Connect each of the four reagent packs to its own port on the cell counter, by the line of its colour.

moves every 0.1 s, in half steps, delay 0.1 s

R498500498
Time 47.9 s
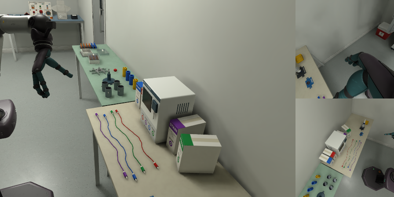C529 R426592431563577491453529416096t515488623i521606624m504606625r487607622l472604602e329560505

B503499500
B512498500
B524496499
B536494498
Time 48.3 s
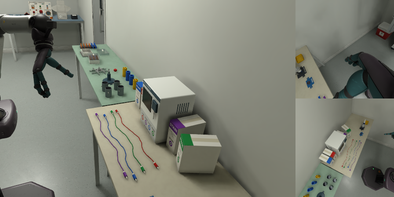C529 R427591431564577491453529416096t515488623i521606624m504606625r487607622l472604602e331560506

R508502501 B546492498
B554490498
B560489498
B564489497
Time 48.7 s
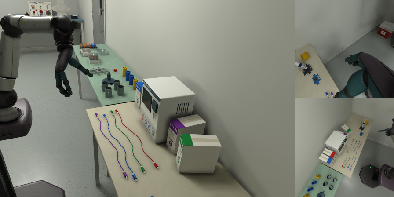C529 R447591436564577490453529417096t515488623i521606624m504606625r487607622l472604602e349560510

B566489497
B566489497
B563489498
B558490498
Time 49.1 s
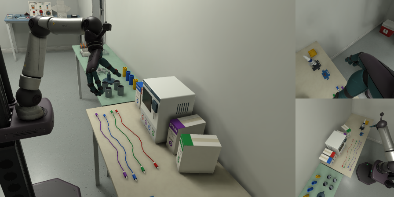C529 R475592442563577490452529417096t515488623i521606624m504606625r487607622l472604602e376560517

B552491498
B543492498
B532494498
B521496499
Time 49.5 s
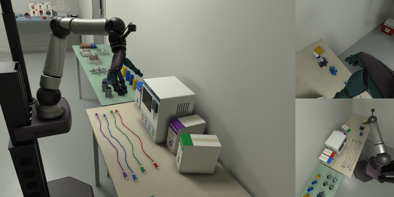C529 R495592446563577489452528417096t515488623i521606624m504606625r487607622l472604602e398560522

hold
hold
hold
hold
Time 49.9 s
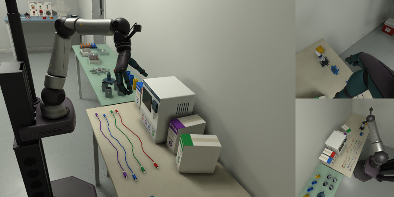C529 R498591447563577489452529417096t515488623i521606624m504606625r487607622l472604602e403560523

hold
hold
hold
hold
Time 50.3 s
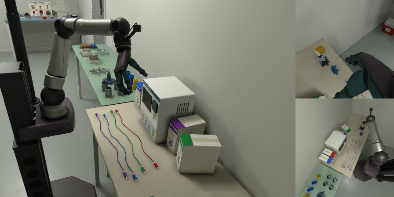C529 R498592447563577489452529417096t515488623i521606624m504606625r487607622l472604602e404560523

hold
R498490498e500492500
R498476498e500476500
R498456498e500458500
R498440498e500446498
R498430498e502442498
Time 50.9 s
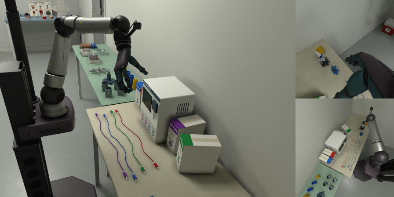C529 R498589447563577489452529417096t515488623i521606624m504606625r487607622l472604602e404558523

R498434498e502442498
R498444498e500442500
R498460498e500448502
hold
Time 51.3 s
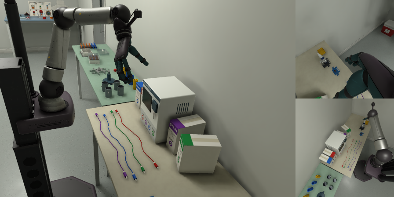C529 R498578447563577489452529417096t515488623i521606624m504606625r487607622l472604602e404549523

hold
hold
hold
hold
Rm500499500
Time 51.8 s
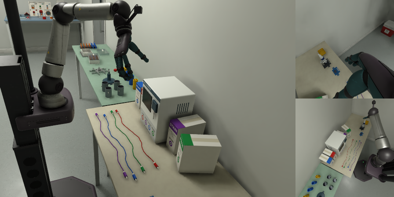C529 R498576447563577489451529417096t515488623i521606624m504606625r487607622l472604602e404544524

Ri498500500m500485500r500492501l500499501
Ri496500500m500453485r500462496l502480507
Ri495500500m501446465r502438471l505448498
Rm502461454r503449450l507439471
Ri498500500m502484466r503477453l505462452
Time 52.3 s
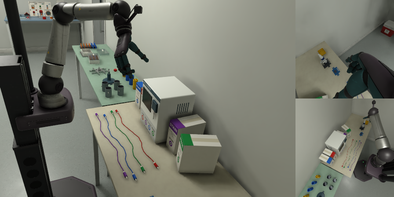C529 R498576447563577489451529417080t515488623i517606624m504559608r487563614l474577609e404544524

Rm501496484l502489465
Rr500500492l500501484
hold
R500502498r500500499
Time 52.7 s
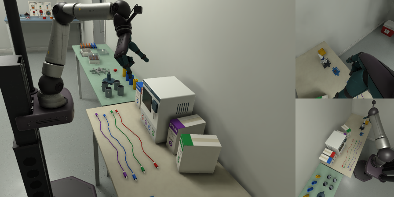C529 R498576447563577489451529417072t515488623i515605624m506544575r490540567l479539562e404544524

R502506500500496502500l500500499
R508516501498492504500
R516528505498486506500
R525544508497480510500
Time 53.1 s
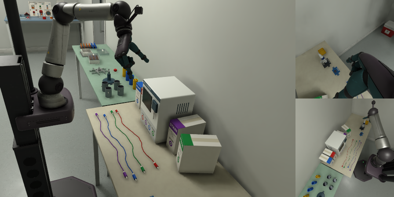C529 R498576447563577490452528417072t515488623i515606624m506544575r490540566l478539560e404544523

R533562515495472512500
R540578521493464517500
R544594527493456519500
R547608534494448523500
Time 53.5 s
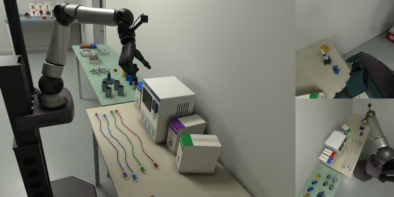C529 R503585450559581496462523410072t515488623i515606624m506544575r490540566l478539560e405544523

R545622543492442523500
R542634551492438525500
R537644559490432525500
R529654568490428525500
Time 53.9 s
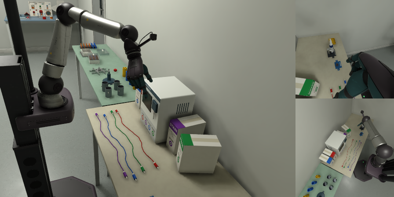C529 R510601455549587507484517403072t515488623i515606624m506544575r490540566l478539560e409544521

R522662577492426521500
R515668583495428516500e536504475
R507670588501434510500
R497668589506442502500
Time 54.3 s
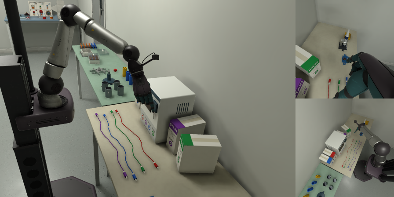C529 R514629468531593519524512404072t515488623i515606624m506544575r490540566l478539560e414545519

R485662585510454495500
R472652580511464491500
R462640573511472489500
R451626566511478489500
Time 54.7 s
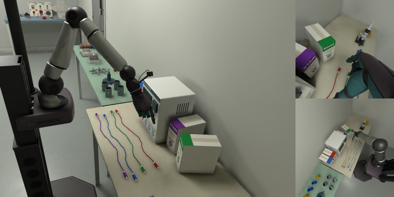C529 R513654482523592530550515415072t515488623i515606624m506544575r490540566l478539560e422547514

R440610557507484489500e548512448
R432596548503488490500e544512446
R427580538499492490500e540514445
R424566528495494490500e536514443
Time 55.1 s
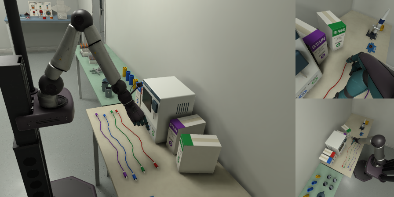C529 R505673492525590537560516421072t515488623i515606624m506544575r490540566l478539560e430549507

R423552520493496492500e532514443
R423538514492498495500e528512444
R425528510490500497500e524512446
R428520506488500497500e520510450
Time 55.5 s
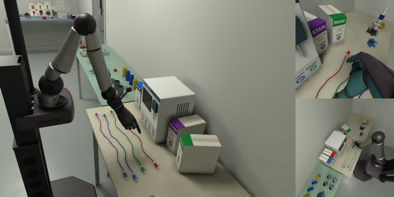C529 R494683496528590535562510423072t515488623i515606624m506544575r490540566l478539560e435551499

R434514501488500499500e516512455
R442508497488500499500e511510459
R450504496488500499500e509508463
R458500495490500501500e506508469
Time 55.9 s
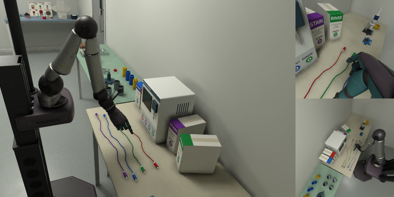C529 R484685497529591529562505422072t515488623i515606624m506544575r490540566l478539560e438552491

R465500495492500501500e504504476
R476498496e503504484
Re503502490
hold
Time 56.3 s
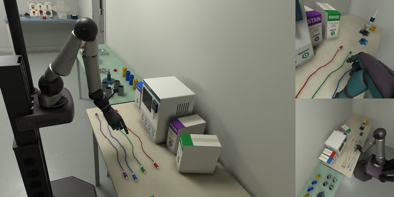C529 R478686496529593524562501422072t515488623i515606624m506544575r490540566l478539560e439553487

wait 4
R498498498
R496498498
hold
hold
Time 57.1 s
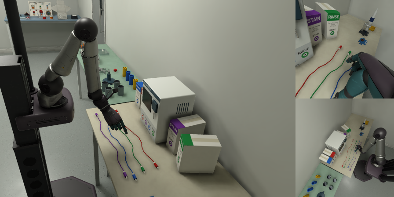C529 R477686496529593524562500422072t515488623i515606624m506544575r490540566l478539560e439553487

hold
R499502492500508500500t500505501i500495501
R501504484500518500500t500512502i500489502
R504508474500532498500t500514501i500486501
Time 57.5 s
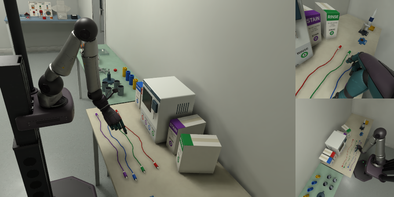C529 R477686495529593523561500421067t515491624i515602625m506544575r490540566l478539560e439553487

R507512463500544498500t500511498i500487494
R509518455500556498500t500509492i500489489
R510520447500564498500t500512484i500489483
R512522443500570498500t501510485i500497492
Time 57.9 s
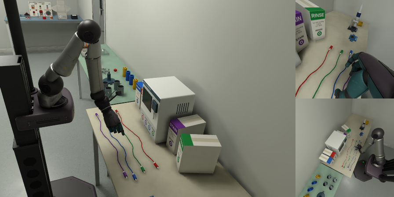C529 R478688489535592516541500409041t515508620i515583617m506544575r490540566l478539560e442555488

R511520441500572498500t500504491i500497494
R511522441500572498500t499501499i500499500e531530492
R511522441500572498500t500504500i501495499m500500498r500500498l501500498e533532485
R513522441500574498500t500502500i500499500m500500499r500500499l501500499
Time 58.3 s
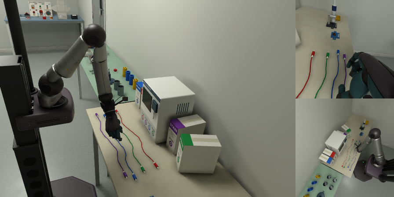C529 R481691480539592501503500400031t515515609i516578609m506544574r490540566l478539560e447559489

R513522441500574498500t500504499i500497499m500500498r500500498l500500498
R514522443500574498500t501506498i501495498m500500497r500500497l500500497
R514522443500572498500t501507497i501493496m500500497
R513520441500572498500t500496499i500504499m500500502r500500502l500500502
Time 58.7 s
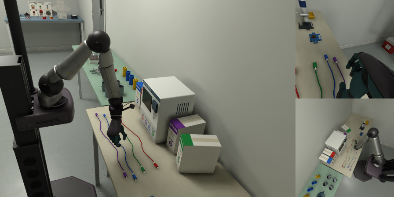C529 R483695470538591486464500407022t516521607i517573607m506544571r490540563l479539557e452565486

R513520441498572498500r500500502
R513520441498574498500r500500502l500500502
R513522441498574500500m500500501r500500501l500500501
R515526441500572500500
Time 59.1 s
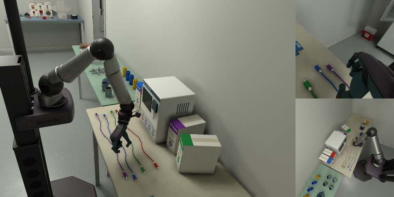C529 R485698460530591471431500428030t516517607i516578607m506544574r490540565l479539559e457571481

R516534443500570498500
R514556447500558498500
R511576455498544498500
R508578469498526500500
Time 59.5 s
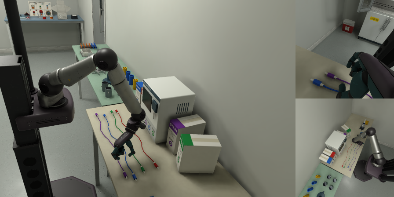C529 R488704451519591462410500457030t516516607i516578607m506544574r490540566l478539560e462580474

R504566480
R501542490
hold
hold
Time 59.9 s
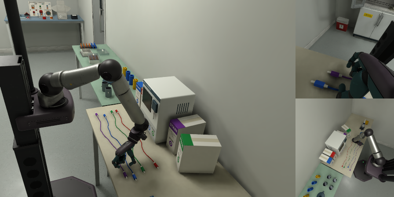C529 R489714448515590460407500464030t516516607i516578607m506544574r490540566l478539560e467591471

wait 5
R498498502
hold
hold
R496506496500496500500t501505500i500495501
R493514492502492500500
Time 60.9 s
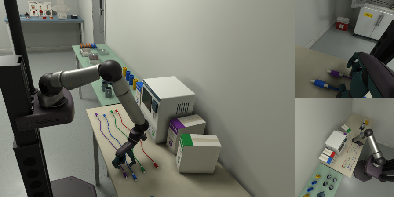C529 R489715448515590460407500464029t516517607i516578607m506544574r490540566l478539560e467592471

R491522487502490500500i500495500
R491528485502488500500t500503500i501495500
R491528485500488498500i501495500
R493526487500488498500i501495500
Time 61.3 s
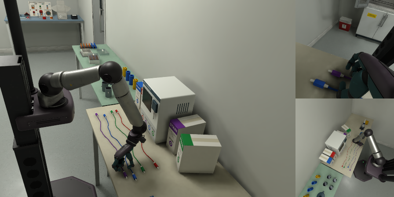C529 R488718446517591462409500459020t517522607i517570608m506544574r490540566l478539560e467593471

R493522491t500503500i500495500
R496516494i500495500
Rt501504500i501495500
Rt501504500i501495500
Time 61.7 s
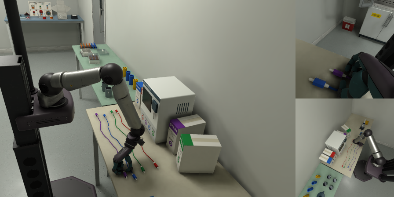C529 R487722445520591462411501455014t517525607i518564608m506544574r490540566l478539560e468595471

Rt500504500i500495500
Rt500504500i500495500
Rt499504500i500495500
Rt500505500i501495500
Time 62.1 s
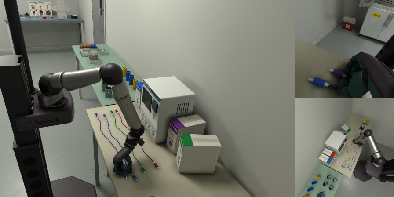C529 R487722445520591462411501455007t518529607i518558608m506544574r490540566l478539560e468595471

Rt499505500i500495500
Rt499505500i500495500
Rt499504500i500495500
Rt499501499i500499499
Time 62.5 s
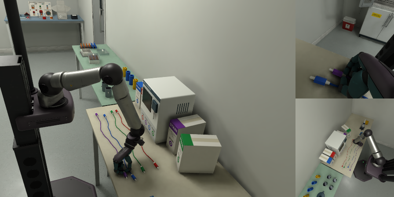C529 R487722445520591462411501455000t518534607i519553608m506544574r490540566l478539560e468595471

R498500500t500504498i501496498m500500499r500501499l501500499
R498494500t500508497i501493496m500500497r500500497l501500497
R498486500t500509497i501492496
R498476500t500507497i501493496m500500497r500500497l501500497
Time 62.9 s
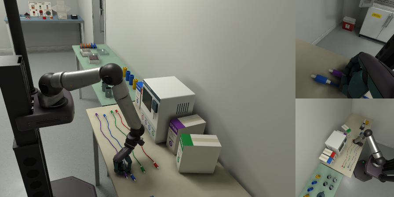C529 R487722444519591462411501455000t518535606i519552608m506544572r491540564l479539558e468595471

R498462500t500505498i501495498m500500497r500500497
R498452500t501504498i501496498m500500497l500500498
R498448500m500500497r499500497l500500498
R498452500m500500497r499501498l500501498
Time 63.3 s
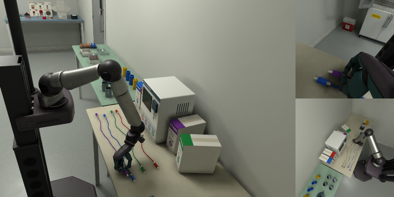C529 R487716444519591462411501455000t518535607i519552608m506544568r491540560l479539555e467591470

R498464500
hold
Rr500502499l500501499
hold
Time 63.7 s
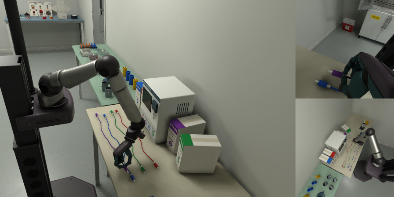C529 R487711445519591462411501455000t518535607i519552608m506544566r490541559l479540553e464586470

hold
R509486509t501506498i501495497
R522474520500496500500t501508496i502492495
R541462537502486496500t501510495i502491494m500501498r500500499
R556458548505474492500r500501499l500501499
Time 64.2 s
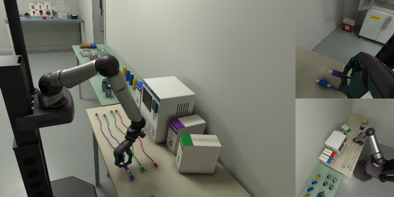C529 R488709445519591462411500455000t518535607i519552608m506544566r490542558l478541552e464586471

R562466553511458487500m500501498r500501498
R560478551515444483500
R558490550517436483500
R556494548519432482500
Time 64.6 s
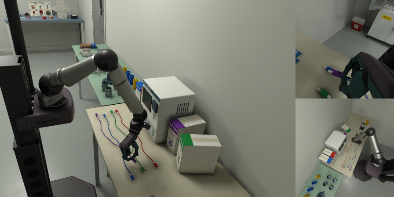C529 R498704453530591471421507439000t518535606i519551608m506545563r490543556l478542551e462580474

R556496550521432484500
R556496548523432486500t501511494i502490493
R556496548525432488500t502513493i503488492
R556498548525430490500t502515492i503487491
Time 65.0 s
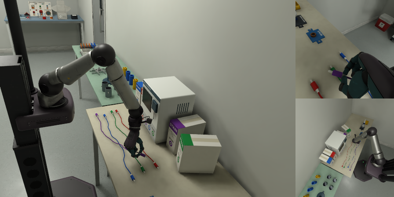C529 R508704462545589495448521417000t518535606i519551608m506545563r490543556l478542551e459575475

R556498548527430492500t502516491i503485490
R558498548528430494500t502518489i504484488
R558496546528432498500t502519489i504483488
R560498545526432500500
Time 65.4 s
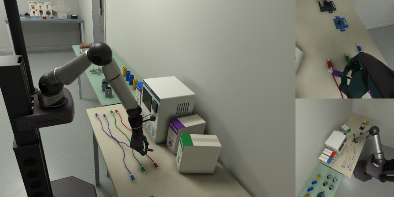C529 R517704471545586524483535408000t518536606i519551608m506545563r490543556l478542551e456573470

R562500547526432502500l500500499
R568508547524434502500
R574522546520448502500
R578536544514462501500
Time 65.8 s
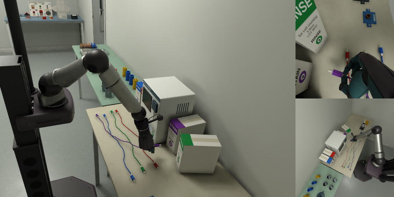C529 R526704479530581550515548413000t518536606i519551608m507545563r490543556l478542551e454579458

R567542537
R552538528504490500500t502517490i504484489
R529524518t502519488i504483487
Rt502515491i503486490m500500499
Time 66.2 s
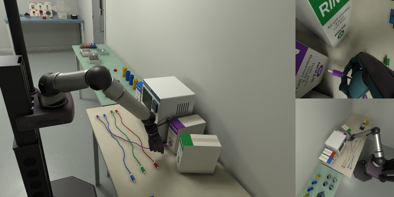C529 R537710486520578559528553420000t518536606i519551608m507545563r490543556l478542550e459593451

Rt501510495i502490494r499501499
R500500502t501509495i502491494
hold
Ri502491494
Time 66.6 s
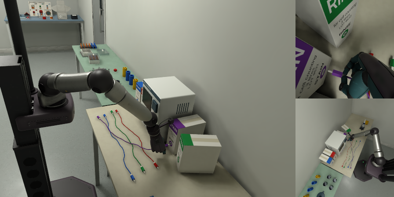C529 R538711487520578559529553420000t518536607i519551608m507545562r490544555l478542550e460595451

hold
R498502506500502500500
R499506512500504502500
R501508518502506502500
R504508520502506502500
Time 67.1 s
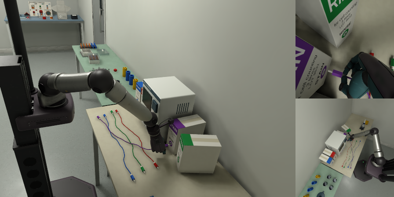C529 R539712488520578559528553420000t518536606i519551608m507545562r489544555l478542550e461596452

R507506515500506502500
R507502511
R509500509
R509498507
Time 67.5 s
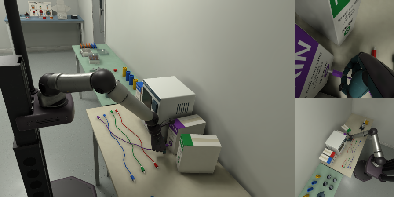C529 R540713490521578559525554420000t518536606i519551608m507545562r489544555l478542550e462597454

R510494505504506500500
R510492503506510500500t502512494i503489493r500499501
R510492503506512500500t502513493i503487492
Rt503515492i503486491
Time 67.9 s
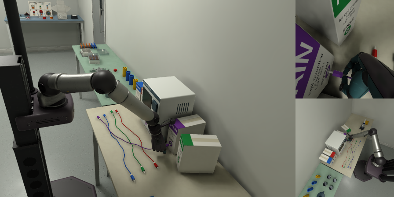C529 R540713490522578559522555420000t517536606i519551608m507545562r489543555l478542550e463598454

Rt503517491i503484489
Rt504518489i504483488
Rt504516491i503485489
Rt504518489i504483487
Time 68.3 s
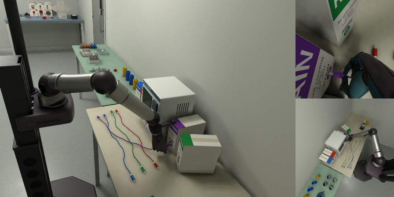C529 R541713491524577559519556420000t516536606i519551608m507545562r490543556l478542550e463598455

R504494504
R509494507502502502500
R513492511504508504500
R517492515506512506500
R521490516506514506500
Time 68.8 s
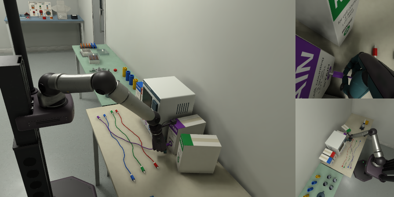C529 R542713491524577560517557420000t515537606i519551608m507545562r490543556l478542550e463599454

R524492518506514506500
R526492520506514506500
R530492524
R534490525
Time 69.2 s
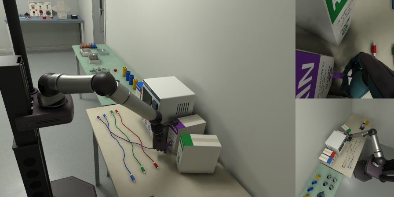C529 R542713491526576560508560420000t515537605i519551607m507545562r490543556l478542550e464600455

R534490523
hold
hold
hold
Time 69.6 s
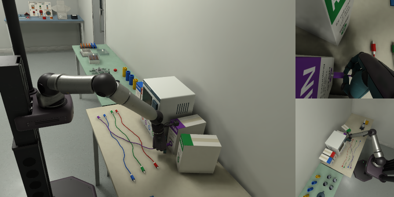C529 R543713492526576560505561421000t514539605i519553607m507545562r490543556l478542550e464601455

hold
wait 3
R528488522502498496500
R522486520
R517486517
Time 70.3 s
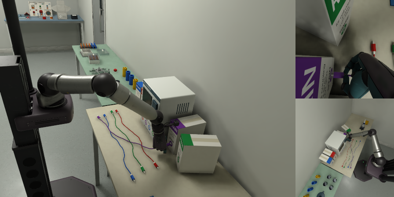C529 R543712492527576560504561421000t514539604i519553607m507545562r490543556l478542550e464601455

R515490513
R511492511
R511494509
R513494513
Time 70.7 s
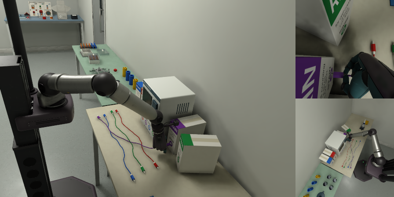C529 R543712492527575560505561421000t514539605i519553607m507545562r490543556l478542550e464600455

R517494517
R522492520
R526492522
R530490526
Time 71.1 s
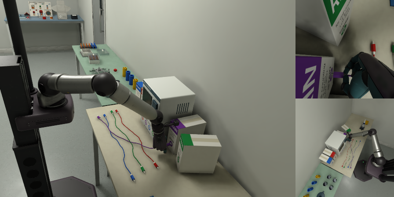C529 R543712492527576560505561421000t514539605i519553607m507545562r490543556l478542550e464600455

R532490528
hold
R532490526
hold
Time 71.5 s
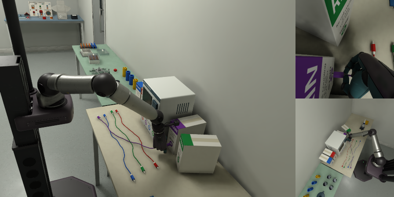C529 R543712492527576560504561421000t514539604i519554607m507545562r490543556l478542550e464601455

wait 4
R530490528
hold
hold
R531488532
R531488534
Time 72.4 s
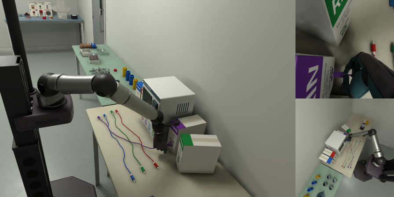C529 R543712491527576559504561421000t514540604i519554606m507545562r490543556l478542550e464601455

R532486530
R534486529
R536488529
R535490531
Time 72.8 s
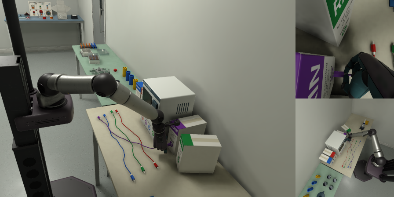C529 R544712491527576559504561421000t514540604i519555606m507545562r490543556l478542550e464601455

hold
hold
hold
hold
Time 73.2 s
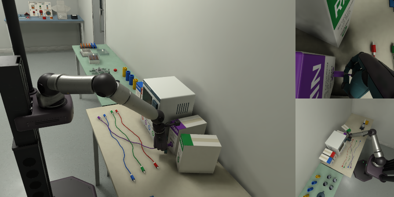C529 R544712491527576559504561421000t514541604i519555606m507545562r490543556l478542550e464601455

hold
hold
R531492534
hold
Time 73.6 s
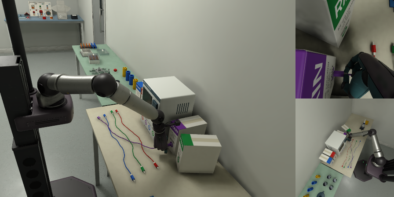C529 R544711491527576559504561421000t515541603i519555606m507545562r490543556l478542550e464601455

hold
R531492534
R533490534
R535488531
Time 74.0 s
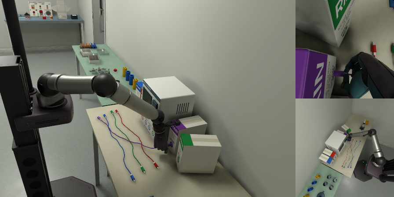C529 R544711491527576559504561421000t515541603i519555606m507545562r490543556l478542550e464601455

R538488529
hold
R537492535
hold
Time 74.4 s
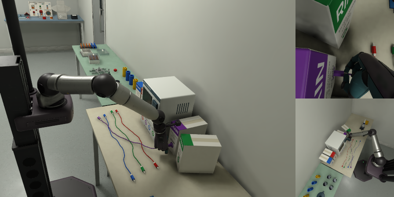C529 R545711490527576559503561421000t515541603i519556606m507545562r490543556l478542550e464602455

hold
hold
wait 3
R522494526
R511494515
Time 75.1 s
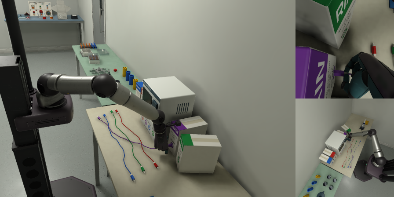C529 R545711490527576559503561420000t515542603i519556605m507545562r490543556l478542550e465602455

R502496506
R496498498
R496498500
hold
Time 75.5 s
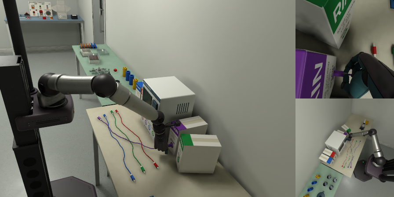C529 R545711490528575560505561421000t515540604i519554607m507545562r490543556l478542550e463601454

hold
hold
Rt504515491i504481488m500500501
Rt503507498i502491494m500500502r500500502l500499501
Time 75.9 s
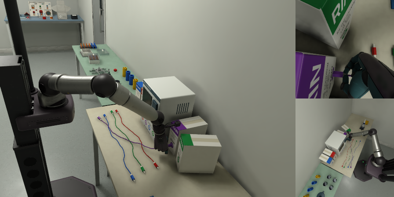C529 R545711489527575560506561421000t515539604i519553607m507545562r490543556l478542550e463601453

Rt501492502i499510500m500499504r500498506l501499503
Rt500481502i497523500m500499510l501498507
Rt499479503i497525500m500499506r500498507l501499505
Rt499484501i498516500m500500506
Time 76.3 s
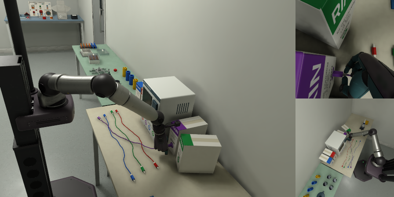C529 R545711490527575561506561421008t516530606i518563607m507544568r490541561l478540554e463601453

Rt500494500i500505500m500500504r500500502l500500502
Rt501499499r500500501
Ri500499500m499500503l500500502
hold
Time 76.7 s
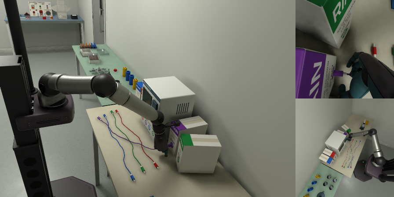C529 R545711490527575560506561421030t515516607i516578607m507543574r490540565l478540558e463601453

R496498498
R496496496m500501501l501499501
R494492494
R492484495
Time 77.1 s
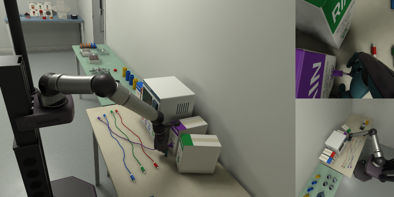C529 R544711490527575560506561421029t516516607i516578607m506543575r490540566l478539559e463601453

R485474493
R471458488m500500499
R455446486e467438489
R429440492496494498500e457418493
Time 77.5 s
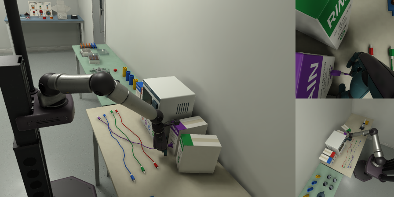C529 R543708488527575560506561421030t516516607i516578607m506544575r490540566l479539560e461598451

R404444506490488499500
R378462532484480497500
R360480553478472496500
R347494570475466494500
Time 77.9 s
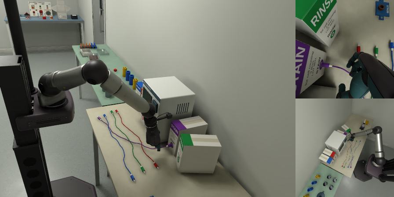C529 R530700488525577559511558419030t516516607i516578607m506544575r490540566l479539560e454583452

R342500577473462492500
R340500581473460490500e485426614
R342502583475456490500e489450587
R348502584477448488500e496476552
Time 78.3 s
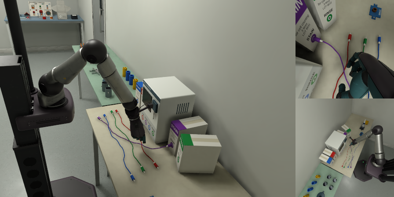C529 R506700499518584551529545416030t516516607i516578607m506544575r490540566l479539560e451568469

R358502585479440486500e506498530
R374502584483434483500
R390502581486432481500
R404502576491430483500
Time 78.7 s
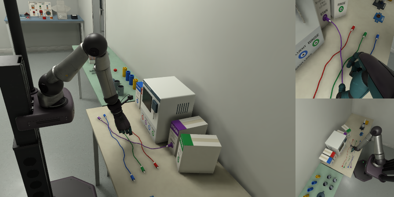C529 R483700511510589544556532423030t516516607i516578607m506544575r490540566l479539560e451566475

R415502573493430483500
R425500566495428484500
R433500563497428484500
R439500561499428486500
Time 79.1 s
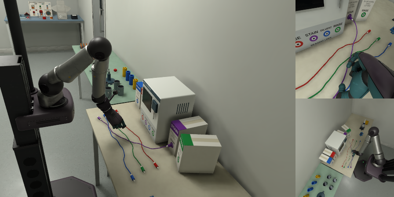C529 R469701523502591541583522448030t516516607i516578607m506544575r490540566l479539560e455570478

R444502559501428486500e522530498
R448502558501428488500e520528494
R448502556503428488500
R450500556503428488500
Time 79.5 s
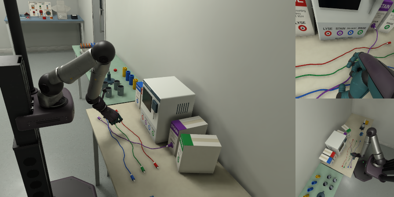C529 R460701532493592540598514484030t516516607i516578607m506544575r490540566l479539560e459574479

R448502556505428488500
R450502556507428489500
R448502558507428489500
R450504556509428491500
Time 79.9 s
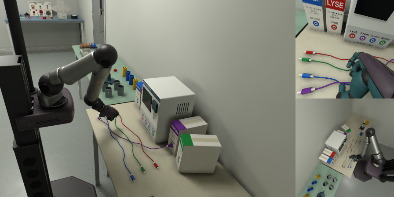C529 R452702540485592537598509518030t516516607i516578607m506544575r490540566l479539560e461578479

R450512556509430491500
R454538550509442493500
R461562541508454495500
R470572528504472498500
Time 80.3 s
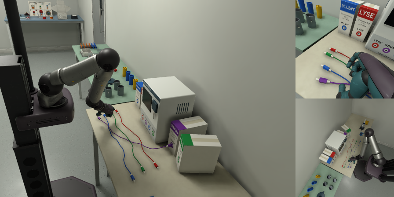C529 R444704550475591533582502557030t516516607i516578607m506544575r490540566l479539560e464583479

R481564518
R491542509
hold
R498508500
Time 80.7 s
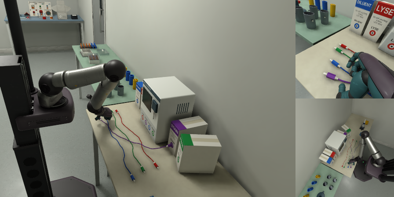C529 R440713553472591531575500566030t516516607i516578607m506544575r490540566l479539560e471596482

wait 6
R500500498
hold
hold
hold
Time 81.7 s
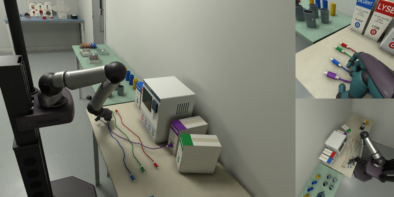C529 R440715553472591531575500567030t516516607i516578607m506544575r490540566l479539560e471597482

R494506502t500505499i500495500
R491514507
R487524513502498500500t501505500i501495500
R485530515i501495500
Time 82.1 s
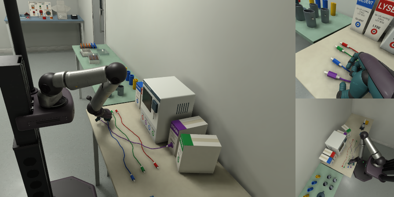C529 R439716554472591531575500567023t516521606i516573607m506544575r490540566l479539560e472599483

R483532513i501495500
R485530511500498500500t500501500i500495500
R489524509t500503500i500495500
R492516507t500504500i500495500
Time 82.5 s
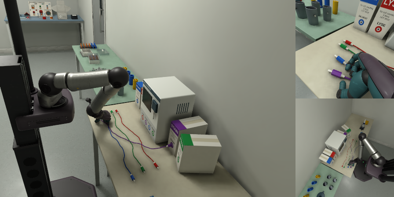C529 R437721556471590532574500567018t517523607i517567607m506544575r490540566l479539560e474605486

R496510502t500504500i500495500
Rt500504500
Ri501496501
Rt499503501i500496501
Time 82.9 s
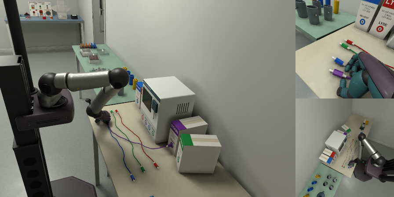C529 R437722557472591531574500568011t518527606i518563607m506544574r490540566l479539560e475607487

Rt499503501i500496501
Rt499504501i500496501
Rt499504500i500495500
Rt499504500
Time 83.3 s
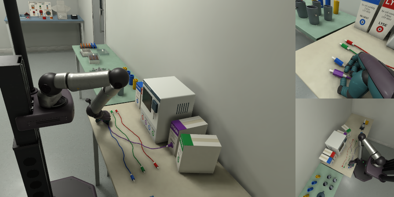C529 R437722557472591532574499568006t518531606i518560608m506544574r490540566l479539560e475607487

Rt499504500i500495500
Rt499498501
R496504498i500496501
R496500498i500496501
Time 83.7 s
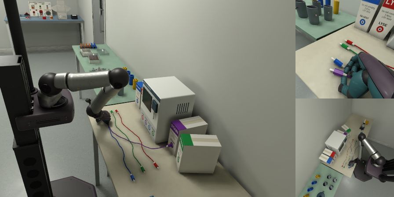C529 R437722557472591532574499568002t518533605i519556607m506544574r490540566l479539560e475607487

R496492496i500496501
R494482496i501495500e495484492
R496466498500500500500i501495499e491468491
R498452498i501495498
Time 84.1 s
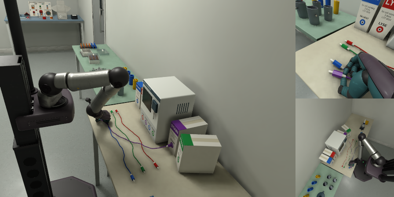C529 R437721557471591531574500568002t517530607i519552608m506544574r490540566l479539560e474606487

R500448498t500503499i500498499m500500499l500500499
R498452498t501506497i501497497m500500497r500500497l500500498
R498466498t501506497i501496497l501500497
Rt501505498i501495497m500500497r500500497
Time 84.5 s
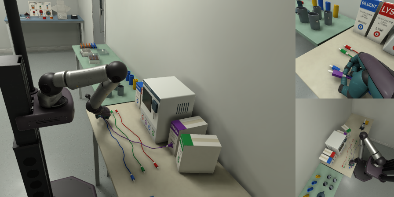C529 R437713557472591531574500568000t518533606i520551607m506544572r490540564l479539558e472598486

Rm500500497r500500497l501501497
R500496500t500504498m500500497r500500497
Rm500500497r500500497l500500498
Rm500500497r500501497l500500498
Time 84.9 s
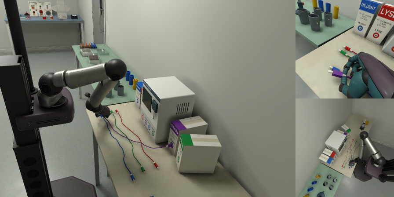C529 R437712557471591531574500568000t518534606i521551608m506544569r490540561l479540555e471595485

R500498498t501506497i500493496m500500497l500500498
R509486493t501509495i501489493m500500497l500501498
R523474486500502500500t501511494i501488492r500501498
R546458478498510502500i502488492m500501498l500501499
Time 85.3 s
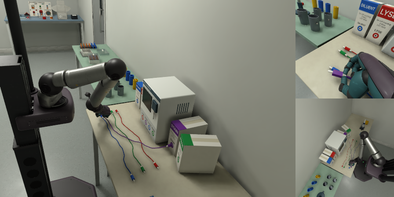C529 R437711556472591531574500568000t518535606i520551608m506544565r490541558l478540552e471595485

R568450473496522504500r500501499l500501499
R580458472495538508500t501511494r500501499
R582472475493554511500
R580488478493564515500
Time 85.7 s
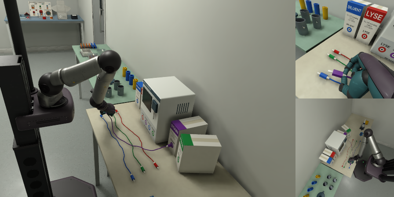C529 R448704553473591533582503558000t517535606i520550608m506545563r490542556l478541551e465584479

R579496482493568515500
R577498482495568514500t502512494i503487492r499501499
R575498480497568514500
R573498478499570514500t502513493i503487491
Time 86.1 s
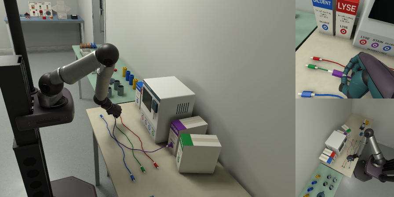C529 R460703550478590539596512525000t518535606i519550608m506545563r490542556l478541551e462578483

R569500479499570512500
R562500477501572510500m500500499
R558498475500570506500
R552498472500572502500t501514492i503486490e499496534
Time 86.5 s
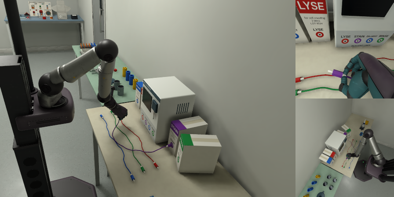C529 R472703548488588545597519488000t518535606i519550608m506545563r489543556l478541551e461575488

R548498470500572500500t502515491
R542500469498572498500
R538500467498570496500t502515492i503485489
R531500465495570492500t502516491
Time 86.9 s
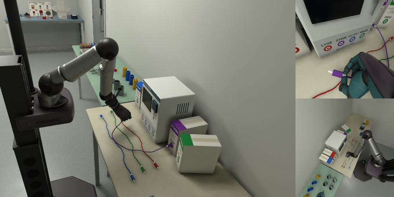C529 R479703544504588547588520456000t517535606i520550608m506545562r489543556l478541551e460574493

R527500464493570491500t502517491i503484488
R523500464491570491500t502517490i504483487
R523500464489570493500t503518489
R527502466487570493500t502517491i503484488e513526535
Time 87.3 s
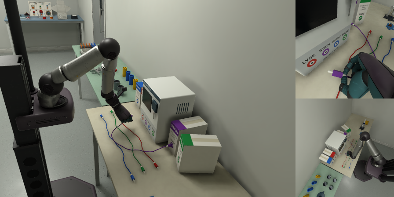C529 R486703538526589538563514423000t517535606i519550607m506545562r489543556l478541551e461576500

R532508469488566495500t502514492i503486490l500501499
R545526484490554495500t501510495i502490493r500501499
R558540497494538496500t501508496i502491494
R559546509496522498500
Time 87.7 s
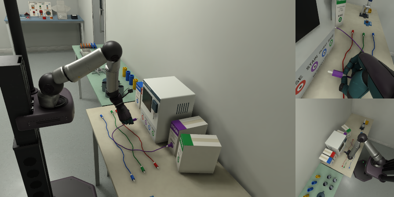C529 R492705533539590521534508406000t517535606i520550608m506545562r490543555l478542550e463580505

R549540512
R531526508
hold
hold
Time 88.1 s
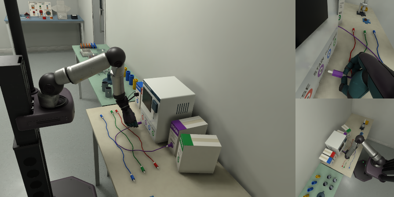C529 R500712535540590517527506404000t517535606i519550608m506545562r490543555l478542550e467588509

hold
hold
R506502506502504500500
R513504511502508500500
R519506513502508502500
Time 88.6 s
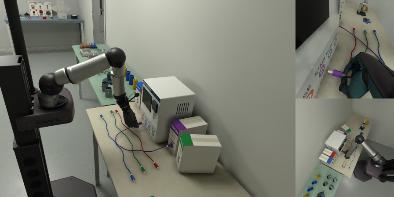C529 R501712535541590517527506404000t517535606i519550608m506545562r490543555l478542550e467589509

R519504511502506502500
R519502509
R516498505502502500500
R510496503502504498500
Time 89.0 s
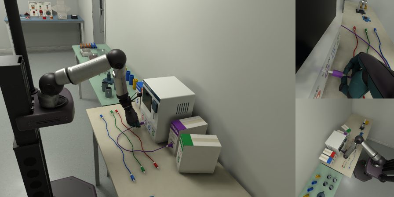C529 R503713537540590517523507403000t517535606i519550608m506545562r490543555l478542550e468591509

R506492502504506496500
R504488502506508496500t502510495i503489493r500500501
R504486502508508495500t502511494i503488492
Rt502513493i503486490
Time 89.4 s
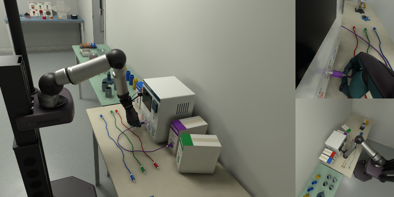C529 R504712538542589517520509403000t517535606i519551608m506545562r490543555l478542550e468591509

Rt503515492i504485489
Rt503517491i504483488
Rt503518489i504482486
hold
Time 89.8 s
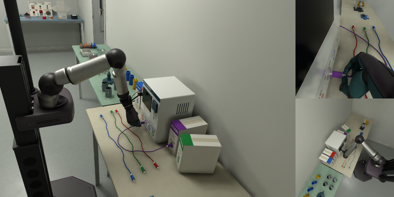C529 R504711538543588518519511402000t517536606i519550608m506545562r490543556l478542550e468590509

R504496502
hold
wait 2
R508496505502500498500
R513496507502500496500
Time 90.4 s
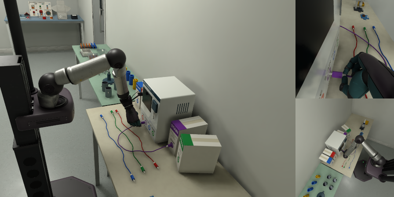C529 R505711538543588518519511402000t517536605i519550607m506545562r490543556l478542550e468590509

R519496511504502494500
R519496511504502494500
R523494512503502492500
R527492514503500492500
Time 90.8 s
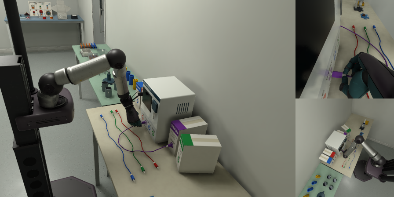C529 R505711538545588518518511402000t517536605i519551607m506545562r490543556l478542550e468591509

R529492516504500494500
R533492517
R535492517
R535490517
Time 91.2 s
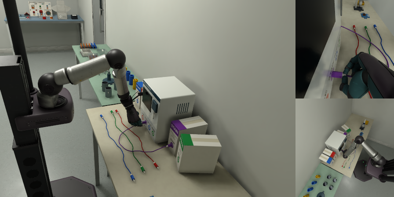C529 R507711539547586519517512402000t516536605i519551607m506545562r490543556l478542550e468592510

hold
hold
hold
hold
R523492510
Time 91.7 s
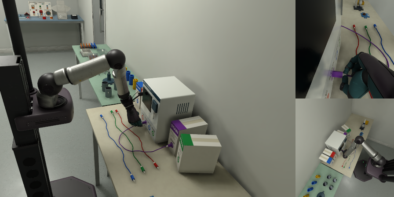C529 R507712539547586519517512402000t516537605i519552607m506545562r490543556l478542550e468592510

R512494505
R504496502
R498498498
R496498498
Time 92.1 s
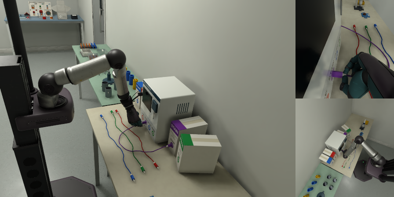C529 R507712539548586520518513402000t516537605i519552607m506545562r490543556l478542550e468592510

hold
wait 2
Rt503516490i504482487l500499501
Rt502509496i502491493m500500502r500499502
Rt500494501i499511500m500499505r500499503l501498505
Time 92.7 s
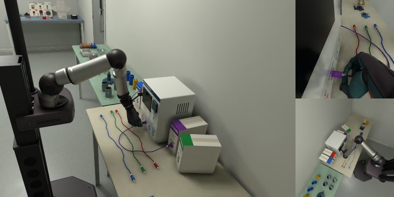C529 R507712539548586520518513402000t517537605i519551607m506545562r490543556l477542551e468591510

Rt499481501i497525500m500499509r500498508l502497506
Rt499480502i497526500m500499506r500498507l501498506
Rt499485502i498516500m500500506
Rt500495500i499505500m500500504r500500502
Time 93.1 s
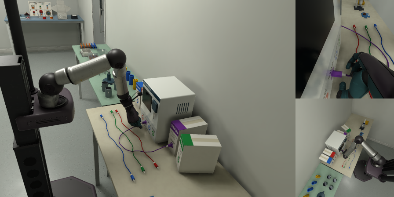C529 R506711539548586520518513402027t516518607i516576607m506543571r490541564l479539558e468591510

Rr500500502l501500502
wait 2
R500496496
hold
R498492496m500501501
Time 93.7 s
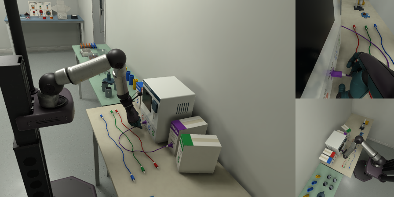C529 R506712539548586520518513402030t516516607i516578608m506543574r490541566l479539560e468591510

R492484495
R483474493
R469458486
R456444477500502500500m500499500e478450476
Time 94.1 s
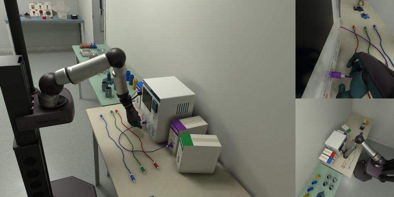C529 R506710538548586520518513402031t516516607i516578608m506544575r490541566l479539560e467589509

R446440448498512500500
R443446416496526502500
R450464378494544502500
R460482351494556504500
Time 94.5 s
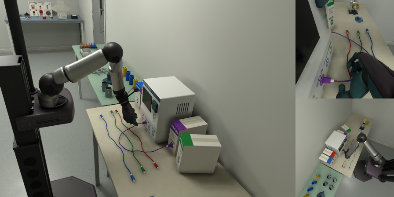C529 R499701532549586517513512402030t516516607i516578608m506543575r490541566l479539560e464581505

R471496332494566506500
R482502325494572506500
R494504326495574508500e501504414
R509504331495574508500e503512411
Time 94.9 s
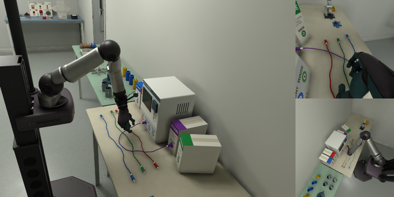C529 R494699507549587499481509402030t516516607i516578608m506543575r490541566l479539560e462577494

R527504337495574510500e505522411
R542504342495576510500
R556506347497574510500
R561516355499572508500
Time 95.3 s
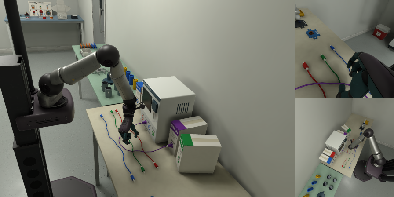C529 R497700481539589478444505417030t516516607i516578608m506543575r490541566l479539560e463580481

R557538377498558506500
R545562406500544504500
R527570440500526504500
R515564467
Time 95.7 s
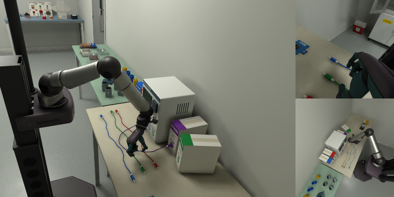C529 R506705460526590466419501441030t516516607i516578608m506543575r490541566l479539560e466590471

R505542484
R502522494
hold
hold
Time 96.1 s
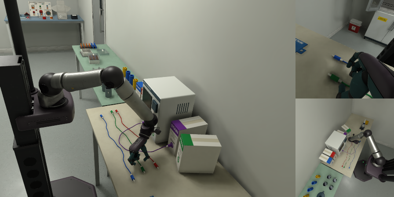C529 R508714456522591465416500446030t516516607i516578608m506543575r490541566l479539560e469599470

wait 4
R498498502
hold
hold
R498506500500496498500t501505499i501495500
R502516498500490498500
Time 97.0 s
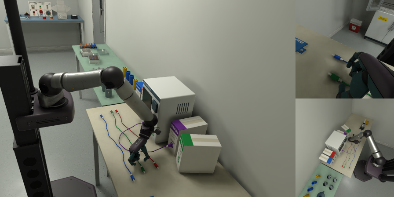C529 R508714456523591465416500446030t516516607i516578608m506543575r490541566l479539560e469599470

R502526498500486500500t500505500i500495500
R504532498498484500500t500503500i500495500
R504532498500484500500i500495500
R504530498500486500500t501502500i501495500
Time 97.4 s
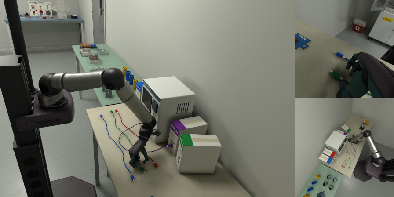C529 R509718456525591466420500440020t517522607i517571608m506543575r490541566l479539560e470601470

R502524498500490500500i500495500
R500520498t500503500i500495500
Rt500504500i501495500
Rt500504500i501495500
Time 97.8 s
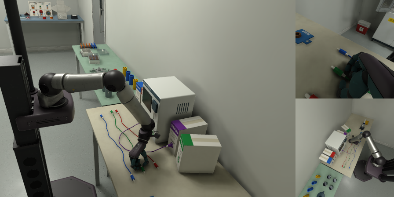C529 R510722455527591468423500436014t517525606i517565608m506543575r490541566l479539560e471603471

Rt500504500i501495500
Rt500504500i500495500
Rt499499500i500495500
Ri500495500
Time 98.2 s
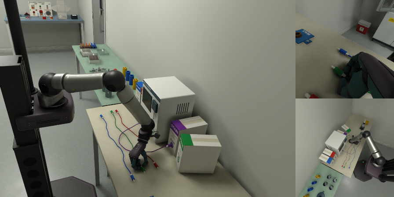C529 R510722455527591468423500436007t518529606i518559607m506543575r490541566l479539560e471604471

Ri500496500
Ri500496501
Ri500496501
Rt499501500i500499499m500501499l500500499
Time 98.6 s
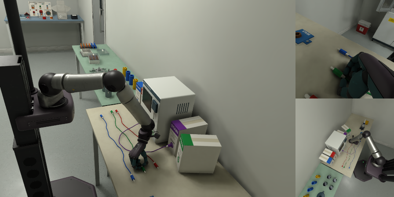C529 R509722455527591467423500436006t518528606i519554608m506543575r490541566l479539560e471604471

R500498502t500505499i501497498m500500498r500500497l500500498
R500494502t500508498i501494496m500500497l501500497
R498484500t500507498m500500497r500500497
R498474500t500505499i501495499m500500497r500500497l501501497
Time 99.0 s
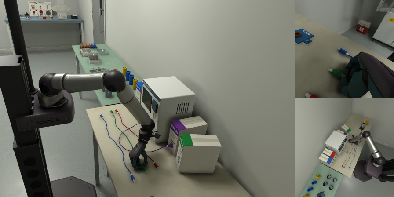C529 R510722455527591468423500436000t518533605i519551606m506543572r490540564l479539557e471604471

R498462500t500502500i500496499m500500497r500500497
R496452500m500500497r500500497l500500498
R496448500t500502499i501495498m500500497r500500497l500500498
R498450500m500500497r500501498l500501498
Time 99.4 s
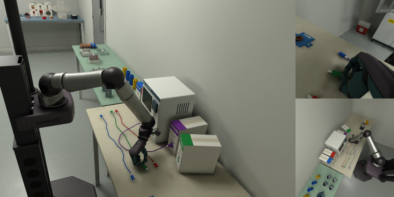C529 R510716455527591468423500436000t517534606i519551608m506543568r490540560l479539554e470600471

R498466500m500501498
R498480500
Rt501503498i501495497r500501499l500501500
hold
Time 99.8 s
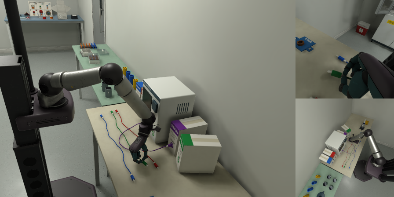C529 R509711455527591468423500436000t517534607i519551608m506544565r490541559l479540553e468595470

hold
hold
R506480502500498500500t500506497i501493495
R514464503500494500500t501508496i502490494m500500499l500500499
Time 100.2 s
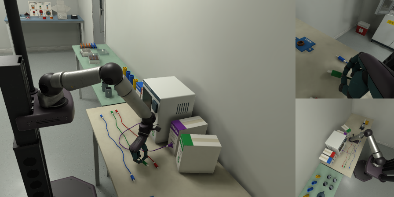C529 R509711455527591468423500436000t517534607i520551608m506544565r490542558l478541553e468595470

R531450506500482498500m500500498r499501499
R543450507500466498500t501509496r499501498
R553460508502448496500t501509495l500501499
R555474510502434498500i502490493m500501499
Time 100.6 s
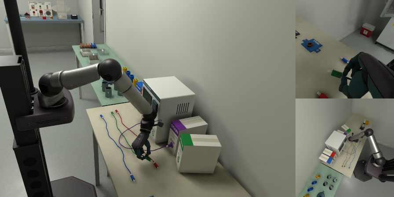C529 R515704456531590471431501428000t517534607i519550608m506544564r490543557l478541552e466591471

R555486510502428496500
R557492510502424498500
R559498509502424498500t501510495
R563502509502428498500
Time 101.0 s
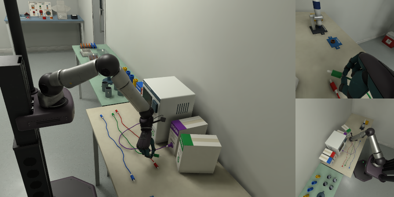C529 R524702458541590486462502407000t517534607i520550608m506545563r489543556l478542551e464586471

R573520506502442498500t501511494i502489492
R581536506502456498500t502513493i503487491
R575544504t502515491i503486489
R560540503t503517490i504484488
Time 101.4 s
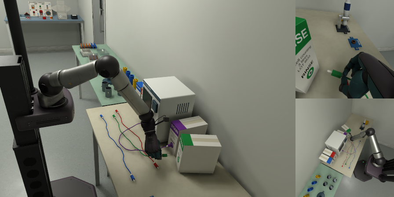C529 R536705460543590500493503400000t517535607i519549608m506545563r489543556l478542551e464587470

R536526501t503519489i504483487
Rt502515492i503486490m500500499r500501499
Rt501510495i502490493l500500499
R500500502i502491493
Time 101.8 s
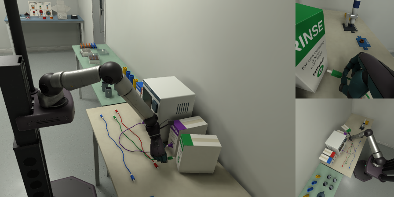C529 R542710460544590501496504400000t517535607i520549608m507545562r490543556l478542551e467593470

hold
Rl501500500
hold
R504504500502502500500
R510512501
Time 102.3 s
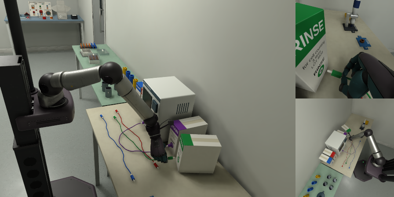C529 R542710461544590501496504400000t517535607i520549608m507545562r490544555l478542550e468594470

R516518501504504500500
R516520503504504500500
R518514503
R516508503502504500500
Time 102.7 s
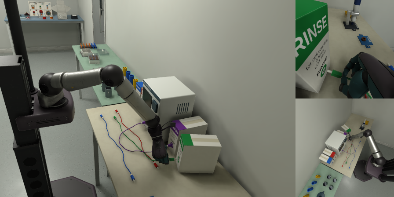C529 R545713461544590502494505400000t517535607i520549608m507545562r490544555l478542550e469597470

R516502501
R514498501
R508494501502502498500
R504490502504504496500
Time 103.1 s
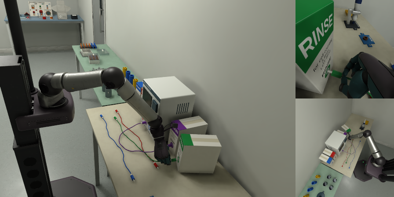C529 R548713461544590502492506400000t517535607i520549608m507545562r490544555l478542550e470600471

R504486502504506494500i502489493m500500501
R504484502504508494500t502513493i503488491
Rt503515492i503486490
Rt503516491i503485489
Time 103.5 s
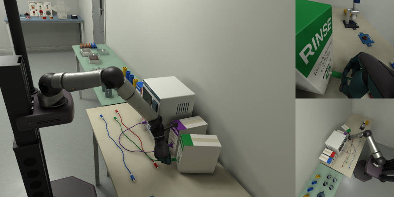C529 R548712461546589502489508401000t516535607i519549608m507545563r490544555l478542550e470599470

Rt503518489i504483487
Rt504520488i505482485
Ri504482485
hold
hold
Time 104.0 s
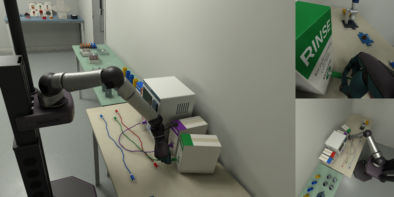C529 R548712461547588502488509401000t516535607i519550608m507545563r490544555l478542550e469599470

R508494501502504498500
R514492503504506496500
R520492504504508494500
R522492504504508494500
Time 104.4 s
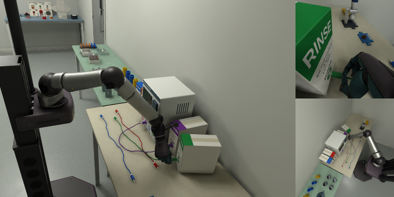C529 R549712461547588502487509401000t516535607i519550608m507545563r490544555l478542550e470599470

R527490506506508494500
R529490508
R531490508504504496500
R531492508
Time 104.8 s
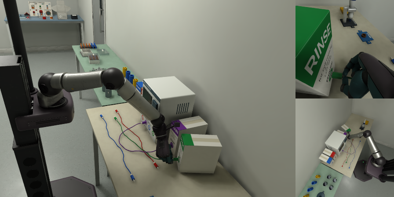C529 R551711462549587502482512402000t514535607i519550608m507545563r490544555l478542550e470601471

R529492508
R529492508
hold
R518492505
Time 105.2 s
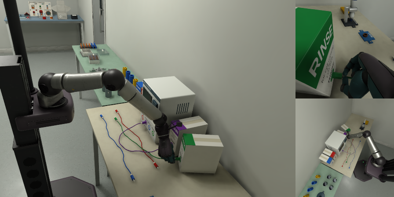C529 R554711463549587502481513403000t514535606i519550608m507545563r490544555l478542550e471602471

hold
hold
hold
hold
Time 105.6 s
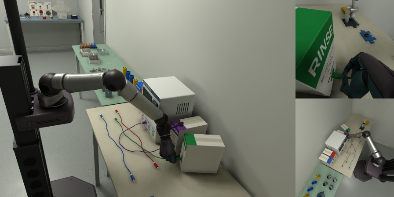C529 R555711463549587502482513403000t514535607i519550608m507545563r490544555l478542550e471603472

hold
R498496500
R494498498
R492498499
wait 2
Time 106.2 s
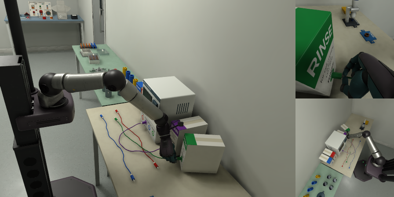C529 R555711463550587502482513403000t514535607i520549608m507545563r490544555l478542550e471603472

hold
hold
hold
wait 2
Rt505519488
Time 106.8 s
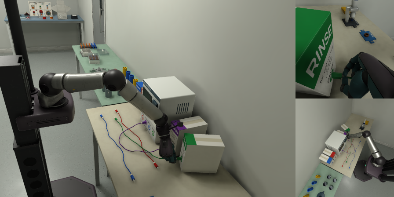C529 R555711463550587502482513403000t514535607i520549608m507545563r490544555l478542550e471603471

Rt504511494i502492492m500500502r500498502l501499502
Rt502496499i498512499m500499507r500499503l501499503
Rt500484501i496527500r501496507l501498507
Rt499481502i496528501r500498508l500498504
Rt500486502i498517500m500500505l500499502
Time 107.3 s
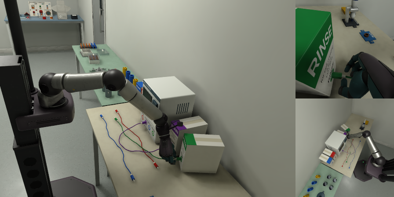C529 R555711463550587502482513402016t515525607i517568608m507544569r490540561l479540556e471602471

Rt500494499i499505499m500499505r500501503l500500502
Rt500499499
Rt501500499i500499500r500500501
Rl500500501
R498496502
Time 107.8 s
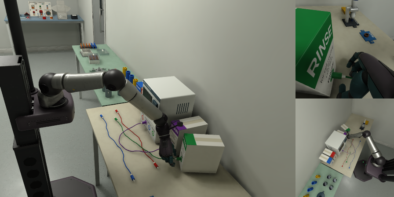C529 R555711463550587502482513402030t516516607i516578607m507543574r490540566l478540558e471602471

hold
R496492502l501499501
R492484501
R484474499
R470460498
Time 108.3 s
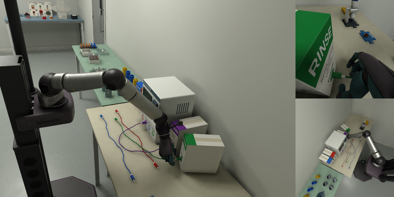C529 R554710463550587502482513402030t516516607i516578607m507543574r490540566l479539559e471602471

R454446502
R433440513498490500500
R414442527494476500500e455408493
R401460548490458503500
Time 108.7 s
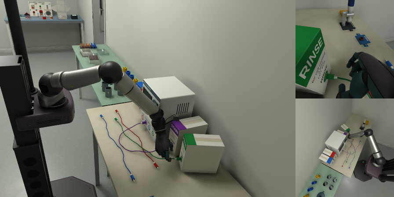C529 R547702464550586503484513402030t516516607i516578607m507543574r490540566l479539560e467593470

R395478562486444503500
R394492577484434501500
R394500583482430501500
R394502585482430499500e481462514
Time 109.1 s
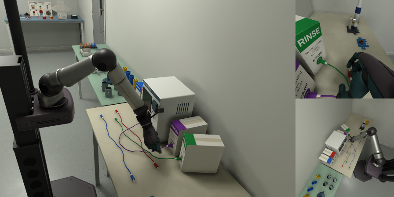C529 R532698473548587511513505401030t516516607i516578607m507543574r490540566l479539560e461580472

R394502585484428497500
R398502586486428495500
R401502588488426495500
R405502590490426495500
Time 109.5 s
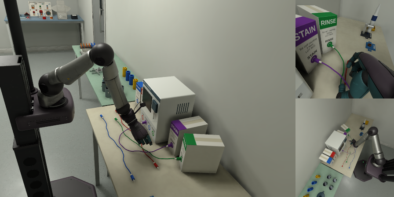C529 R515699486543588519549495413030t516516607i516578607m507543574r490540566l479539560e458575473

R407502592492426495500
R411502595494426494500e501510484
R415504597496426496500
R421502598498426498500
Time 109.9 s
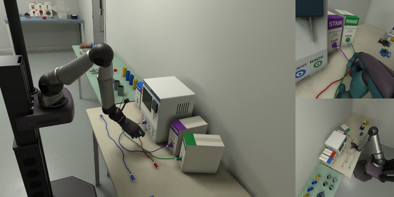C529 R501699501535589530579490439030t516516607i516578607m507543574r490540566l479539560e458575473

R425502598500426500500
R430502600500426502500
R432502604500426504500
R438502605498426506500
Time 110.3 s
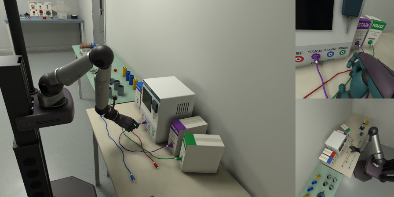C529 R489700517521589541596489475030t516516607i516578607m507543574r490540566l479539560e458576471

R440502605499426508500
R444502605497426510500
R444502605497426510500
R446506607497428508500
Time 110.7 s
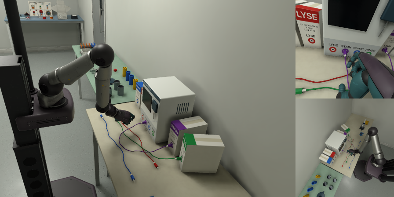C529 R479701533500590543599494514030t516516607i516578607m507543574r490540566l479539560e458575474

R446514603497430508500
R453538590496442506500
R459562571496456504500
R472570548498472502500
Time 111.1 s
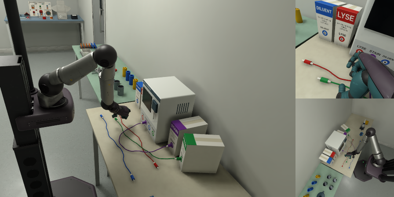C529 R471703547482591539589498545030t516516607i516578607m507543574r490540566l479539560e461577477

R482564527
R491542513
hold
R498508500
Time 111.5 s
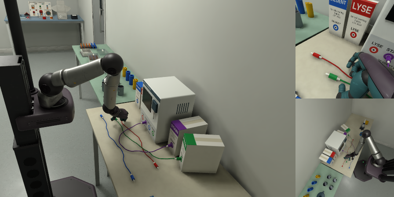C529 R467713554477591535583499556030t516516607i516578607m507543574r490540566l479539560e467588482

hold
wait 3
R496506502t501505499i501495500
R492514505500502500500
R491524509t500505499i500495500
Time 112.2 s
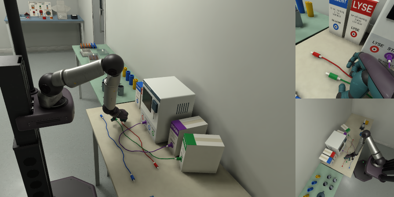C529 R467714554477591535583499556028t516517607i516576607m507543574r490540566l479539560e468589483

R489530511500504500500t500503500i500495500
R491532511i500495500
R491532509i500495500
R492524507500502500500t501503500i501495500
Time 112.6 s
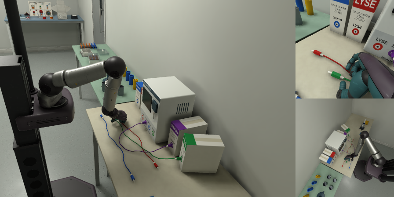C529 R466718555477591536584500554019t517522606i517569607m507543574r490540566l479539560e470593486

R494518502t501504500i501495500
Rt500504500i500495500
Rt500504500i500495500
Rt500503500i500495500
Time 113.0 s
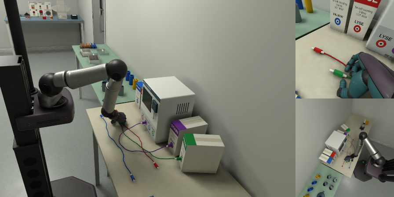C529 R465722556478591536584500554012t517526606i518563608m507543574r490540566l479539560e472597488

Rt500503500i500495500
R498502500t500504500i501495500
Rt500504500i501495500
Rt500504500i501495500
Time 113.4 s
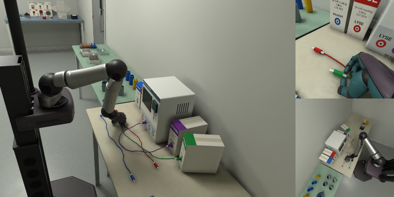C529 R465722556478591536584499554005t518531606i518558608m507543574r490540566l479539560e472597488

Rt500504500i500495500
Rt500502500i500495500
Rt500502499i500498499
R496498498t500505498i501495497m500500497r500500497l500501498
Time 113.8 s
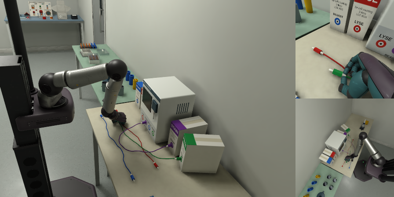C529 R465722556478591536584499554000t518534606i519553608m507543574r490540566l479539560e472597488

R496494498t501509496i502492495l501500497
R496486498m500500497r500500497l501500497
R498476498t501507497i501493496m500500497r500500497l501500498
R498462500t500504498i498496498m500500497r500500497l500500498
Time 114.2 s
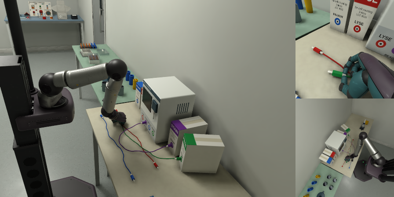C529 R465721556478591536584500554000t518536606i521552608m507543571r490540563l479539557e471596488

R500452500t500503499m500500497r500500497l500500498
R498448500m500500497r500500497l500500498
R498452498i501496498m500500497r500501498l500501498
R498464498m500501498
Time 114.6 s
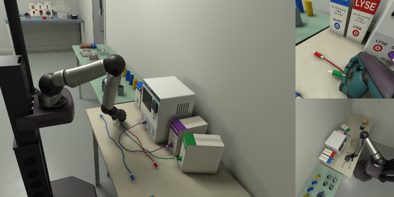C529 R465715556478591536584500554000t517535606i519552608m507543567r490540560l479539554e469590487

hold
Rr499502499l500501500
hold
hold
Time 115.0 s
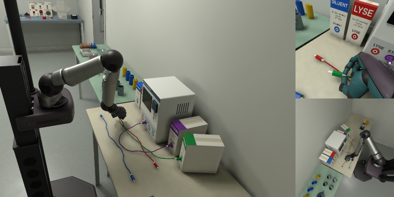C529 R465711556478591536584500554000t517535606i519552608m507544565r490541558l479540553e467585486

hold
hold
R500500498
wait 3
R505486488t501505498i501495497
R514474475500502500500t501508496i501492495
R528456452500510500500t501509496i501491495m500500499r500500499l500500499
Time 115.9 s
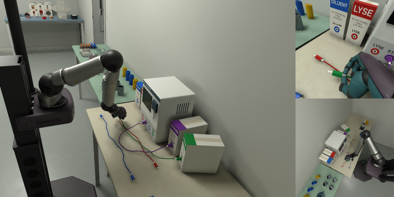C529 R465710556477591536584500554000t517535606i519552608m507544565r490542558l478541553e467585486

R539450435500522500500m500501498r500501498
R545458428500540502500t501509496l500501499
R543472430500554502500l500501499
R539486435498564502500t502509496m500500499
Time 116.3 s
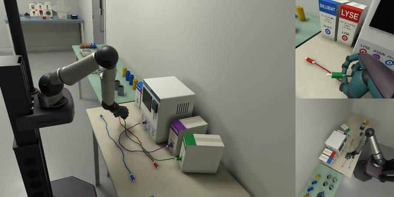C529 R471704548481591538589500546000t517536606i523551608m507545564r490543557l478541552e461578478

R537494437498568502500
R535498437498572502500t503511495i498491494e498488526
R535500437500572502500t503513493i498489492e500492524
R535498437500572502500t502511494i499490493e500494528
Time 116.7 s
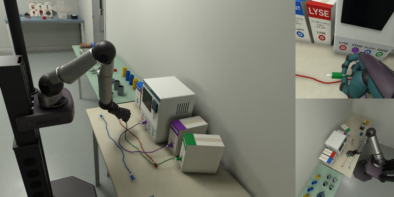C529 R478702538493590542599502512000t516536606i522551608m507545563r490543556l478542551e459574481

R535498437500572502500t503513493i502488491e500494530
R533498439500572502500t503515492i502486490
R533498439500572502500t504516491i503485489
R533498441500570502500t504518489i503483487
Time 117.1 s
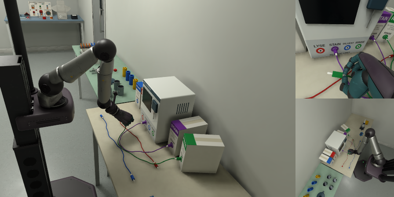C529 R484702529509590542596503473000t516537606i520551608m507545563r490543556l478542551e459573485

R535498441500570502500
R535498441500570502500
R535498441500572502500t504518489
R533498441502572500500e501502518
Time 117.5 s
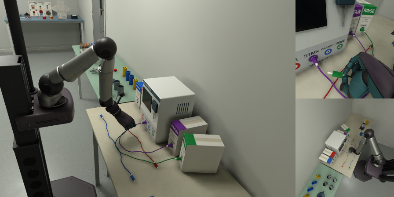C529 R491702519523590537579504439000t516537606i519551608m507545563r490543556l478542551e459572489

R536498443502572500500e503506514
R538502445502572500500t503517490i503484488e509510509
R544510450502568502500t503513493i502488491r500500499e513518509
R556526468502554502500t503509496i502491495m500500499l500500499e525536512
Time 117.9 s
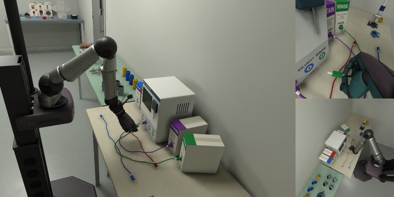C529 R497702510535590526551505414000t516537606i519551608m507545563r490543556l478542551e459572491

R565542487500538500500e535554513
R562544503500522500500
R551540510i502491494l501500500
R531524508
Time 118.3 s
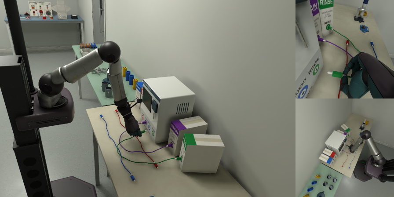C529 R507707507540590518528506404000t516536606i519552609m507545562r490543555l478542550e463579493

hold
hold
R500500500
hold
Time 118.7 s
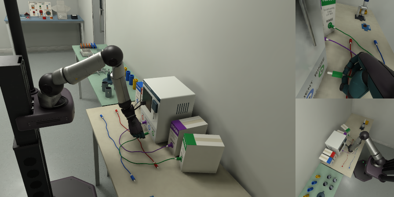C529 R511710508540590517526506404000t516536606i519552609m507545562r490543555l478542550e466583494

hold
R502502500502504500500
R504504502502508502500
R506508504504510502500
R508508505504512502500
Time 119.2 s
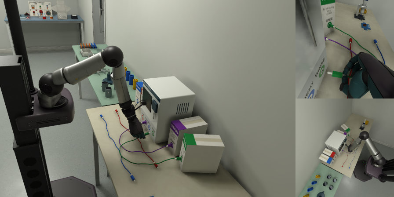C529 R511711508540590517524507403000t516536606i519552609m507545562r490543555l478542550e466583494

R508508505506512502500
R510508505506512502500
R512506505504510502500
R512504505
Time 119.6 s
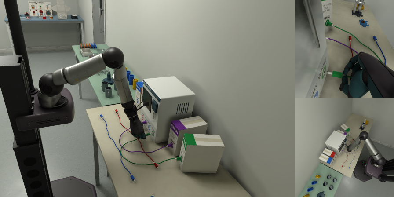C529 R513712509541590517517510402000t516536606i519552609m507545562r490543555l478542550e467585494

R514500505502504500500
R514498505
R510496503502500498500
R506492504502498496500
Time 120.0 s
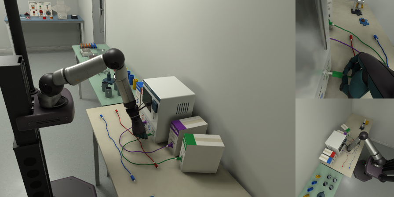C529 R515713510541590516515511402000t516536606i519552609m507545562r490543555l478542550e467586494

R506488502502496494500t503510495i502490493m500500501
R506486502t503512494i502488492
R506488502500498494500t503514492i503487490
R504492502t504516491i503485489
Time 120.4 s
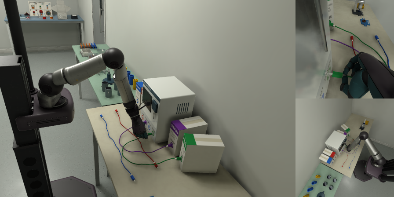C529 R516711510542589518517512402000t515537606i519552608m507545563r490543555l478542550e467585494

Rt504517490i503484488
Rt505519489i504482487
hold
Rt505519488
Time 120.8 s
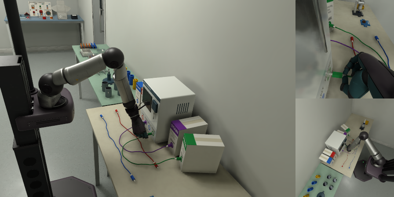C529 R516711510544588517517511402000t515537606i519552608m507545563r490543555l478542550e467585495

hold
R508496505502500498500
R513496509502500496500
R517494511504500494500
R521494512
R523492512504498494500
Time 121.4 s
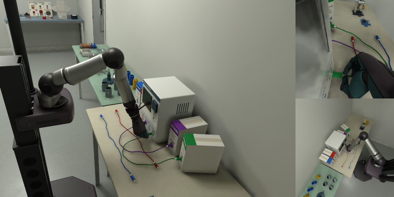C529 R517711511545588518517512402000t515537606i519552608m507545563r490543555l478542550e467586495

R525492516501498492500
R529492518
R534492519
R536492519
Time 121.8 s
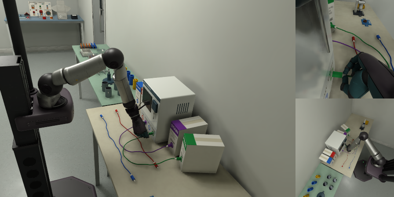C529 R518711511547586519517512402000t515538606i519552608m507545563r490543555l478542550e467586495

R534490519502498498500
R534490521
hold
R534490519
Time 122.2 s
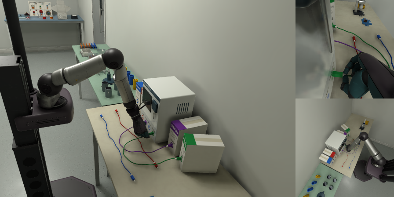C529 R518711512547586519517512402000t515539606i519553608m507545563r490543555l478542550e467587496

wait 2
R523492512
R512496505
R504498502
R498498498
R496500498
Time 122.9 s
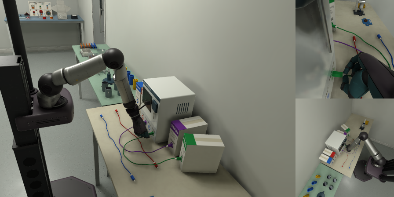C529 R518711512547586519517513402000t515539606i519553608m507545563r490543555l478542550e467586495

hold
hold
hold
hold
Rt504515491i503485489m500500501r500500501l500499501
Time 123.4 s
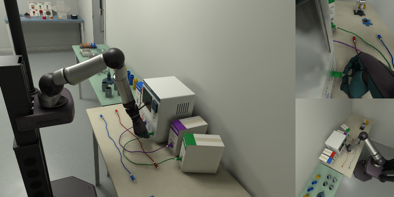C529 R518711511547586519518512402000t515538606i519552608m507545563r490543555l478542550e467586495

Rt502501498i500500496m500499505r500499502
Rt500486501i498519499m499501507r500498506l501497505
Rt500480502i497525500m499499509r500498509l501498508
Rt499480502i497522501
Rt500490500i499509500m500499504r500500504
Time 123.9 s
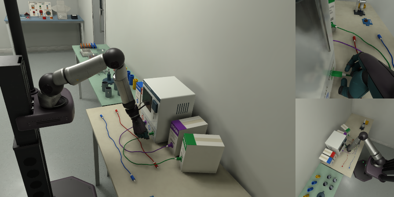C529 R518711511547586520518512402016t516526607i517569607m506545570r490541562l479539556e467586495

hold
Rl500500501
hold
R498496498
R498494498
R498492496
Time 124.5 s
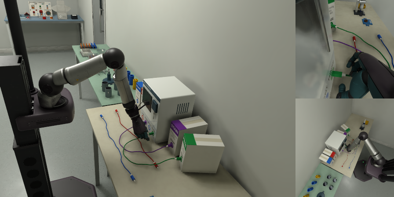C529 R518711511547586519518512402030t516516607i516578607m506544574r490541566l478539560e467586495

R496488496
R490480495
R479468492
R463452485
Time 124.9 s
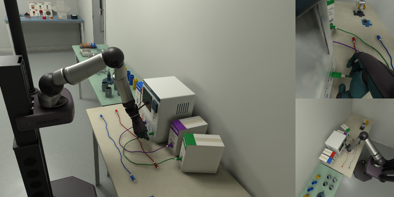C529 R517710511547586519518512402030t516516607i516578607m506544574r490541566l478539560e466584495

R445442486498492498500
R428442498494480498500
R417454517490462499500e464448505
R415472537484448497500e477468516
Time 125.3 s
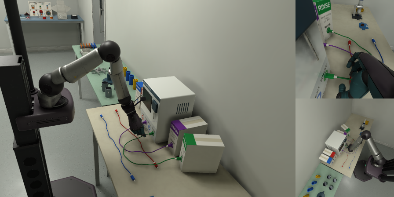C529 R510702509547586520521511403030t516516607i516578607m506544574r490541566l478539560e461576494

R416488551482436495500e490486525
R418498559481432493500e501500532
R419500563481428493500e505508536
R419502563483428491500
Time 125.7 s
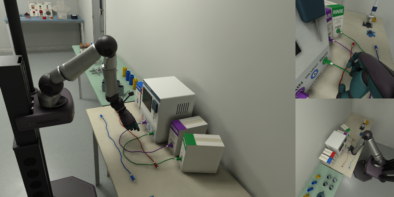C529 R497699516542587526550502413030t516516607i516578607m506544574r490541566l478539560e459572497

R419502563485428491500
R419504565489428491500
R419502565491426493500
R417502565494426494500
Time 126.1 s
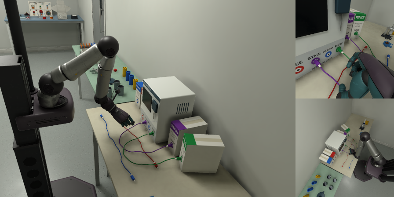C529 R485699526534588533579492439030t516516607i516578607m506544574r490541566l478539560e460574502

R417502565496426496500
R417502567498426500500
R417504567498426502500
R417504565498426506500
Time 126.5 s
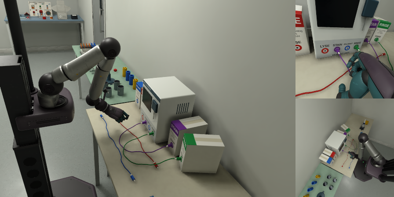C529 R471700537521589541596489474030t516516607i516578607m506544574r490541566l478539560e461577506

R417502565497426508500
R417502565497426510500
R417504565495426510500
R417506565495426510500
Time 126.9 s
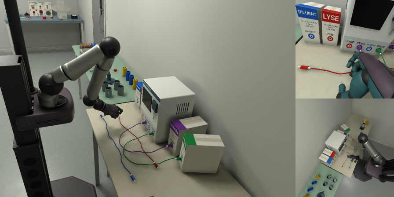C529 R458700547501590544599492514030t516516607i516578607m506544574r490541566l478539560e460576508

R425524562495432510500
R436552553495446508500
R453570540496462506500
R470570526
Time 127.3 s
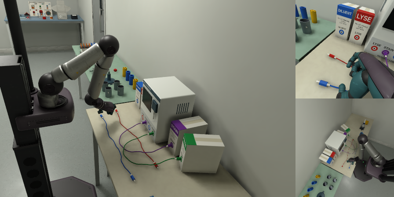C529 R445704557481591538587498549030t516516607i516578607m506544574r490541566l478539560e460576512

R485554513
hold
R496514500
hold
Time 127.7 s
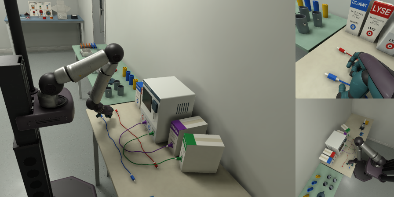C529 R441713560476591535582500557030t516516607i516578607m506544574r490541566l478539560e465587516

hold
hold
R496506502t500503499i500495500
R492516505500502500500t501504499
R489526509500504500500t501506499i500495500
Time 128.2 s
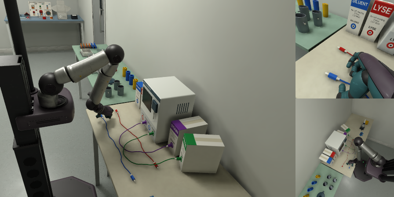C529 R441714560476591535582500557029t516517607i516577608m506544574r490541566l478539560e465588517

R487532511t501504500i501495500
R487532511500504500500i501495500
R489530509500504498500t500501500i500495500
R492524507t500501500i500495500
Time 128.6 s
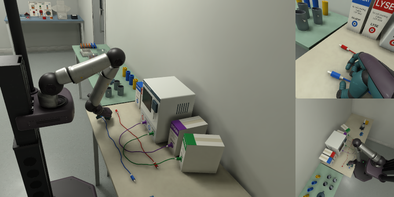C529 R439718562477591535583500555020t517522606i517570608m506544574r490541566l478539560e466594520

R494518502t500503500i500495500
R496510500500502500500t501504500i501495500
Rt501504500i501495500
Rt500504500i500495500
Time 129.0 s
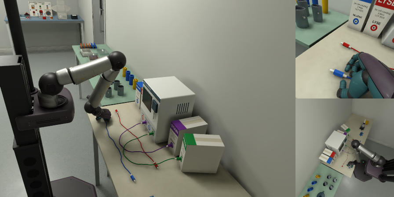C529 R438722563478591535584500554014t517525606i518564608m506544574r490541566l478539560e467598523

Rt500504500i500495500
Rt500504500i501495500
Rt500504500i501495500
Rt499504500i500495500
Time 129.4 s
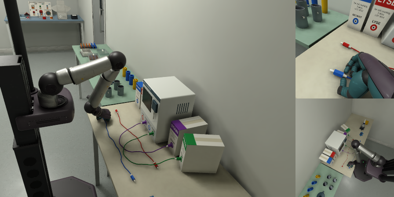C529 R438722563478591536584500554006t518530606i519558608m506544574r490541566l478539560e467598523

Rt499504500i500495500
Rt499501499i500498499
Rt500504498i501496497m500500498r500500498l501500498
R500498498t500507497i501494496m500500497r500500497
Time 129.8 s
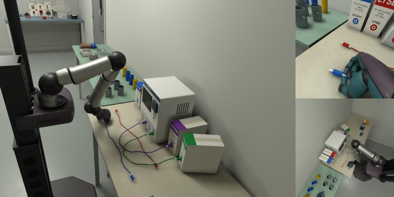C529 R438722563478591536584500554000t518534606i519553608m506544574r490541566l478539560e467599523

R500492498i501494497m500500497r500500497l501500497
R500484498t501504499i501496499m500500497r500500497
R498474498t500502500i500497500m500500497r500500497l501500498
R498462498m500500497r500500497l500500498
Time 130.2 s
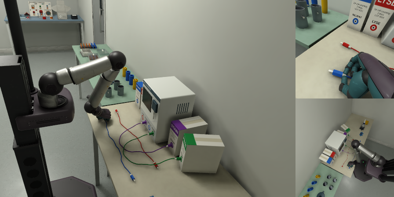C529 R439721563478591536585500553000t518535605i519553607m506544570r490541562l479539557e467598523

R498452498t500503499m500500497r500500497l500500498
R500448498t501504499i501496498m500500497r500501498l500501498
R498452498
R500466498
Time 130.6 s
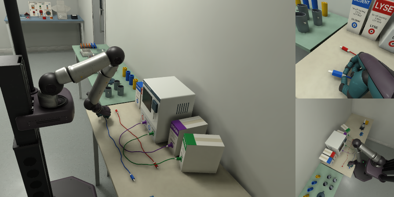C529 R438715563478591536585500553000t517535606i519552608m506544566r490541559l479540554e464590521

R498480498
hold
hold
hold
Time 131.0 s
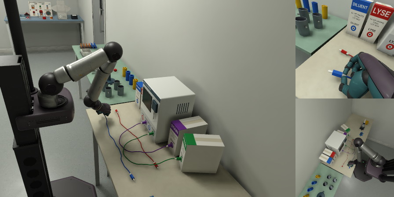C529 R438711563478591536585500553000t518535606i519552608m506544565r490541559l479540553e462585520

hold
R509484507t501507497i501494496m500501500r500501499l500501499
R518468519500502500500t501509496i502491495m500501499
R535454535498514504500m500501498r499501498l500501499
R544450547497530508500l500500499
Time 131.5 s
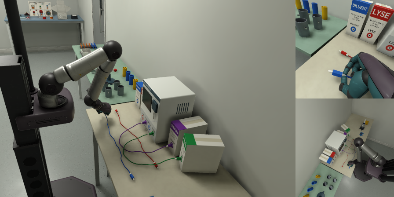C529 R440709564478591536585500553000t518536606i519552608m506544565r490542558l479541553e461583520

R546458551495546512500t501509495l500500499
R544474549495560514500m500500499r500501499
R540486545495568516500
R538494543497572518500t501510495i502490494
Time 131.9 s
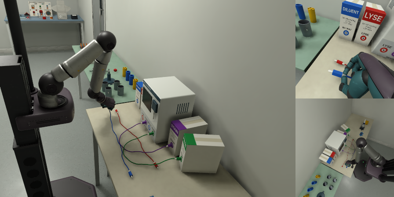C529 R447703572480591538593506535000t518536606i519552608m506545563r490543556l478541552e453573523

R538496543499574518500t501512494i502489493
R538496543501574516500t502514492i503487491
R538496543501576512500t502516491i503486490
R538496543502576506500t502518489i503484488e462504555
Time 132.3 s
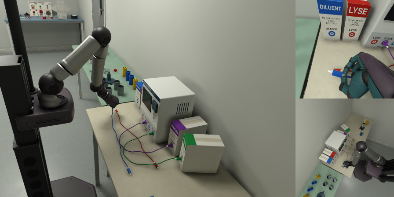C529 R453702579487589543599515497000t517536606i520551608m506545563r490543556l478541551e445570531

R538496543502576502500t503519488i504483487
R538498543500576498500
R536498543498576496500t502515492i503486491l500501499
R536498543495576492500t501510495i502490494m500501499r500501499
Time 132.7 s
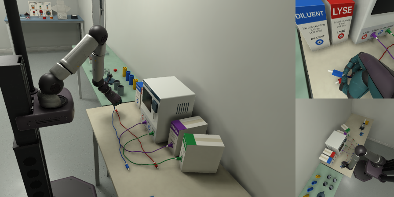C529 R460702587504589546589518459000t517537606i519551608m506545563r490543556l478541551e440571540

R535498541491576491500t501509496i502491495
R535498541489576491500
R538500543487574491500t501510495i502491494m500499500
R542506545487570491500
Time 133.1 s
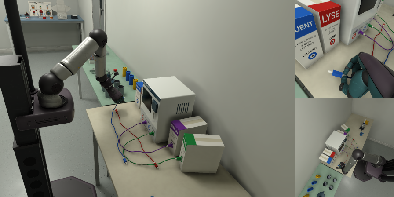C529 R467701594525589537566512426000t517536607i519552608m506546562r490544555l478542550e438578548

R552522544489558493500
R564540543492542497500
R563546535496524498500
R554540526498512498500i502490493m500500501r500499500
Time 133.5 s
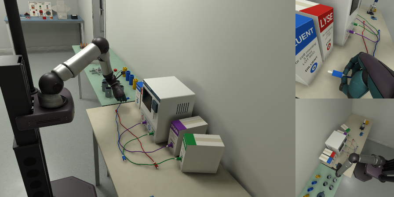C529 R475704601539590521538505408000t517536607i519552608m506545562r490544555l478542550e439592557

R535526513i502491494
hold
hold
hold
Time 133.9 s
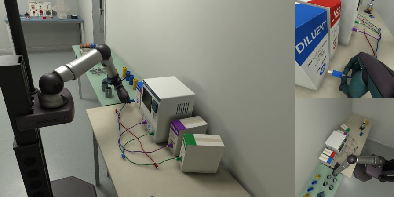C529 R482710604540590517533503406000t517536607i519552608m506545563r490543555l478542550e441601559

hold
hold
hold
R504504498502502502500
R510508499504506502500
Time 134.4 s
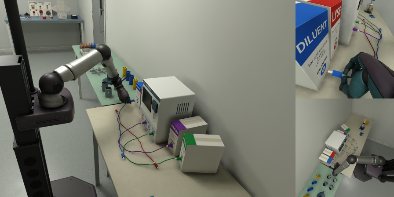C529 R482710604540590518533503406000t517536607i519552608m506545563r490543555l478542550e441601559

R516512499506506502500
R518510499506506502500
R516508501504504502500
R514504503
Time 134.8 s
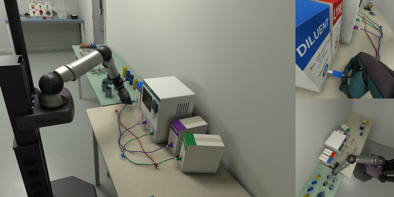C529 R485712604540590519531506405000t517536607i519552608m506545563r490543555l478542550e442603559

R512500503
R512498503502502500500
R510492501504506498500
R508488501508510495500
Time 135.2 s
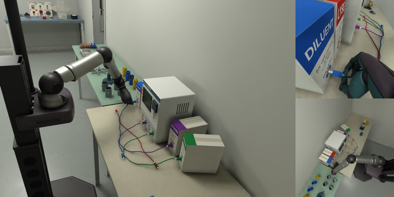C529 R487712605540590519529507405000t517536607i519552608m506545563r490543555l478542550e443604559

Rt502511494i502490493
R506492502506506498500t503513493i503488492
Rt503514492i503487491
Rt503516491i503485490
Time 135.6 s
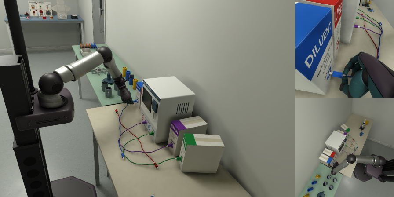C529 R487711606542589520526510404000t516536607i519552608m506545563r490543555l478542550e443604559

Rt504518489i504484488
Rt504519488i504482487
hold
R510494501502504498500
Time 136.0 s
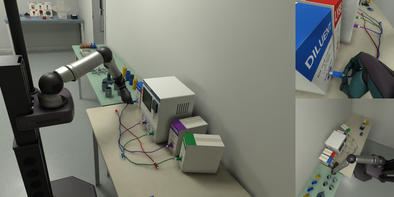C529 R487711606542589520525510404000t516537607i519552608m506545563r490543555l478542550e443604559

R516494503506510498500
R523494506508512497500
R525494506508514497500
R527492508510514497500
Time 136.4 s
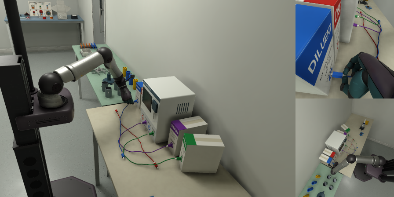C529 R488711606543588520521512403000t515537606i519551608m506545563r490543555l478542550e444605559

R531490508510512497500
R533490509508510497500
R533490507
R539490509
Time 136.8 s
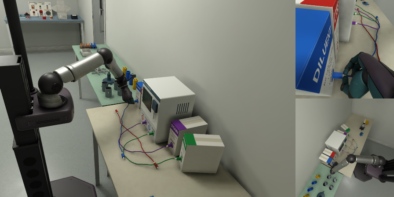C529 R490711607544587521515516402000t514537606i519551607m506545563r490543555l478542550e445606558

R543490511
R543490511
hold
hold
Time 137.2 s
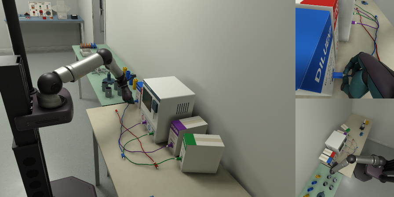C529 R490711607544587521514516402000t514538606i519553607m506545563r490543555l478542550e445607558

hold
R529492506
R514494503
R504496500
R498498498
R498498496
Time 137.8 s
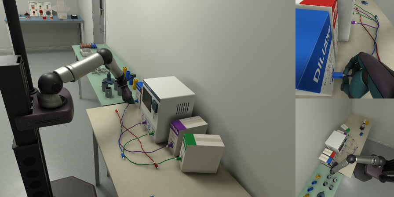C529 R490711607545587521514516402000t514538606i519552607m506545563r490543555l478542550e445607559

hold
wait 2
R500498498
hold
Rt505517490i503485490
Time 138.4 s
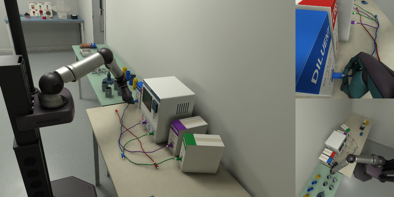C529 R490711607546586521514516402000t515537606i519551607m506545563r490543555l478542550e445606558

Rt504509495i502494495m500500502r500499502l500499501
Rt502493500i498512500m500500504r500498506l501499504
Rt499482501i496523500m500497509r500497507l501497507
Rt498479501i493526500m500499509r500499507l501498504
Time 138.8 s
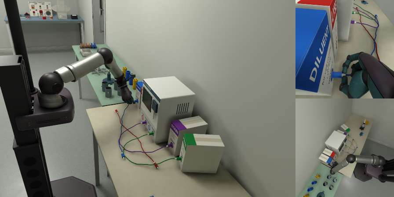C529 R489711607546587521514516402002t516534606i522558607m506544566r490541560l478541553e444606558

Rt499483502i496515500
Rt501494499r500500502l500500502
Rr500500502
Rt501501499
Rl500500502
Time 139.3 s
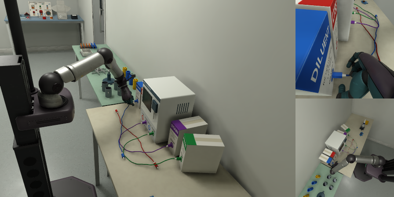C529 R489711607546586521514516402031t516515607i516578608m506544574r490540565l478539557e444606558

hold
R498494496l501500501
R498492496
R494484494
R487476491
R475460486
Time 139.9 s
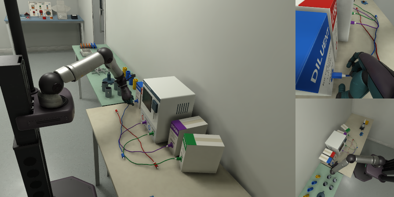C529 R489710607546586521514516402030t516516607i516578608m506544574r490540566l479539560e444605558

R462448477
R454440453500508500500
R452442426498516502500e494422468
R465458388496532502500
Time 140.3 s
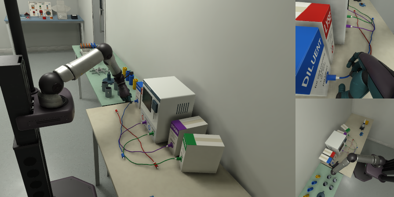C529 R484704604546586521514517402030t516516607i516578608m506544574r490540566l479539560e444597556

R479476357494544502500
R491492336492552503500
R494500328492556505500
R496502326492558505500
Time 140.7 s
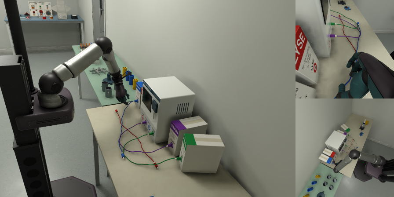C529 R480699585548587510494515401030t516516607i516578608m506544574r490540566l479539560e445587548

R496502324494560504500
R496502324494560504500
R496502324494560506500
R496502326494558506500e532478419
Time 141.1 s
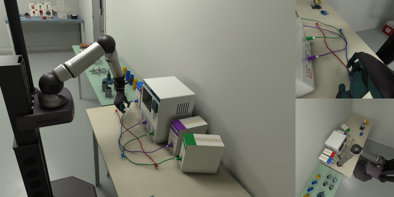C529 R480699560547588494468511406030t516516607i516578608m506544574r490540566l479539560e451582537

R498502326494558506500e531482415
R498502326496558506500e529484411
R498502324497560508500e531488405
R498502324497560508500
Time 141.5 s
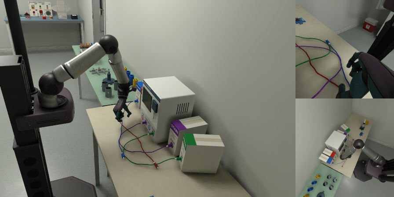C529 R480700530539589476437507423030t516516607i516578608m506544574r490540566l479539560e456578524

R498504326499558508500
R498510328499556508500
R497518336499554508500
R499542364498544506500
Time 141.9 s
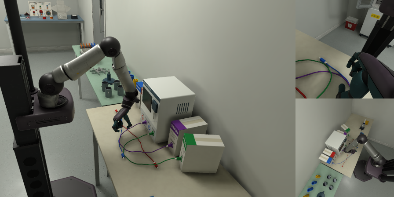C529 R480701502525590465416503447030t516516607i516578608m506544574r490540566l479539560e461577508

R500562396498532504500
R503568436500518502500
R501562464
R501540484
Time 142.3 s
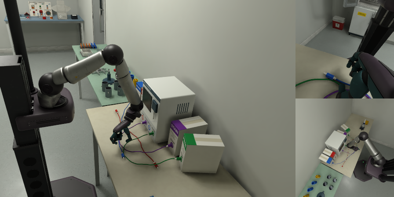C529 R480709483515591460406500465030t516516607i516578608m506544574r490540566l479539560e466584497

hold
hold
R498502498
hold
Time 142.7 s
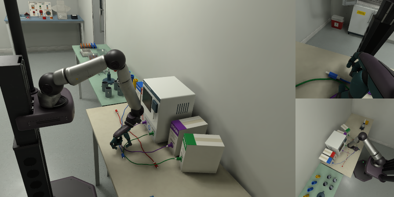C529 R481714481514591461406500466030t516516607i516578608m506544574r490540566l479539560e468588496

hold
R499506486
R498516472
R497524458
R496530452
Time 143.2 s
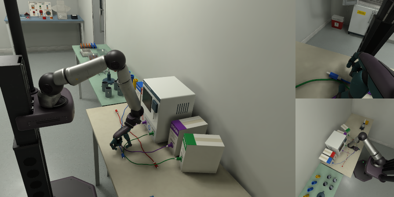C529 R481714480514591461406500466030t516516607i516578608m506544574r490540566l479539560e469589496

R491528459
R484524469
R475516482500502498500
R467510487
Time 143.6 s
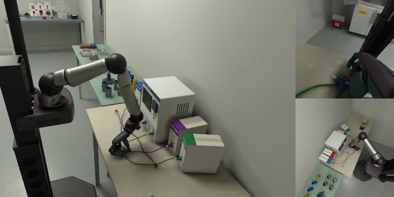C529 R480719473514591461406500466030t516516607i516578608m506544574r490540566l479539560e470592493

R463504487500504500500
R463502489500506500500
R474490496500508500500
R487478507500510500500
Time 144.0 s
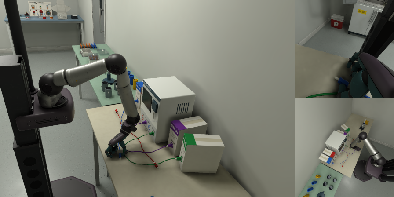C529 R475720471514591460405500468030t516516607i516578608m506544574r490540566l479539560e470591492

R500468524500512500500
R507466540500516500500
R510470545500516500500e493486515
R508476546500516500500
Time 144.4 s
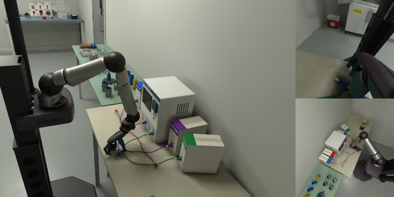C529 R474717474511591459404500474030t516516607i516578608m506544574r490540566l479539560e469589492

R505484532
hold
hold
hold
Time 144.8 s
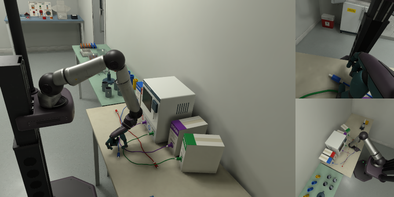C529 R475714480509591459402500480030t516516607i516578608m506544574r490540566l479539560e468587493

hold
R500506498500504500500t500505500i500495500
R502512498500508500500
R504520498500512500500i501495500
R506524498500514500500t501503500i501495500e512530479
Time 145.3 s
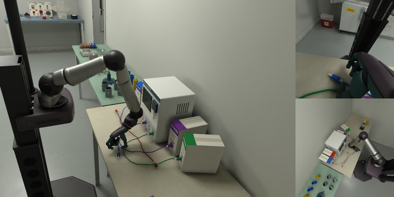C529 R475714480508591459402500481026t516518607i516576608m506544574r490540566l479539560e468588493

R504526498500512500500i501495500e514534473
R504526498500510500500t500502499i500495500e512532469
R502524498500508500500i500495500
R500522498t500503500i500495500
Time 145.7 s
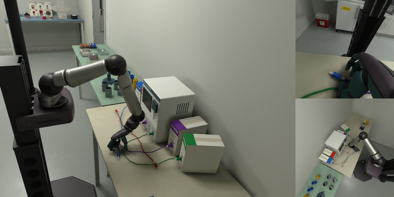C529 R476718479505591458401500488019t517523607i517568608m506544574r490540566l479539560e470593490

R500518500t501504500i501495500
R498514500t501504500i501495500
Rt501504500i501495500
Rt500504500i500495500
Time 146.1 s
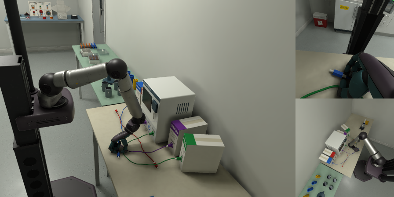C529 R476721479504591458400500491012t518526606i518562608m506544574r490540566l479539560e472596488

Rt499504500i500495500
Rt499504500i500495500
Rt500505500i501495500
Rt500505500i501495500
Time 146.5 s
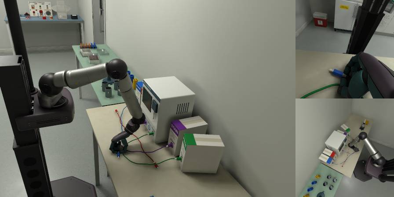C529 R476722479504591458400500491005t518530606i519556608m506544574r490540566l479539560e472596488

Rt500505500i501495499
Rt499501499i500499499
R498498498t499505498i500496498m500500499r500500499l500500499
R498494498t500508496i501493496m500500497r500500497l500500497
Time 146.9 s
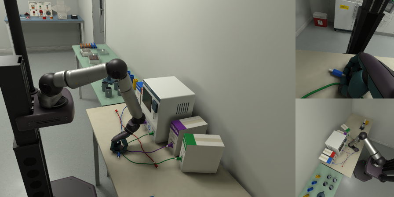C529 R476722479504591458400500491000t519533607i519552608m506544574r490540566l479539560e472596488

R498486498t500509496i502492495
R498478500t500507497i501493496m500500497r500500497l501500497
R498464500t500504499i500495498m500500497r500500497
R498452500i500496498m500500497r500500497l500500498
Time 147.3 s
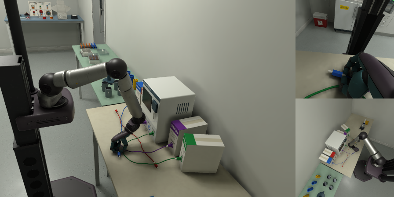C529 R476720479504591458400500491000t518535606i520551608m507544571r490540563l479539557e471595488

R498448498m500500497r500500497l500500498
R498450498m500500497r500501498l500501498
R498466498
R498480500
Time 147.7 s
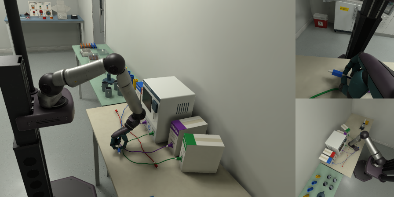C529 R476713479504591458400500491000t518534607i519552608m507544567r490540560l479540554e469589487

Rr499501499
hold
hold
R503484510t500505498i501495497
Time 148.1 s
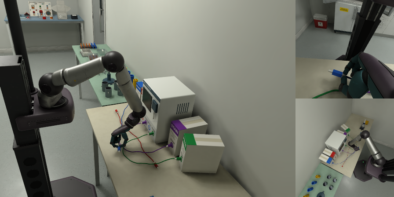C529 R476711479504591458400500491000t518534607i519552608m507544566r490541559l479541553e468587487

R510468521500496500500t501508496i502492495m500501499r500501499l500500499
R517452539500484498500t501509495i502491494r500501498l500501499
R522448550502468496500m500501498l500501498
R524460552502450494500t501509496r500501498
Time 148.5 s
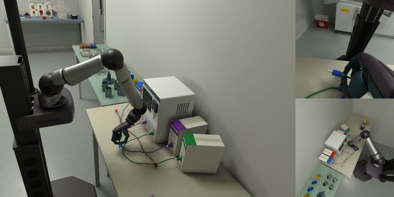C529 R478706483506591458401500487000t518535606i519551608m507545565r490542557l478541552e467585489

R522476550501438492500
R522490546503430492500
R520494545503426490500
R519496543505424492500
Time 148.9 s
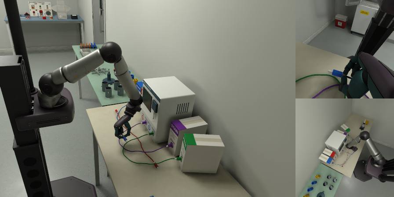C529 R482702491522591464410504456000t518535606i519551608m507545563r490543556l478542551e464579496

R519496543505424492500
R519498543508426493500
R519498543508426493500
R519498543508426493500
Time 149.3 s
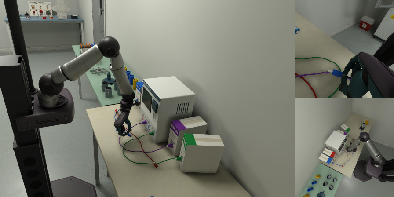C529 R486702498538590479435510424000t518535606i519551608m507545563r490543556l478542551e460575503

R519496543508426495500
R521496542508426495500
R521496542510424497500
R521496542510424497500
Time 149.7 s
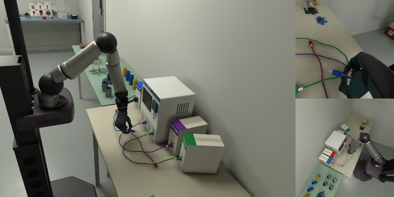C529 R490702506545589500470514406000t518535606i519551608m507545563r490543556l478542551e457571507

R521498540510426499500
R523500542510426499500m500500499
R529506542510430501500
R543522543508442501500
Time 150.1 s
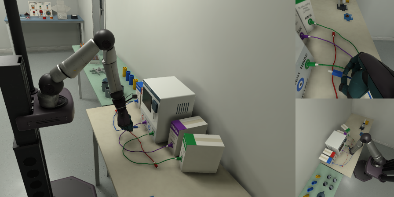C529 R494702514541589522510520402000t518535606i519551608m507545563r490543556l478542551e454568508

R557538542506456502500t501510495i502490494
R561546535504474500500t501509496i502491495
R552540526t501510495i502490494
R533526513t501512494i502489493
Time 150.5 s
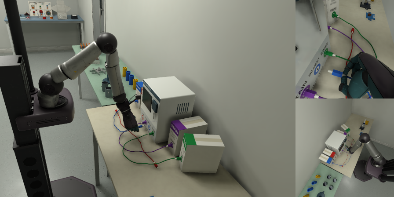C529 R502707521533588533532523408000t518535606i519551608m507545562r490543556l478542551e457572507

Rt501511494
Rt501509496i502491495
hold
hold
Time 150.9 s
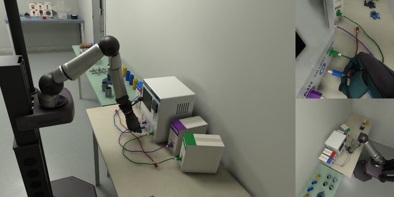C529 R505710522533588534533523408000t518535606i519551608m507545562r490543556l478542551e460575508

R502502502500502500500
R506506504502506502500
R508508505502508504500
R510508505504510504500
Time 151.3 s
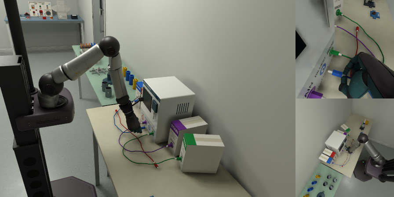C529 R505710522534588534531524408000t518535606i519551608m507545562r490543556l478542551e460576508

R510508503504510504500
R510508503504510504500
R512506505
R512504505
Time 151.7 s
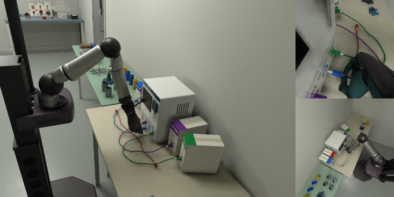C529 R507712523534588534526526407000t518535606i519551608m507545562r490543556l478542551e461577508

R512500505
R512498505500502500500
R510494503504506498500
R508492501506512498500
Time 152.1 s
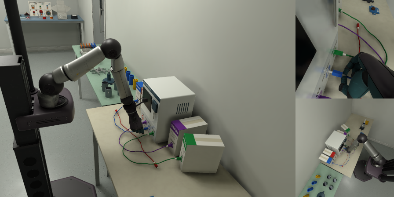C529 R509712524534588534524527407000t518535606i519551608m507545562r490543556l478542551e462578508

R506492500508510497500
Rt502512494i503489492
Rt502513493i503488491
Rt502515492i503486490
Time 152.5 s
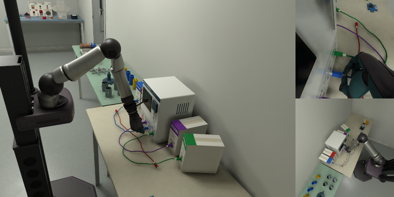C529 R510711524536587535520529407000t517535606i519551608m507545562r490543556l478542551e462578507

Rt503517491i504485489
Rt503518489i504483487
Rt503519489
R506498504500502498500
R511496507502504496500
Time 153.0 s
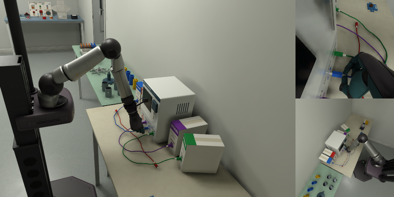C529 R510711524536586535520530407000t517536606i519551608m507545562r490543556l478542551e462578507

R515496509504506496500
R517496511506506496500
R519494511506506496500
R523494512506506496500
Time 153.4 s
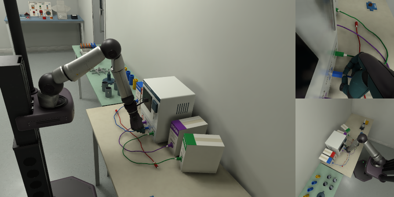C529 R511711525538586535518530406000t516536606i519551608m507545562r490543556l478542551e462579508

R525494512504504496500
R525494512
R527492514
R531492516
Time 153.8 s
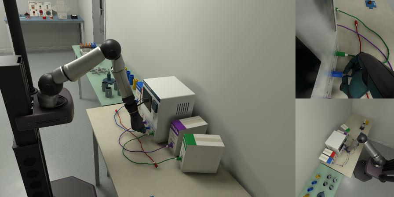C529 R512711526540584536516532407000t516537606i519552608m507545562r490543556l478542551e462579508

hold
hold
hold
hold
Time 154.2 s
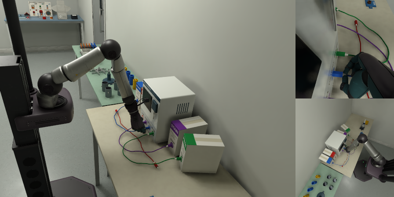C529 R512711526540584536515532407000t516538606i519553608m507545562r490543556l478542551e462580508

R521494508
R510496503
R502498500
R498498498
R496500498
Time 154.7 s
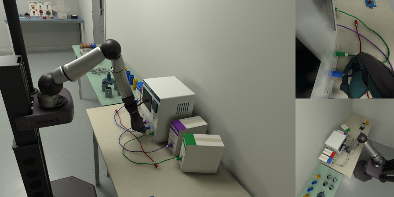C529 R512711526541584536516532407000t516538606i519553608m507545562r490543556l478542551e462579508

hold
hold
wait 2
Rt503514491i503485489m500500501r500500501
Rt501501498i501500497m500499505r500499502l501498502
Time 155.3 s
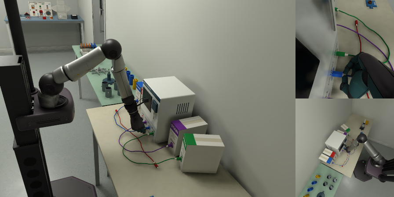C529 R512711526541584536516532407000t516537606i519552608m507545562r490543556l478542551e462579508

Rt500485501i498519500m500499506r500498505l500499504
Rt499480501i497525500m499498508r500498508l500498505
Rt498480501i496522500m499499507r500499507
Rt500490500i498510500m500500505l500500502
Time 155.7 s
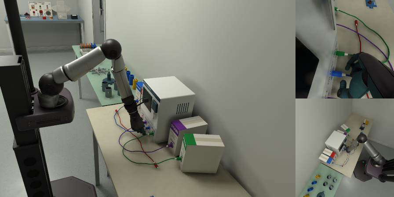C529 R512711526541584536516532407022t516521607i517573608m506543571r490540563l478539556e462579508

Rt500497500i499504500r500500502l501500502
hold
R500498496m500501501l500500502
Rl500500502
R498496496
R498494496
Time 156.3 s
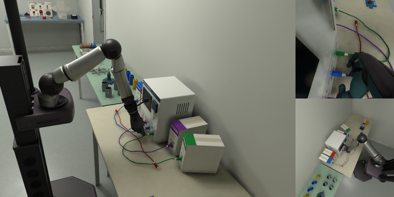C529 R512711526541584536516532407031t516515607i516579608m506544574r490540566l478539559e462579508

R494488496i500500499
R490480495
R479466492
R465450485i500499501
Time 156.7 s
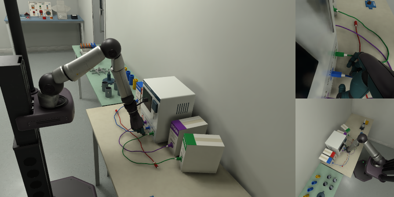C529 R511710525541584536516532407031t516515607i516579607m506544575r490540566l479539560e461578508

R447442490498492500500m500499500
R434440505496478500500
R430454532492460501500
R434472555490444501500
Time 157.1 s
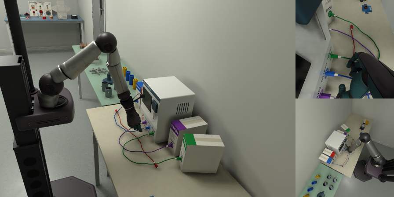C529 R505702524540584537519531407030t516515607i516578608m506543575r490540566l479539560e455570506

R439488571488432501500
R442498579486428499500
R444502583486426497500
R444502585486426495500
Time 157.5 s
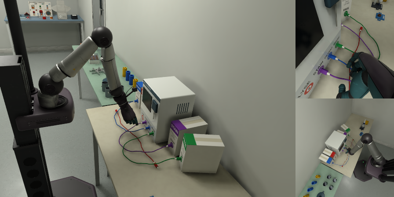C529 R495699534526587542548526416030t516515607i516578608m506543575r490540566l479539560e451565509

R444502585488424495500
R444502585487424493500
R445502587489426493500
R445502587489426491500
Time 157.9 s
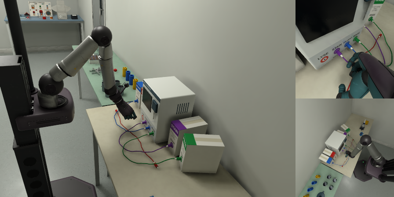C529 R485700547511590543578519441030t516516607i516578608m506543575r490540566l479539560e450566514

R447502586491426491500
R446502584491426489500
R444502585493426489500
R444502585495426486500
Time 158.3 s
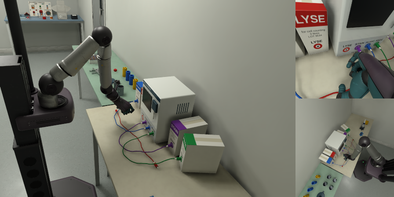C529 R477700561499592540596512475030t516516607i516578608m506543575r490540566l479539560e449567518

R445504587497426486500
R446506584497426486500
R450524580497434488500
R457550570499446490500
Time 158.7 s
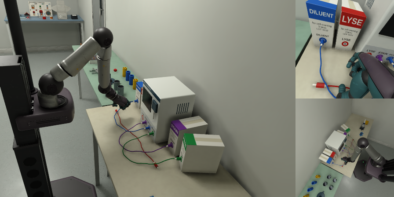C529 R468701574491593535599504515030t516515607i516578608m506543575r490540566l479539560e450569522

R468570553500464494500
R478572532502480496500
R487554515
R494532504
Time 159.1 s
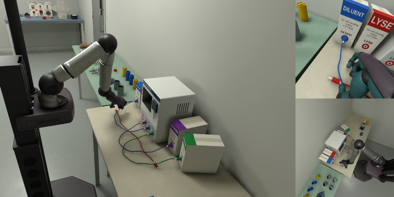C529 R462710584487594531592501538030t516516607i516578608m506543575r490540566l479539560e455579528

hold
hold
hold
hold
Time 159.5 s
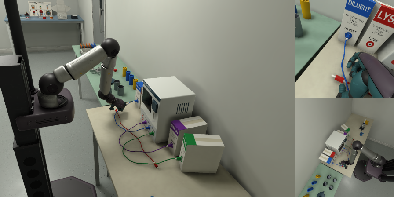C529 R461714585487594531592500539030t516516607i516578608m506543575r490540566l479539560e457584529

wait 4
R500498496
hold
hold
R491504509502500502500t501511499i501490500
R484510521506498502500t500502500i500498500m500500499
R478520532508498503500t501501500i501497500m500501500
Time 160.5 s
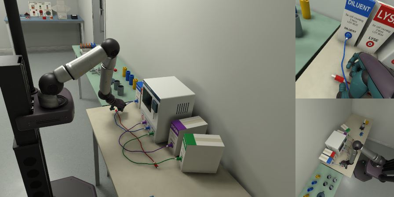C529 R461714585486594532592500539022t516521607i517572608m506543575r490540566l479539560e457584529

R479526534510498503500t501501500i501495500
R484530525510500503500i501495500
R491532511510500503500t500503500i500496500
R499526492t501504500m500499500
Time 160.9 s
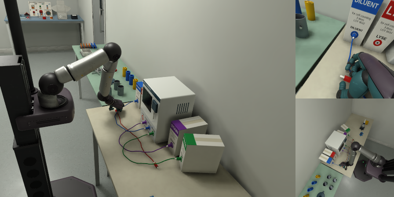C529 R458718590484592536592500540020t517522607i517569608m506544575r490540566l479539560e460590531

R508516475
R513508465502500502500t500501499i501497499m500500499
R513504461t500503498i501494498m500500497r500500497l500500498
R515502459t500506498i501491497m500500497l501500497
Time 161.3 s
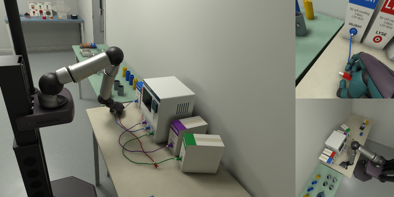C529 R459721587484591538592500540015t517525606i518566607m506544573r490540566l479539560e463594529

R513500463t500501501i499502501m500500501r500500501l501500500
R510500471i499506501r500500502l500500502
Ri499507502
Ri499504501
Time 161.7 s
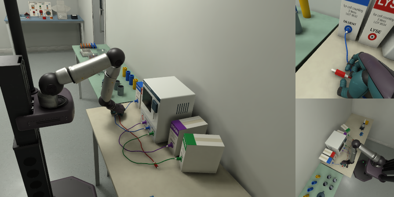C529 R461721582483591538592500540013t517527607i517567607m506543573r490540566l479539559e465594524

Rt500499500
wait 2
R502500498502498500500t500505500i500495500
R504502498504494500500i501495500
R504504498504494502500i501494500
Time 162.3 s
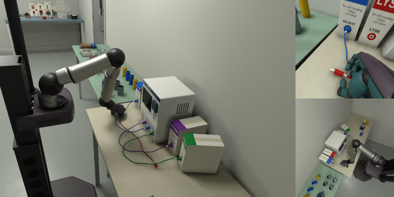C529 R462722582483591539591500540012t517529607i517567608m506544574r490540566l479539560e466594523

Ri501494500
Ri501494500
Rt500501500i501494500
R498504498t500502500i500494500
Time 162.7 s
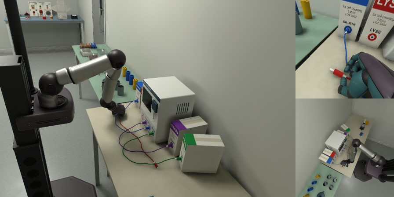C529 R462722582482590540591500542007t518531607i518562609m506544574r490540566l479539560e467595521

Rt500503500i500494499
Rt500504500i500499499
hold
Rt500500499i500497498
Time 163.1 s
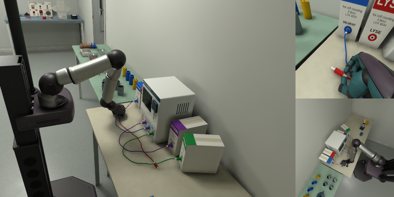C529 R462722582482590540590499543002t518534607i518560608m506544574r490540566l479539560e467595520

R498502496t500502498i501493497m500500498r500500498l500500498
R498498496t500505497i501490496m500500497r500500497l501500497
R496494496m500500497r500500497
R496486496t500506497m500500497r500500497l501501497
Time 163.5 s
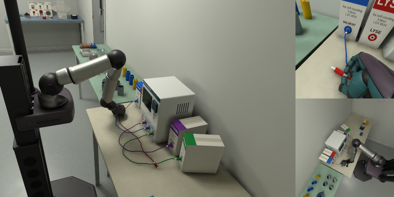C529 R463722582482590540590499543001t518535606i519558607m507544572r490540564l479539558e467595520

R496478496t500505497i501494497m500500497r500500497
R498462498t501503499i501496499m500500497r500500497l500500498
R498452498t500501500i500498500m500500497r500500497l500500498e487458483
R500446498i500497500m500500497r500501498l500500498e484452481
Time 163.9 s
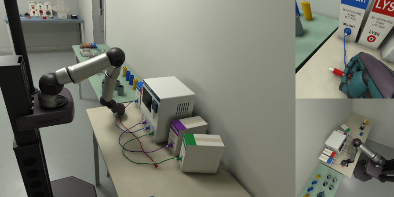C529 R462718582481590539591500543000t518537605i519554607m507544568r490540560l479540555e466593520

R500450498t500502499i500497499m500501498l500501498e484456481
R500464498t500503499e487468489
Ri500497498r499502499e492482495
hold
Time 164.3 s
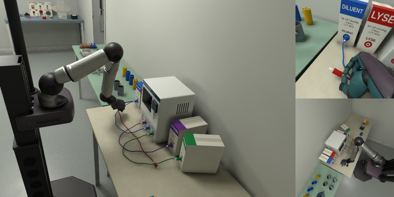C529 R462711582482590539591500543000t518537606i519553608m507545565r490541558l479541552e463585517

hold
hold
R482492501500498500500
R462484507500496500500
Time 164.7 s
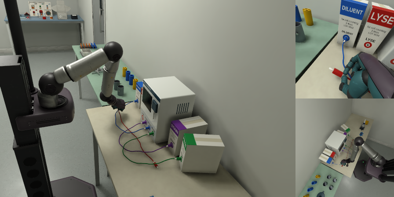C529 R462711582481590539590500543000t518536606i519553608m507545565r490542558l478541552e463584517

R433472515500492500500
R410464523500490498500
R390456527500488498500
R382458527498488498500
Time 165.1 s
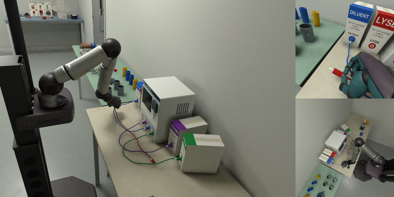C529 R452707584480590539589500546000t518536606i519553608m507545565r490542558l478541552e460581521

R389478519498488498500
R404506506498488500500
R435544489500490500500
R466572475
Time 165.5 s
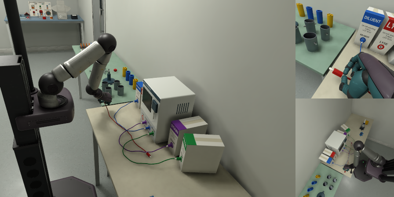C529 R435704587479591536586500552000t518536606i519553608m507545565r490542558l478541552e453578530

R488584471
R496580474
R499566482500498500500
R499552486
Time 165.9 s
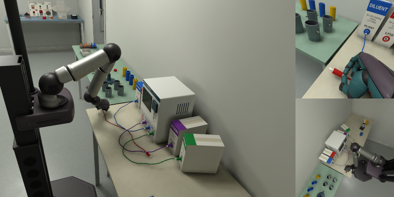C529 R433716584478591536585500553000t518536606i519553608m507545565r490542558l478541552e459591534

R499534492
hold
hold
Ri501496499
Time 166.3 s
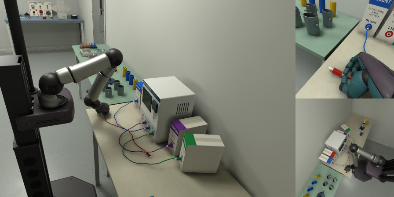C529 R433722582477591536584500554000t518537606i519553607m507545565r490542558l478541552e461599535

Rt501504498i501496498m500500499
Rt501505498i501495498r500500499l500501499
Rt501506498i501494497m500500498
Rm500500499
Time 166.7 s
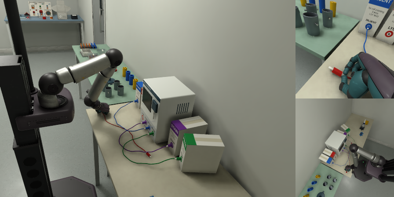C529 R433722582477591536584500554000t518537606i519553608m507545564r490542557l478542552e461599535

Rt500502499i500499498m500500502r500500501l501499501
Rt500495500i499508499m500499507r500500504l501498505
Rt499490501i498514500m500499509r500498508l501498507
Rt499489502i498513501
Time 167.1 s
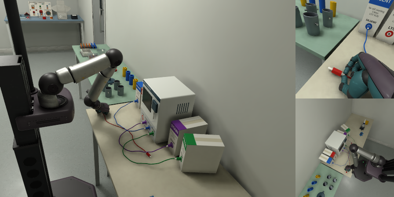C529 R433722582477591536584500554001t518535605i519558607m507544568r490542560l479540555e461599535

Rt499491503m499500504r500499504l500499504
Rt499494501i499504501r500500502
Rt499495500i500501500l500500501
Rt499496500m500500501
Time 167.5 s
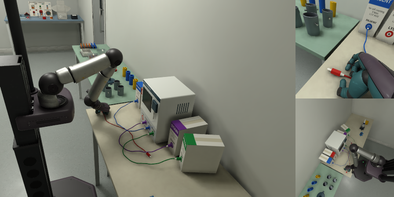C529 R433722583477591536584500554015t518526606i517568608m506543574r490540566l479539560e461599535

Rt499498500i500499500
R500498498t500504500i501496499m500500499r500500499l500500499
R500496496t500507499i501493498m500500497r500500497l501500497
R500494498t500508498i501493497
Rt500498501i499503501m500500502r500500501l500500501
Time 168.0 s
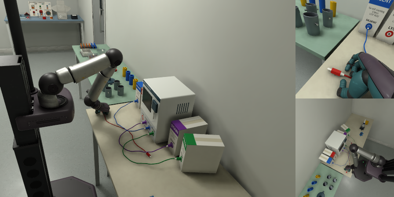C529 R433722582477591536584500554011t517528606i518564607m506543573r490540565l479539559e461599535

Rm500500502l500500502
Rm500500502
Rr500500501
hold
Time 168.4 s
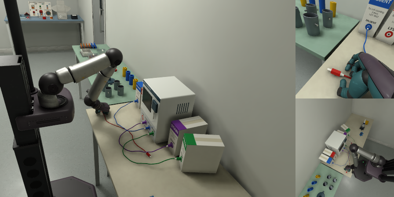C529 R433721583477591536584500554014t517526607i517567607m506543574r490540566l479539559e461598535

hold
R496502502t500505500i500495500
R495506508
R495506508i501495500
R496504506t500502500i501495500
R496504504i501495500
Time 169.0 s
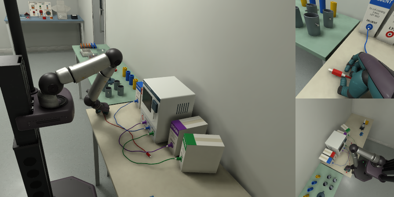C529 R432722584477591536584500554007t518531606i518563608m506543574r490540566l479539559e461599536

Rt500502500i500495500
Rt500503500i500495500
Rt500503500i500495500
Rt500503501i501496501
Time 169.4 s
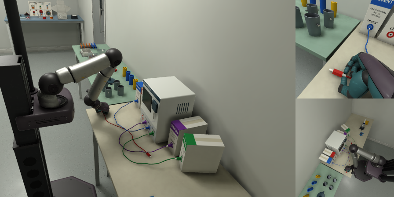C529 R432722584478591536584500554002t518533606i519557607m506543574r490540566l479539559e461599537

R498502496t500503500i501496500
Rt499500500i500499500
Rt500504498i500496497m500501498r500500498l500500499
R498500496t500507497i501493496m500500497r500500497l501500497
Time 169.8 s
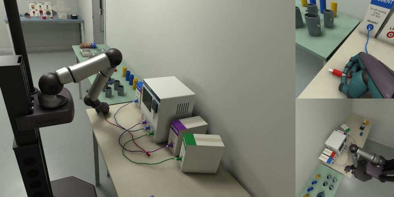C529 R432722584478591536584500554000t518535606i519554608m506543574r490540566l479539559e461599537

R498494496t500508497i501493496m500500497r500500497
R498486496m500500497r500500497l501501497
R500476496t500506497i501494497m500500497r500500497
R500462498t500504498i501496498m500500497r500500497l500500498
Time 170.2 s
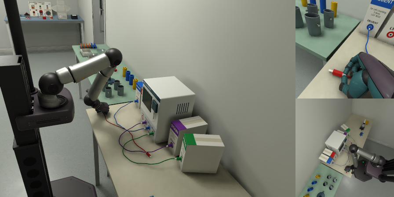C529 R432721584477591536584500554000t518536606i519553607m506543570r490540562l479539556e460598537

R500452498t500503499m500500497r500500497l500500498
R498448498m500500497r500501498l500501498
R498452496m500501498
R500464498i500496498r500501499
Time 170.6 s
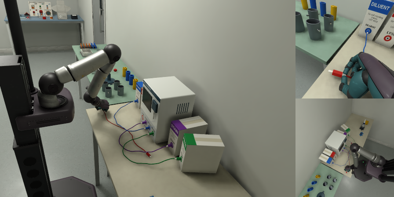C529 R432715584477591536584500554000t518536606i519553608m506544566r490541559l479540553e459592535

hold
hold
hold
hold
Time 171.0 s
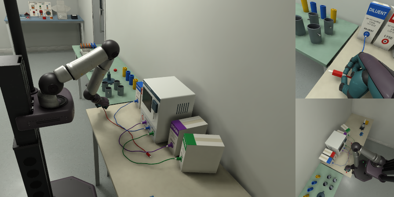C529 R432711584478591536584500554000t517536606i519553608m506544565r490541558l479541553e457587533

R496484500
R494468502500502500500
R492444507500504500500
R491426509500506500500
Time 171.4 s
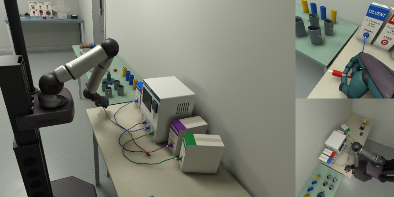C529 R432708585478591536584500554000t517536606i519553608m506544565r490541558l479541553e456585533

R489414513500508500500
R489412513500508500500
R489424511500508500500
R491440507
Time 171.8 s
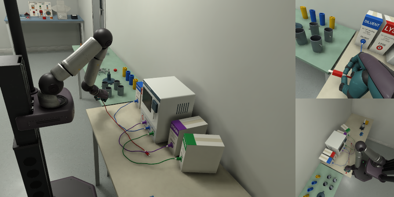C529 R431696587479591537587500550000t517536606i519553608m506544565r490541558l479541553e448572530

hold
R496480500
hold
hold
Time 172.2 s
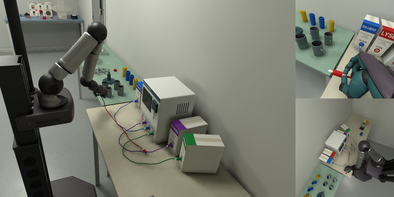C529 R430690588480591537587500549000t517536606i519553608m506544565r490541558l479541553e441564528

hold
hold
R508500495500508502500t501506497i501494497
R517502493498516504500t501509496i502492495m500500499r499501499l500500499
R531506490496530506500i502492495l500501499
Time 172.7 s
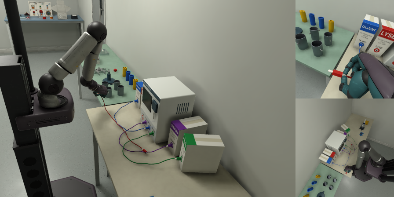C529 R430690588480591537588500548000t518536606i519553608m506544565r490541558l479541553e441564528

R543510487497542510500i501491495m500500498r500501498l500501499
R553512484495554512500l500501499
R561514481495562514500m500501499r500501499
R567514481495566516500t502509496e500504504
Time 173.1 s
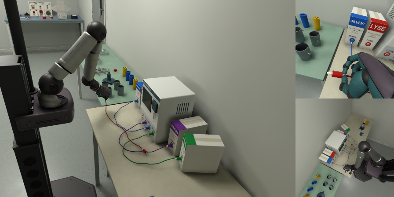C529 R437692586483591539596506526000t517537606i522552608m506545563r490542556l478542551e441564529

R569514479497568518500e506506502
R571516478499570518500e510508499
R571516478501570518500e510508501
R571516478503570518500
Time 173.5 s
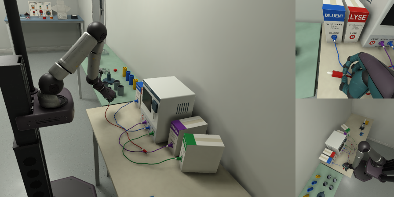C529 R448694584490590543598516490000t517537606i522552608m506545563r490543556l478542551e441564529

R569516481503568518500
R569516481505568518500
R569516481507568517500
R571516480509570517500
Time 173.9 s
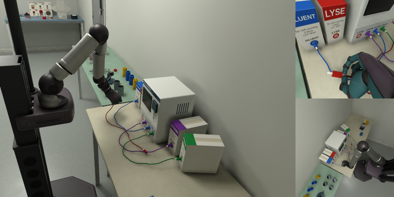C529 R460697581498588547586526456000t517537606i522552608m506545563r490543556l478542551e443566529

R571516480511570515500
R571516480513570515500
R571516480513568513500
R573520484515568511500
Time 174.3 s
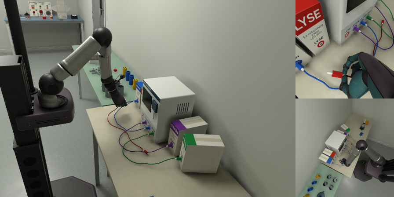C529 R471700579509585551561536429000t517537606i522552608m506545563r490543556l478542551e448570527

R577526488515564509500
R580538500513552507500
R581548510508536505500
R570548517
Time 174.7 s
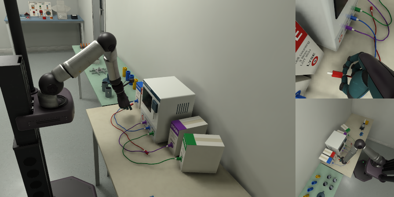C529 R484704578522582552533544417000t517537606i522552608m506545563r490543556l478542551e454576526

R553540516
R533524509
hold
hold
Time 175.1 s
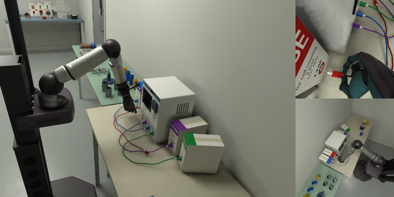C529 R492710581523582552528545415000t517537606i522552608m506545563r490543556l478542551e459584527

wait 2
R500500500502504502500
R502502500502506502500
R502502502502508504500
R504502502502508504500
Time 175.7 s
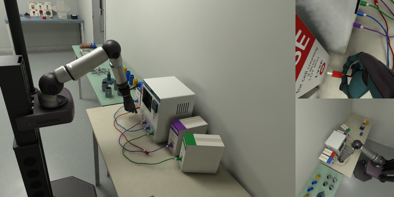C529 R493711581524582552527546415000t517537606i522552608m506545563r490543556l478542551e459585527

R504502502502508506500
R504504500502508506500
R502504500502508506500
R502504502502508506500
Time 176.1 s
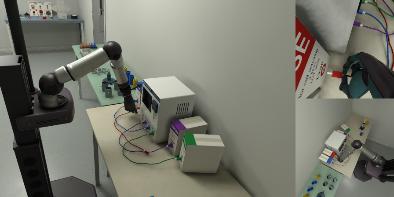C529 R494711582524582552522548415000t517537606i522552608m506545563r490543556l478542551e460587526

R504502502502508504500
R504502502502508504500
R504502500502508504500
R504502502504510506500
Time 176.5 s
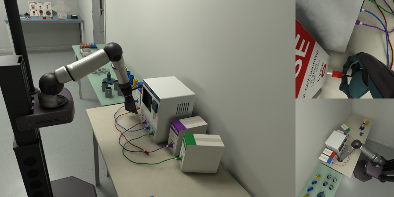C529 R494712582524582552517549414000t517537606i522552608m506545563r490543556l478542551e462588526

R504504502
R504504502502508506500
R506502502502506504500
R510500503
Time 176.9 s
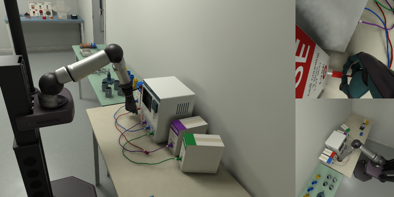C529 R495713583524582552512551415000t517537606i522552608m506545563r490543556l478542551e463590525

R512498505
R512498503
R510494501500498496500
R508490497499496492500
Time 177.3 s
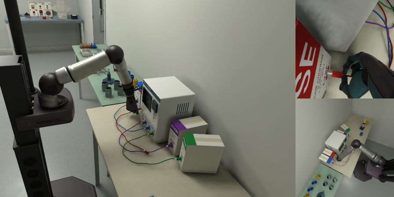C529 R497713584524582552510551415000t517537606i522552608m506545563r490543556l478542551e463591525

R508484493499494488500t502510495i499490494
R508482493501492488500t503512494i500489493
Rt503514492i501487491
Rt504516491i502485490
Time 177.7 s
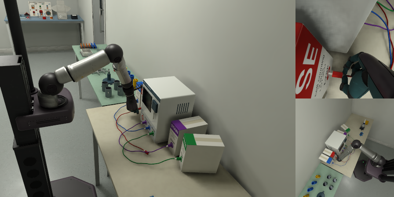C529 R497712583526581552514550415000t516537606i520552608m506545563r490543556l478542551e462589526

Rt504517490i503484489
Rt505519488i504483487
hold
hold
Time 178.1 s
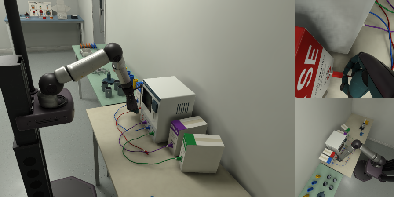C529 R498711583527580553516550415000t515537606i519552608m506545563r490543556l478542551e462588526

R510494499502504500500
R516494501502508500500
R522494502504510502500
R525492506504510502500
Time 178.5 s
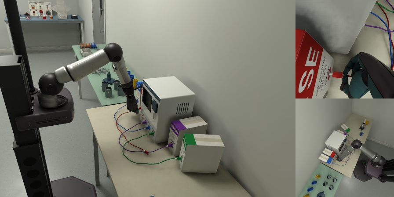C529 R498711583528580553514551415000t515537606i519552608m506545563r490543556l478542551e462589525

R527494508506510502500
R529492510506510500500
R531492510504508500500
R533490511
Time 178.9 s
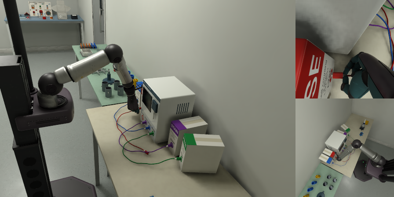C529 R500711583529580553509553416000t514538606i519553607m506545563r490543556l478542551e463590525

R537490513
R535492513
hold
hold
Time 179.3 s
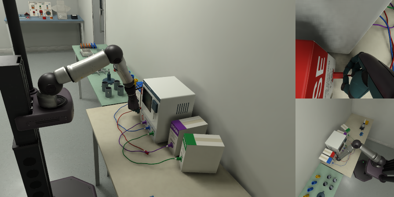C529 R501711584530580552507553415000t514538606i519553607m506545563r490543556l478542551e463591525

R535490509
hold
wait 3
R524492504
R514496501
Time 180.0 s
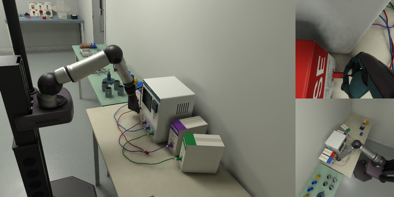C529 R501711584530580552507553415000t514539606i519553607m506545563r490543556l478542551e463591525

R506496498
R498498496
R498498496
hold
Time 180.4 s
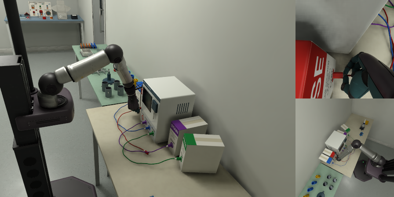C529 R501711584531579553508553416000t514538606i519553607m506545563r490543556l478542551e463590525

hold
R500496496502500500500
hold
hold
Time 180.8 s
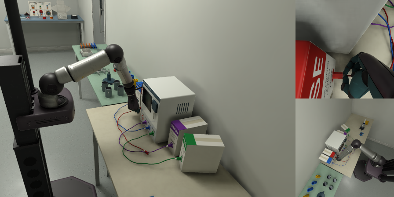C529 R500711584530579553508554416000t514538606i519552607m506545563r490543556l478542551e463590525

Ri504483489
Rt505511492i502490493m500500502r500499502l501499501
Rt504498499i500505499m500499504r500496504l501499503
Rt503488499i498516500m500499506r500498508l501498504
Rt502488500i497518501m500498508l501498506
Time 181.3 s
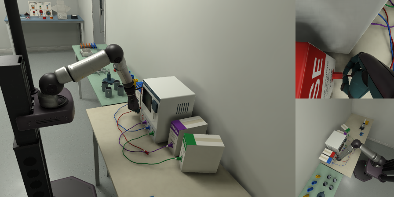C529 R500711584530579554508554416000t514537606i520553607m506545565r490541558l479541553e463590525

Rt502486501m500499507r500500504
Rt501494501i499504500r500500502l500499504
Rt500499500l500500502
Rr500500501
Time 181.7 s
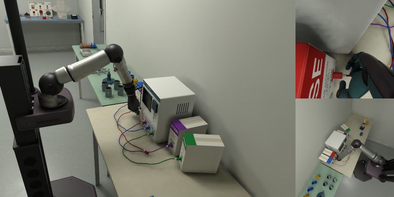C529 R500710584530579554508554416019t517523606i517570608m506543573r490540565l479539558e463590525

hold
Rt500501500
R498496498
R498492496
R492484495
R485474491
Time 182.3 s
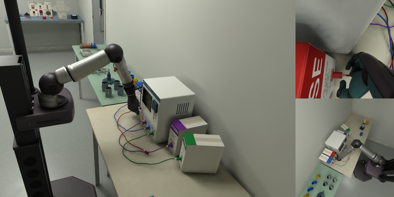C529 R500710584530579554508554416018t517524606i517570607m506543574r490540566l479539560e463589524

R473460484
R462446475
R460442449494506498500
R466444420490512497500
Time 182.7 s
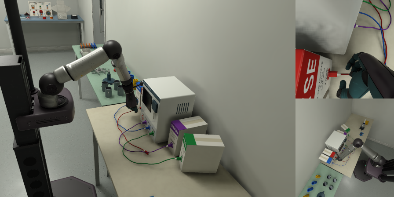C529 R496704582531579554508554416018t517524606i517570607m506543574r490540566l479539560e461584523

R485462383482520495500
R505480355476526496500
R519494338472530496500
R527502331470532496500
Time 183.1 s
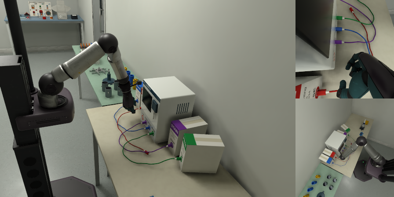C529 R495699564537582542500546411018t517524606i517570607m506543574r490540566l479539560e457575517

R529504329470532498500
R529504329468532499500
R529504327468532501500
R529504329468532501500
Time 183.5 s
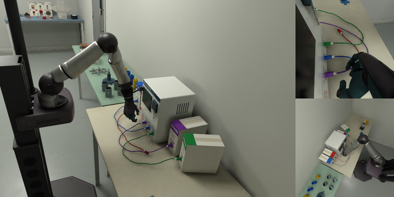C529 R499699540543587524487533406018t517524606i517570607m506543574r490540566l479539560e457573512

R529504329468530503500
R531504329468530503500
R529510333468530505500
R530520341470528504500
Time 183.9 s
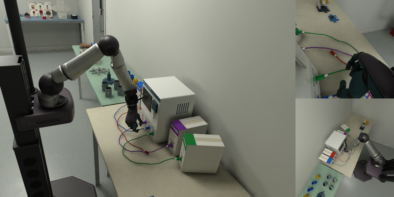C529 R505700510545589499469514406018t517524606i517570607m506543574r490540566l479539560e459574506

R526542370476524504500
R524562402482516503500e542570495
R517570440490510503500
R512562469
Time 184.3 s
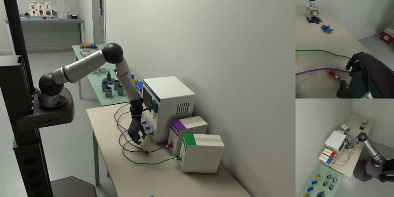C529 R510707489541589482458502409018t517524606i517570607m506543574r490540566l479539560e465582502

R505542488
hold
hold
hold
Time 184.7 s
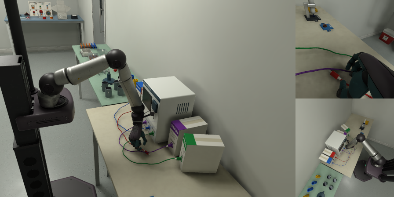C529 R511714487541589481456500410018t517524606i517570607m506543574r490540566l479539560e468589503

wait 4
R498498500
hold
hold
R504506498t500504500i500495500
R508512497500498498500
R512522495t500504500i500496500
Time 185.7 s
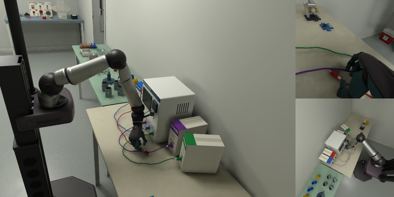C529 R511714487541589481456500410014t517526606i517567608m506543574r490540566l479539560e469590503

R513526493500496498500t500498500i500499500
R511528493t500501499i500497499m500500499r500500499l500500499
R508528495t500498500i500499500m500501500r500501500
R504524498500498500500t500503499i500496499m500500499r500500499l500500499
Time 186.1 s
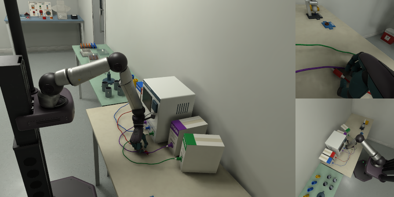C529 R513719486542589481458500409011t517528606i518564607m506543574r490540566l479539559e470593504

R500520500t500501500i500499500m500500501r500500501l500500501
Rt501504499i501497499m500500499r500500499l500500499
Rt501500501i500502501m500500501r500500501l500500501
Rt500500501i499503501
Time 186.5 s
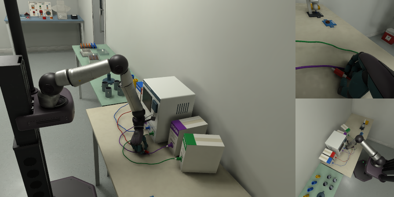C529 R514721486542589481458500409008t518530605i518562607m506543573r490540565l479539559e471596504

hold
Ri499503502
Ri499503502
R498502498t500505500i500497502
R498504498i500496501
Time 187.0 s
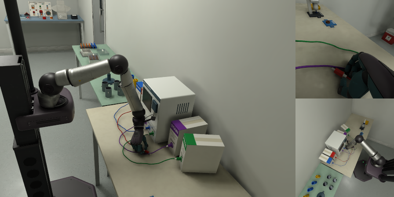C529 R514721486542589481459500409009t517530606i518563607m506543574r490540566l478539560e471596504

R498508498i500496501
R498508500t500502500i501495500
Ri501495500
Rt500499500i500499500
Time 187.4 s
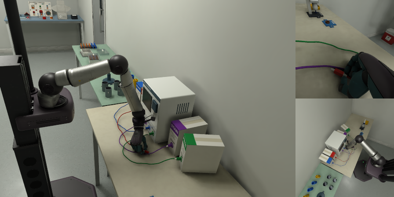C529 R513722486542589481458500409002t518535607i518559608m506543574r490540566l478539560e471597504

Rt500501498i500497498m500500499r500500499l500500499
Rt500505497i500494497m500500497r500500497l501500497
Rt500507497i501493497
Ri501494498m500500497r500500497l501501497
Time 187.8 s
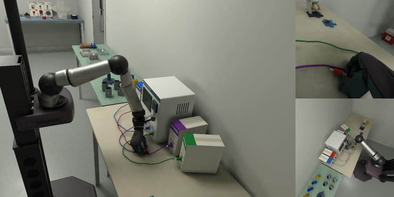C529 R513722486541589481458500409000t518536605i519556606m507543572r490540565l479539558e471597504

Rt501505498i501495499m500500497r500500497l501500497
R500500502t501505498m500500497r500500497l500500498
R498494502i501495498m500500497r500500497l500500498
R496486502t501506497i501494498m500500497r500500497l500500498
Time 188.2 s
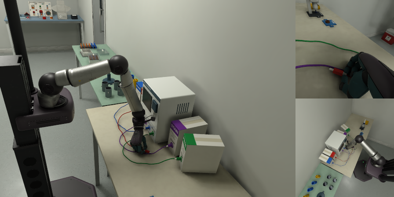C529 R513722486541589481459500409000t518537605i519555606m507543568r490540561l479539555e471597504

R492478503500500500500m500500497l500501498
R488464505t500504498i500496499m500500497r500501497l500501498
R484452505t500502499i500498499m500501498
R483448507r500501499l500501499
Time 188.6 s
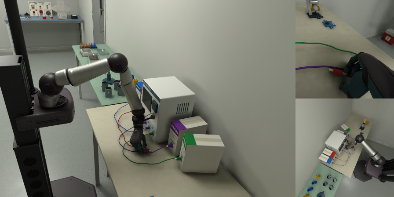C529 R512718487541589481459500409000t518537606i519554607m507544565r490541558l479541552e470594504

R484450505i500497499m500501500r499502500
R488464503m500500501
hold
hold
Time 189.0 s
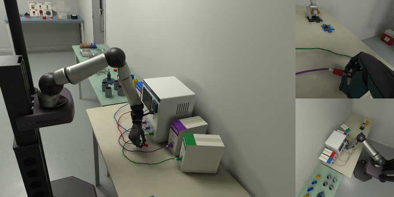C529 R510711488541589481459500409000t517537606i519554607m507544564r490543557l478541552e468588504

hold
hold
R493488511t501504498i501496498r500499501l500500501
R488476525t501507497i501494497
R476460550500494500500t501509496i501493496m500500499r500500499l501500500
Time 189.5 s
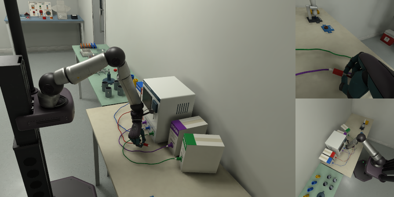C529 R510711488541589481459500409000t518537606i519554607m507544565r490542558l478541552e467587504

R466454573500488500500m500501499r500501498
R454458600502472500500m500501499l500500499
R443470621502458500500
R436482635502446502500m500500499
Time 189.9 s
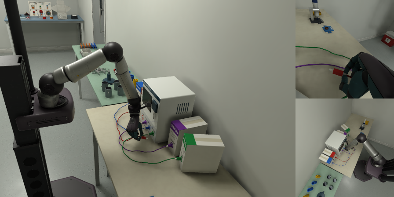C529 R506705497542589484464500407000t518537606i519554607m507545564r490543557l478541552e463581508

R433490642502440502500
R431494644502436502500
R431498646504436502500
R439504643504436502500
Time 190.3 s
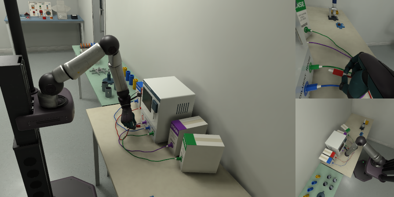C529 R496702520544590498493501400000t517538606i519554607m507545563r490543557l478541551e457576518

R453512638504440502500
R485528616502454500500
R513540587502468500500
R532544556
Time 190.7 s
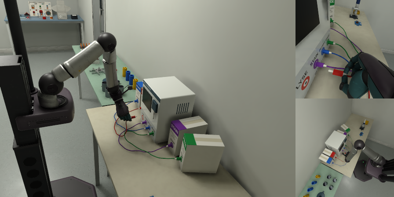C529 R488704542542590513525503403000t517538606i519554607m507545563r490543557l478541551e453577529

R537536531
R525524516500496500500
hold
hold
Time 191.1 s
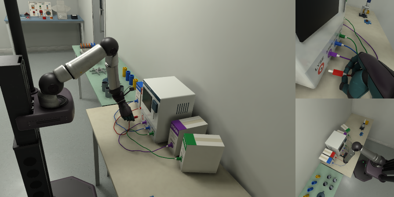C529 R492710549541590517532503405000t517538606i519554607m507545563r490543557l478541551e456584533

R500500498
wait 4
R500498496
hold
hold
R502500498502504500500
R504502500504508502500
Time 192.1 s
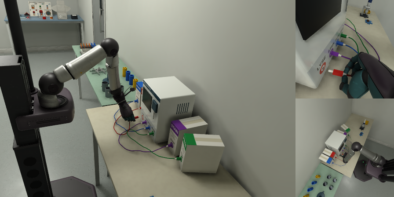C529 R493711550541590517533503406000t517538606i519554607m507545563r490543557l478541551e456584533

R506504502504510502500
R508504501504510502500
R508504503504510502500
R508504501506510502500
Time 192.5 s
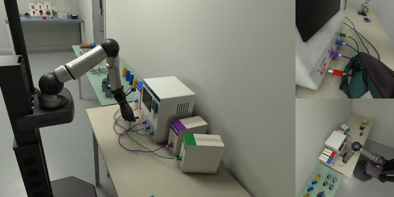C529 R494711550541590516529504404000t517538606i519554607m507545563r490543557l478541551e457585532

R508504501506510502500
R510504501506510502500
R510504503504508502500
R512502505
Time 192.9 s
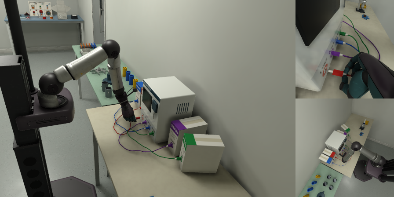C529 R496712551541590517524507403000t517538606i519554607m507545563r490543557l478541551e458586531

R512500505
R512498503500502500500
R510494501504506498500
R508488501508510495500
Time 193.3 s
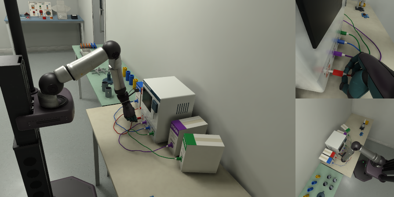C529 R498713552541590517521508403000t517538606i519554607m507545563r490543557l478541551e458587531

R506488500
Rt502509496i502492496
R504496498502502498500t503510495i502490495
Rt503512493i502488493
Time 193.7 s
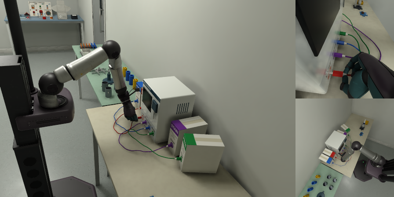C529 R499711552543589518518511402000t516538605i519554607m507545563r490543557l478541551e458587530

R502498500t503514492i502486492
Rt504516491i503485491
R502498500t504517489i504484489
R506496502502500498500r500501499
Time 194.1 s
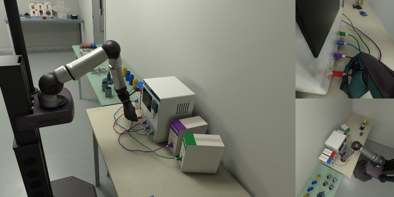C529 R499711552543588518517511402000t516539605i519553607m507545563r490543557l478541551e458587530

R510496505502500496500
R515496507504500494500t504517490
R517496509504500494500
R521494508504500494500
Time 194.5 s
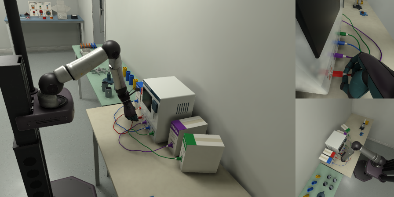C529 R500711552545588518517512402000t516539605i519553607m507545563r490544556l478541551e458587531

R523494510504500494500
R527492510
R529492512
R531492512
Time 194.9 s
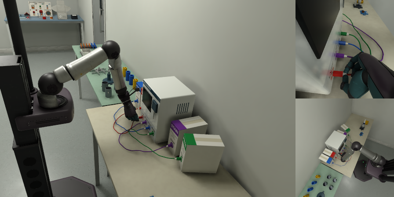C529 R501711553547586519517513402000t516540605i519554607m507545563r490544556l478541551e458587531

R533490511
R533490511
hold
hold
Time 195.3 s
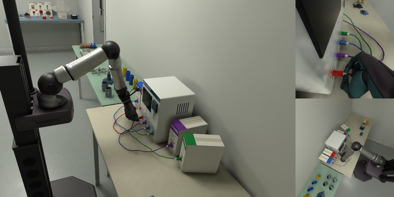C529 R501711553547586519517513402000t516540605i519555607m507545563r490544556l478541551e458588531

hold
R521492506
R510494501
R502498498
R496498496500498498500
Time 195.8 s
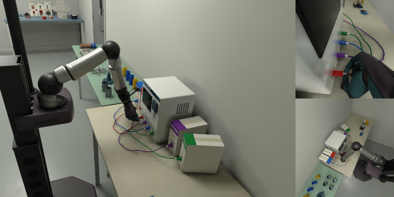C529 R501712553547586520517513402000t516540605i519555607m507545563r490544556l478541551e458588532

hold
R498498496
R498498496
hold
Rt503512493i503486493l500501499
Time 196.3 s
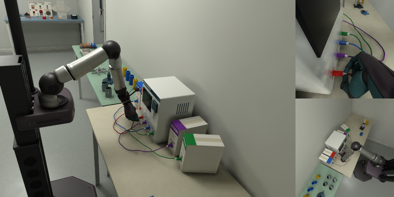C529 R501712553548586520518513402000t516540605i519554607m507545563r490543556l478541551e458587532

Rt503508496i502490496m500501499r500500499
Rt503506497i502491496
Rt502507496
Rm500499500
Rt501505499i499492497m500499501r500500501l501499501
Rt502490512i497506510m500499505r500498504l501498503
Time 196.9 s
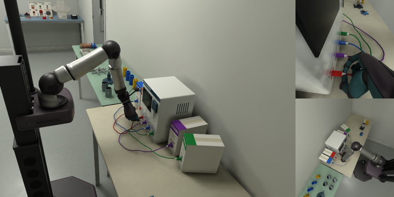C529 R500712553548586520518513402000t518539606i521554608m507546562r490543555l477542550e458587532

Rt498468518i496531517m500498510r500497508l501497506
Rt499462515i496540513m500500508r500498505l501498508
Rt498471506i497530505m499500506
Rt499487500i499513500m499500504r500500502
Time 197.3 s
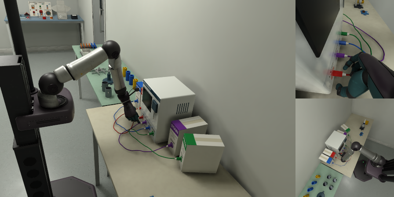C529 R501712553548586520518513402038t516511624i516583625m507543571r490541562l478539557e458587532

hold
Ri500501500m500500502r500500502
Rr500500502
R498498496r500500502
R498496496
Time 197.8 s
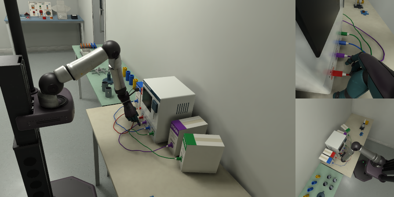C529 R501711553548586520518513402057t515498624i515596626m506543574r490540565l479539560e458587532

R496492496
R494488494
R489480493
R479468490
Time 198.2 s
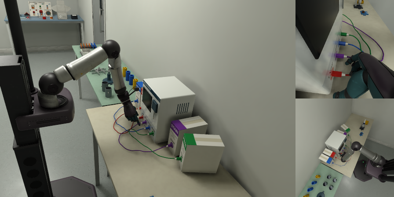C529 R500710553548586520518513402057t515498624i515596626m506543575r490540566l479539560e458586531

R467454485m500500499
R452440480
R440432475498500502500
R427424470494500504500
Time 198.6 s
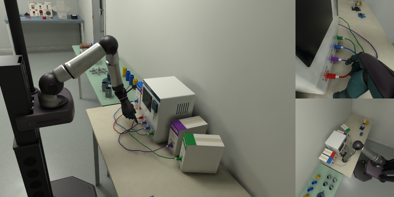C529 R495703551548586520518513402057t515498624i515596626m506544574r490540566l479539560e455580530

R419420466491500507500
R411418461487498511500
R407418461485498511500
R407420459485500513500
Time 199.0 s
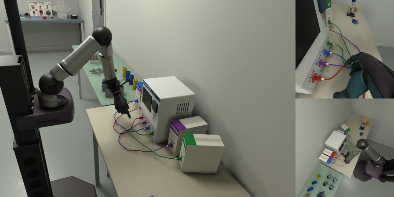C529 R482691546544588516518509402057t515498624i515596626m506544574r490540566l479539560e448569525

R409424461485500513500
R421432466487500511500
R438446473489500509500
R458464481
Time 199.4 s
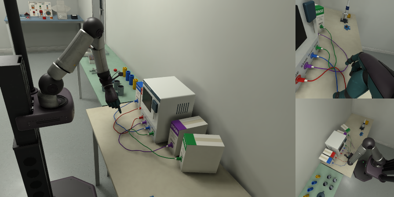C529 R469680540539592509518502402057t515498624i515596626m506544574r490540566l479539560e439558520

R475480488
hold
hold
hold
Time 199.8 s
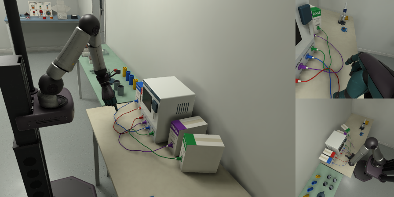C529 R465677538537593507518500402057t515498624i515596626m506544574r490540566l479539560e435554518

hold
hold
hold
hold
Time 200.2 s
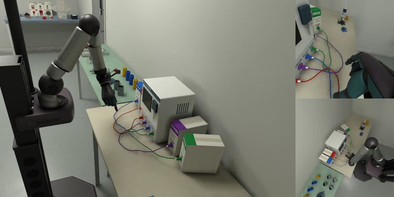C529 R465677538537593507518500402057t515498624i515596626m506544574r490540566l479539560e435554517

hold
hold
hold
hold
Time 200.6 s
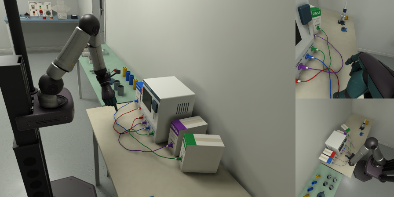C529 R465677538537593507518500402057t515498624i515596626m506544574r490540566l479539560e435554517

done
